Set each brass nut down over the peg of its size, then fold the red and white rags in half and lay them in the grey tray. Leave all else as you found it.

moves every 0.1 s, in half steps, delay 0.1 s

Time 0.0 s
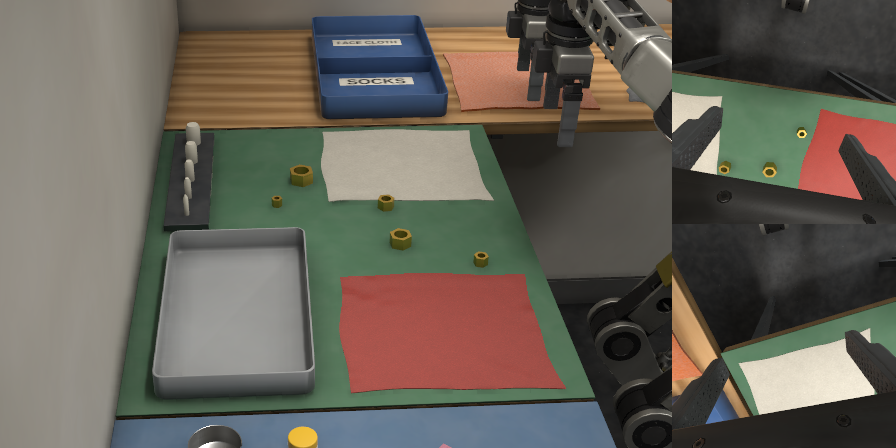C533 R583681639500600500498500400110e609635706 L581667574500600500498500400110e604628508

hold
B500500504
B500500516
B500500531
R499500497 B500500546
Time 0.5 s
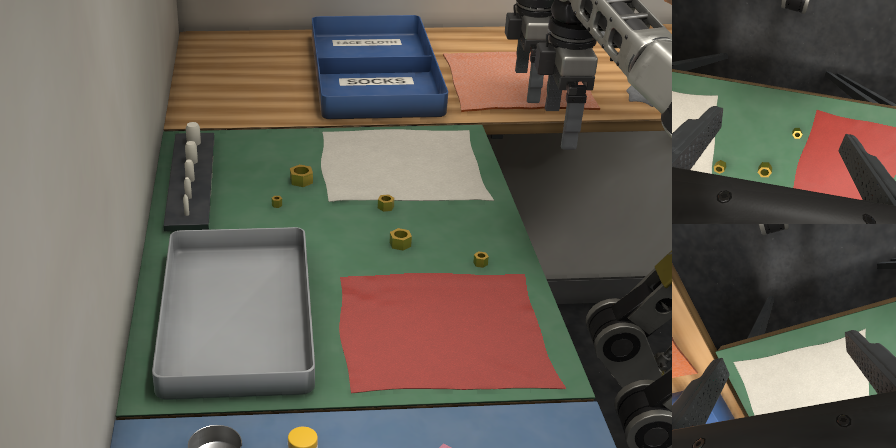C533 R581681635500600500502500400110e604635703 L582667570500600500503500400110e609628504

L501500498 B500500557
B500500565
L501500498 B500500569
B500500570
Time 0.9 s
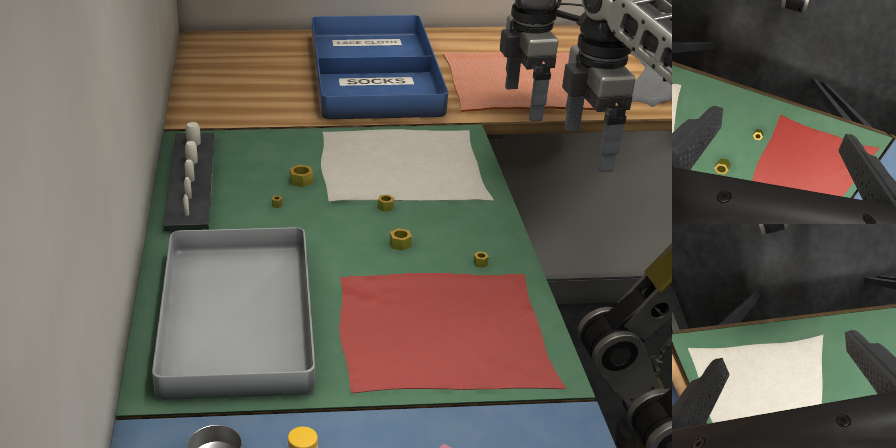C533 R577681616500600500522500402110e586635686 L591667552500600500522500402110e629628493

B500500567
B500500559
B500500548
B500500536
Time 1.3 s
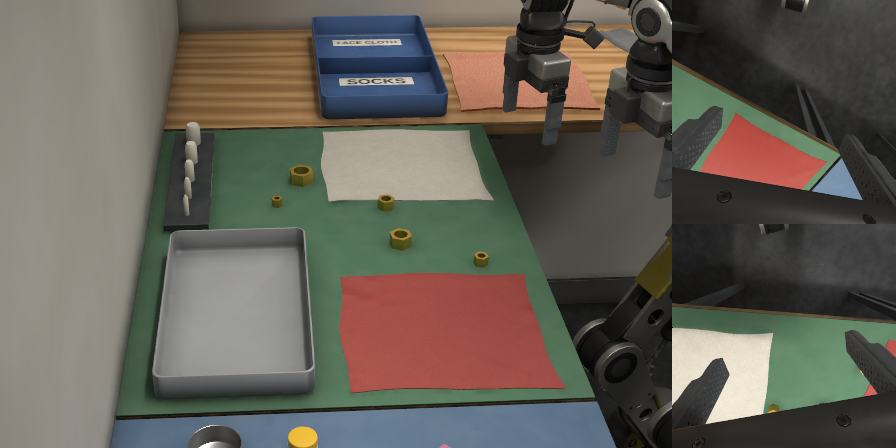C533 R576681597500600500539500408110e573635668 L602667537500600500539500408110e650628486

B500500521
L499500502 B502500506
R501500503 B509500493
L497500501 B522500484
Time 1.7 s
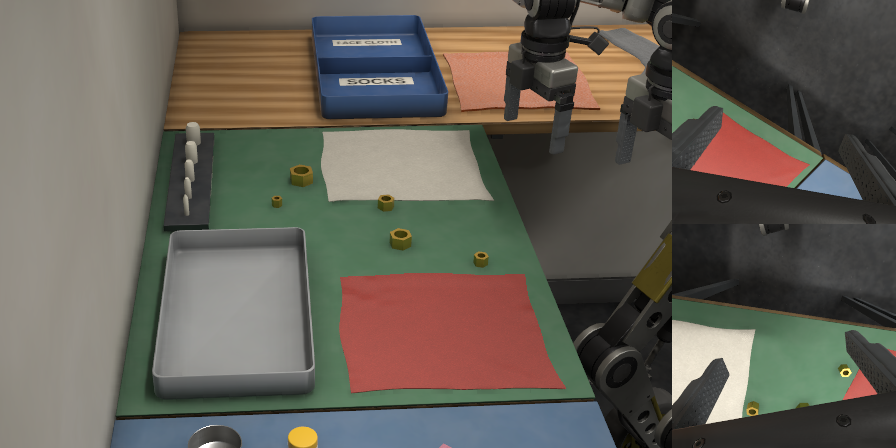C533 R576681594500600500542500409110e570635665 L603667534500600500542500409110e652628485

B535499476
R496502500 B545499470
L497502501 B553498464
L499500502 B559498460
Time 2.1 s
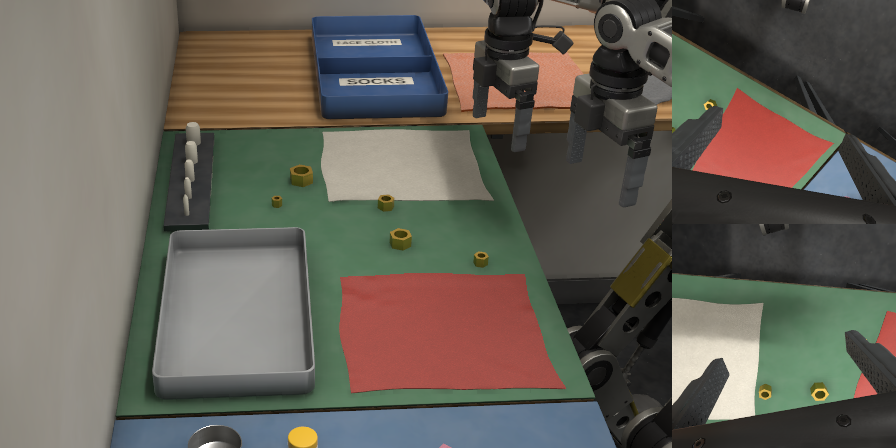C533 R558681596500600500533500406110e558635667 L579667534500600500534500406110e625628480

B562498458
B562498458
B560497459
B554498462
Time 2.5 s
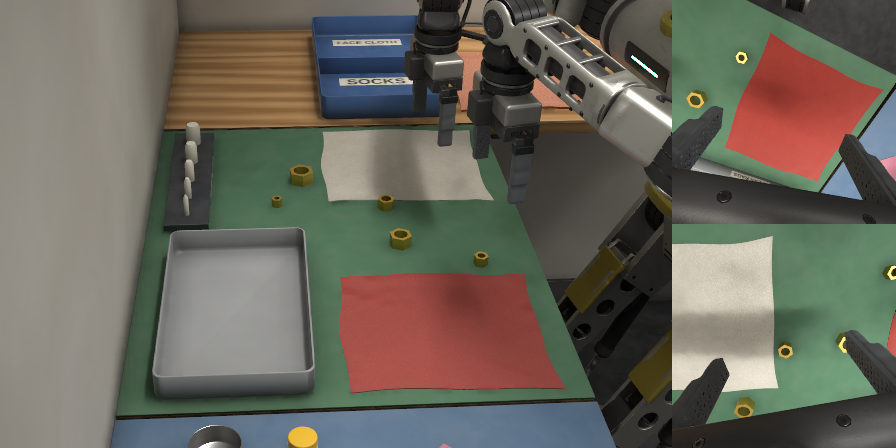C533 R532681601500600500521500402110e542635672 L545667537500600500521500402110e584628478

B546498468
B536499475
B525500483
R501500498 B513500491
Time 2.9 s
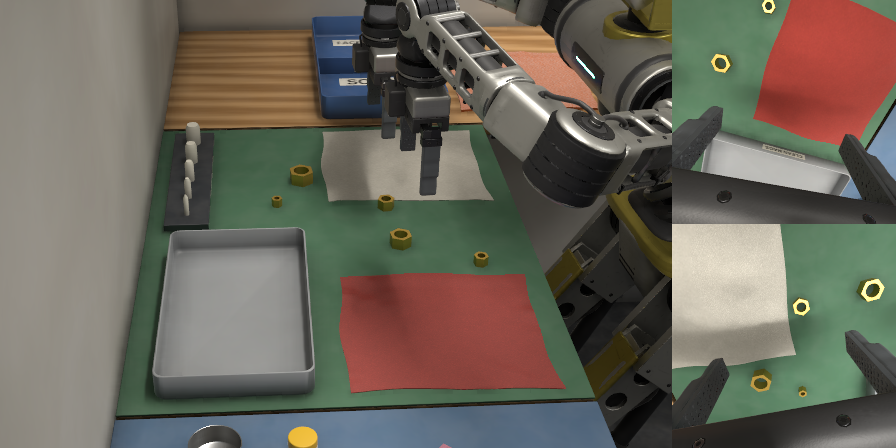C533 R517681607501600500513500401110e533635676 L525667542500600500513500401110e558628480

hold
hold
L501500498
R500500500
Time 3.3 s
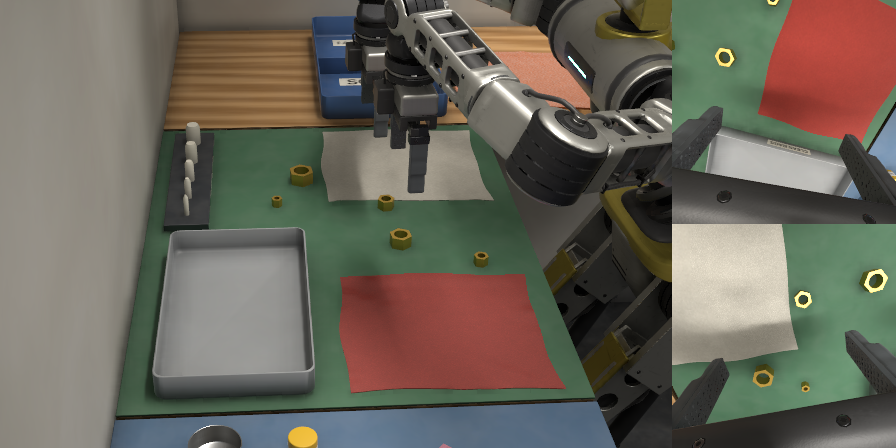C533 R516681607500600500513500401110e532635676 L524667542500600500513500401110e557628480

hold
hold
R513506484500504504460 L502506492500492500460
R527516467500508509460 L505512482500484500460
R541522449502512513460 L511520472500476500460
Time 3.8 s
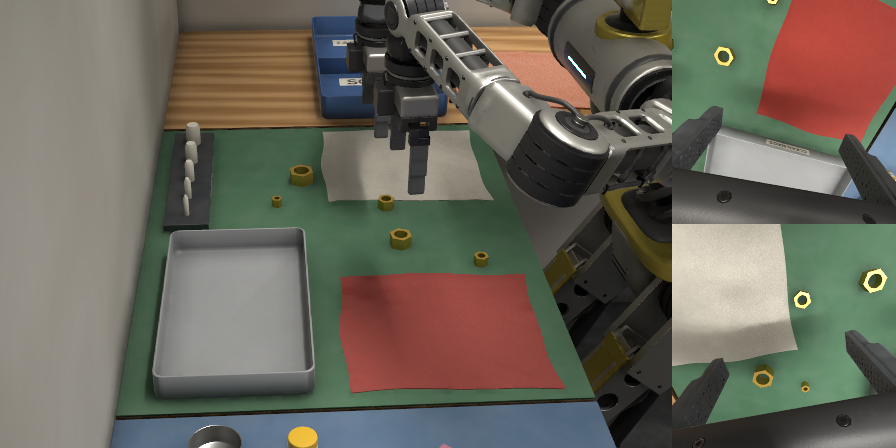C533 R518682604498600500511500401089e531635674 L524668541500600500517500401083e558629478

R552528437502516517469 L511524467500470500474
R559530427501518519500 L511528463500468500500
R562532426501518519500 L513528459500466500500
R564532427500520521500 L513528459500464500500
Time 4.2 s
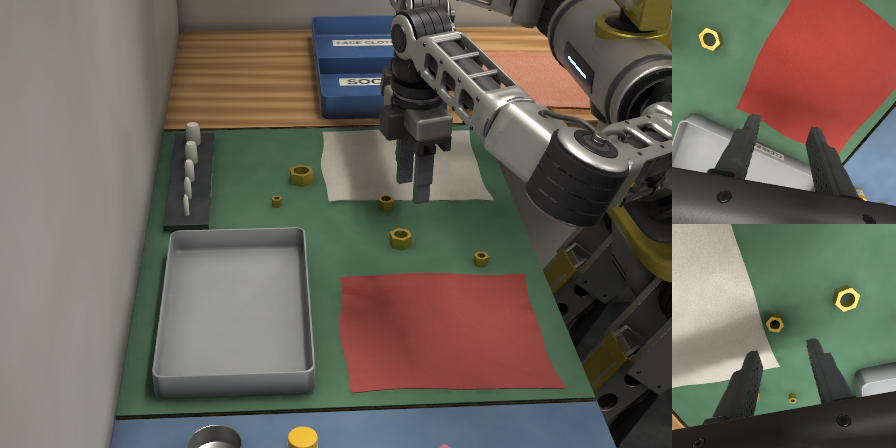C533 R530688590485599503498503400043e524633656 L527674533500600500539500408045e564633472

R564532427499520520500 L513528459500464500500
R563530425500520518500 L513530459500464500500
R562530426501520519500e513492360 L512530461500464500500
R561530428501518519500 L512528461500466500500
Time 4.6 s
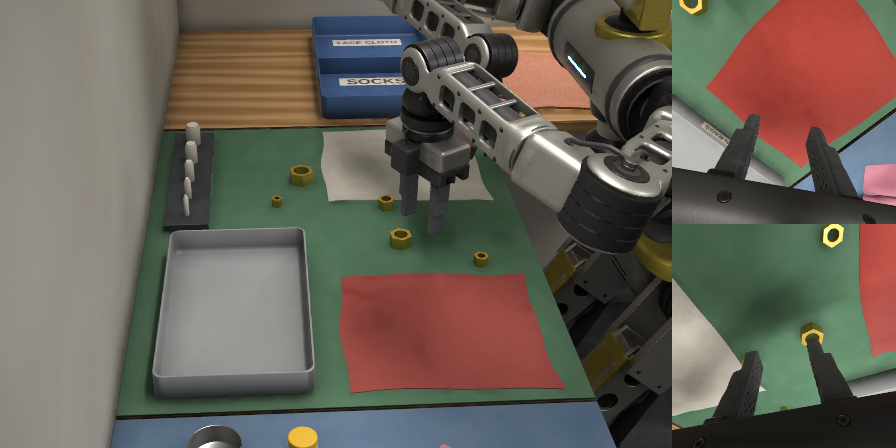C533 R543695574471596507483503401043e524631627 L529680524500600500563500422045e572637466

R558528433500516518500 L514528460500466500500
R546524447500514513500 L514528460500464500500
R534516462499510511500 L512528461500464500500
R518508480 L512528461500464500500
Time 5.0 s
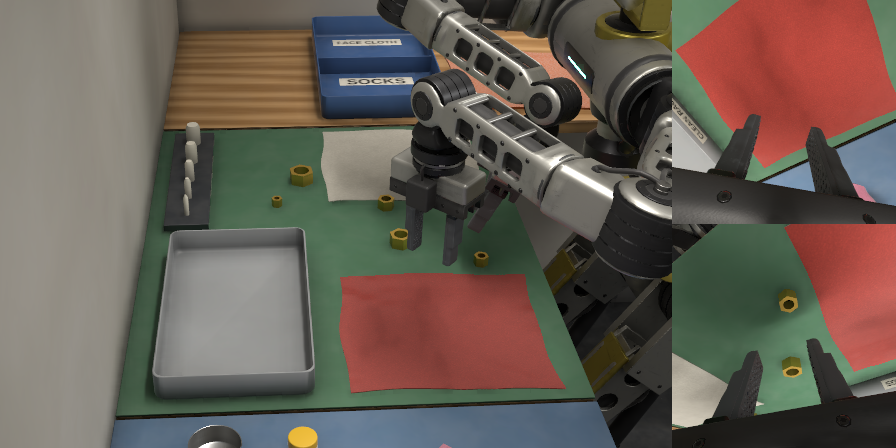C533 R554701561461591512471501404043e531633605 L532686515500600500581500442045e580640461

L512528461500464500500
R500500500500500500500 L512528461500466500500e539506487
L513530459500466500500
R500500500 L513528459500464500500
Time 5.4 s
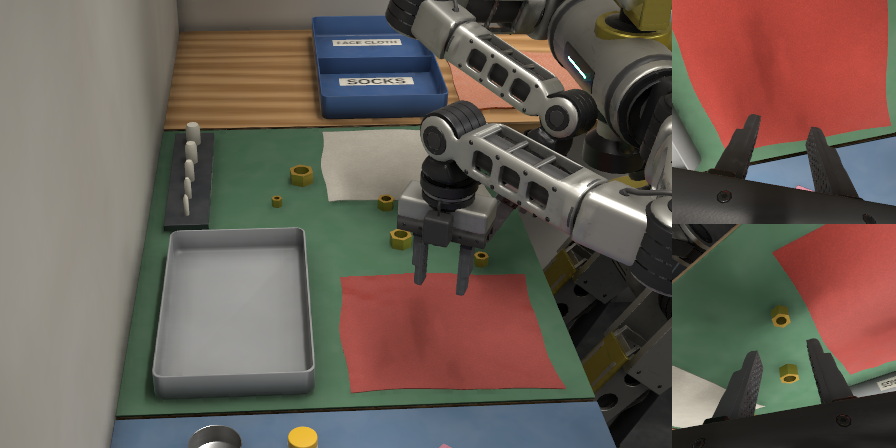C533 R556702559459591512470500404043e532633604 L535693507500600500594500466045e589643458

L512528461500464500500
L511526463500466500500
L513526464498468499500
L509522471500474500500
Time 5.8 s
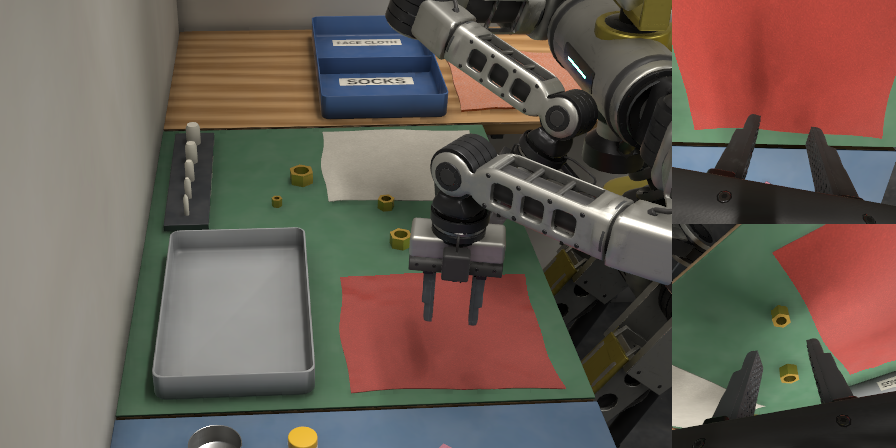C533 R556702559459591512470500404043e532633604 L537699498500600500600500492045e597645456

L507516479500482500500
L504508488500490500500
hold
hold
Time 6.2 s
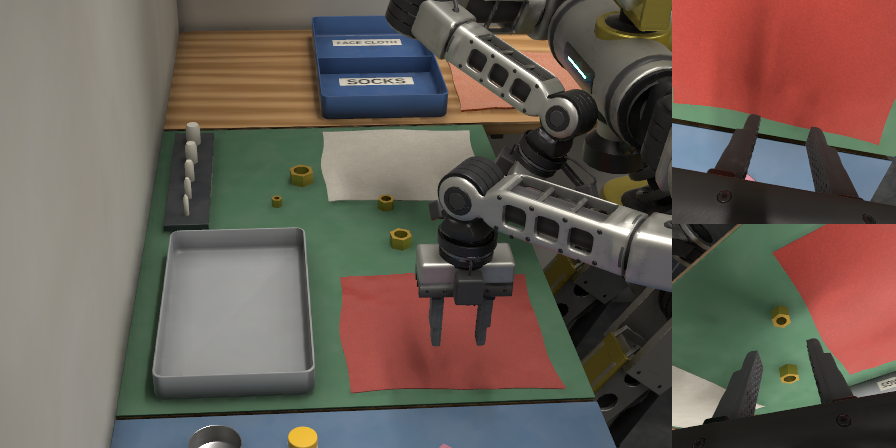C533 R556702559459591512471500404043e532633604 L539702494500600500600500504045e600646455

R496514500
R493530501500498500500
R491538500
R493540501
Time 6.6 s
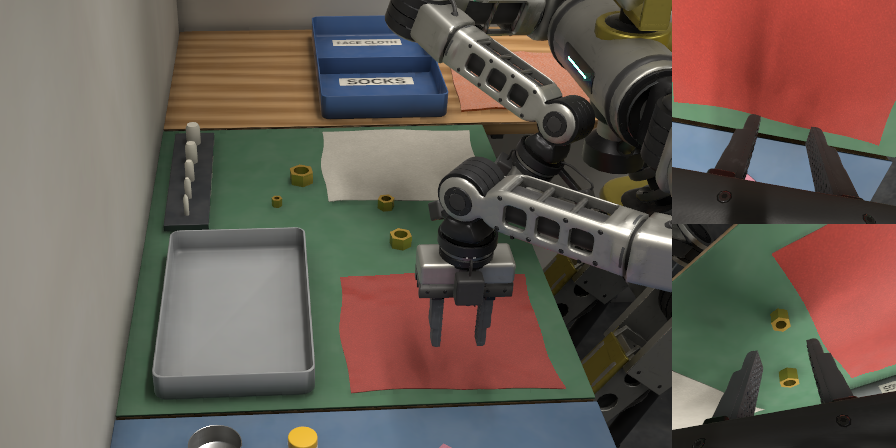C533 R555706559459591512471500404043e531635604 L538702494500600500600500504045e599646455

R495538502
R498534499
R500526500
R502518501
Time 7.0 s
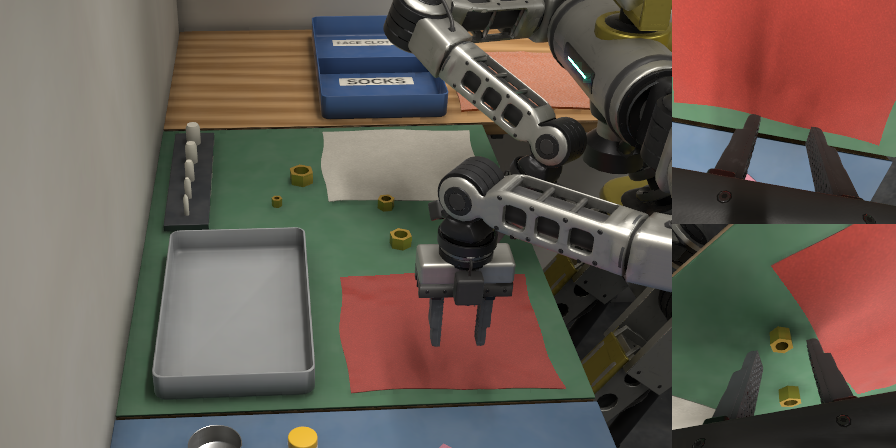C533 R554714559459590512471500404043e531639603 L538702494500600500600500504045e599646455

R500510500
hold
R500500500
R500500500500498500460
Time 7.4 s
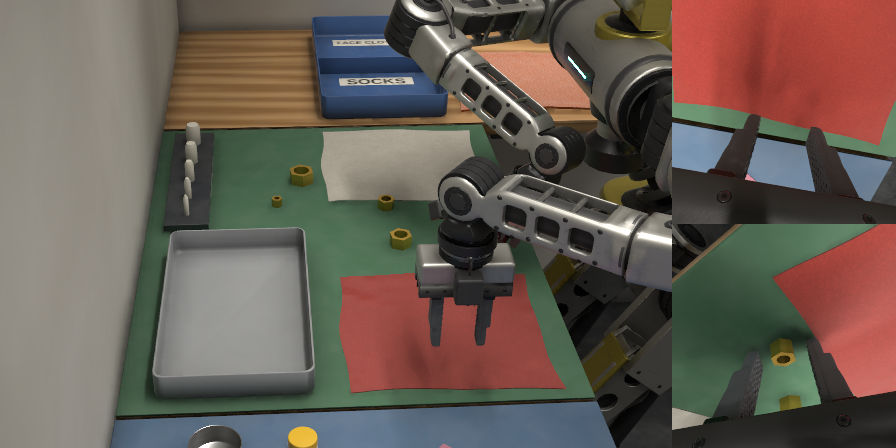C533 R554716559459591512471500404043e531640602 L538702494500600500600500504045e599646455

R500500500500500500460
R500500500500500500472
hold
R500496500
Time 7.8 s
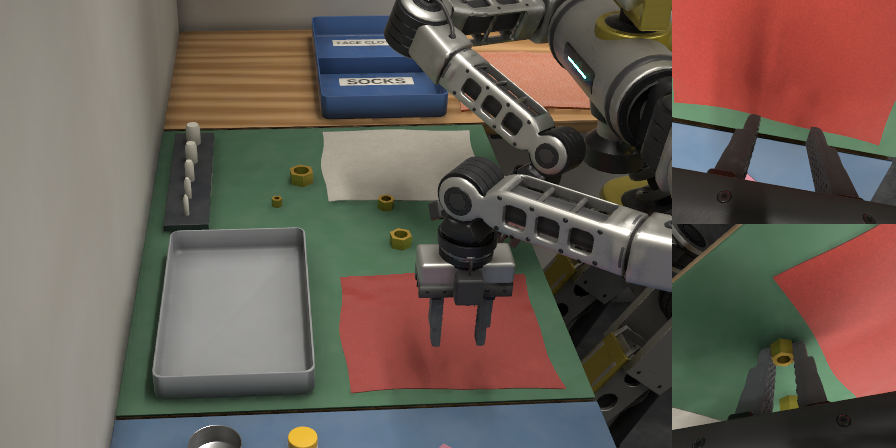C533 R554716559459591512472500404018e531640602 L538702494500600500600500504045e599646455

R500478500
R497458501
R488436505
R475424509
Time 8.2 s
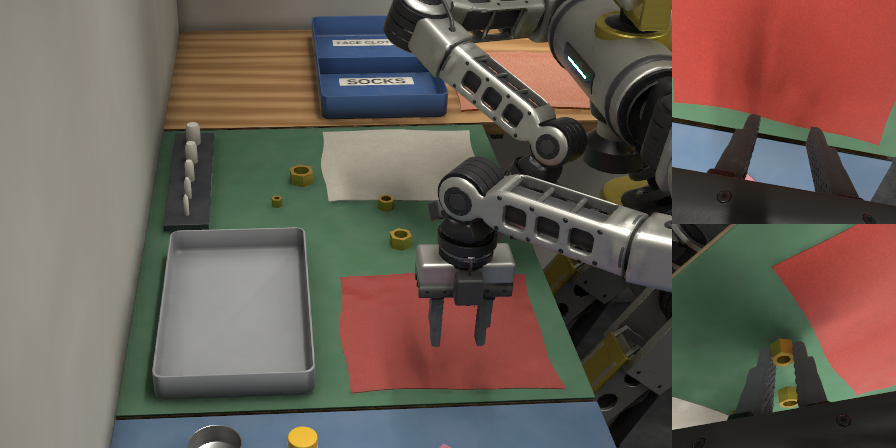C533 R554709559459591512472500404018e530635605 L538702494500600500600500504045e599646455

R447442519
R420468530
R407488534
R402498534
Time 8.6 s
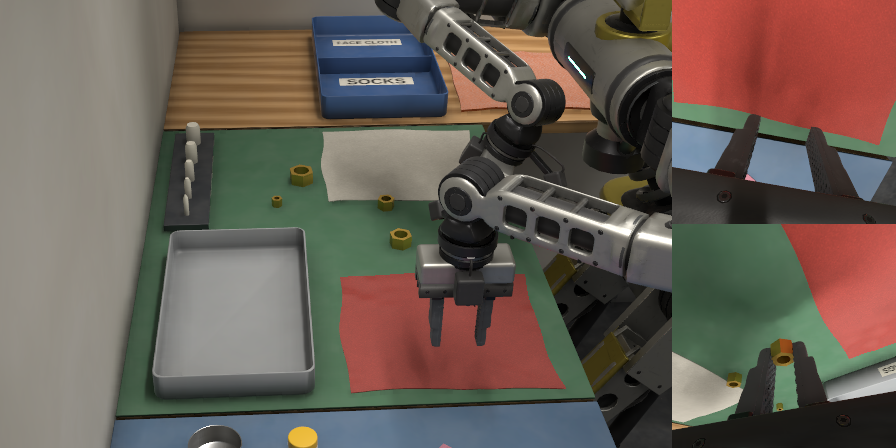C533 R540698564459591512472500404018e526630620 L538702494500600500600500504045e599646455

R402500534
R402502534
R402502536
R402502534
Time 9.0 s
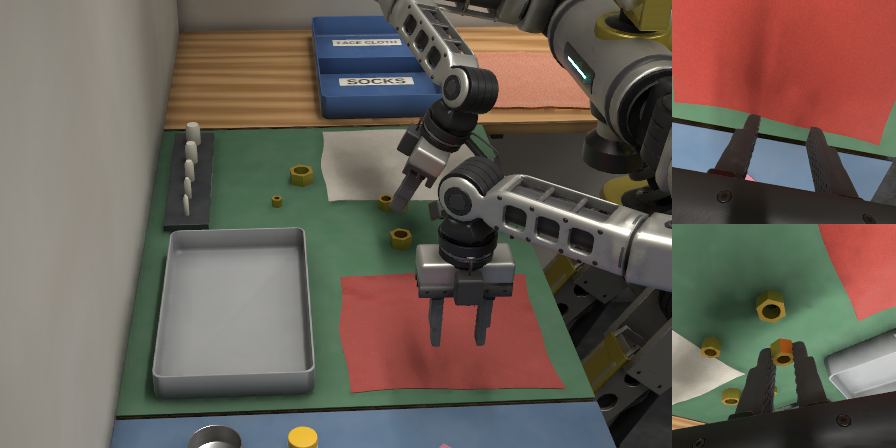C533 R519699572460591512472500404018e523630635 L538702494500600500600500504045e600646455

R404500535
R402500534
R402502534
R402502534
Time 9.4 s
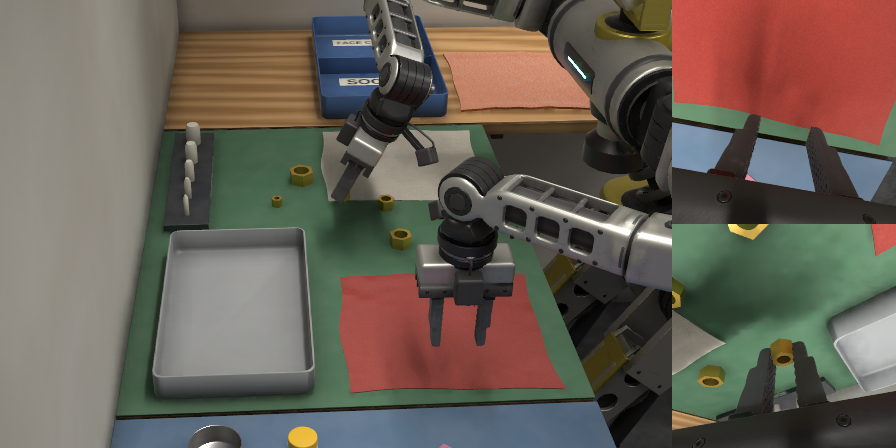C533 R497699580460591512472500404018e523632644 L538702494500600500600500504045e599646455

R402500534
R403500537
R404500535
R402500534
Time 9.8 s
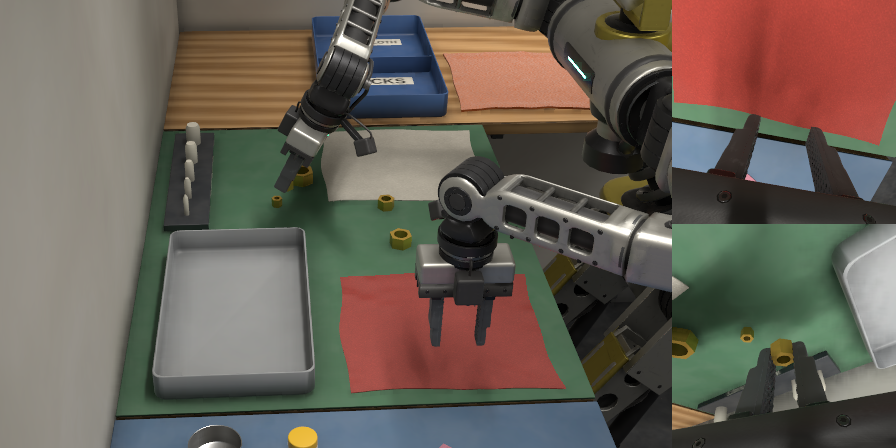C533 R476699588460591512472500404018e522635648 L538702494500600500600500504045e599646455

R402502534
R405502533
R409500531
R415500527
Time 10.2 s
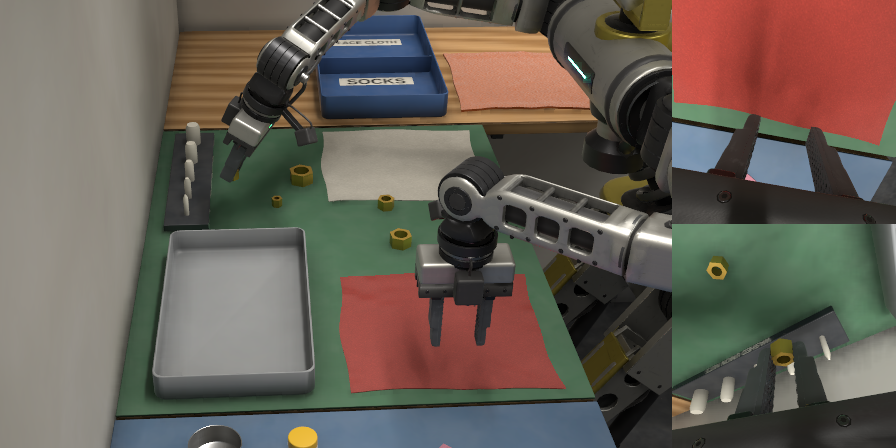C533 R455700596460591512472500404018e521640644 L538702494500600500600500504045e599646455

R434500522
R455500512
R477500506
hold
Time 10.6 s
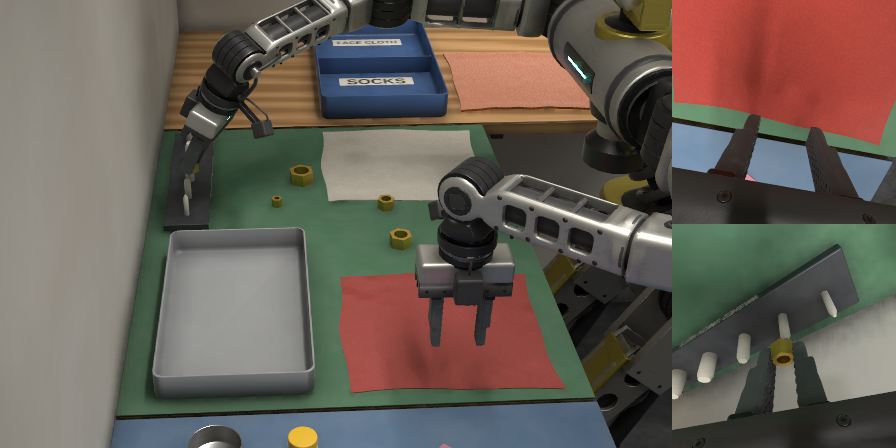C533 R442700601460591512472500404018e521643638 L538702494500600500600500504045e599646455

R499498497
hold
hold
hold
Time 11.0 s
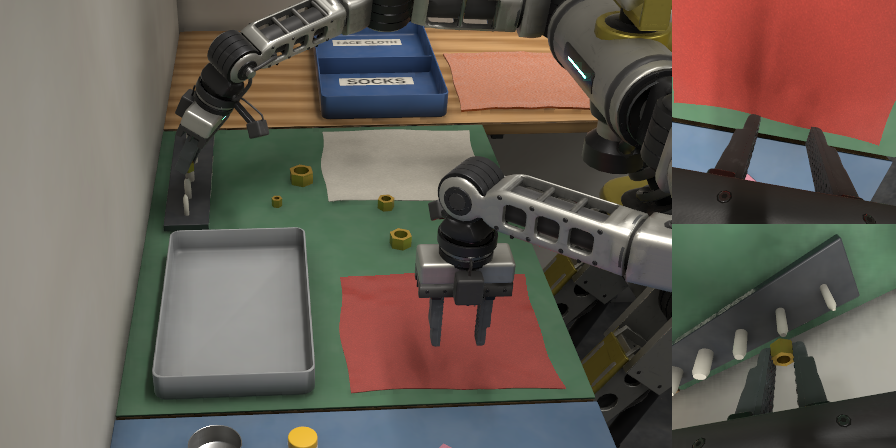C533 R441700601459591512472500404018e521643637 L538702494500600500600500504045e599646455

R500500500
R501504498
R499508497
R499514497
R499516497
R501518498
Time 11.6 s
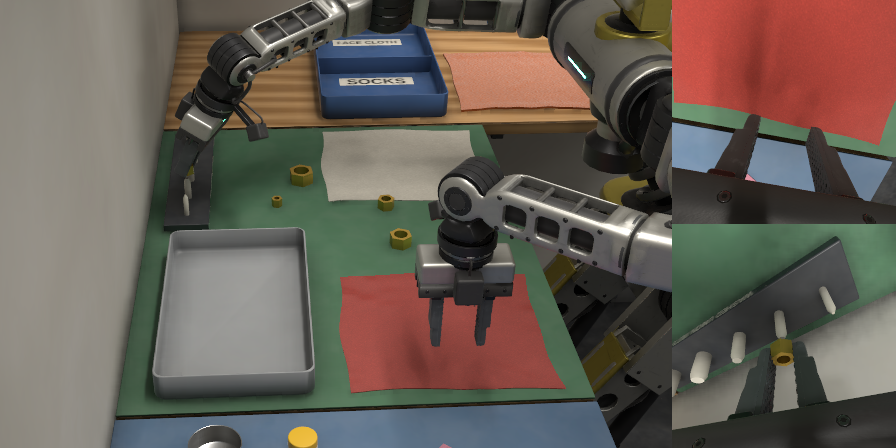C533 R441702600459591512472500404018e521644637 L538702494500600500600500504045e599646455

R500518500
R500520500
R500526500
R501530498
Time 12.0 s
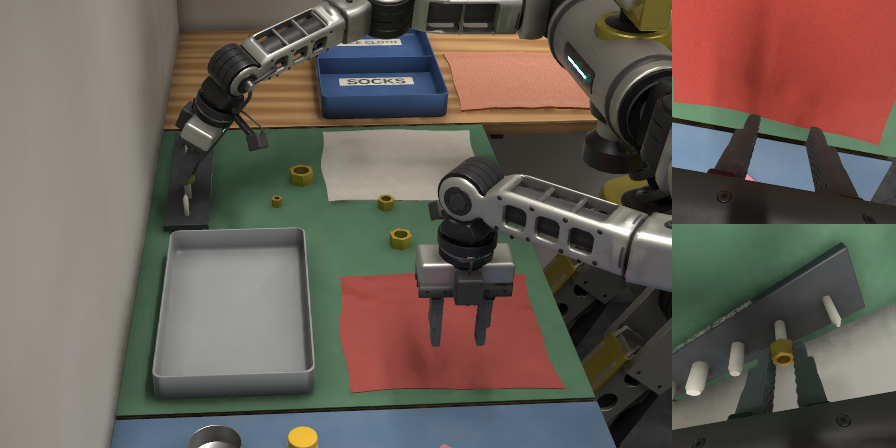C533 R441706600459590512472500404018e521647636 L538702494500600500600500504045e599646455

R501526498
R501520498
R502516501
R502510501
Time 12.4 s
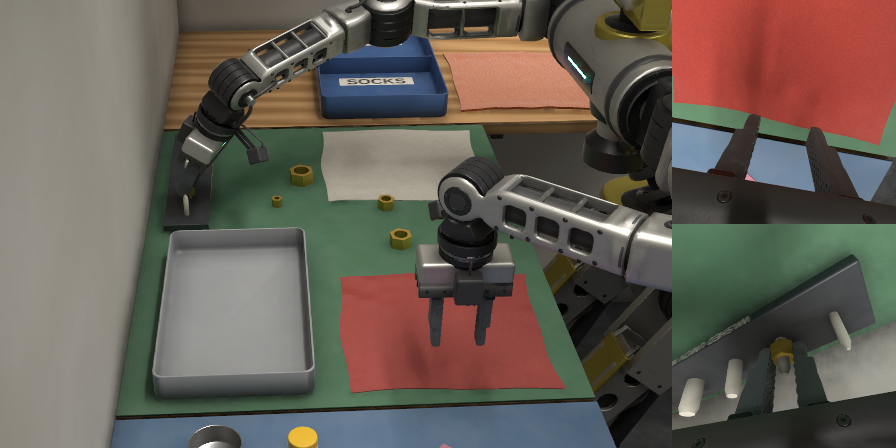C533 R441711600459590512472500404018e521650635 L538702494500600500600500504045e599646455

hold
hold
R501500498500500500513
R501496498
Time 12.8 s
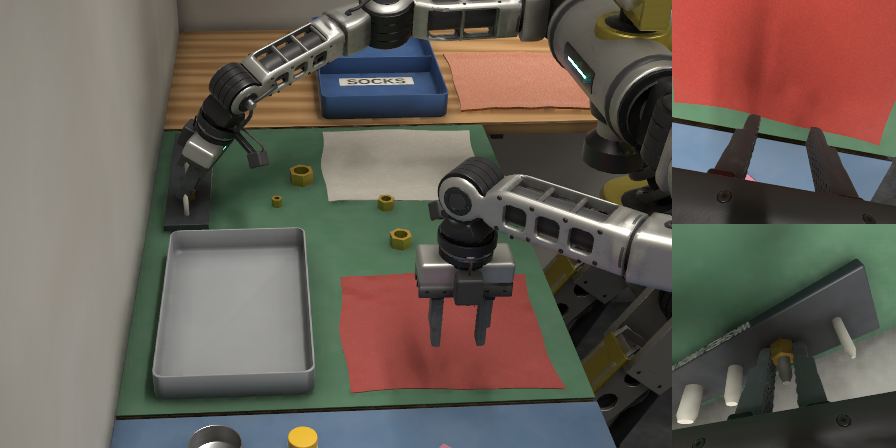C533 R441712600459590512472500404029e521650635 L538702494500600500600500504045e599646455

R503478499
R504454500500500500523
R514434496
R528428490
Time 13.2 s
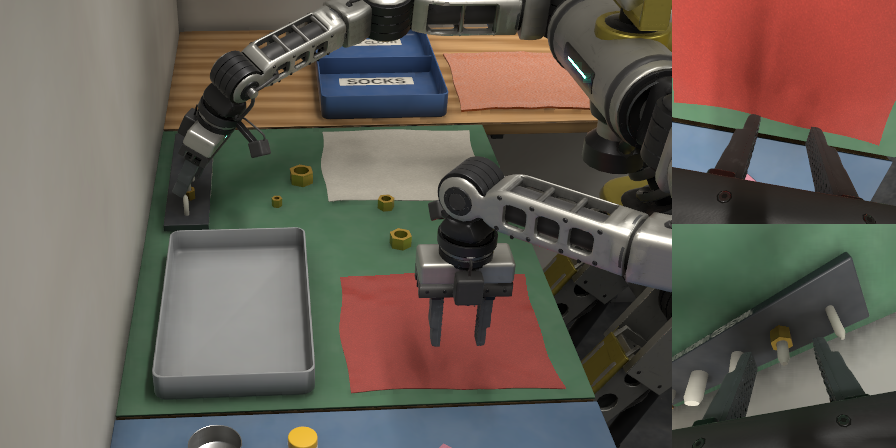C533 R443704600459590512472500404054e521645638 L538702494500600500600500504045e599646455

R560454482500502500500
R588486472
R598504469501502498500
R601508468501504498500
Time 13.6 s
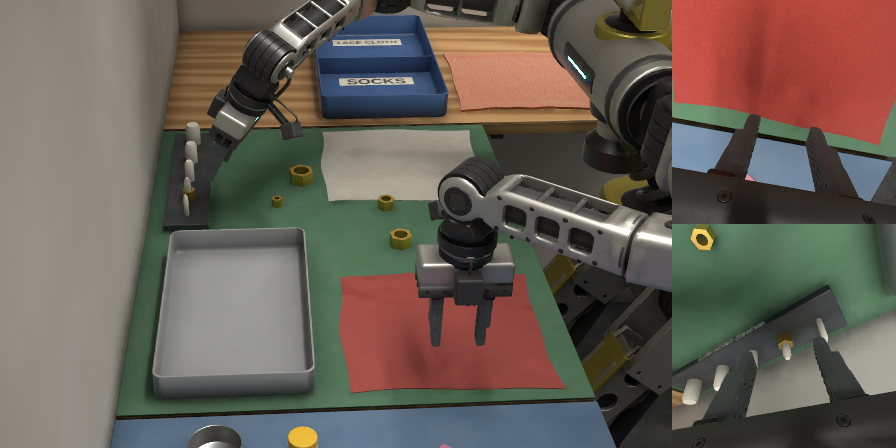C533 R459698594459590512471500404054e522637646 L538702494500600500600500504045e599646455

R602510466
R601508468
R601508468498502499500e502486496
R602508466e501484485
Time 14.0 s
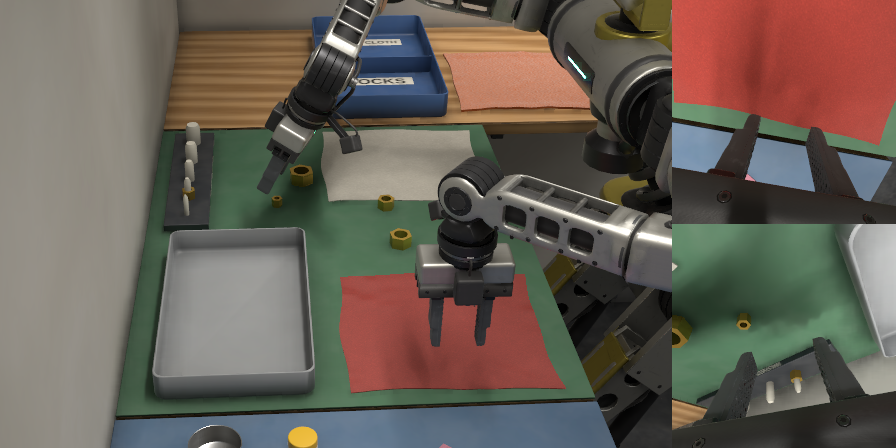C533 R481699587459590513469499405054e523634648 L538702494500600500600500504045e599646455

R602508466501502498500
R600510465501504498500
R600510465
R601508468
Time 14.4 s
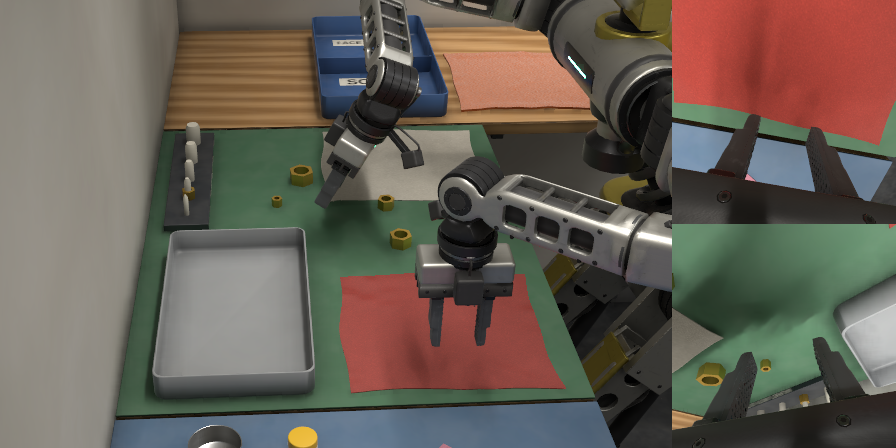C533 R504701579459590514468500405054e522632641 L538702494500600500600500504045e599646455

R597506468501502498500
R588506470
R574506476
R554506483
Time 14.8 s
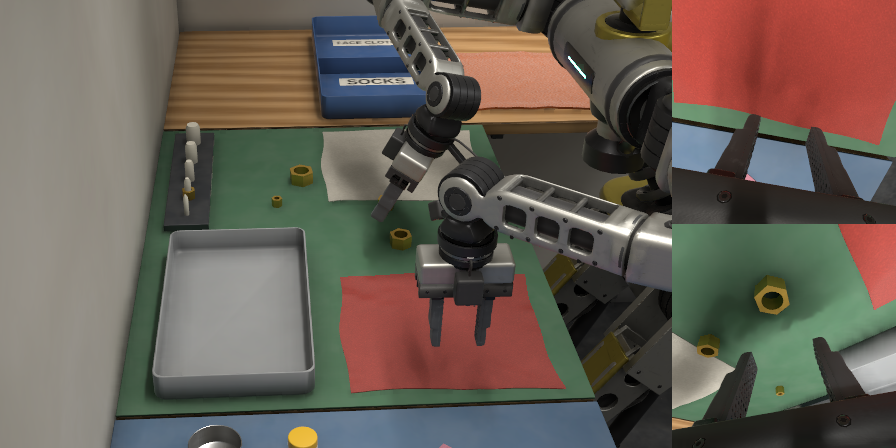C533 R523702573460590514467500406054e523633631 L538702494500600500600500504045e599646455

R528504490
hold
R500500500
hold
R499502502
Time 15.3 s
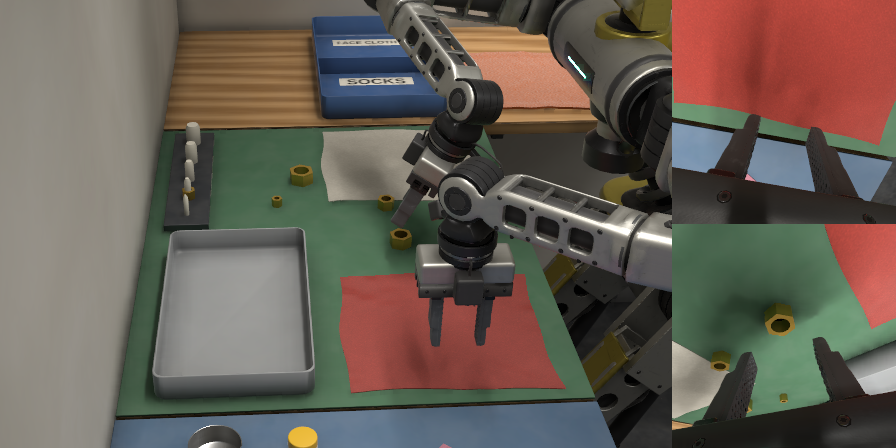C533 R526703571460591514467500406054e523633628 L538702494500600500600500504045e599646455

R496512503
R494526503
R492534502
R495536502
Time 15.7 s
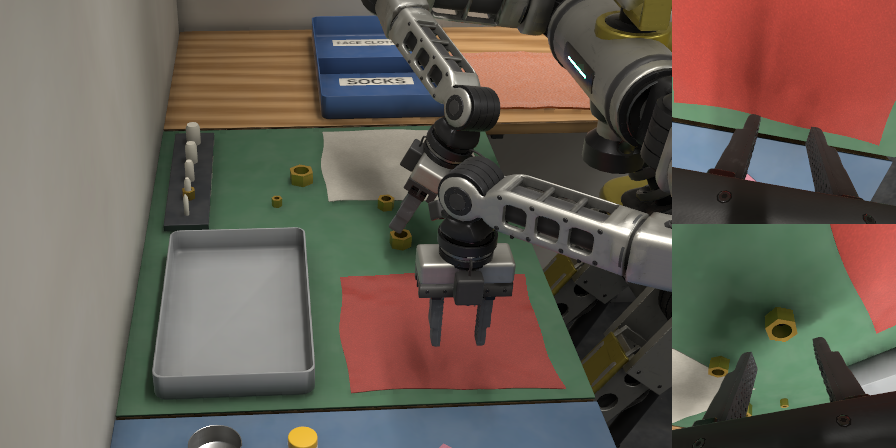C533 R525707572460591515467500406054e523636628 L538702494500600500600500504045e599646455

R497536501
R497532501
R500526500
R501518498
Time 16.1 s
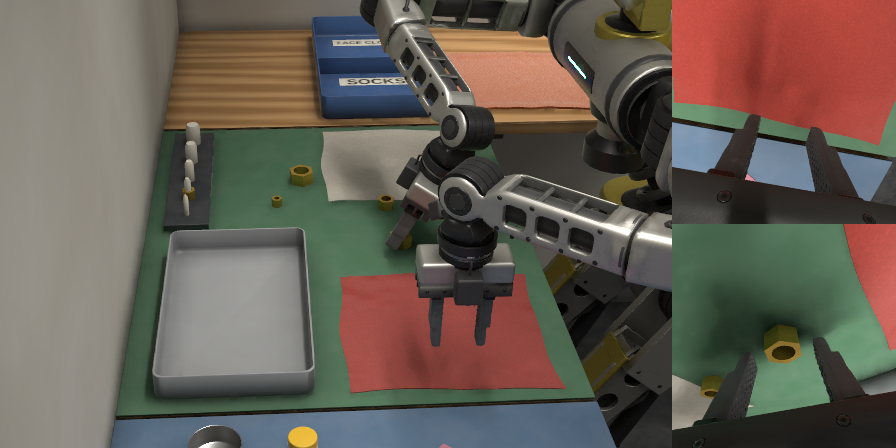C533 R525714572460591514467500406054e522639627 L538702494500600500600500504045e599646455

R501508498
hold
hold
R499500502500502500460
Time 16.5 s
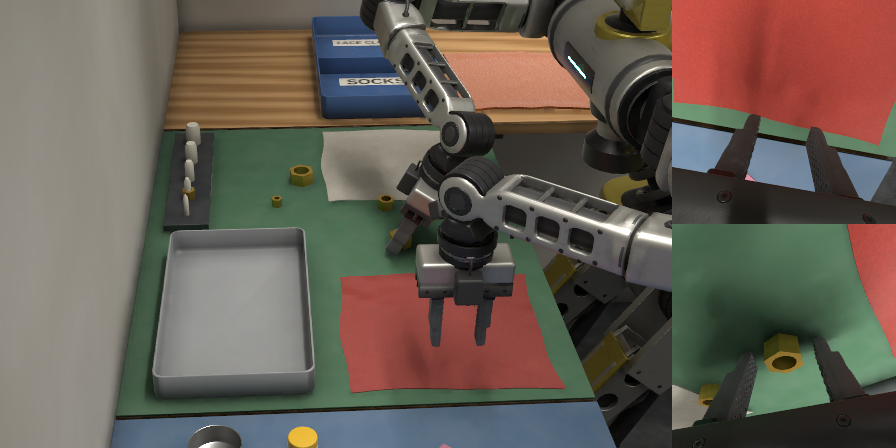C533 R525715572460591514467500406054e522640627 L538702494500600500600500504045e599646455

R499500502500502500460
R500500500500500500467
hold
R500488500
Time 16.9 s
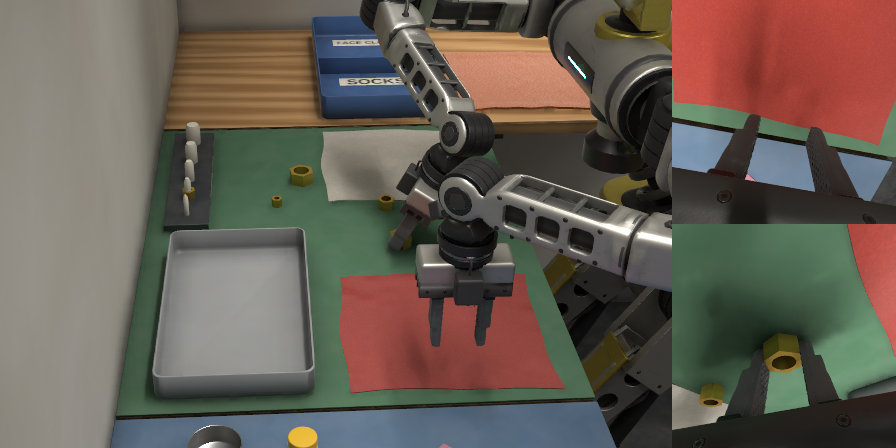C533 R525715572460591515466500406029e522640627 L538702494500600500600500504045e599646455

R500466500
R494442503
R482422513
R458430528500500500500
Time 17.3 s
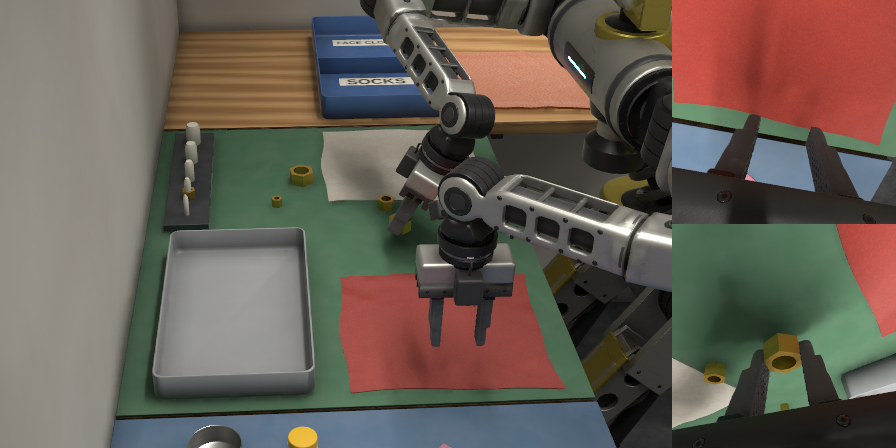C533 R523704573460591514466500406029e523633631 L538702494500600500600500504045e599646455

R433458546
R415484557500498500500
R409496560
R409500560
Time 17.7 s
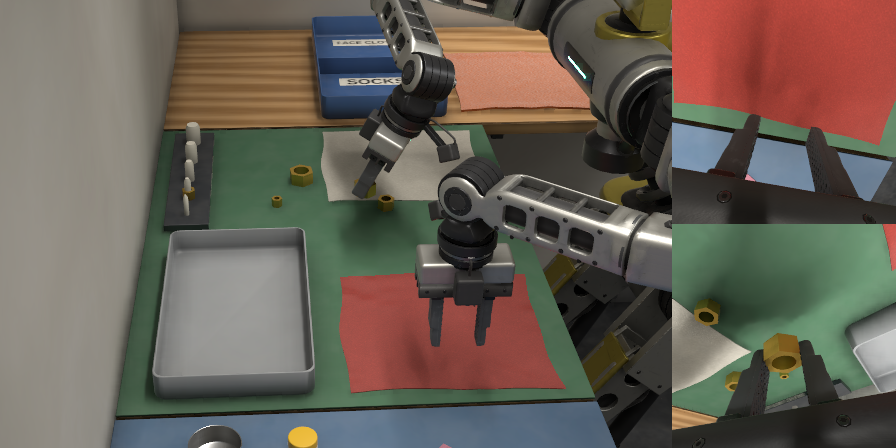C533 R506698585460591514467500405029e523631647 L538702494500600500600500504045e599646455

R411502561
R409502560500498500500
R409502560
R411502561499498502500
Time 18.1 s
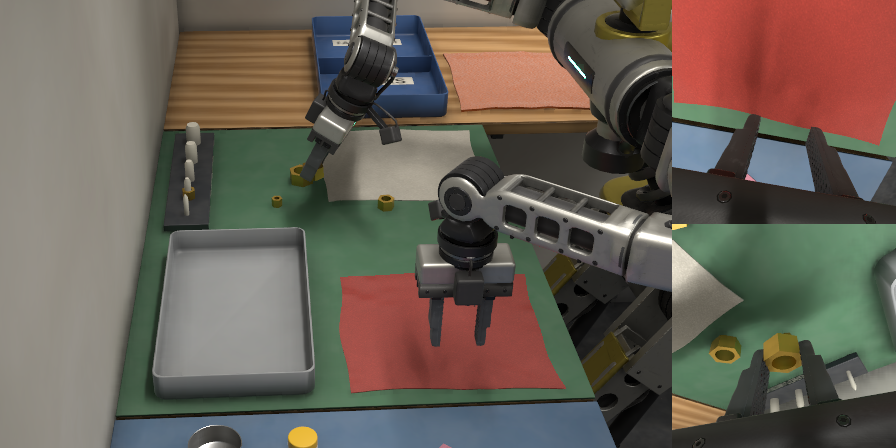C533 R486699598461591513468500405029e525633659 L538702494500600500600500504045e599646455

R411502561
R409500560502498501500
R409500560
R409500560499498502500
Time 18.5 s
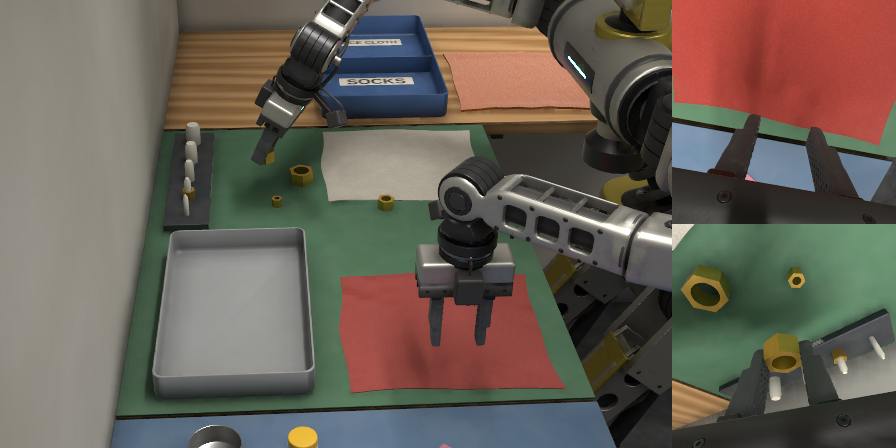C533 R466699612460591513469501405029e526636665 L538702494500600500600500504045e599646455

R410502559499498502500
R413502558
R417500553
R428500546500498500500
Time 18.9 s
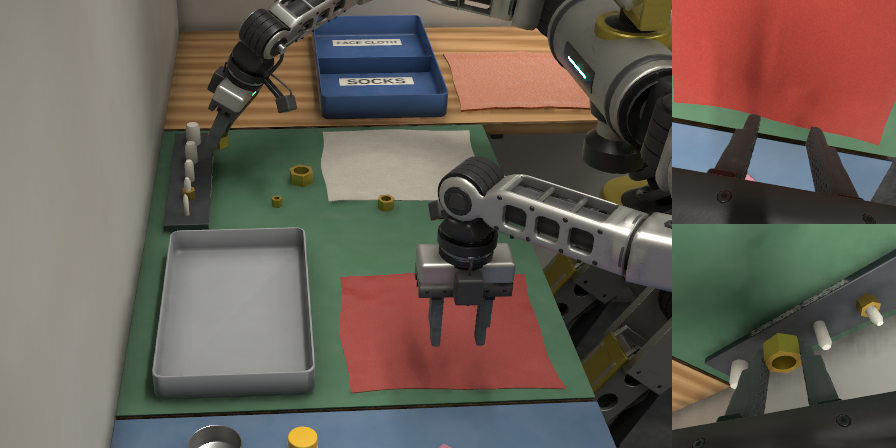C533 R447700626460591513470500405029e525640663 L538702494500600500600500504045e599646455

R445500534
R467500519
R486498506
hold
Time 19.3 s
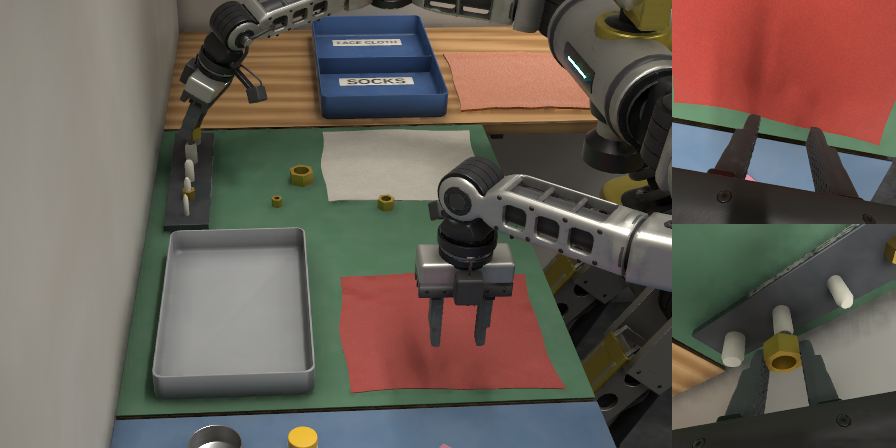C533 R439700631460591512471500404029e524642659 L538702494500600500600500504045e599646455

hold
hold
hold
R501504498
R500510496
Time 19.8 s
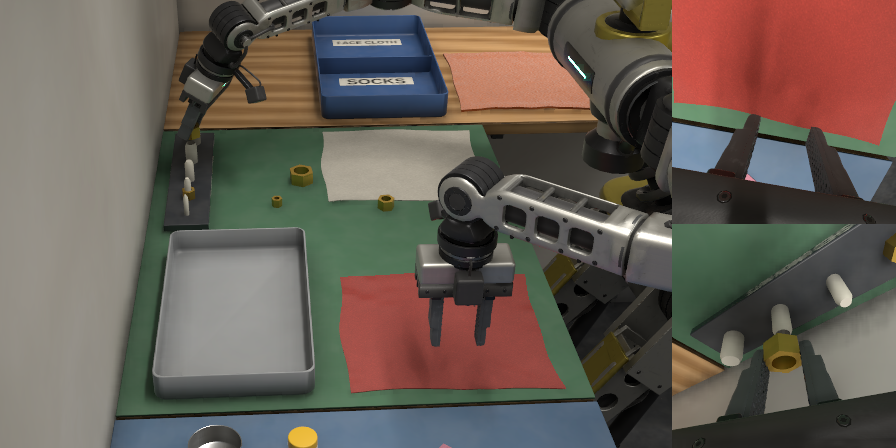C533 R439700631460591512471500404029e524642659 L538702494500600500600500504045e599646455

R500514496
R501514498
R500516500
R500518500
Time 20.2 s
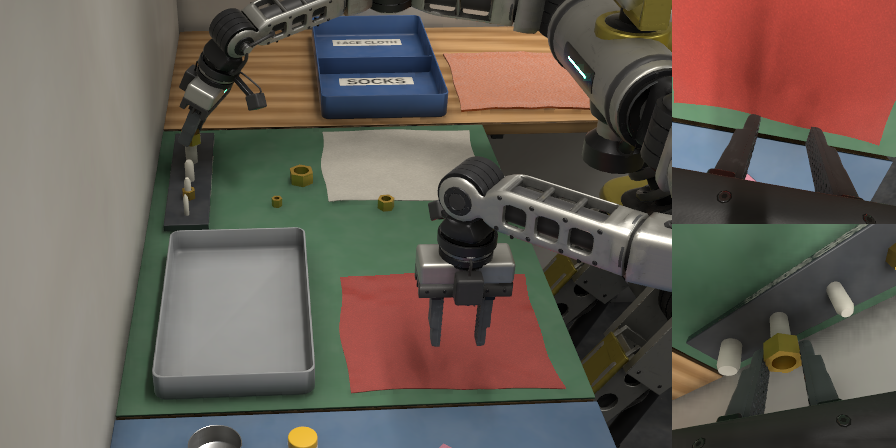C533 R439704630460591512471500404029e523644658 L538702494500600500600500504045e599646455

R500524500
R501528498
R501528498
R501522498
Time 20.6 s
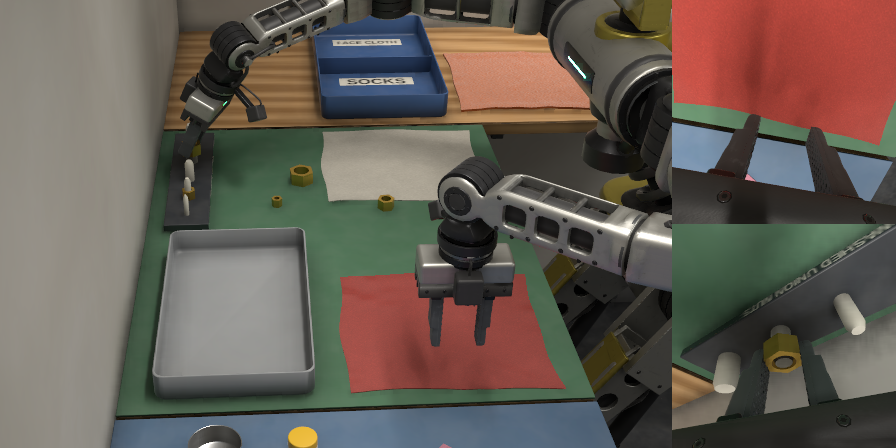C533 R439709630460591512471500404029e523647658 L538702494500600500600500504045e599646455

R501518498
R501512498
hold
hold
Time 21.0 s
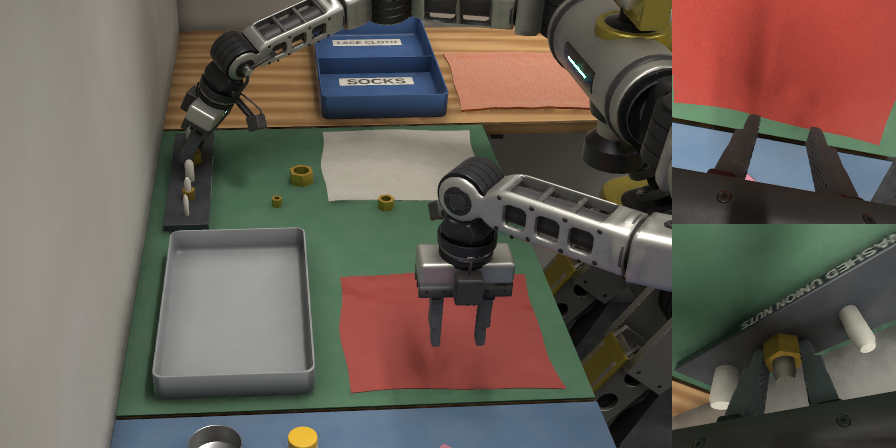C533 R439712630460591512471500404029e523648658 L538702494500600500600500504045e599646455

hold
R500500500500500500513
R503498499
R503480499
R504458502500500500518
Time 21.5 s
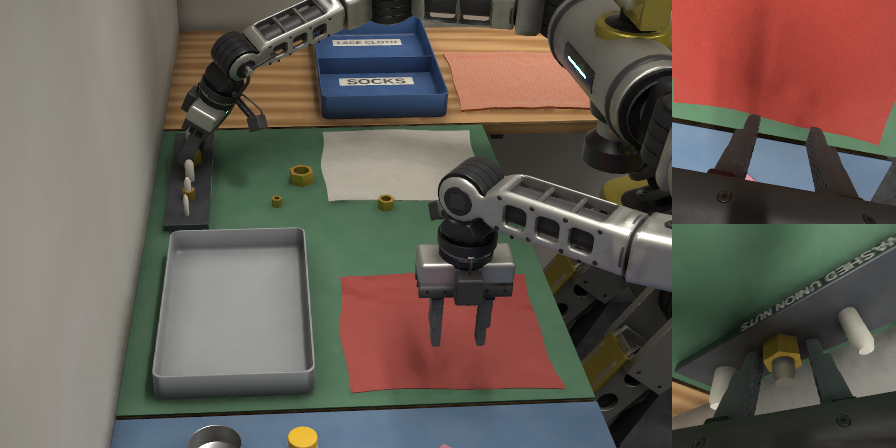C533 R439710630460591513471500404042e523647658 L538702494500600500600500504045e599646455

R510436498
R524430497e510452524
R553454490500502500500
R584488483500504500500
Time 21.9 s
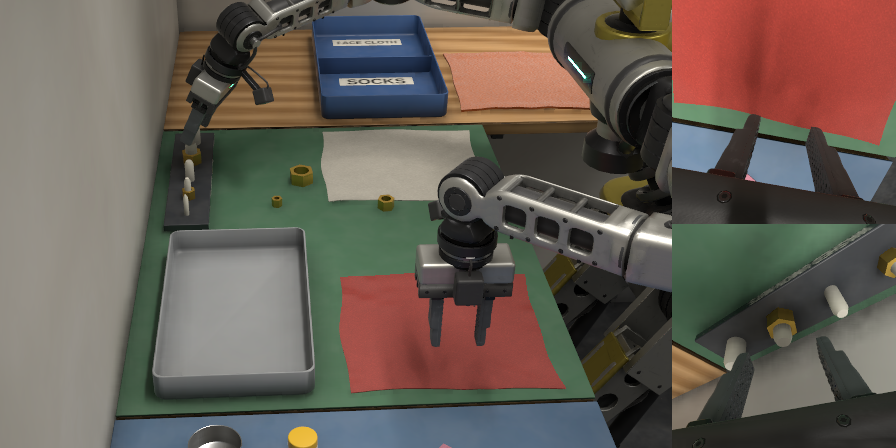C533 R446698629459590513471500404060e526638664 L539702494500600500600500504045e599646455

R596508481500506500500
R598514482
R599514480499504497500
R599514480499504497500
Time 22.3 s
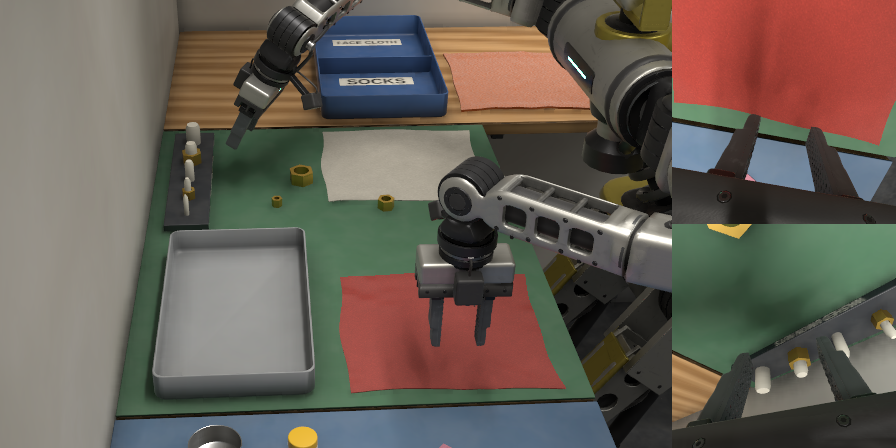C533 R467700624460590514468500405060e531636674 L538702494500600500600500504045e599646455

R594514482500504500500
R586514483500504500500
R568510487
R549508490501502498500
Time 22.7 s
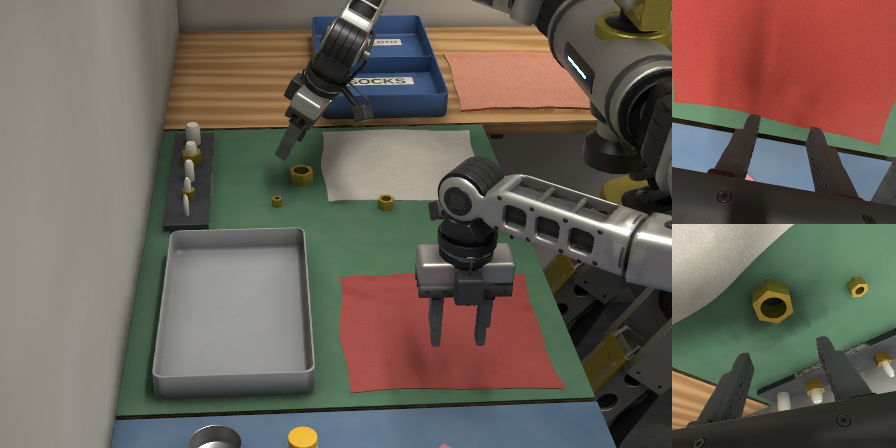C533 R485702621460590515465500406060e533635678 L538702494500600500600500504045e599646455

R526504494
R510502498
hold
hold
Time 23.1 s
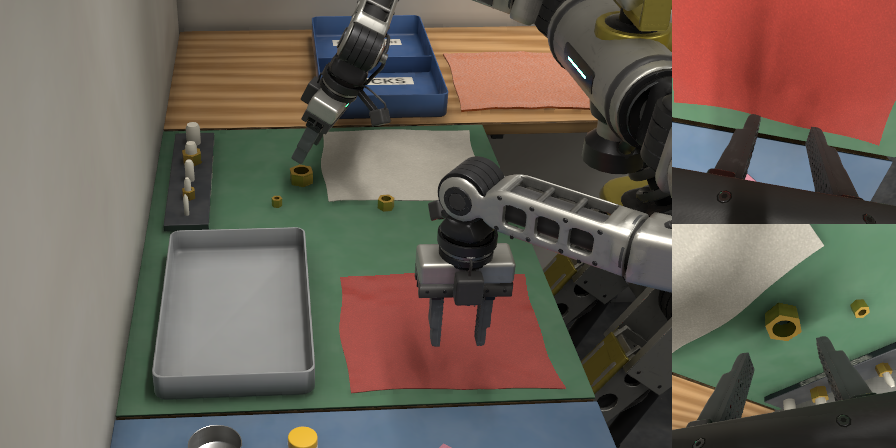C533 R489703620460591515465500406060e533635678 L538702494500600500600500504045e599646455

R494514499
R488526501
R486534501
R488538501
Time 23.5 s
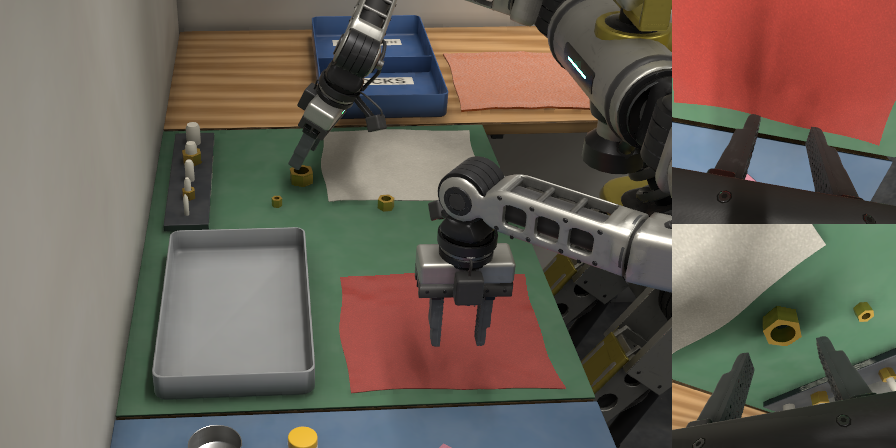C533 R487707620461591515465500406060e532638677 L538702494500600500600500504045e599646455

R493536501
R497534501
R500526500
R500518500
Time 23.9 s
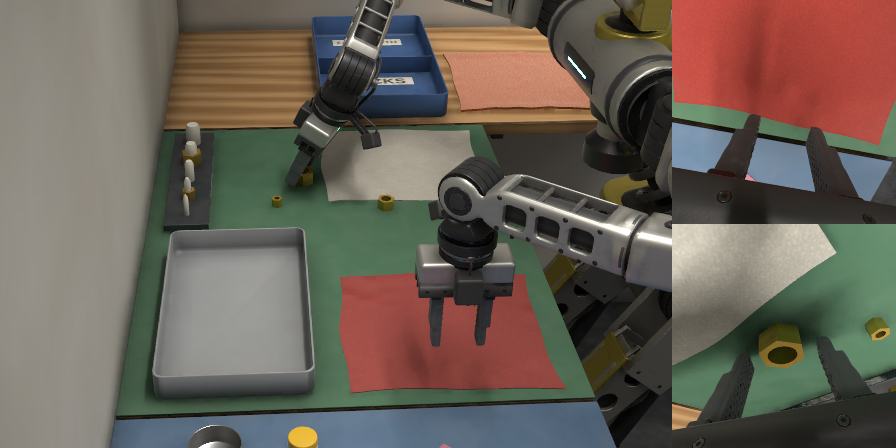C533 R486715620461591515465500406060e531641676 L538702494500600500600500504045e599646455

R500508500
hold
hold
R500500500500500500460
R500500500500500500460
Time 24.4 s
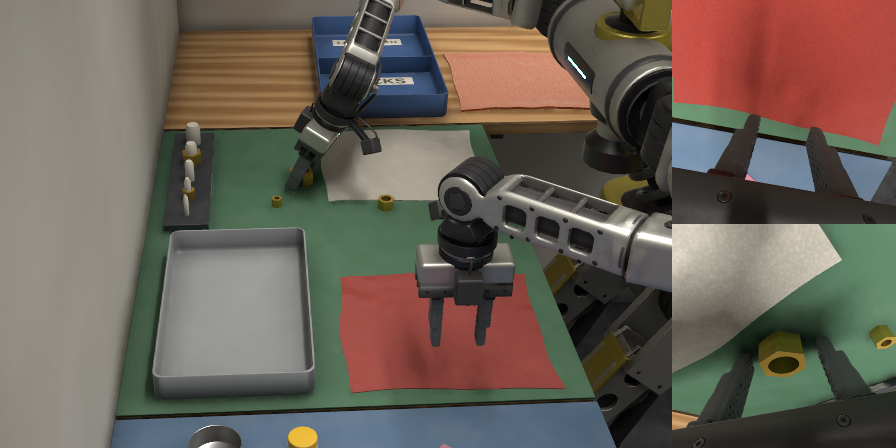C533 R486716620460591515465500406060e531642676 L538702494500600500600500504045e599646455

R500500500500500500460
R500500500498500499490
R500496500498500499490
R500476500500500500490e502484501
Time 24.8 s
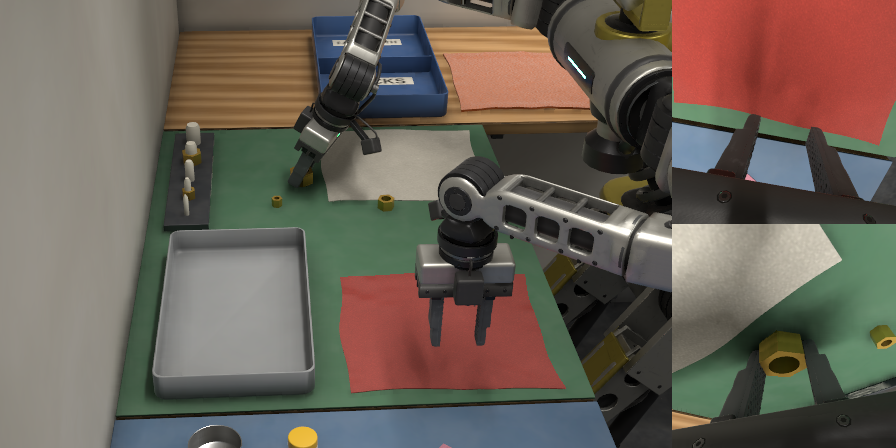C533 R486716620461591515465500406035e531642676 L538702494500600500600500504045e599646455

R497452501e506470506
R487432507
R471422516500500500500
R443442531500498500500
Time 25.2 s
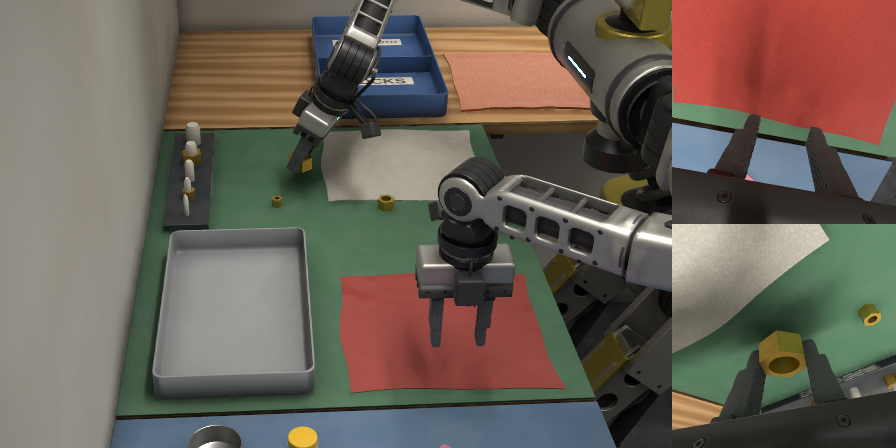C533 R484704621461591515465500406035e533635678 L538702494500600500600500504045e599646455

R419472545500496500500
R408494553500496500500
R406500554501496503500
R404502553501496503500
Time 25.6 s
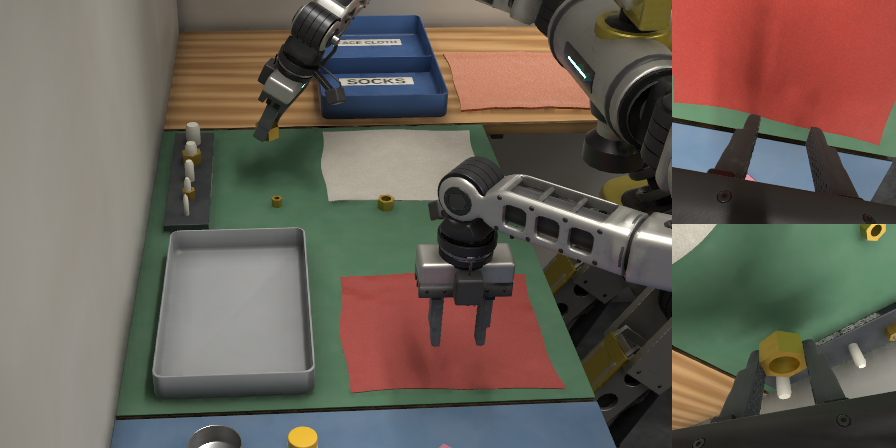C533 R467699631461591513467500406035e533636678 L538702494500600500600500504045e599646455

R405504551499496502500
R410504550499496502500
R417504546502496501500
R433502537502496501500
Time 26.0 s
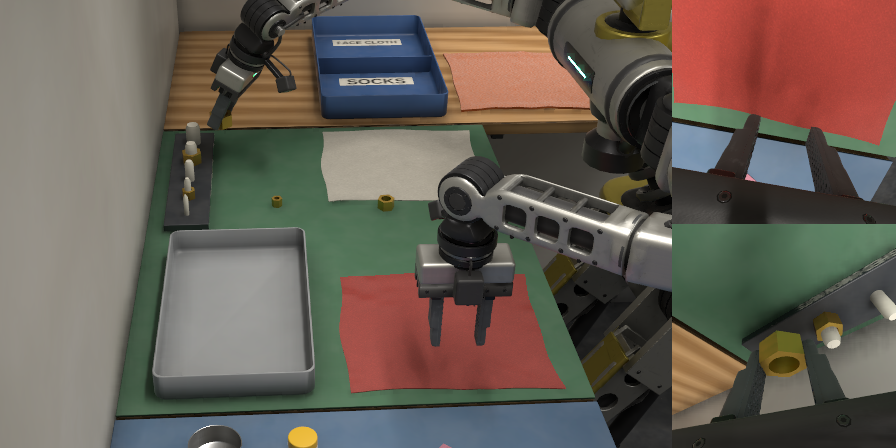C533 R446700643460591512470499405035e529640672 L538702494500600500600500504045e599646455

R453502525
R476500512
hold
hold
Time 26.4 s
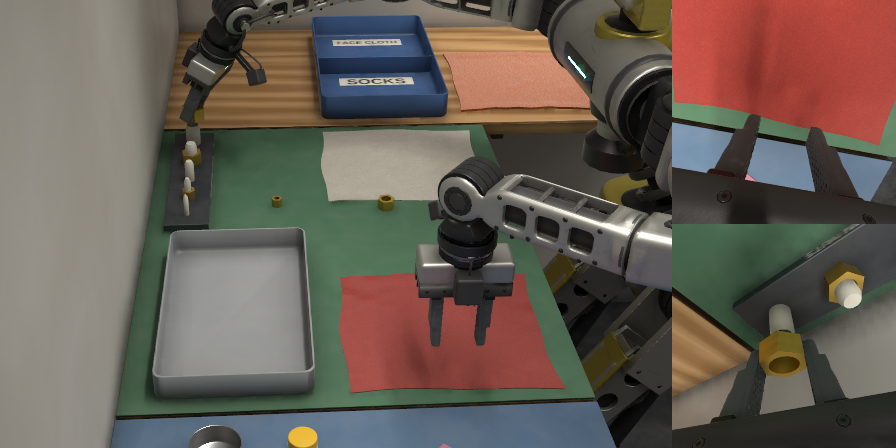C533 R438700648460591512471500404035e527642668 L538702494500600500600500504045e599646455

R500500500
hold
R500506500
R500512500
R500514500
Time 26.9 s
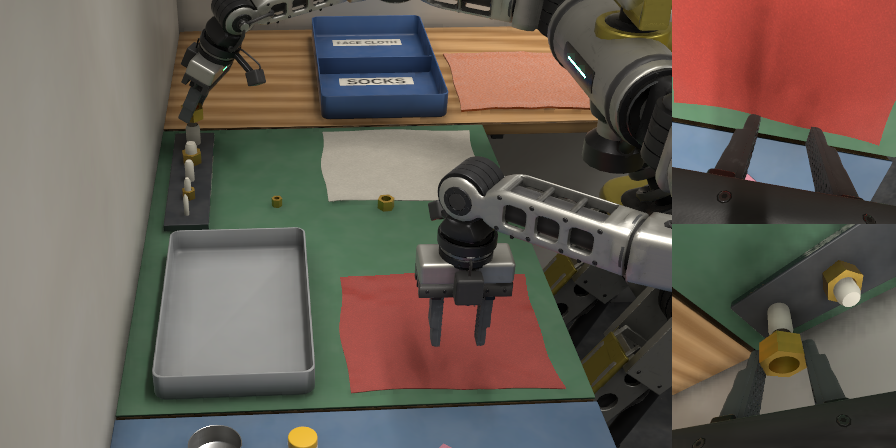C533 R438701648460591512471500404035e527643668 L538702494500600500600500504045e599646455

R500516500
R500516500
R500518500
R500522500
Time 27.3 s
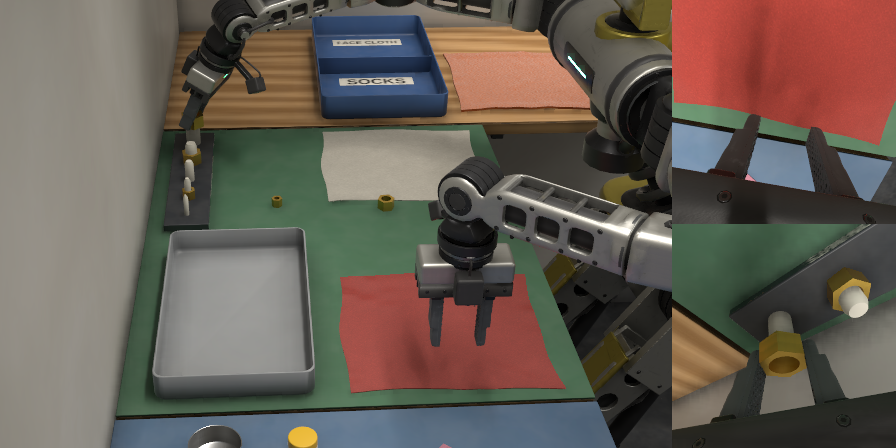C533 R438704648460591512471500404035e526645667 L538702494500600500600500504045e599646455

R500528500
R500528500
R501522498
R501516498
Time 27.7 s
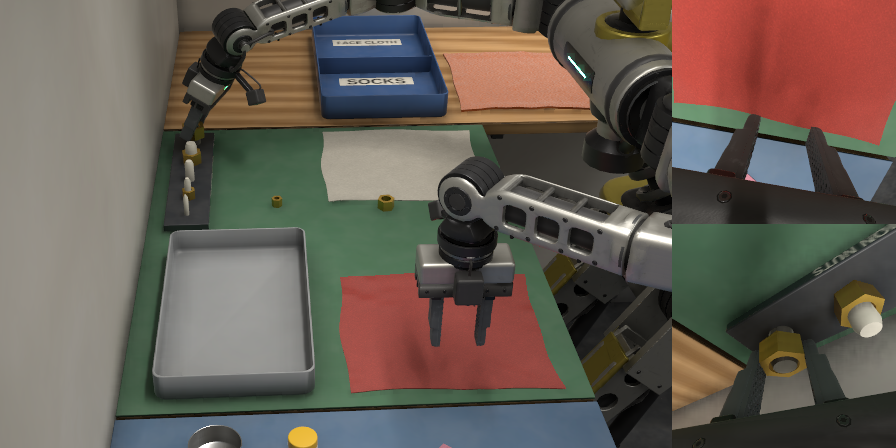C533 R438710648460591512471500404035e526647667 L538702494500600500600500504045e599646455

R500512500
hold
hold
R500502500500500500513
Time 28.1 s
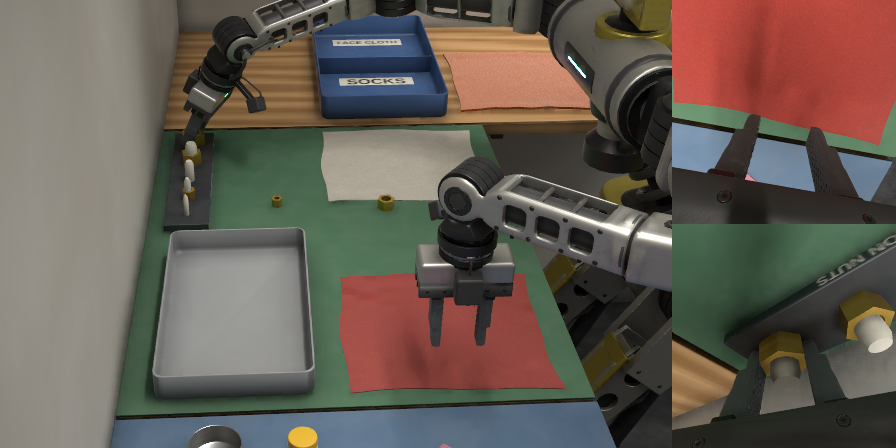C533 R438712648459591512471500404035e526648666 L538702494500600500600500504045e599646455

R500498500
R501480498
R504458497
R512436495
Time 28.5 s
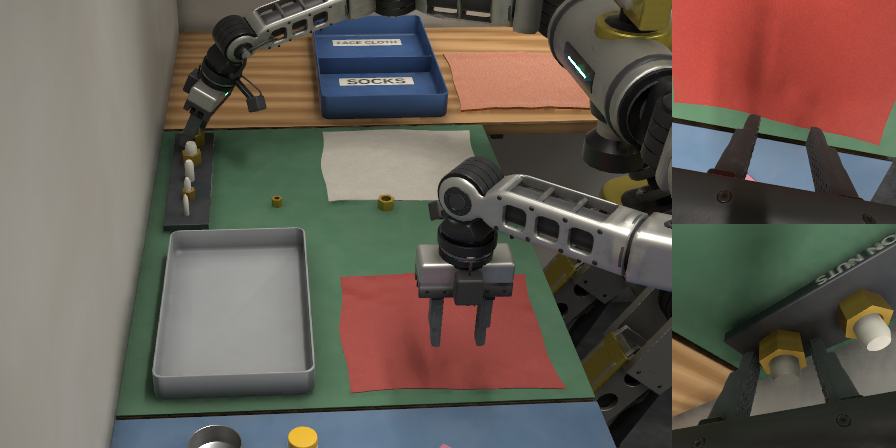C533 R438709647459591512471500404048e526646667 L538702494500600500600500504045e599646455

R524428490500498500500e515456526
R550450474500492500500e522456539
R576484459500486500500e527470548
R587504451500484500500e530488550
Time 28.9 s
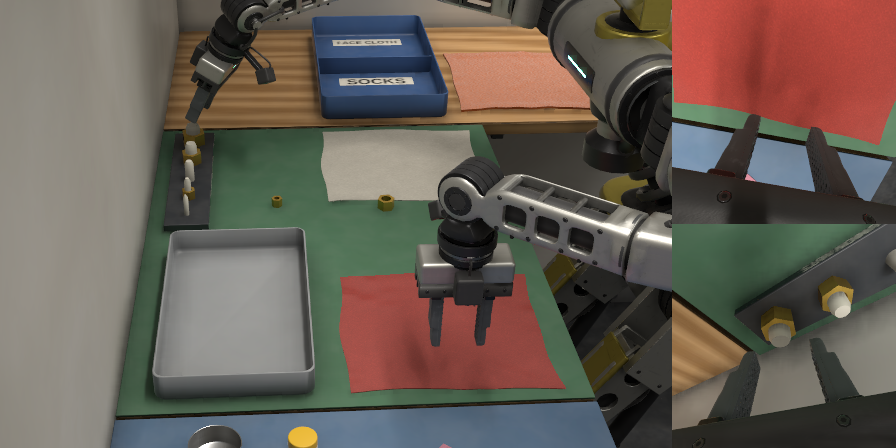C533 R446698643459590511475500403048e531638676 L539702494500600500600500504045e599646455

R590506450498486499500e526492541
R590508450499486497500
R589508448501484498500
R589508448500484500500
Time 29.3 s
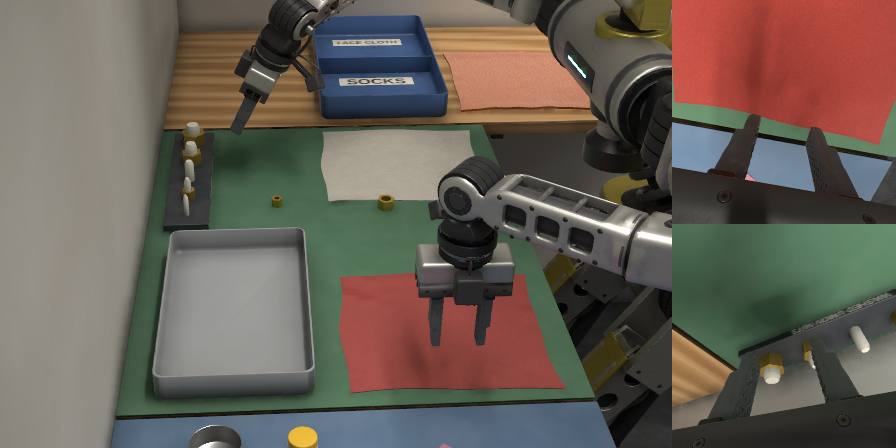C533 R466699632458590506486500401048e536636683 L538702494500600500600500504045e599646455

R590508450500486500500
R590508450499486497500
R590508450499484497500
R588506449500484500500
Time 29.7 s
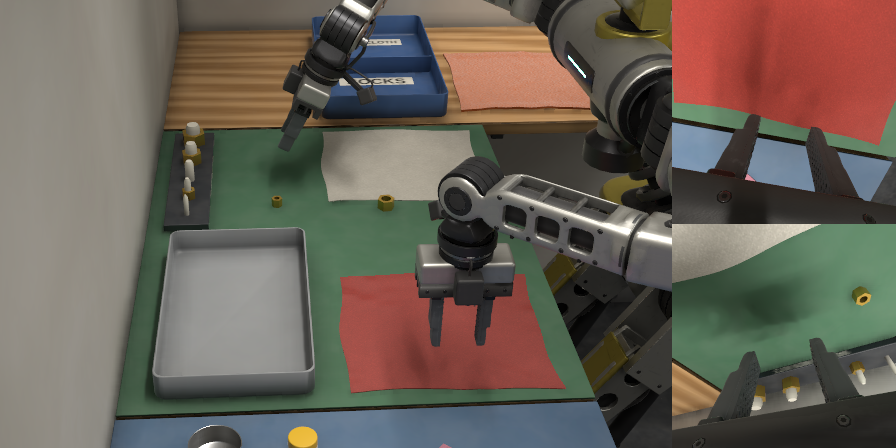C533 R485700621457590501498500400048e538636685 L538702494500600500600500504045e599646455

R588508449500486500500e491492486
R591508449501486498500
R590506450501484498500
R584506452498484499500
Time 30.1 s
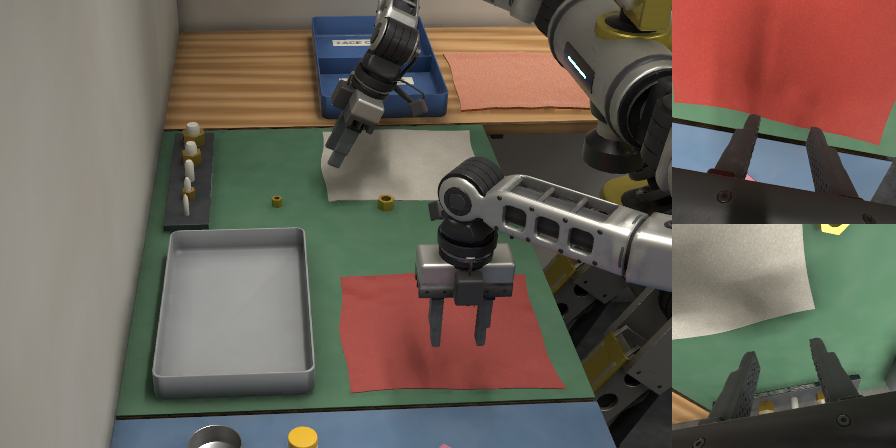C533 R505701610457590496509500400048e535634681 L538702494500600500600500504045e599646455

R578508455498486499500
R564506464501490498500
R546502473501492498500
R524502485
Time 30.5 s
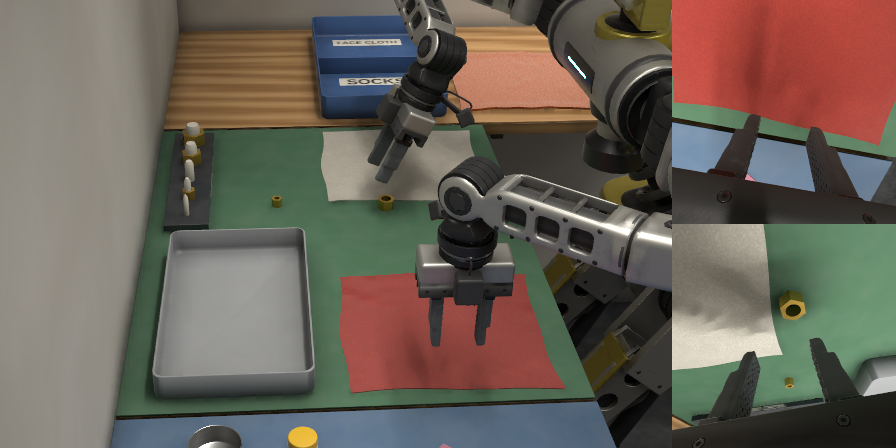C533 R520703601458590492518500402048e530634673 L538702494500600500600500504045e599646455

hold
hold
R500500500
R500502500
R496512498
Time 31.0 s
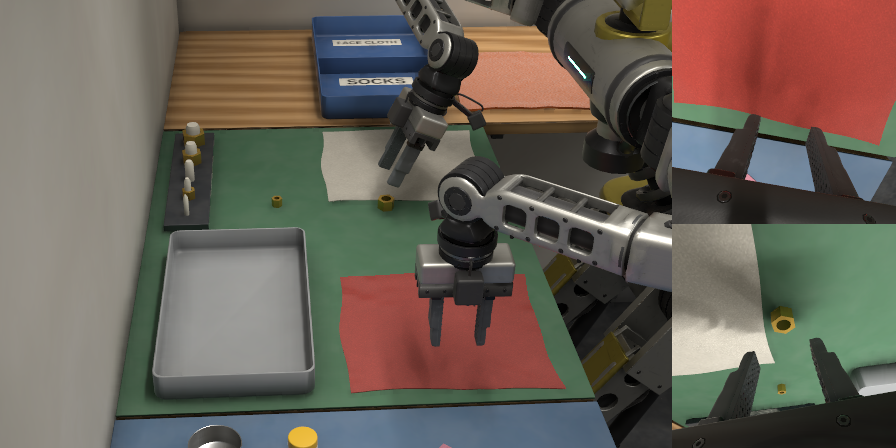C533 R522703599459591492520500402048e530635672 L538702494500600500600500504045e599646455

R491524495500502500500
R491534495
R494536494500502500500e491516486
R497536496e492514489
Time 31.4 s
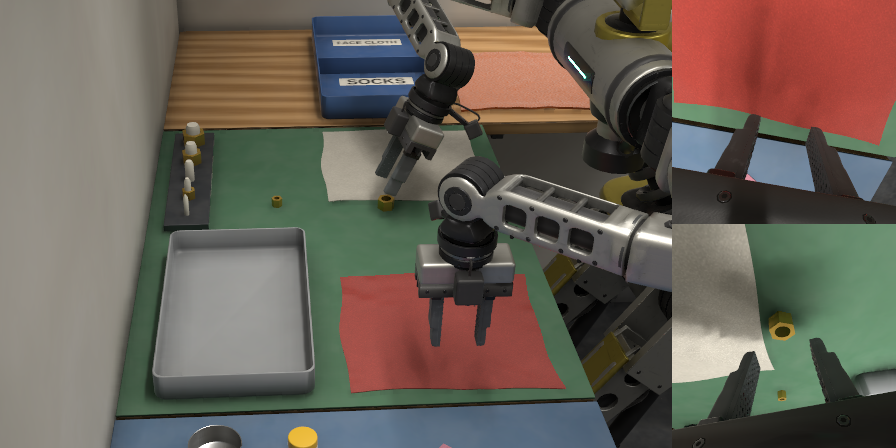C533 R521709599459591492519500402048e528638670 L538702494500600500600500504045e599646455

R498532499
R500524500
R500516500
R500508500
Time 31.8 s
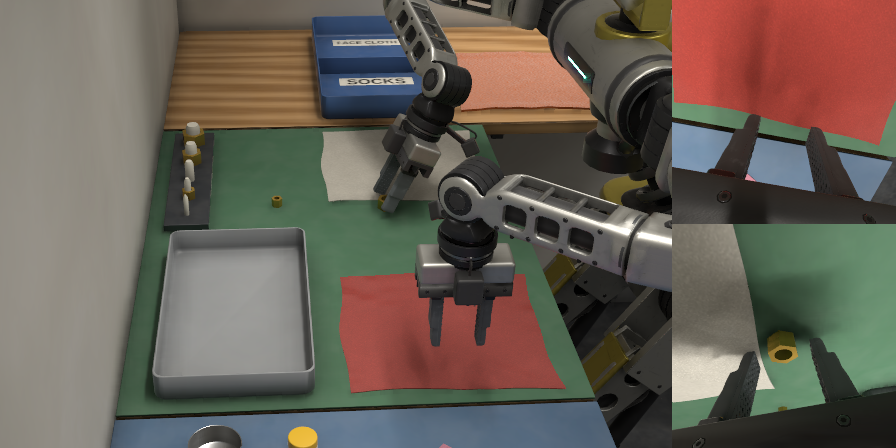C533 R521715598459591492518500402048e527641669 L538702494500600500600500504045e599646455

hold
hold
R500500500500500500460
R500500500500500500460
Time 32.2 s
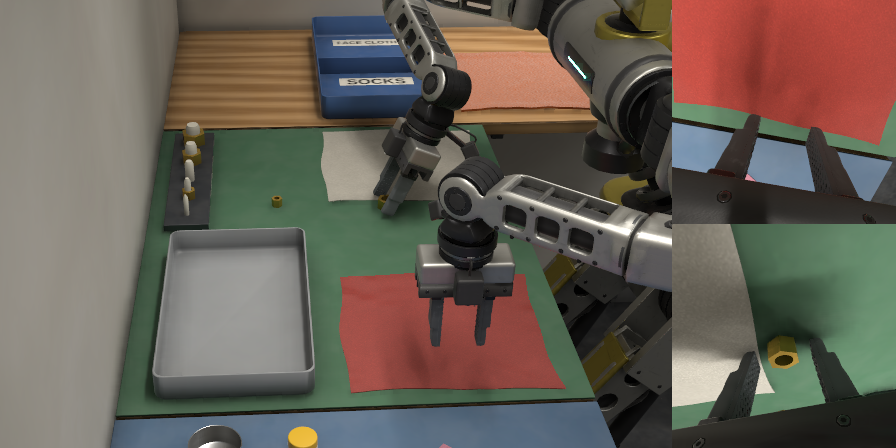C533 R521715598458591492518500402045e527642669 L538702494500600500600500504045e599646455

R500500500500500500470
hold
R500490500
R500470500
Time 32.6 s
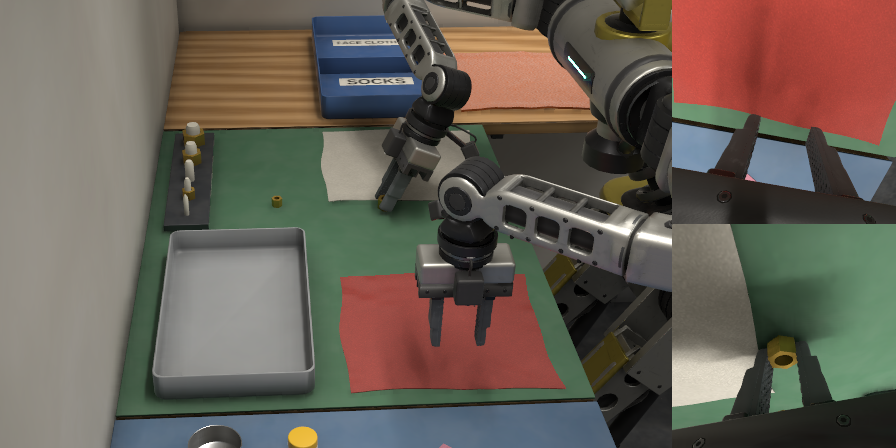C533 R521715598459591492518500402023e527641669 L538702494500600500600500504045e599646455

R495448502
R486428504
R464432508
R434452513
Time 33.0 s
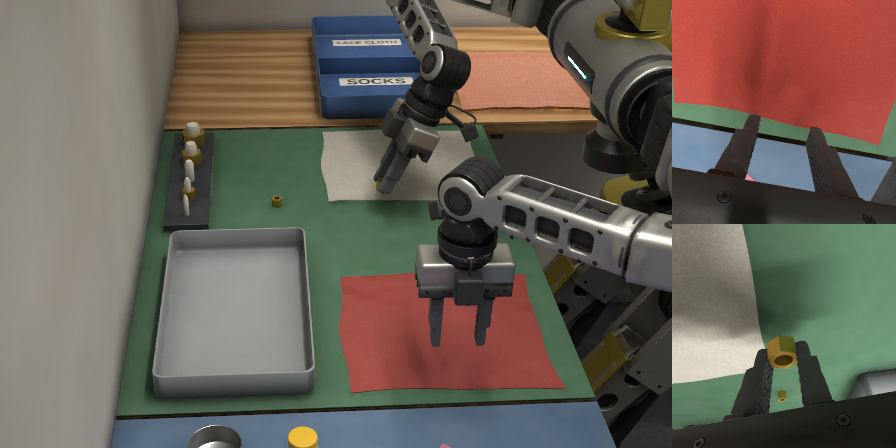C533 R518703599458591492518500402023e530634673 L538702494500600500600500504045e599646455

R412476517500502500500
R403492516
R400500517e502506505
R402502518499502502500e500500500
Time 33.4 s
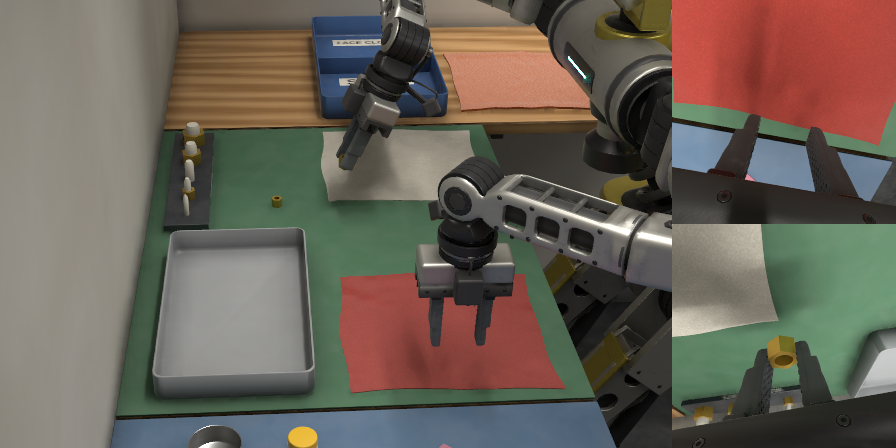C533 R499698602459591493517500402023e532634676 L538702494500600500600500504045e599646455

R402502518e496508495
R402502518e492508489
R402502518e486512479
R402502518501502503500e485510474
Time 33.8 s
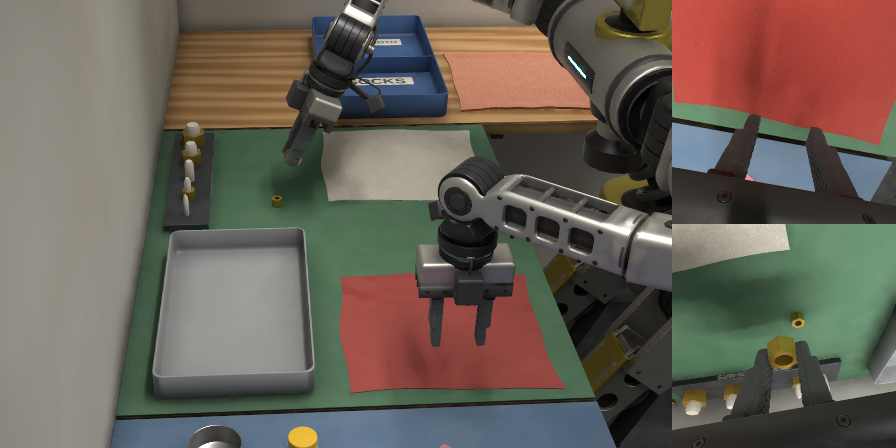C533 R477699607459591493517499401023e531635674 L538702494500600500600500504045e599646455

R402502518e481514467
R400502517e479518462
R405502517500502500500e479516455
R410502516
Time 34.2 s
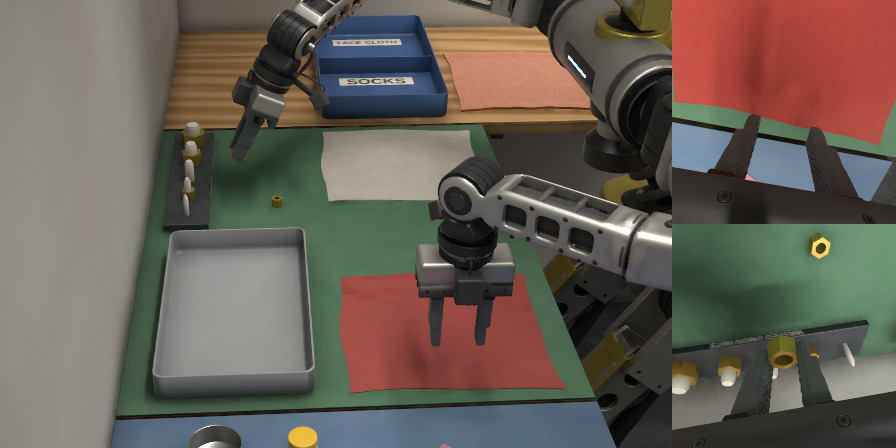C533 R456699611458591493515500401023e526639666 L538702494500600500600500504045e599646455

R425502512
R443502508
R466502504
R486500501
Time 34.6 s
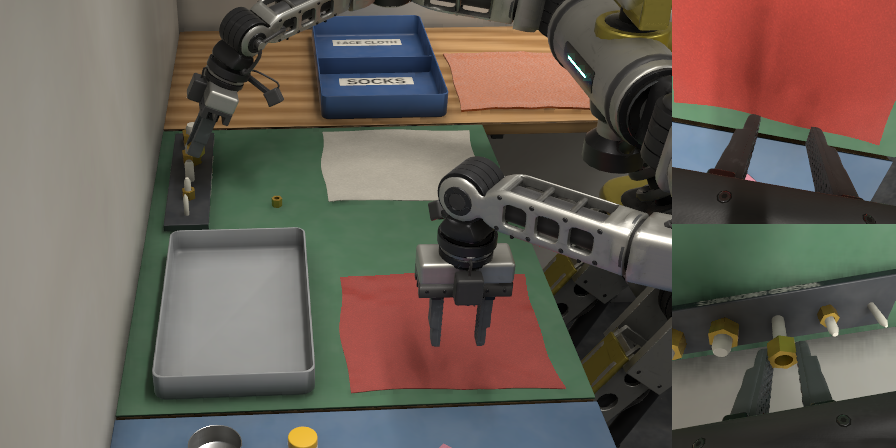C533 R441700614459591493515500401023e523642657 L538702494500600500600500504045e599646455

hold
hold
hold
R500506500
R499512497
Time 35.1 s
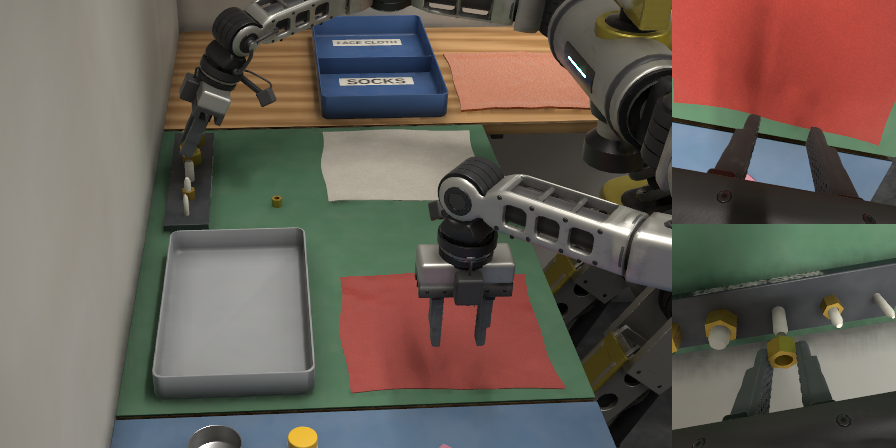C533 R440700614458591494515500401023e523642657 L538702494500600500600500504045e599646455

R499514497
R500514500
R502516501
R500520500
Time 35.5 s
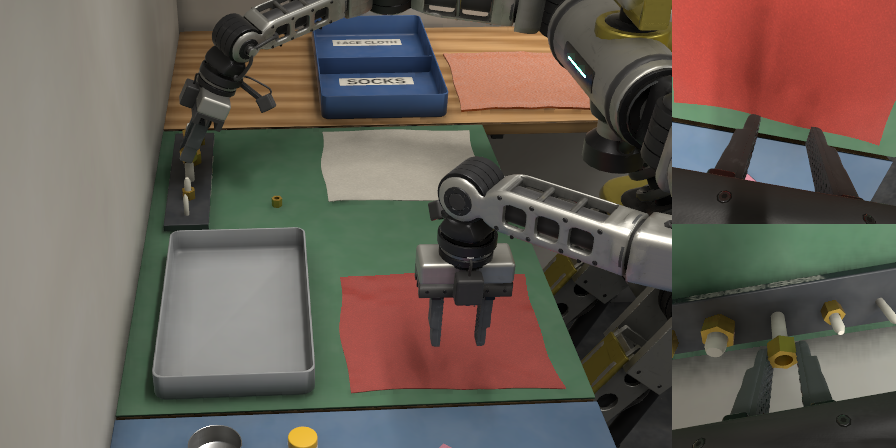C533 R440703614458591494515500401023e523644656 L538702494500600500600500504045e599646455

R500524500
R500528500
R500528500
R500524500
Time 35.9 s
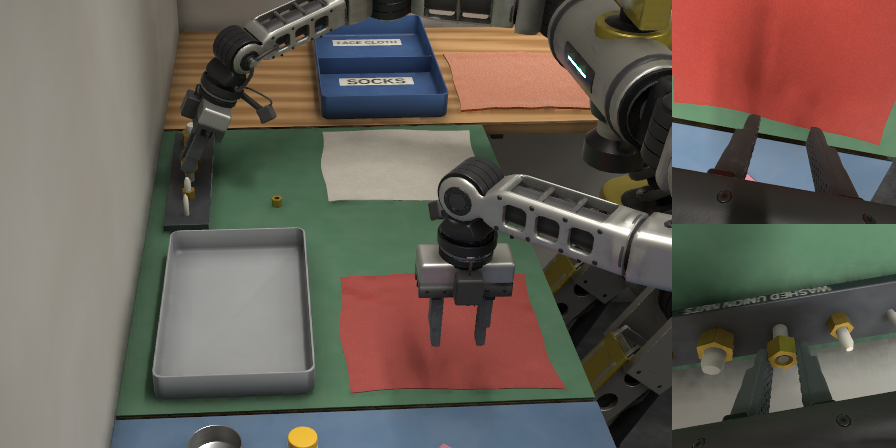C533 R440708614458591494515500401023e523647656 L538702494500600500600500504045e599646455

R500518500
R500512500
hold
hold
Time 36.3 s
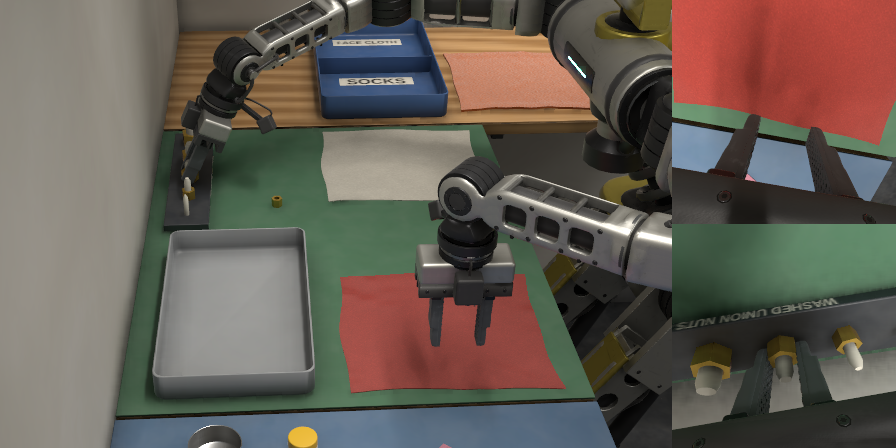C533 R440712614458591494515500401023e523648655 L538702494500600500600500504045e599646455

hold
R500500500500500500513
hold
hold
hold
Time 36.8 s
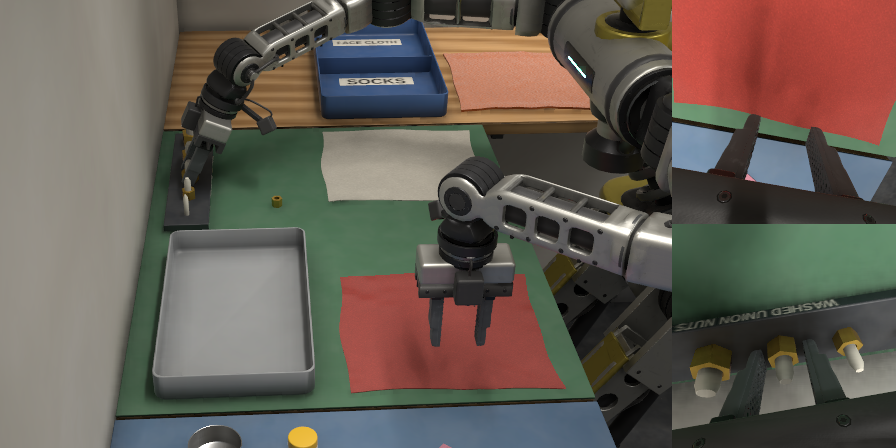C533 R440712614458591494515500401036e523648655 L538702494500600500600500504045e599646455

R501490498
R503470499
R509446500500500500503
R517428498500502500500
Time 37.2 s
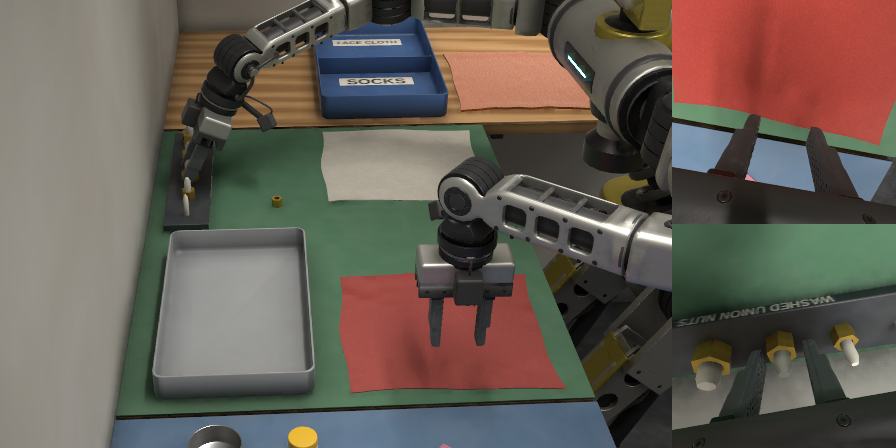C533 R440708614458591494515500401036e523645657 L538702494500600500600500504045e599646455

R541440488500506500500
R570476474500512500500
R589506468500516500500
R596514465500518500500
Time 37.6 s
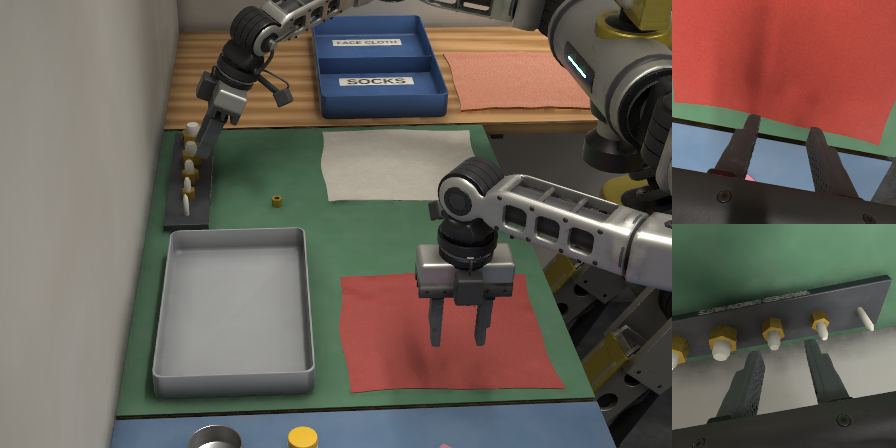C533 R452698610457590496508500400039e526638664 L538702494500600500600500504045e599646455

R595516467501518498500
R590516467499516497500
R577514471498514499500e499488493
R560510477500512500500
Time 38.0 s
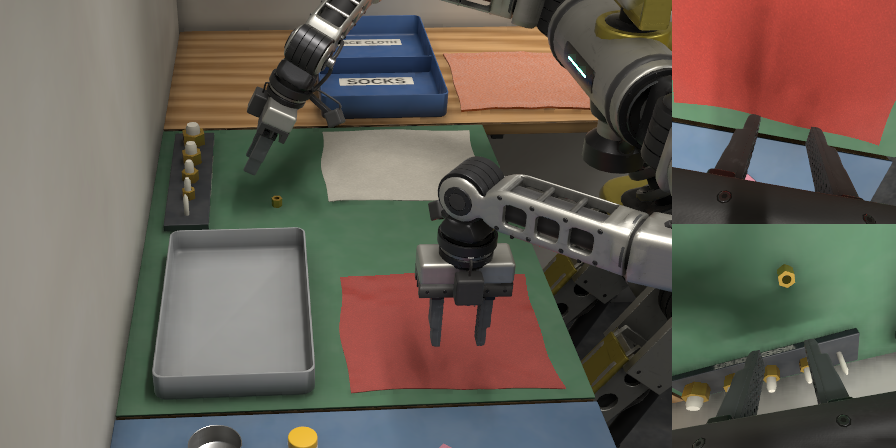C533 R472701602457590502496500400039e526635665 L538702494500600500600500504045e599646455

R539506487
R517504493
R503502499
hold
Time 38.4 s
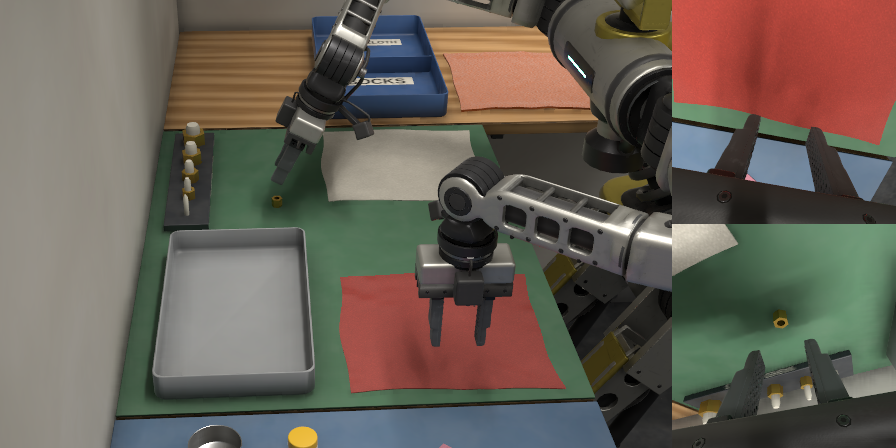C533 R479702600457590503492500400039e526635664 L538702494500600500600500504045e599646455

hold
R496514500500502500500
R491528500
R488534501
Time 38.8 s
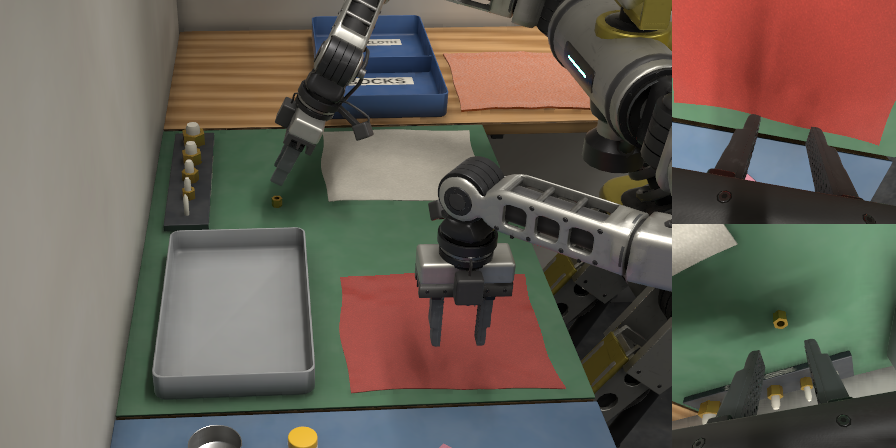C533 R478705600457590504491500400039e526636663 L539702494500600500600500504045e599646455

R490536502
R496536500
R498534499
R500526500
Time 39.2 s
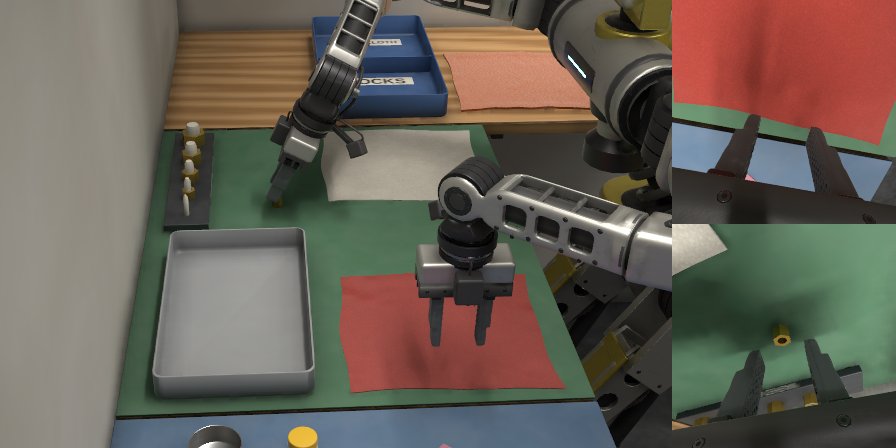C533 R476712600457590504491500400039e525640662 L538702494500600500600500504045e599646455

R500518500
R500508500
hold
hold
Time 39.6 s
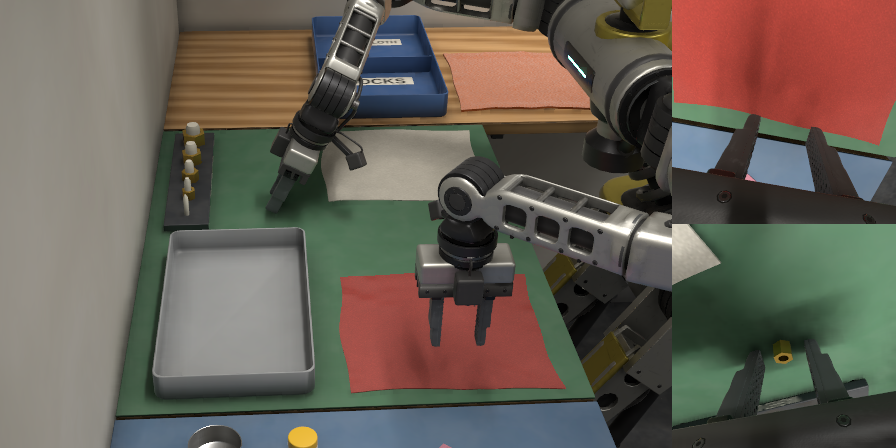C533 R476716600457590504491500400039e524642661 L538702494500600500600500504045e599646455

R500498500499500497461
hold
hold
hold
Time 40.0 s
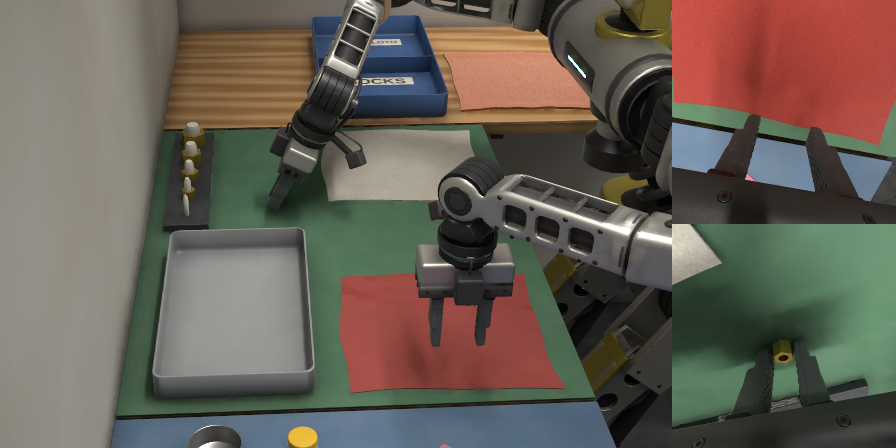C533 R476716600458591504491500400014e524642661 L538702494500600500600500504045e599646455

R500498500
R500482500
R498460499
R492438498
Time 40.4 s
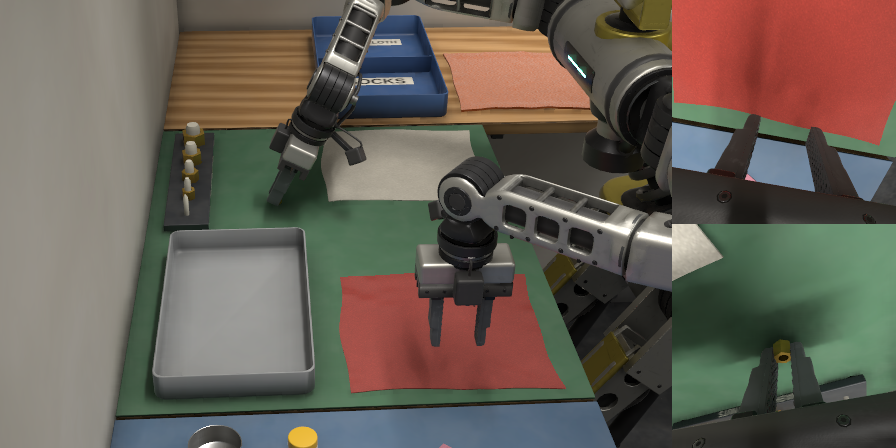C533 R476711600458591503491500400014e525640662 L538702494500600500600500504045e599646455

R481428492
R453442482502498501500
R425464471502496501500
R411488466500496500500
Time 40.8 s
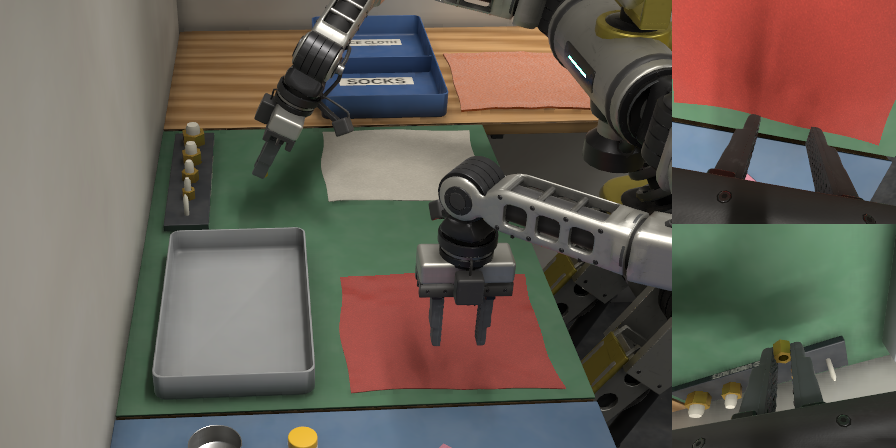C533 R466699596458591504492501400014e524636656 L539702494500600500600500504045e599646455

R411500464499494502500
R413504467499494502500
R419506468499496502500
R436504475499496502500
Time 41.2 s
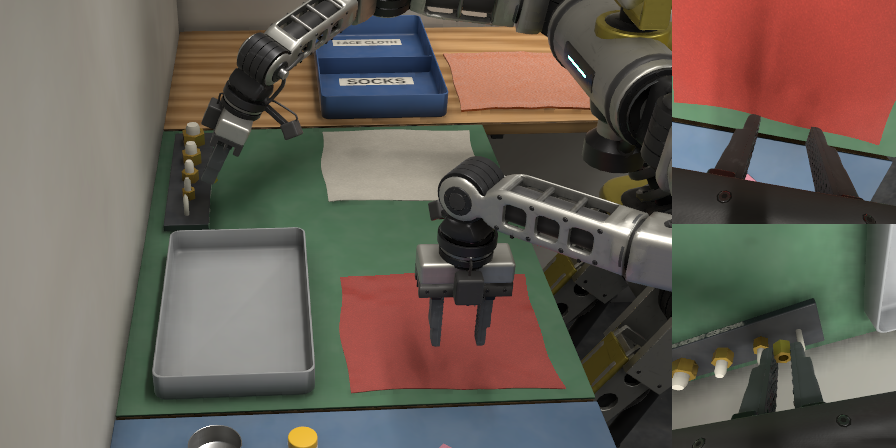C533 R447699589459591502496500400014e521641639 L538702494500600500600500504045e599646455

R457504484
R477502492
hold
hold
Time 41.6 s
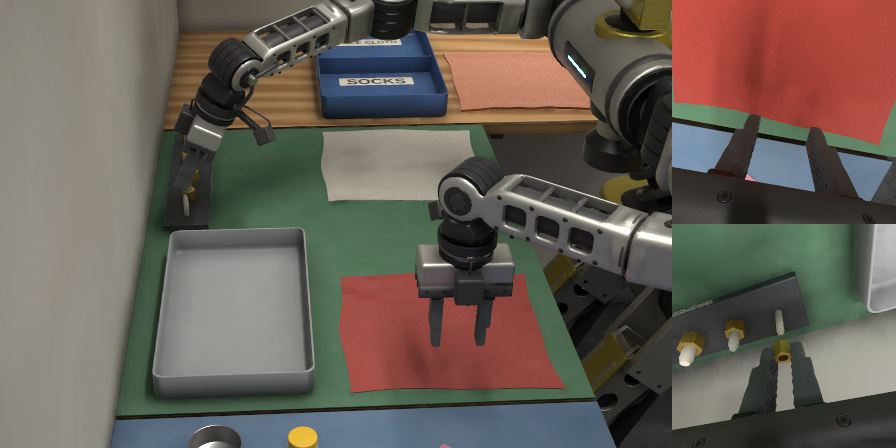C533 R442700587458591501497500400014e522644631 L538702494500600500600500504045e599646455

hold
hold
R500504500
R500510500
R500514500
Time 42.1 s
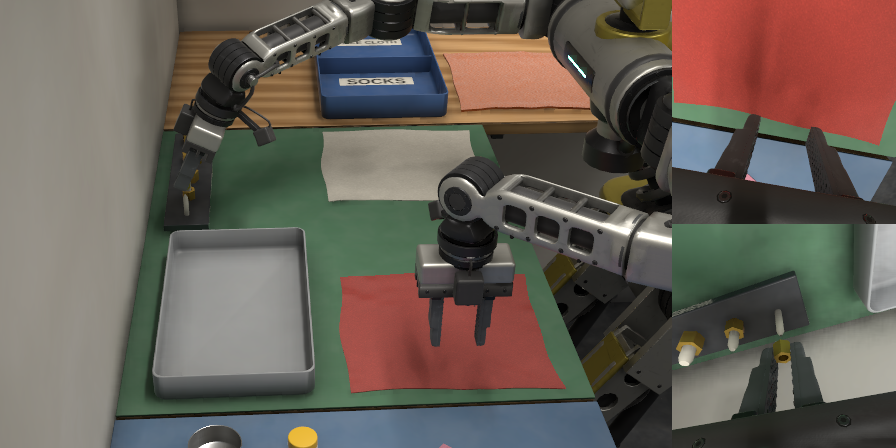C533 R442700587458591501497500400014e521645631 L538702494500600500600500504045e599646455

R500514500
R502516501
R501520498
R500524500
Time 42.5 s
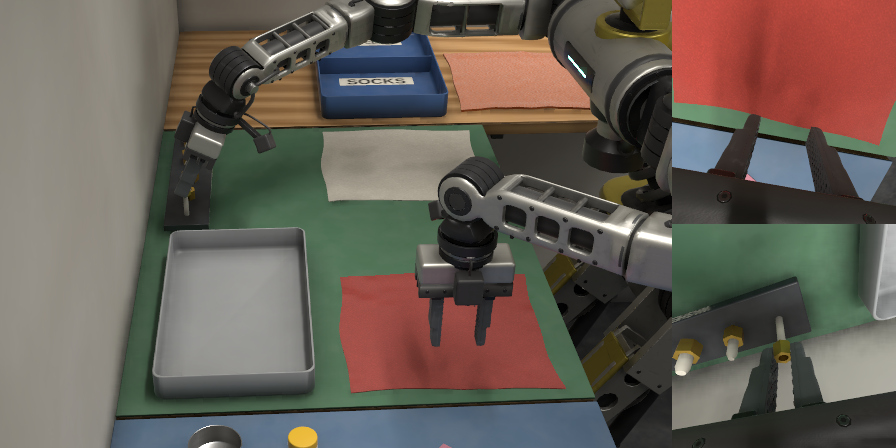C533 R442704587458591501497500400014e521646631 L538702494500600500600500504045e599646455

R500528500
R500528500
R501524498
R500518500
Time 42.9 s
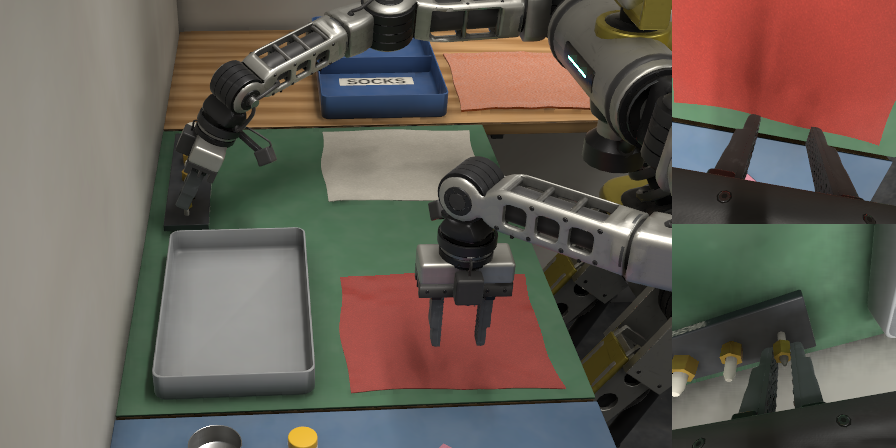C533 R442710587458591501497500400014e522649630 L538702494500600500600500504045e599646455

R500512500
hold
hold
hold
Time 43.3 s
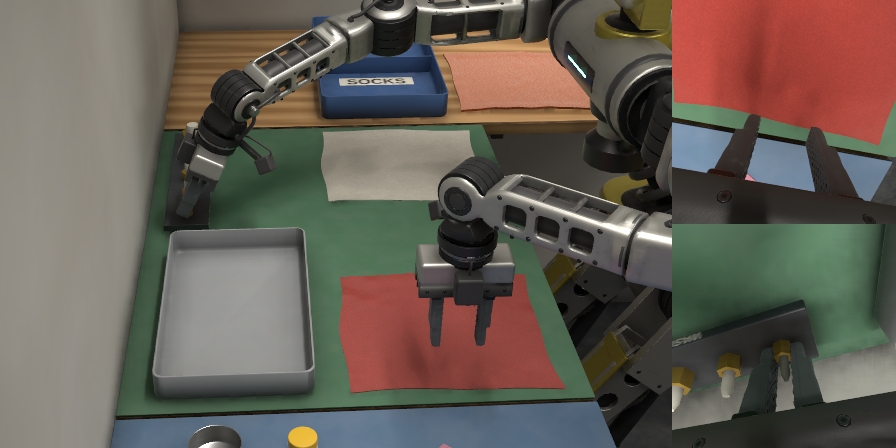C533 R442712587458591501497500400014e522650630 L538702494500600500600500504045e599646455

hold
R500500500500500500513
R500496500
R502480501
R504458500500500500517
R511436497500502500500
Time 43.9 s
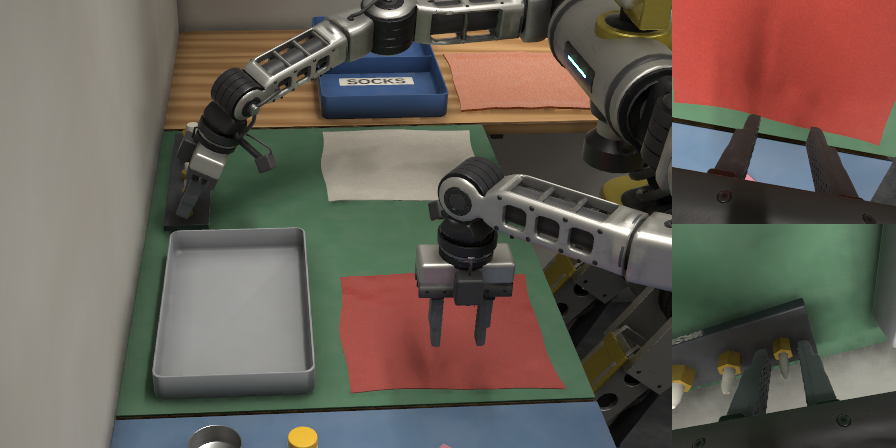C533 R442709587458591501497500400041e521648631 L538702494500600500600500504045e599646455

R522430493498506499500
R540452485496516495500
R559482479495528493500
R569500473493532492500
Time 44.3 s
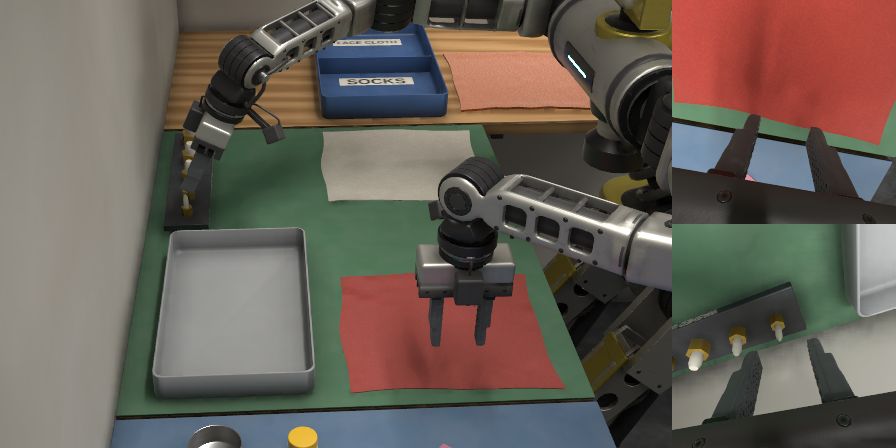C533 R449697585460592503488498401044e521640634 L538702494500600500600500504045e599646455

R571504472493534492500
R574506471491534491500 L500502500
R575506470491534491500
R574504471493534492500e504484493
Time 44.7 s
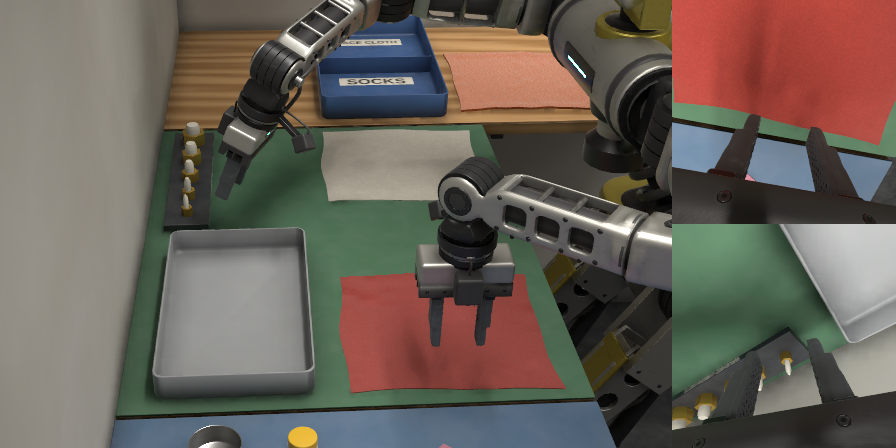C533 R465698578467594507463493407044e522638635 L538702494500600500600500504045e599646455

R574504471493534492500 L501500498
R575506470491534491500
R575506470491532491500
R574506471493532492500
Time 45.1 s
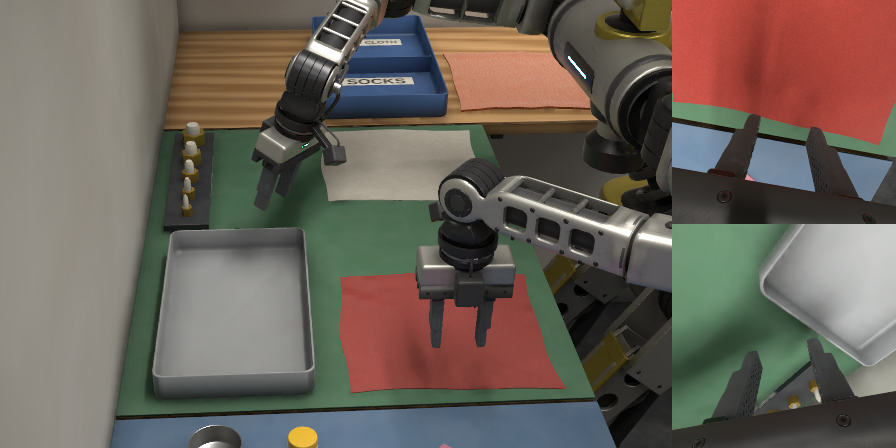C533 R481699572474596509440491420044e522636633 L539702494500600500600500504045e600646455

R573504469493534492500
R575504470491534491500 L500502500
R575506470491534491500
R575506470493534492500
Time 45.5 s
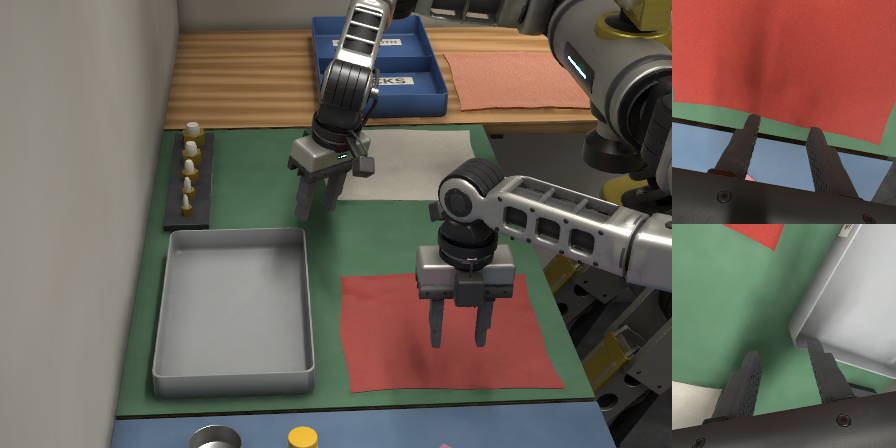C533 R498700565482598508422491438044e522636630 L539702494500600500600500504045e600646455

R573506469493534492500
R573504469493534492500
R573504469493534492500
R576506468491534491500 L501502498
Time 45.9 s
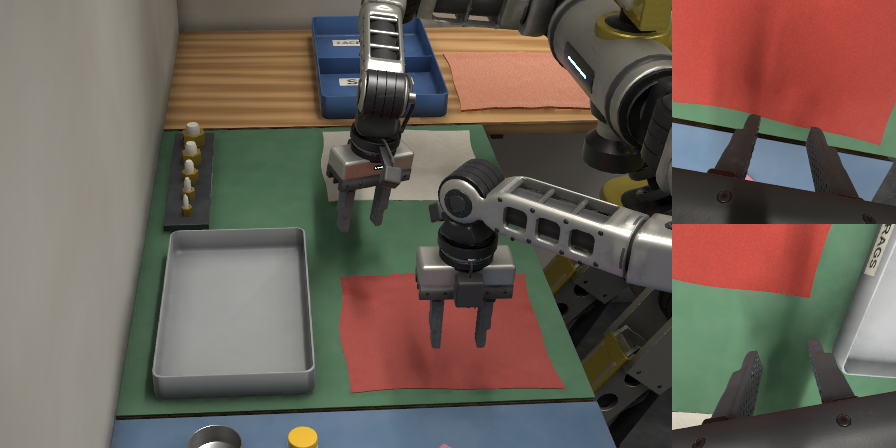C533 R514701558490599507408493461044e523637625 L539702494500600500600500504045e600646455

R573506469491532491500
R571504470493532492500
R567504472492530494500
R552504478494524494500
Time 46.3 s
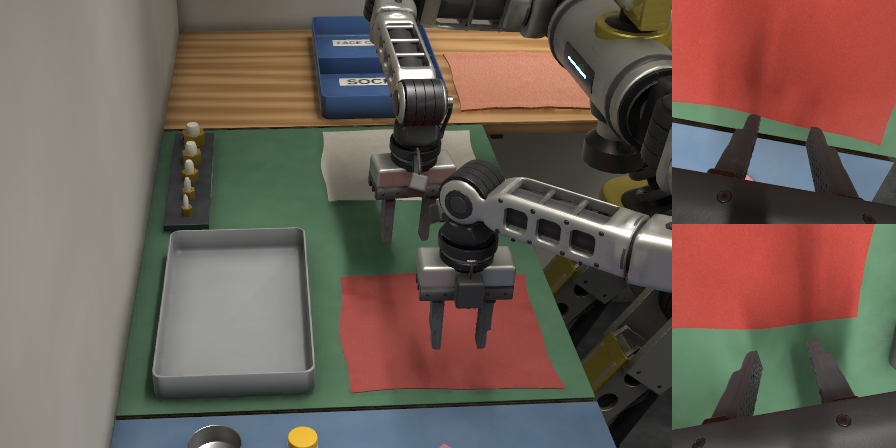C533 R530702551497600503401498485044e524638620 L539702494500600500600500504045e600646455

R538502484496518495500
R521500491
hold
hold
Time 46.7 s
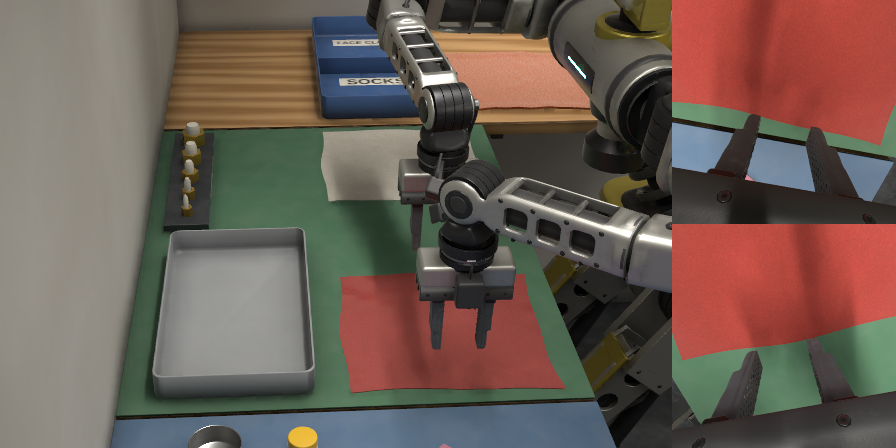C533 R537702548500600500400500496044e525638618 L539702494500600500600500504045e600646455

hold
R500520500 L501520498
R502540501 L505542496
R503552499 L506552494
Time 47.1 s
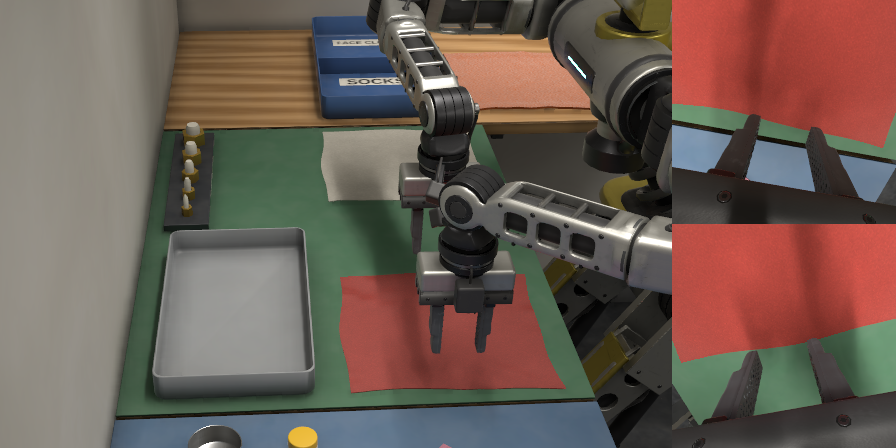C533 R537707548500600500400500496044e524641618 L539707493500600500600500504045e600647455

R503550499 L505550496
R502542501 L503542499500498500500
R500532500 L500532500
R500520500 L500522500
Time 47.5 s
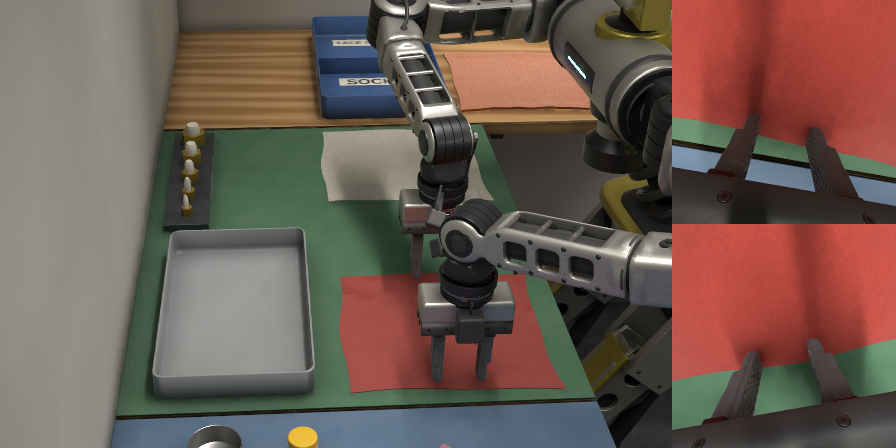C533 R537716548500600500400500496044e524645617 L540716493500600500600500504045e600649455

R500512500 L500512500
L500512500
R500508500501500498492 L500512500500500500492
hold
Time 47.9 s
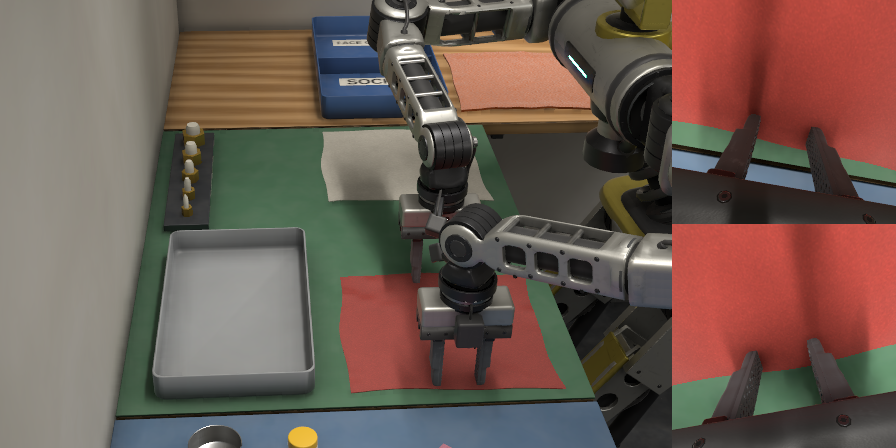C533 R537717548500600500400500496037e524646617 L540716493500600500600500505039e600649455

R497508501500500500492 L500512500500500500492
hold
R497508501500500500492 L498512499500500500492
hold
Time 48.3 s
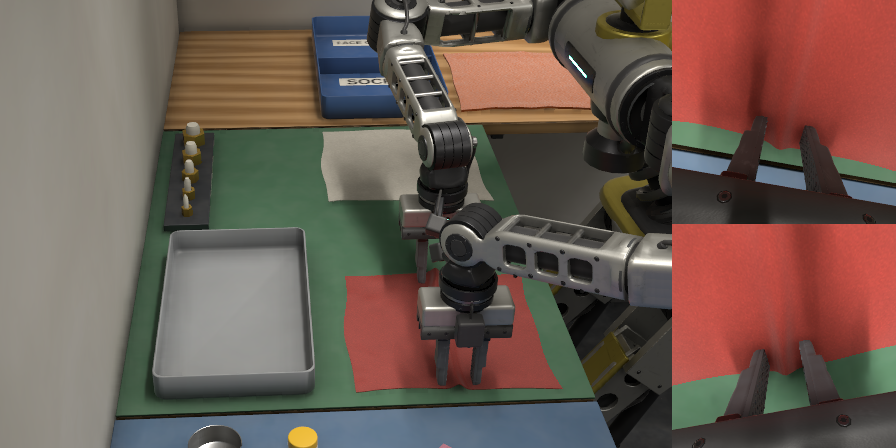C533 R537717548500600499400500495023e524646617 L540716493500600499600500504026e600649455

R499508502502500501492 L500512500500500500492
hold
R497508501500502500493 L501512498501500498492
hold
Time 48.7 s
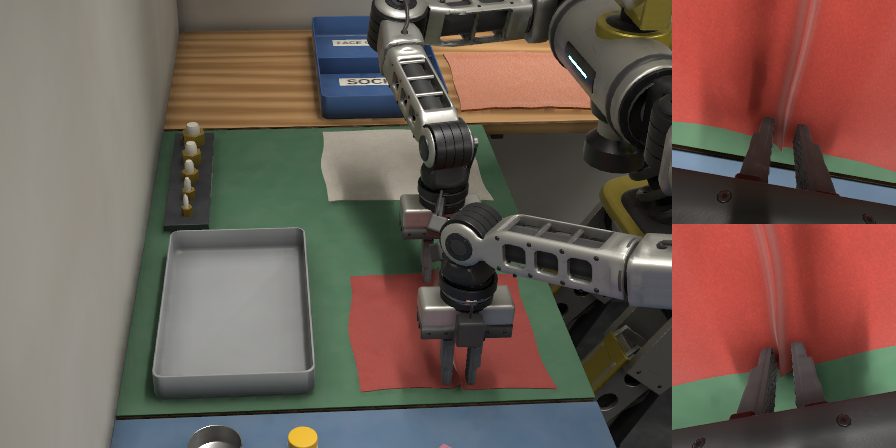C533 R538717548500600499400500496009e524646617 L540716493500600499600500504014e600649455

R497508501502500501497 L499512497500500500495
hold
R497508501500500500497 L501512498500500500497
hold
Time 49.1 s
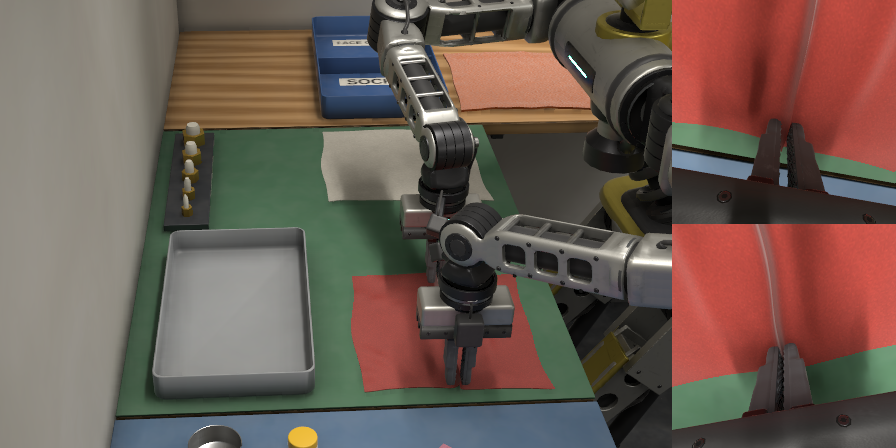C533 R538717548500600500400500496002e524646617 L539716493499600499600501504003e600649455

L503512499501500498497
hold
hold
hold
R497486501 L503488499500500500500
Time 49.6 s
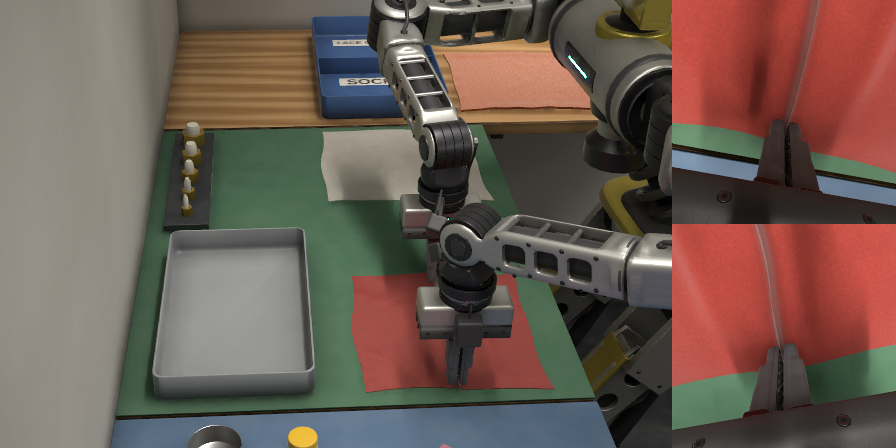C533 R538717548500600499400500496002e524646617 L539716493499600499600501504003e600649455

R497462501 L503464499
R500436500501500503500 L501436498501500503500
R500420500500500504500 L500420500500500504500
R500406500500500504500 L500408500
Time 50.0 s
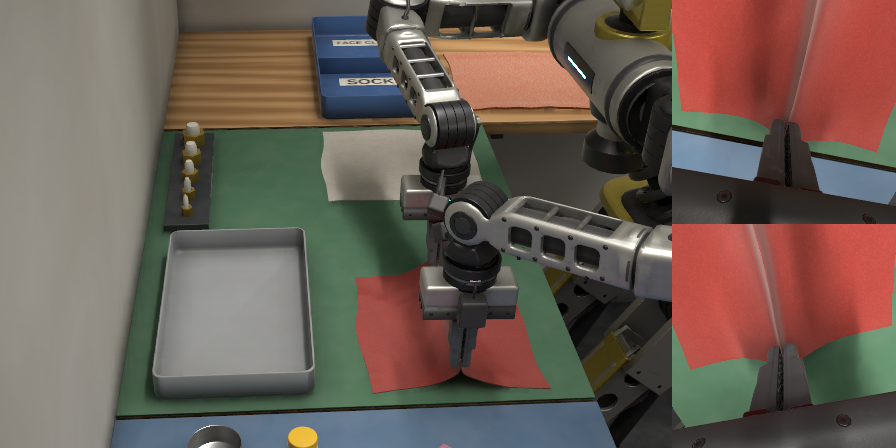C533 R537704548498600499400498496002e524639618 L540704493497600500600503504003e602647455

R499398502500500504500 L499400502499500502500
R492396502502500505500 L492396502500500504500
R482400504502500505500 L482400504500500504500e478474504
R458410507500500509500 L458412507500500509500e459464510
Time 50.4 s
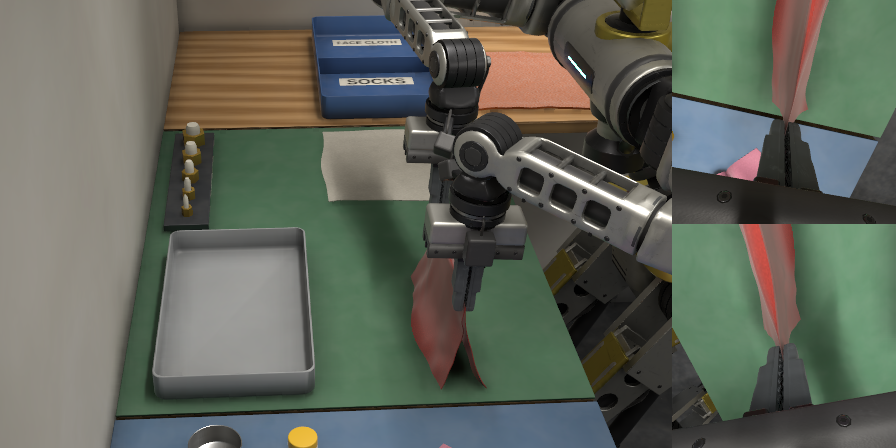C533 R535681548494600500400494496002e527627620 L538682493494600500600506504003e600643455

R432426513500500513500 L433426512499500515500
R411450518500498518500 L411450518499500520500
R398474518499498522500 L398474521498498521500
R390492519499500522500 L392492520499498522500
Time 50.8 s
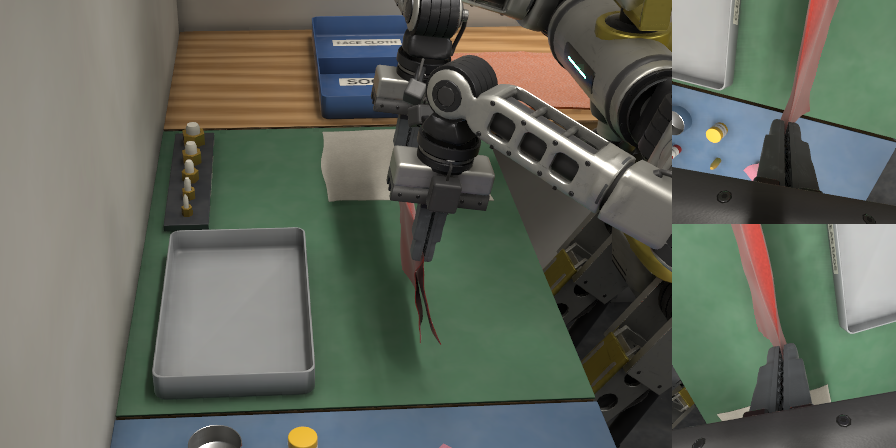C533 R517670552482598499402482495002e527622624 L520670497482598499598518505003e587637459

R389500518499500522500 L389502518499500522500
R392506515499498520500 L392510515498500521500
R397510511499498520500 L397512511498498521500
R401514506499500520500 L401514506499500522500
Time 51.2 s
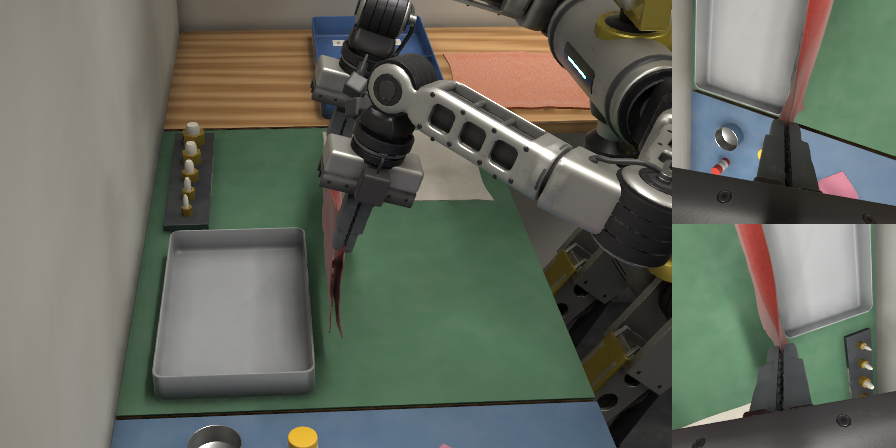C533 R493670556468595498406468494002e526623627 L496671501467595498594533505003e574636465

R408516503498500521500 L406518502499500522500e465506520
R411516498498500521500 L410520499498500521500e466504521
R412520496498500521500 L411522498498500521500
R412522494498500521500 L412524494498500521500
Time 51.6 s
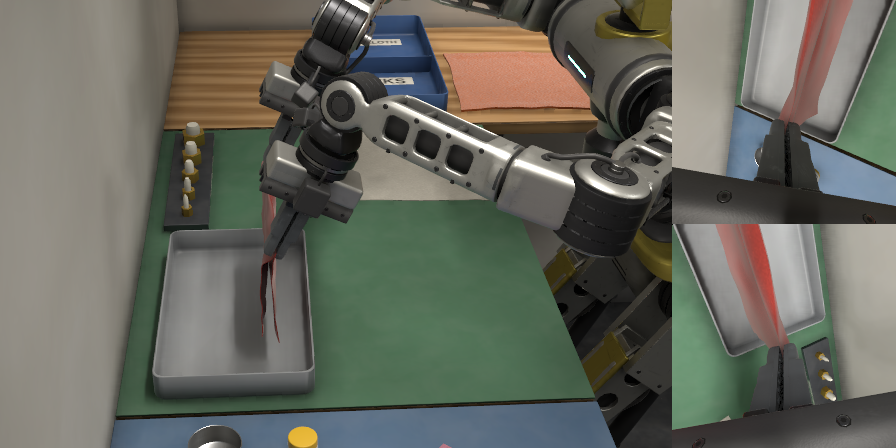C533 R473674556454589498412454495002e525627624 L476674501453588497588547505003e565637470

R413524492498500521500 L413526492498500521500
R413524492498500521500 L413524492498500521500
R416524492499498520500 L415526493499500520500
R429530494500498518500 L430534495500500518500
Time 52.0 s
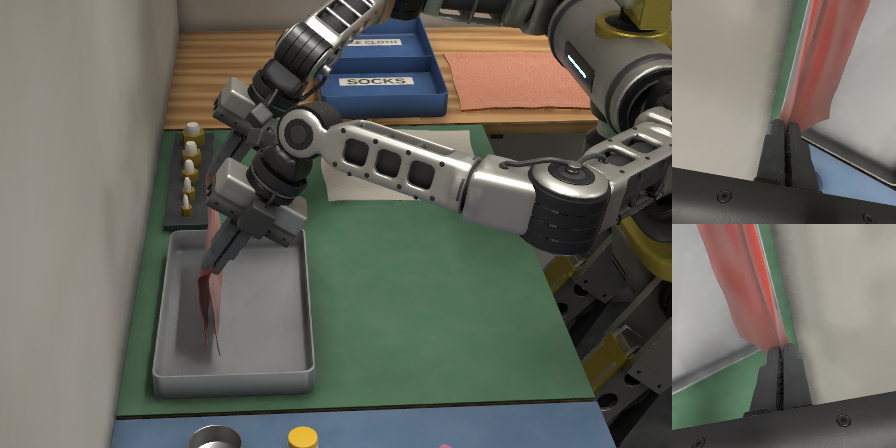C533 R454679555441581497419441495002e525634618 L458680500441581497581559505003e557642477

R449538493499500515500 L453540495500500513500
R489546494499500506500 L493546496500500504500
R528550499498500495500 L528550499500500496500
R546548502500500491500 L546550502500500491500
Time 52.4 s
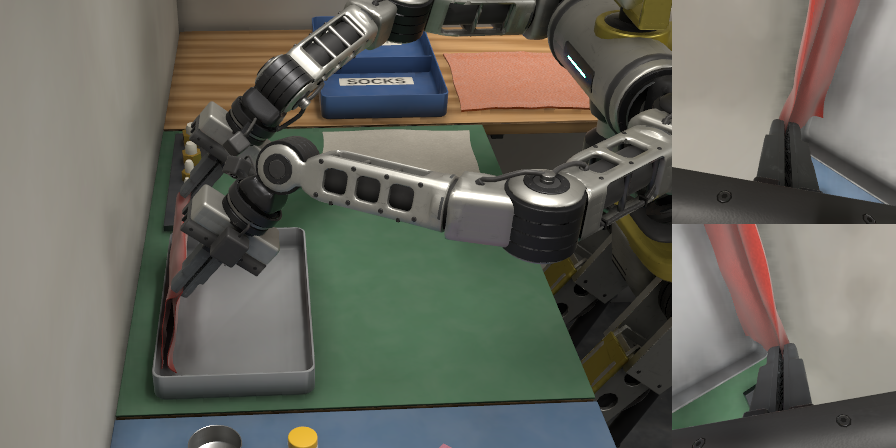C533 R451688555438578497422438495002e525639616 L455689500438579497579562505003e556646477

R549550501501500489500 L548550503500500491500
R548550503501500489500 L548550503501500489500
R548548503499500488500 L548548503501500489500
R548548503499500488500 L548548503501500489500
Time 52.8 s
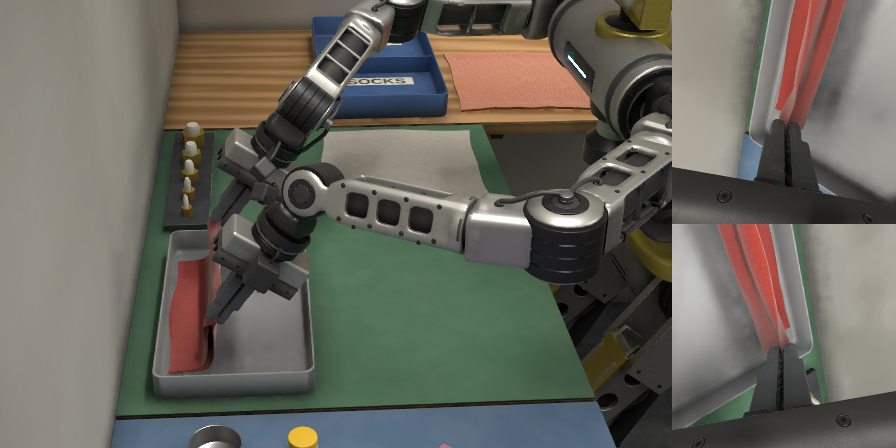C533 R461699556444583497417444495002e523641621 L465700500444583497583556505003e561649472

R548548503501500489500 L548548503501500489500
R548548503501500489500 L546546502501500489500
R546544504500500491500e499508506 L545544501500500491500e517502489
R537536504502500492500 L535536503499500493500e515500490
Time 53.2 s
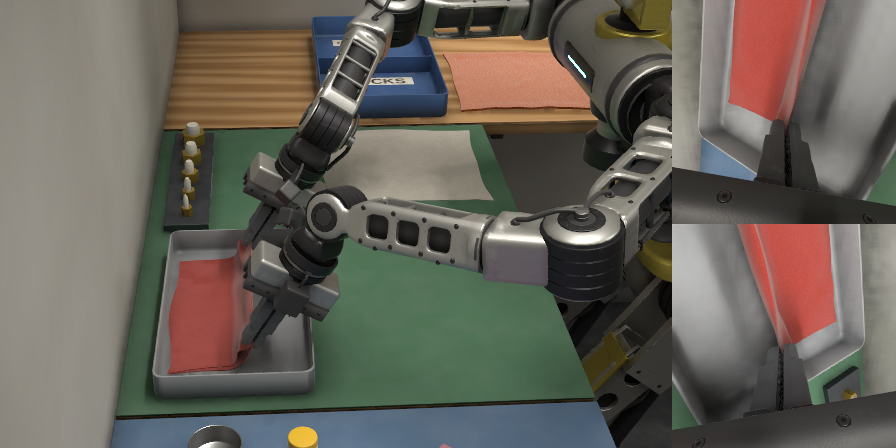C533 R472709556450587497413450495002e523644624 L476710501451587497587549505003e566651469

R526524502501500494500 L526524502501502494500
R513514500 L515514501
hold
hold
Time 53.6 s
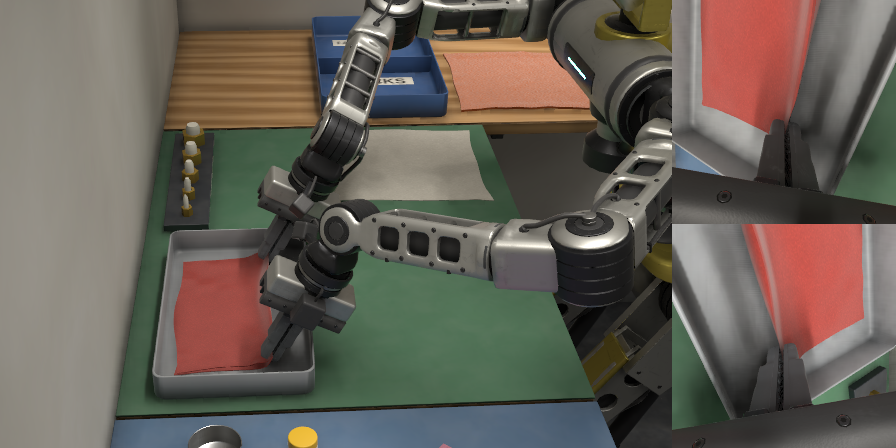C533 R475713556453588498412453495002e523645624 L479713501453588498588547505003e567652468

R500500500
R500500500500500500518 L500500500500500500518
hold
R502496501 L500496500
R504480500 L503478499
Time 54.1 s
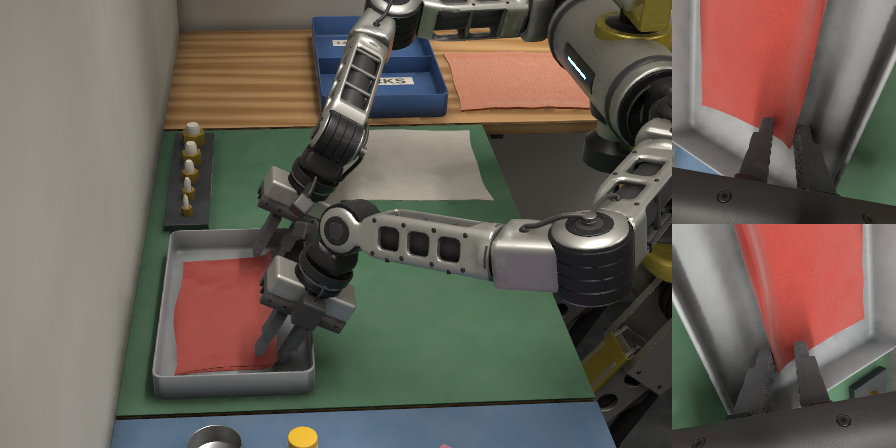C533 R475712556453588498412453495020e523645624 L479713501453588498588547505021e567652468

R506458501 L504456500
R509436500 L508436502
R513422500 L514424503
R531424501 L533426502
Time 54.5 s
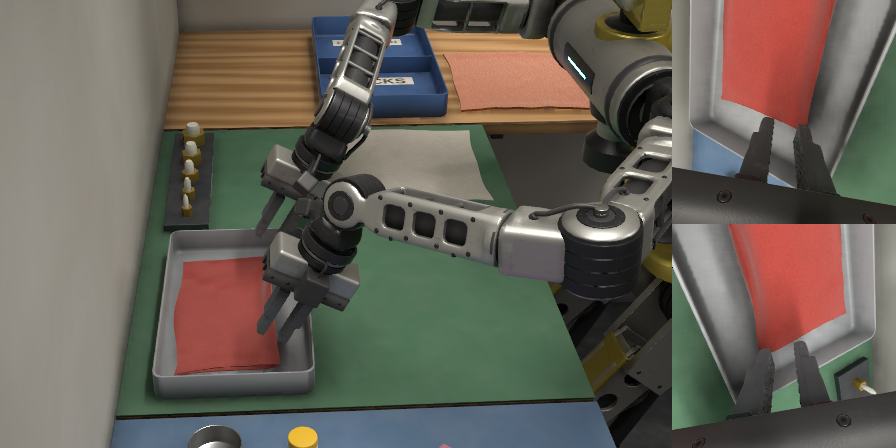C533 R477700556453588497412453495020e523638626 L481700501453588498588547505021e569647466

R552436505 L552436505
R575458513 L573458512
R589480525501500498524 L587480524499500497524
R577498552501500494500 L577498552499500493500
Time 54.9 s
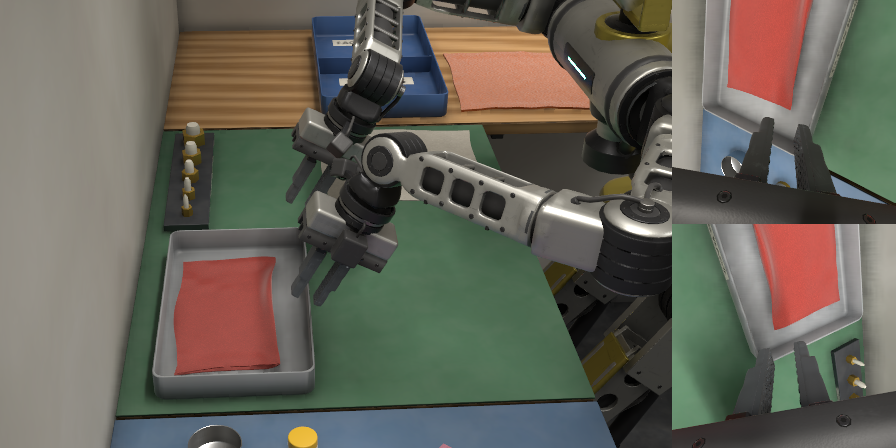C533 R493690559453588497412453495038e524630632 L496690504453588498588547505032e579644461

R557508580502502488500 L557506580502500488500
R541514597501502485500 L540512599501500485500e446486528
R534514602501500485500 L533514604501500485500
R531516603501500485500 L530516602500500487500
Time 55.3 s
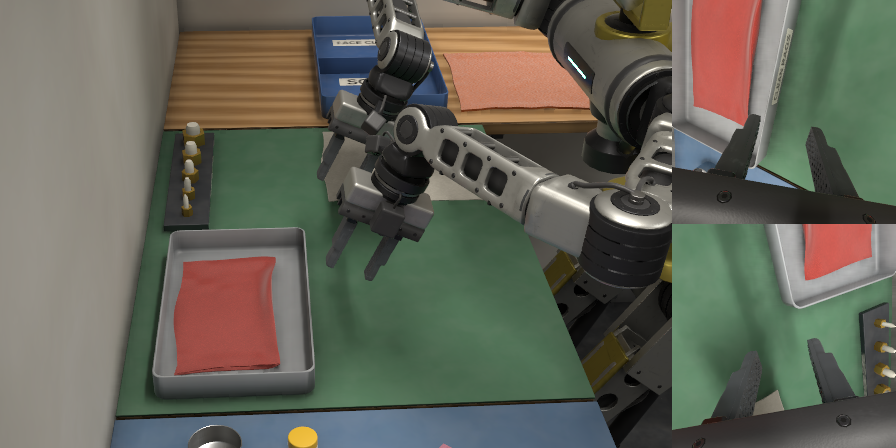C533 R503691578461592498408461495044e524629651 L507692524462592498592538505045e570642466

R531516603501502485500e523506601 L530516602500500487500
R531516603501502485500e531506598 L530514602501500485500
R531514603501500485500e539510600 L530512602501500485500
R531516603501500485500 L530512602500502487500
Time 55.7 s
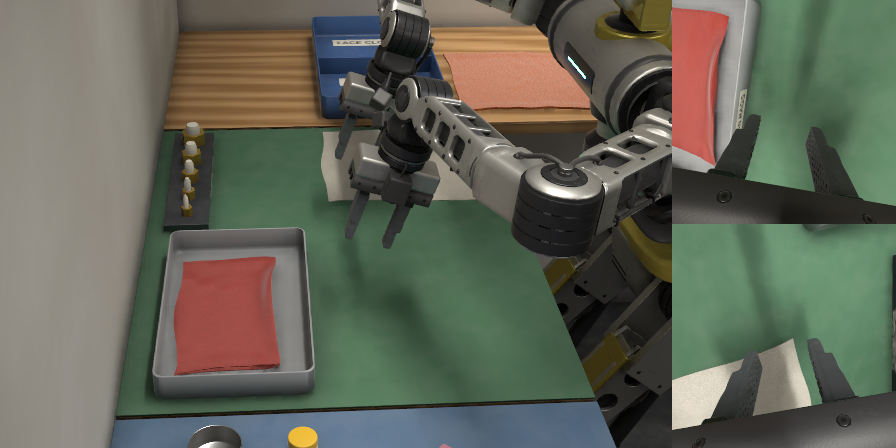C533 R511694601471596498404471495044e531631673 L513695546472596498596528505045e554642479

R530516602501502485500 L530514602500502487500
R531514603501502485500 L531514600500500487500
R531514603503500486500 L530512602502500488500
R531514603503500486500 L530512602502500488500
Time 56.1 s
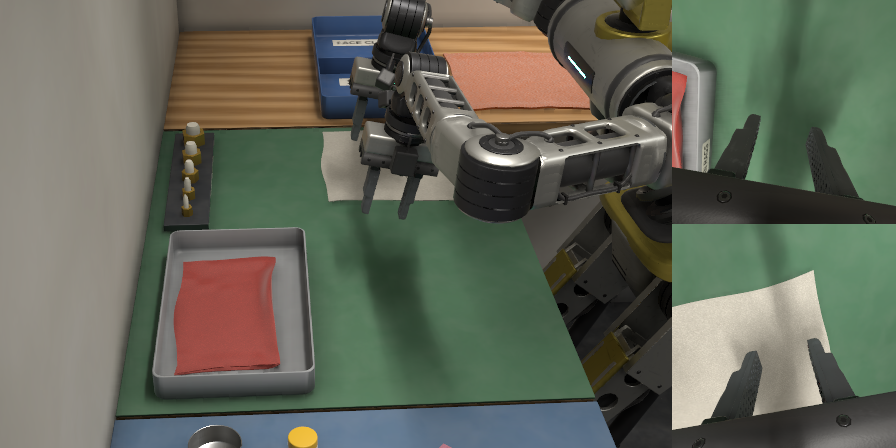C533 R518697623481598499402481495044e546636693 L520698568482598499598518505045e542643498

R531514600501500485500 L530512602500500487500e465500590
R531512600501500485500 L530512602500502487500
R531512600502502488500 L529510599502502488500
R530512597502502488500 L528512596502500488500
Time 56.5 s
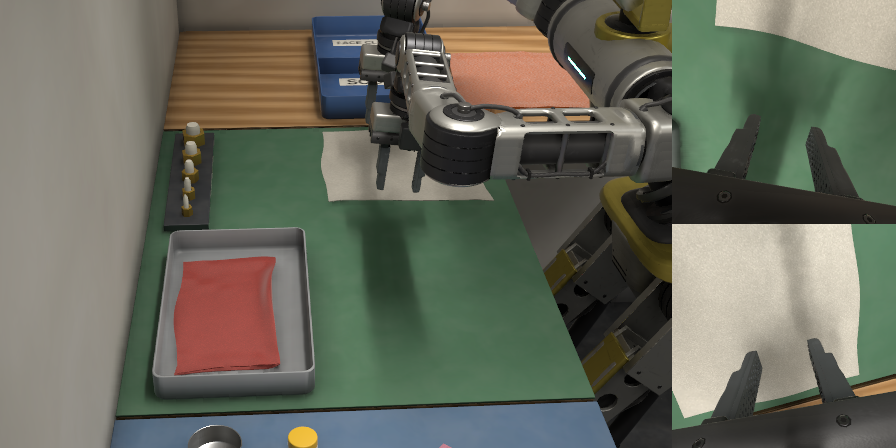C533 R525700645492600499400492496044e566643708 L527701591492600499600508504045e536644519

R529512590502500488500 L526510591502500488500
R522508573501500489500 L521508575503500490500
R517506552502500492500 L517506552501500494500
R508504527 L508504527
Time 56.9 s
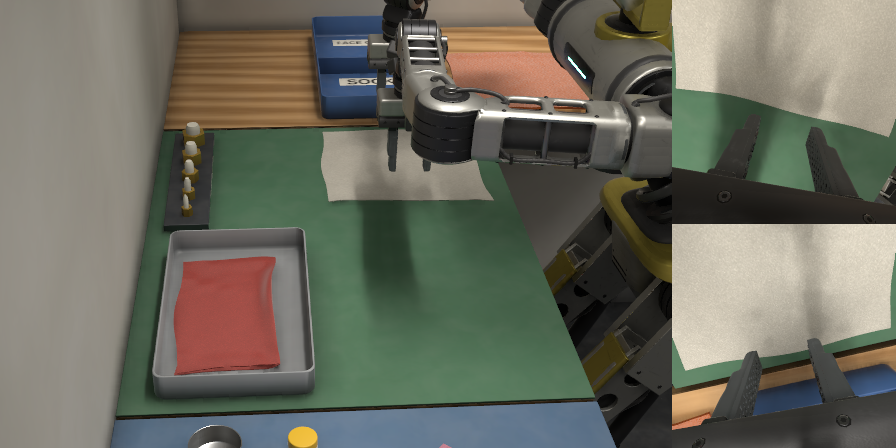C533 R530702662499600500400499496044e582648713 L532702607500600499600500505045e535646535

R502502510
hold
hold
R500518500 L501520498
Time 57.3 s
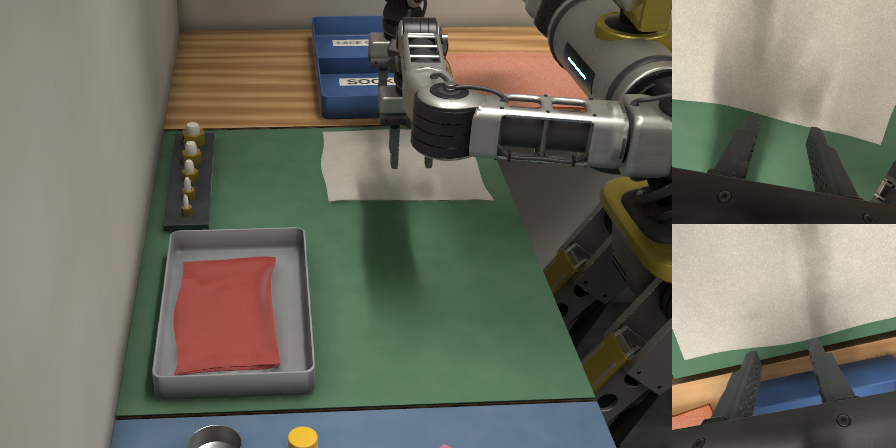C533 R530702663500600500400500496044e582648713 L532703608500600499600500504045e536646536

R501540498 L501540498
R500550500 L503550499501500498500
R502550501 L503550499
R502542501 L501542498
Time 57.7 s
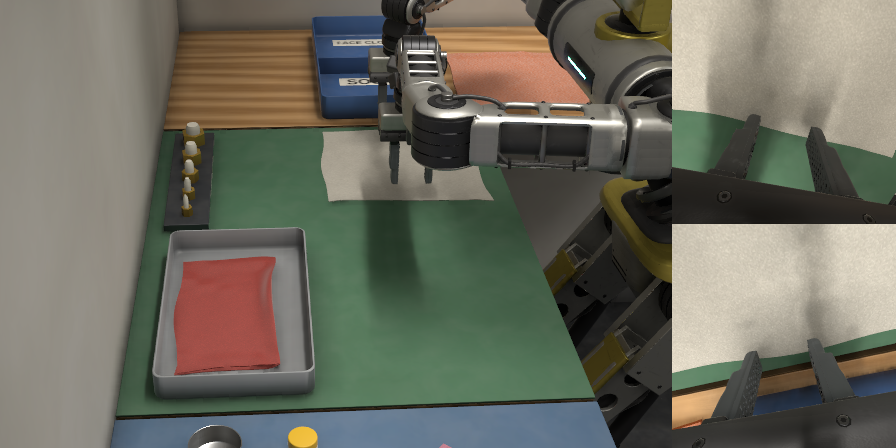C533 R530712663500600500400500496044e582649713 L533713608500600500600500504045e536652536

R500532500 L500532500
R498520499 L500522500
R500510500 L500512500
R500508500
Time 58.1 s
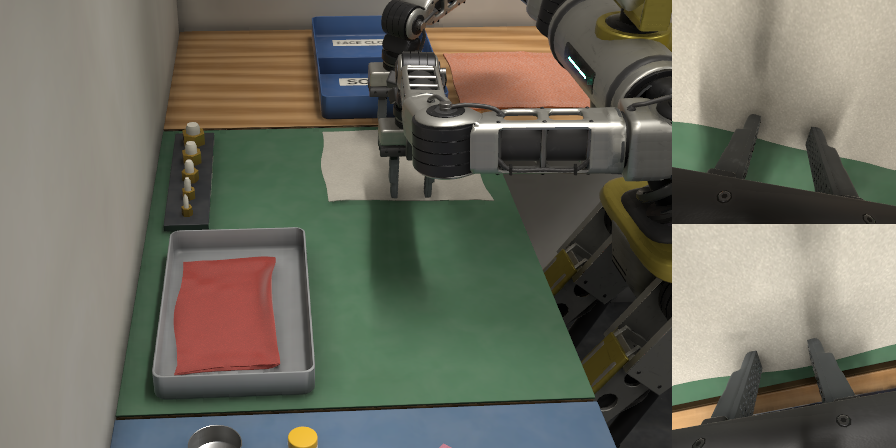C533 R531717663500600501400500496044e581649712 L533716608500600500600500504045e536654536

hold
R500508500498502499492 L500512500500502500492
hold
R500508500500500500492 L498512499500500500492
L498512499
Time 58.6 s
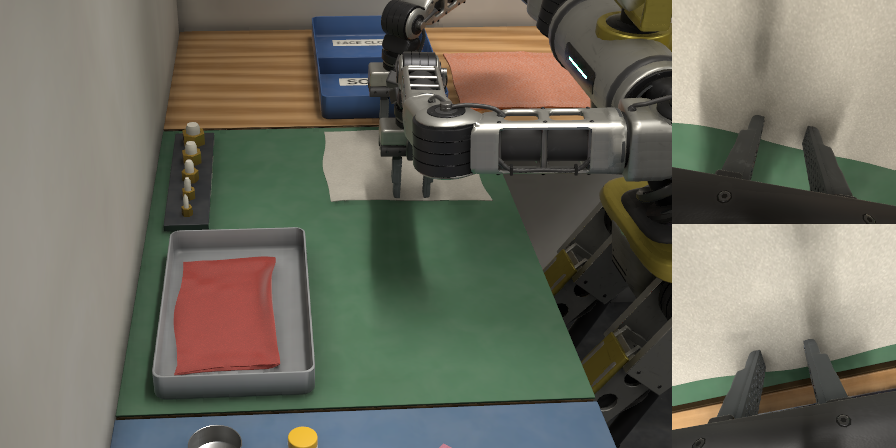C533 R531717663500600500400500496032e581649712 L533716608500600500600500504032e536654536

R497508501500500500492 L498512499500500500492
hold
R499508502500500500492 L498512499498500499492
hold
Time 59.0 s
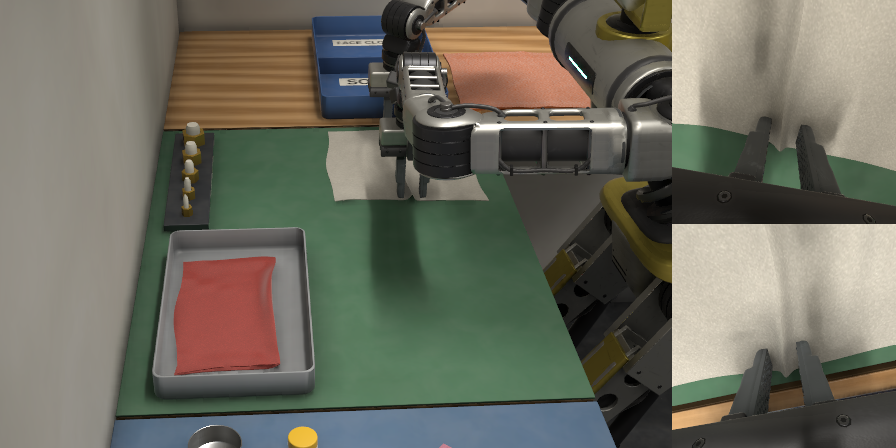C533 R531717663500600500400500496018e581649712 L533716608500600500600500504019e536654536

R499508502500500500492 L498512499500500500492
hold
R499508502500500500496 L499512497500500500495
hold
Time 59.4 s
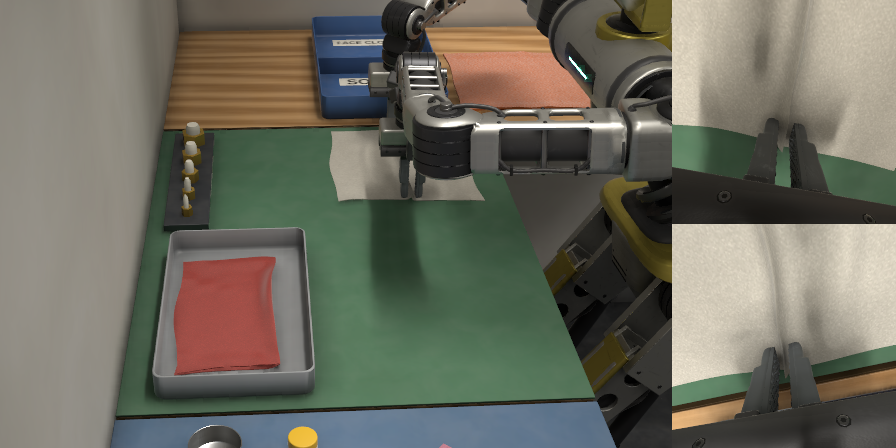C533 R531717663500600500400500496005e581649712 L533716608500600501600500504007e536654536

R499508502500500500497 L499512497498500499497
hold
L501512498498500499497
hold
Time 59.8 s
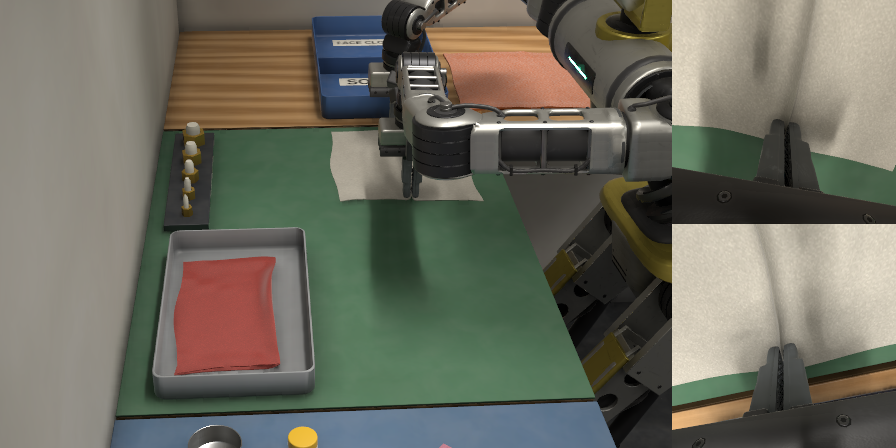C533 R531717663500600500400500496002e581649712 L533716608500600500600500504003e536654536

hold
hold
R499484502 L501486498500500500500
R499458502499500502500 L501460498
R500432500 L500432500499500502500
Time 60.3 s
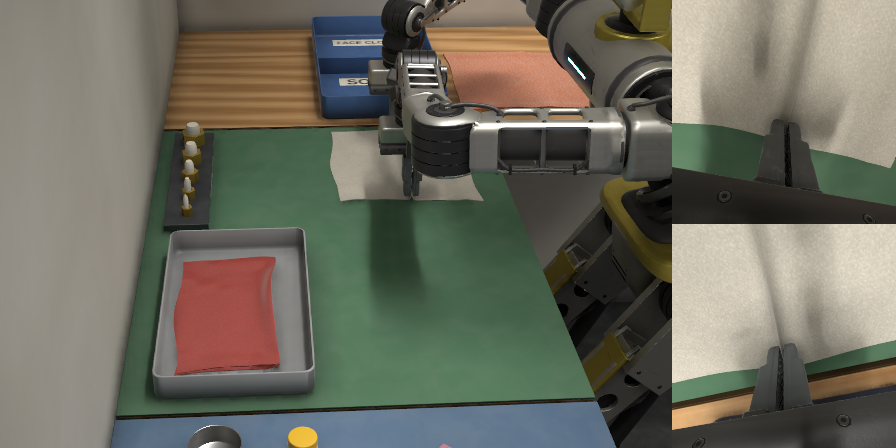C533 R530712663499600500400499496002e582649713 L533713608500600501600500504003e535652535

R502418501501500503500 L500418500498500504500
R500406500500500504500 L500406500500500504500
R499398497500500504500 L499398497500500504500
R498396492500500504500 L498394490497500505500
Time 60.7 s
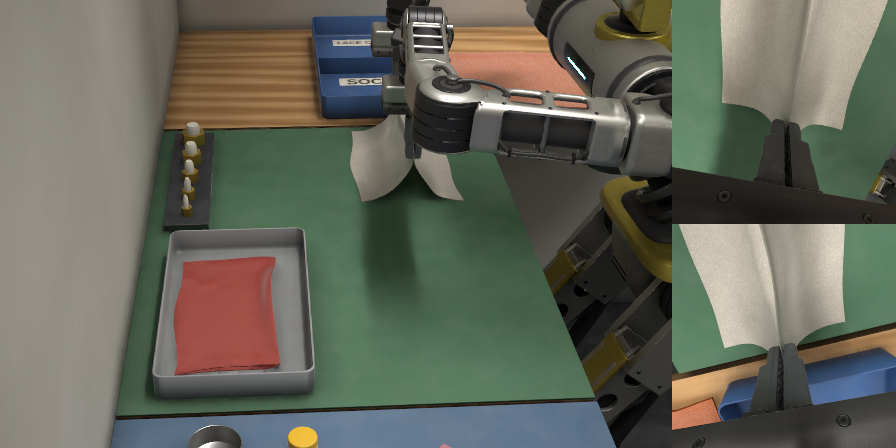C533 R530692663496600500400496496002e584648713 L533692608497600501600503504003e536640535

R493398483500502504500 L492398480497498505500
R485408460500502504500e445460484 L484412458499498506500
R476424435501500507500e431444477 L477428433500500509500
R468450415500500509500 L471452414500500509500e515458420
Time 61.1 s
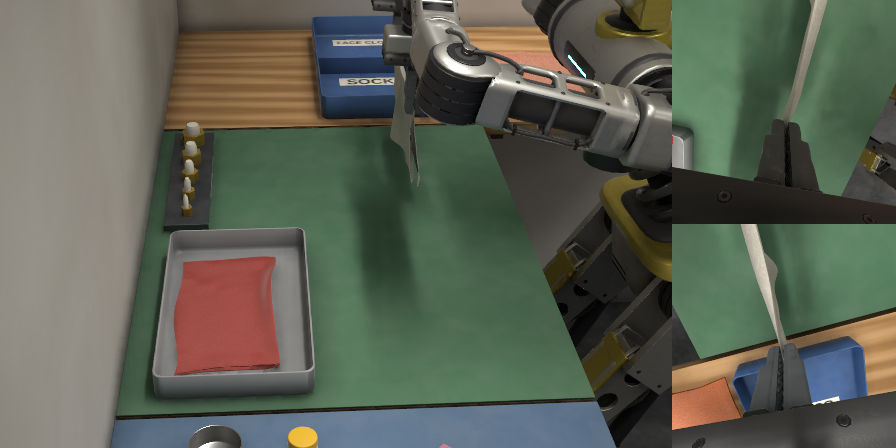C533 R527672654491600499400491496002e572639710 L529672599491600500600509504003e537629528

R467474405500500509500 L468474403498500508500e518472410
R463490399500498509500 L463488399498500508500e518494407
R462498396498498508500 L464498397499498506500e522506408
R462500396498500508500 L464502397498498508500e527512410
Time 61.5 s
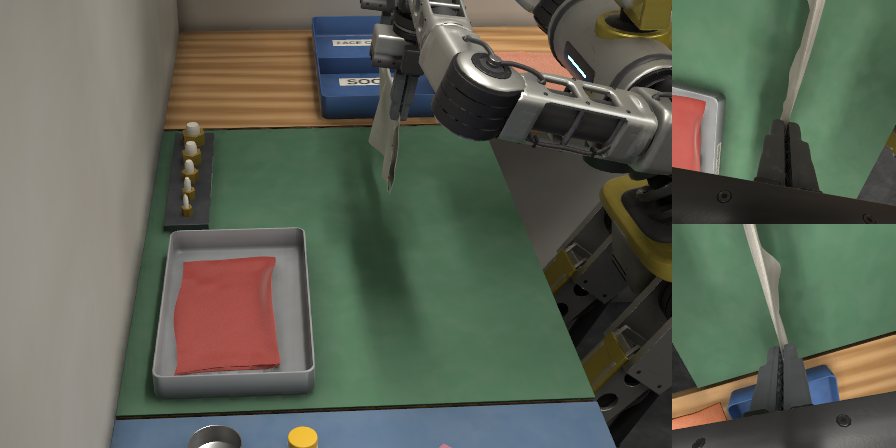C533 R519668633485599499401485495002e554628698 L522669577485599500599515505003e542627507

R461500398498500508500 L464500397498500508500
R461502398498500508500 L464498397496500507500
R462502396500500509500 L464498397498498508500
R462500396500500509500 L465500395498498508500
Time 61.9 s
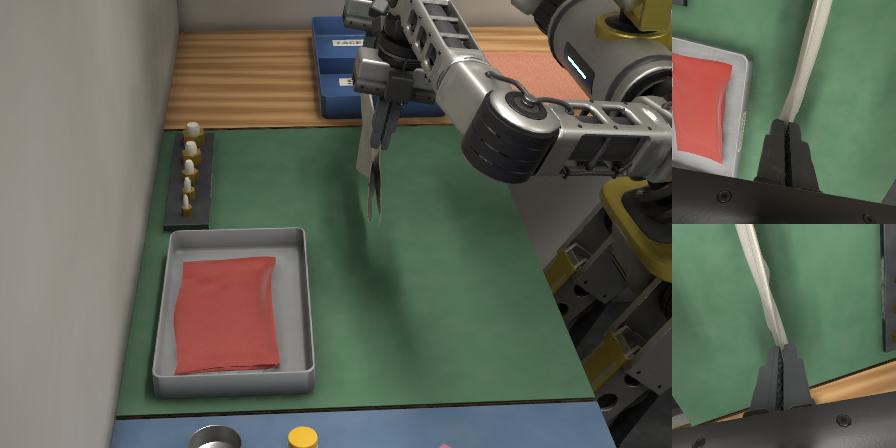C533 R511668610480598499402480496002e539621680 L514668555479598499598521505003e549630489

R462500396498500508500 L465500395498500508500
R461500398498500508500e462482405 L464498397498500508500
R461502398500498509500e470484403 L463498399498498508500
R461502398499498511500 L464500397498498508500
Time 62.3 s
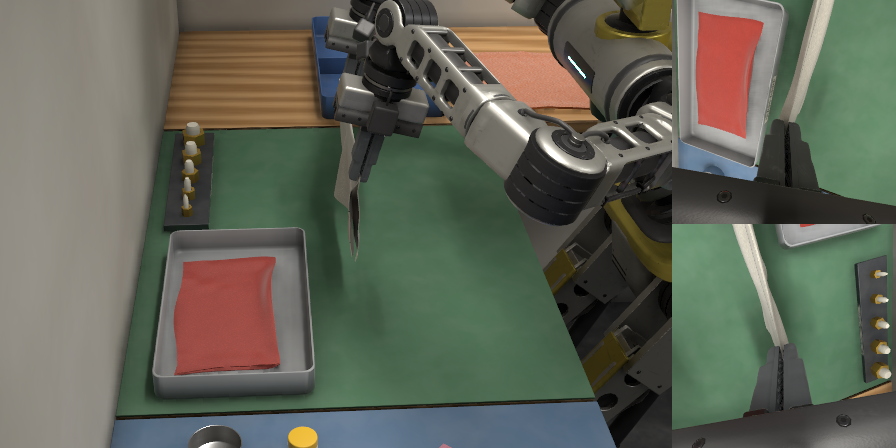C533 R503667588474597499404474495002e531617659 L506668532474596498596526505003e560634476

R459502399499500511500 L461500398498500508500
R450504403498500508500 L451502404500500509500
R439508411499500511500 L442506413499498511500
R430514427499500515500 L432510428497498514500
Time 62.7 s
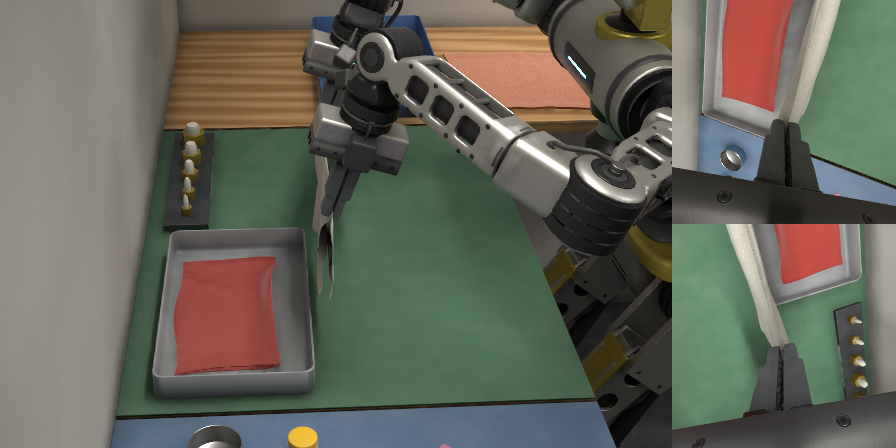C533 R492668567468595499405468495002e527618637 L495669511468595498594532506003e567638469

R424516443498498517500 L425514444497500519500
R417520460498498521500 L420518462498500521500
R410522473498500524500 L415520473499500522500
R409524483498500521500 L411520484499500522500
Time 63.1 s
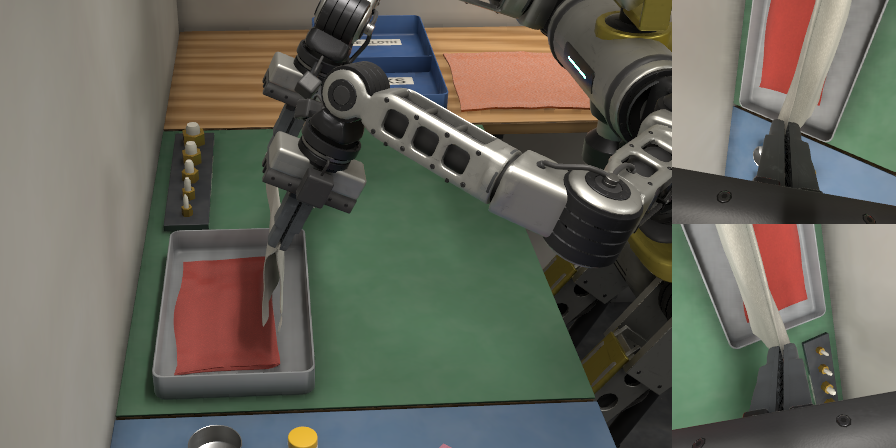C533 R475672557455589498411455495002e527623625 L478673501455589497589545505003e565641470

R408524490498500521500 L411522493498500521500
R407526496499500522500 L412524496498500521500
R409528497499500522500 L413524497498500521500
R420532496499500520500 L424528498498500521500
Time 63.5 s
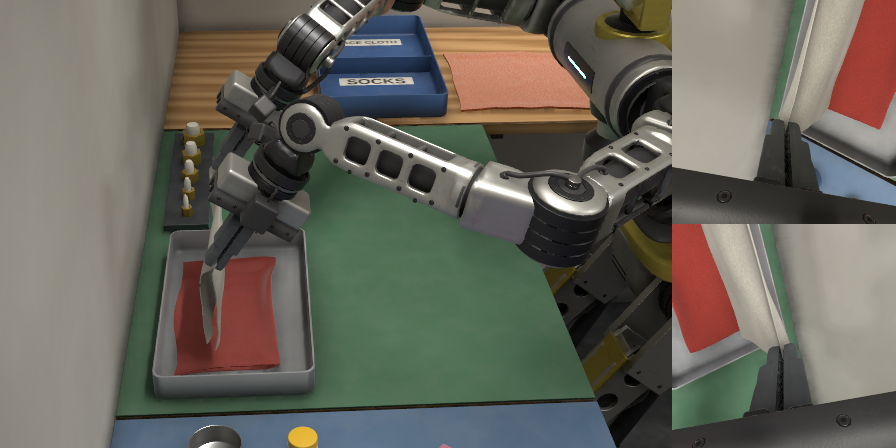C533 R456677555442581497419442496002e526630618 L459678499442581496581558504003e557645476

R439538499498500517500 L443536501498500517500
R481546501499500506500 L485542503501500507500
R520552504502500496500 L524548506502500496500
R542554506502500492500 L545548506500500491500
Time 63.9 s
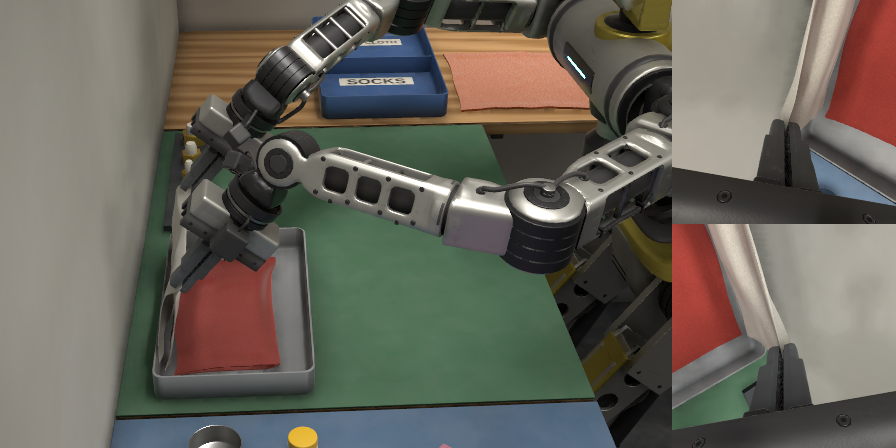C533 R451686555438578497422438496002e526636616 L454687499438578496578562504003e556650477

R547552505501500489500 L547548505501500489500
R547550505499500488500 L549550506502500488500
R548550503501500489500 L549550506501500489500
R549550506501500489500 L547548505501500489500
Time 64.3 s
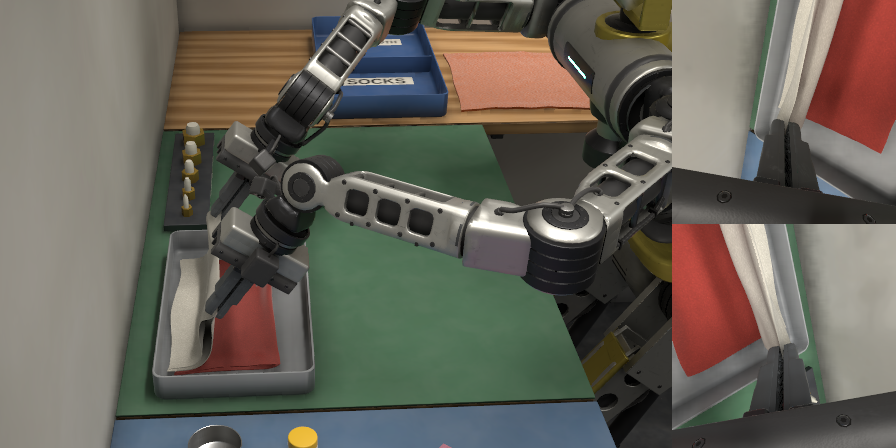C533 R461697556444583497417444496002e524638621 L465698500444583496583556504003e561653473

R550548504501500489500 L548548503501500489500
R548548503501500489500e498506508 L548548503501500489500
R544546503501500489500 L546544502500500491500
R538536502500500491500 L537536504500500491500
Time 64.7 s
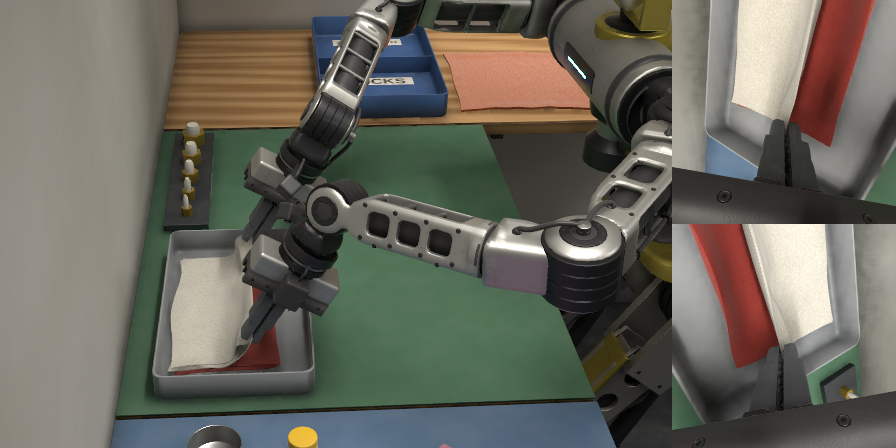C533 R472707556450587497413450495002e523640623 L476708501451587497587550505003e566656469

R526526502501500494500 L526526502501500494500
R513514500 L513514500
R504504500
R502500501 L500500500
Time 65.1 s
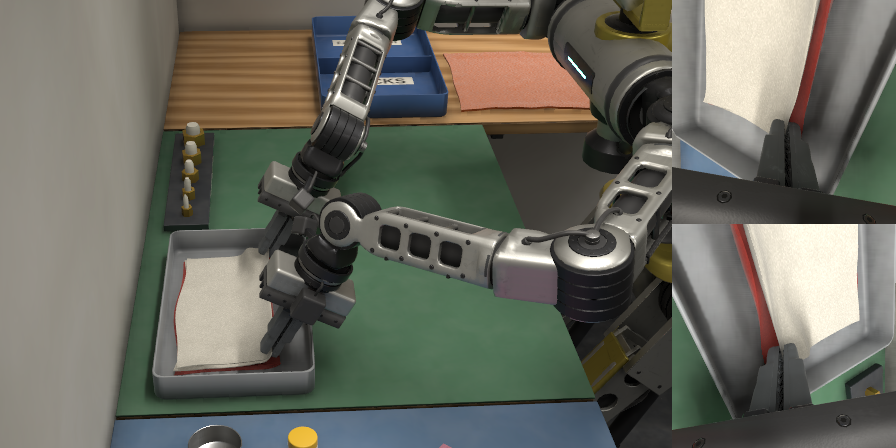C533 R476711556453588498412453495002e523641623 L479711501453588497588547505003e568657468

hold
R500500500500500500518 L500500500500500500518
hold
R500496500 L500496500
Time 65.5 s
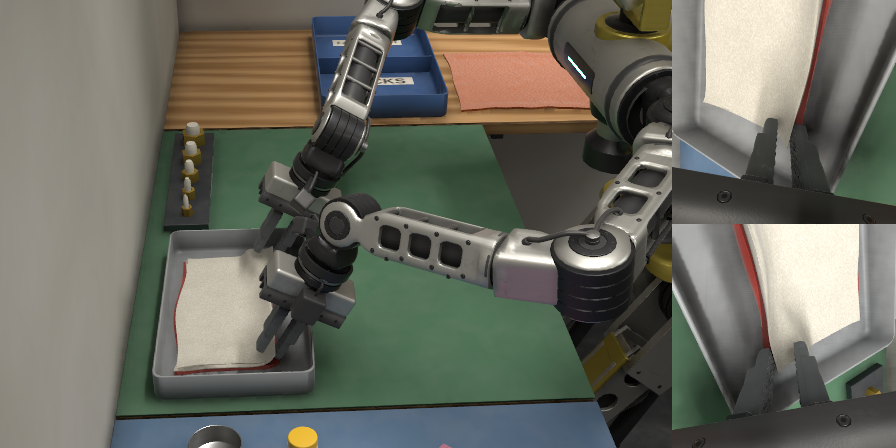C533 R476711556453588498412453495020e523641623 L479711501453588497588547505021e568657468

R503476499 L502476501
R506454501 L506452501
R511432501 L511432501
R515420501 L517420502e509464491
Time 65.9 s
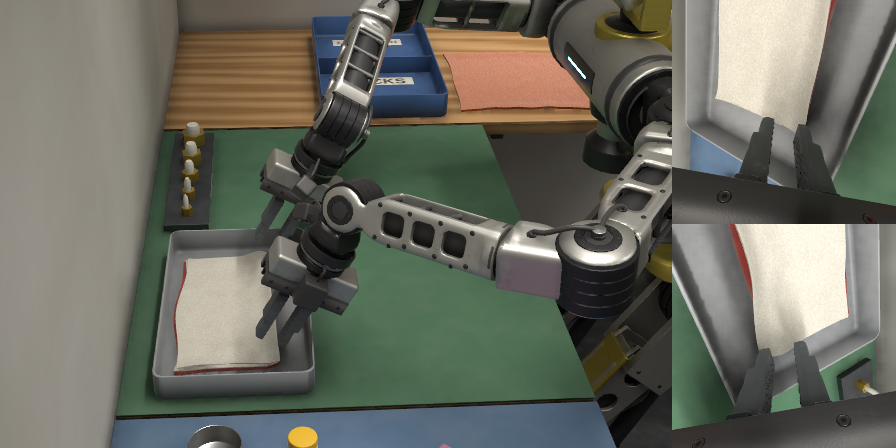C533 R477702557453588497412453495020e523635625 L480702501453588497588547505021e569654467

R538424502 L538424502
R563438504500500500540 L562438503500500500540
R586458505500500500540 L586458505501500498540
R600474508501500498540 L601474506501500498540
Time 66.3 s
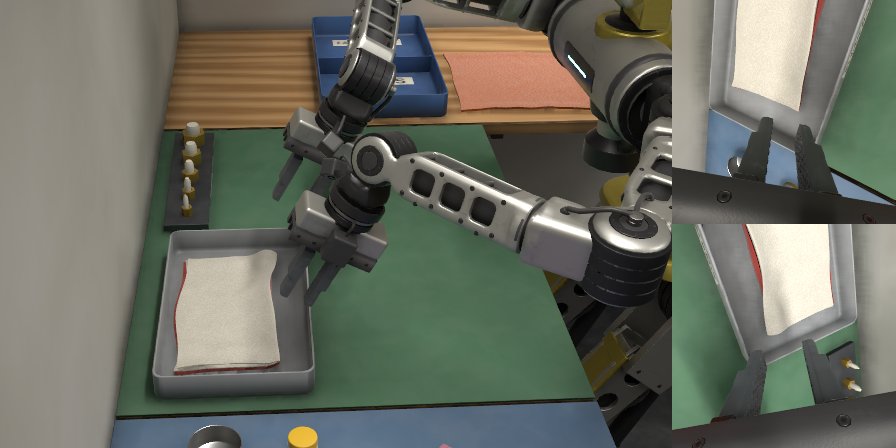C533 R490688557453588497412452495060e525625629 L493688502453588497588547505054e578648462

R600478508501502498520 L601478506500500500526
R589476507 L589478507
R569480503 L567482506
R546488502 L546488504
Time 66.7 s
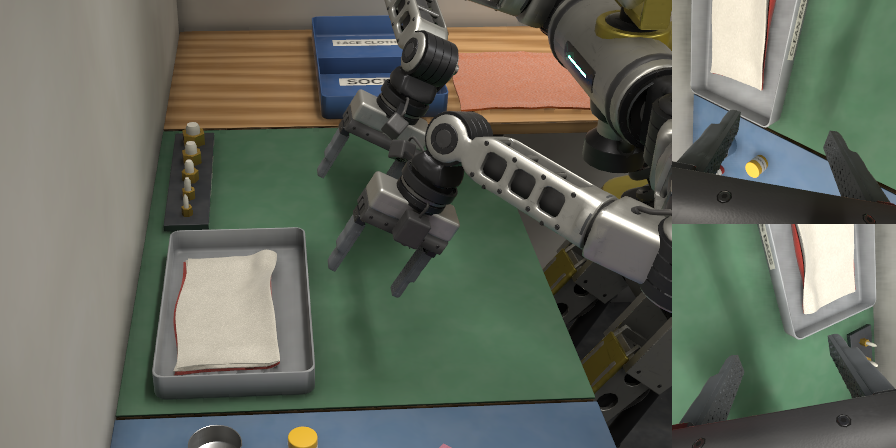C533 R509683558453588498412453495080e527619630 L512683503452588497588548505080e591647457

R522494501 L524494502
R506500501
hold
hold
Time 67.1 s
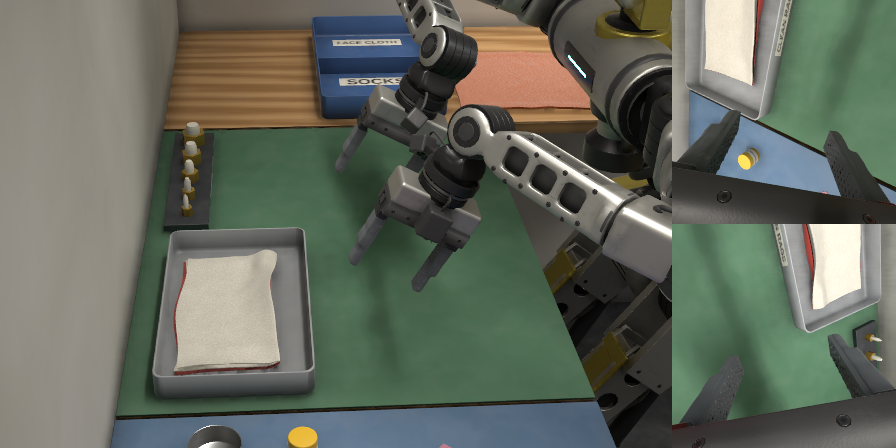C533 R512682559453588498412453495080e527618630 L515683503453588497588547505080e593646456

R500500500
hold
hold
hold
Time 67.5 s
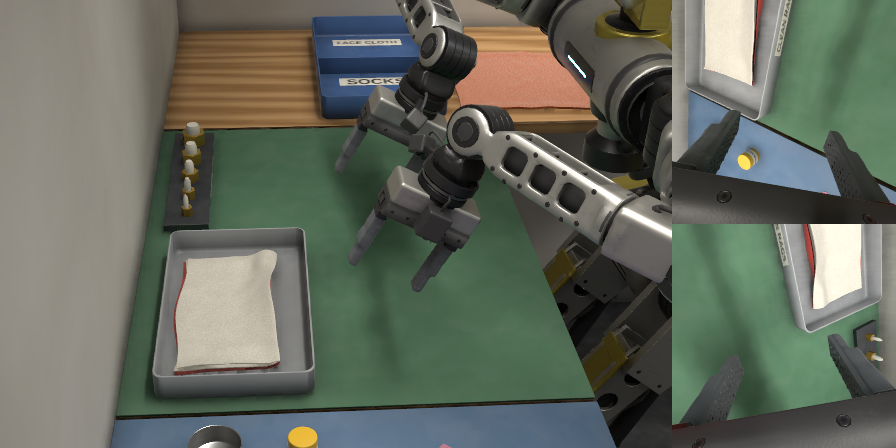C533 R512682559453588498412453495080e527618630 L515683503453588497588547505080e593646456

hold
hold
hold
hold
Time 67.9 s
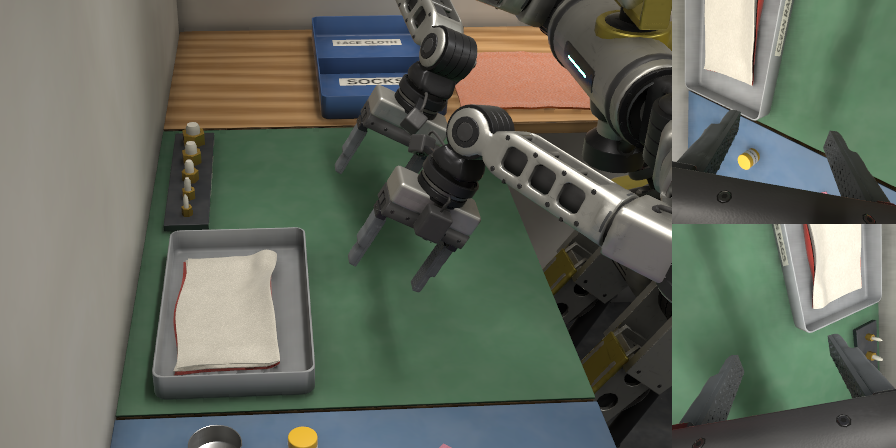C533 R512682559453588498412453495080e527618630 L515683503453588497588547505080e593646456

done
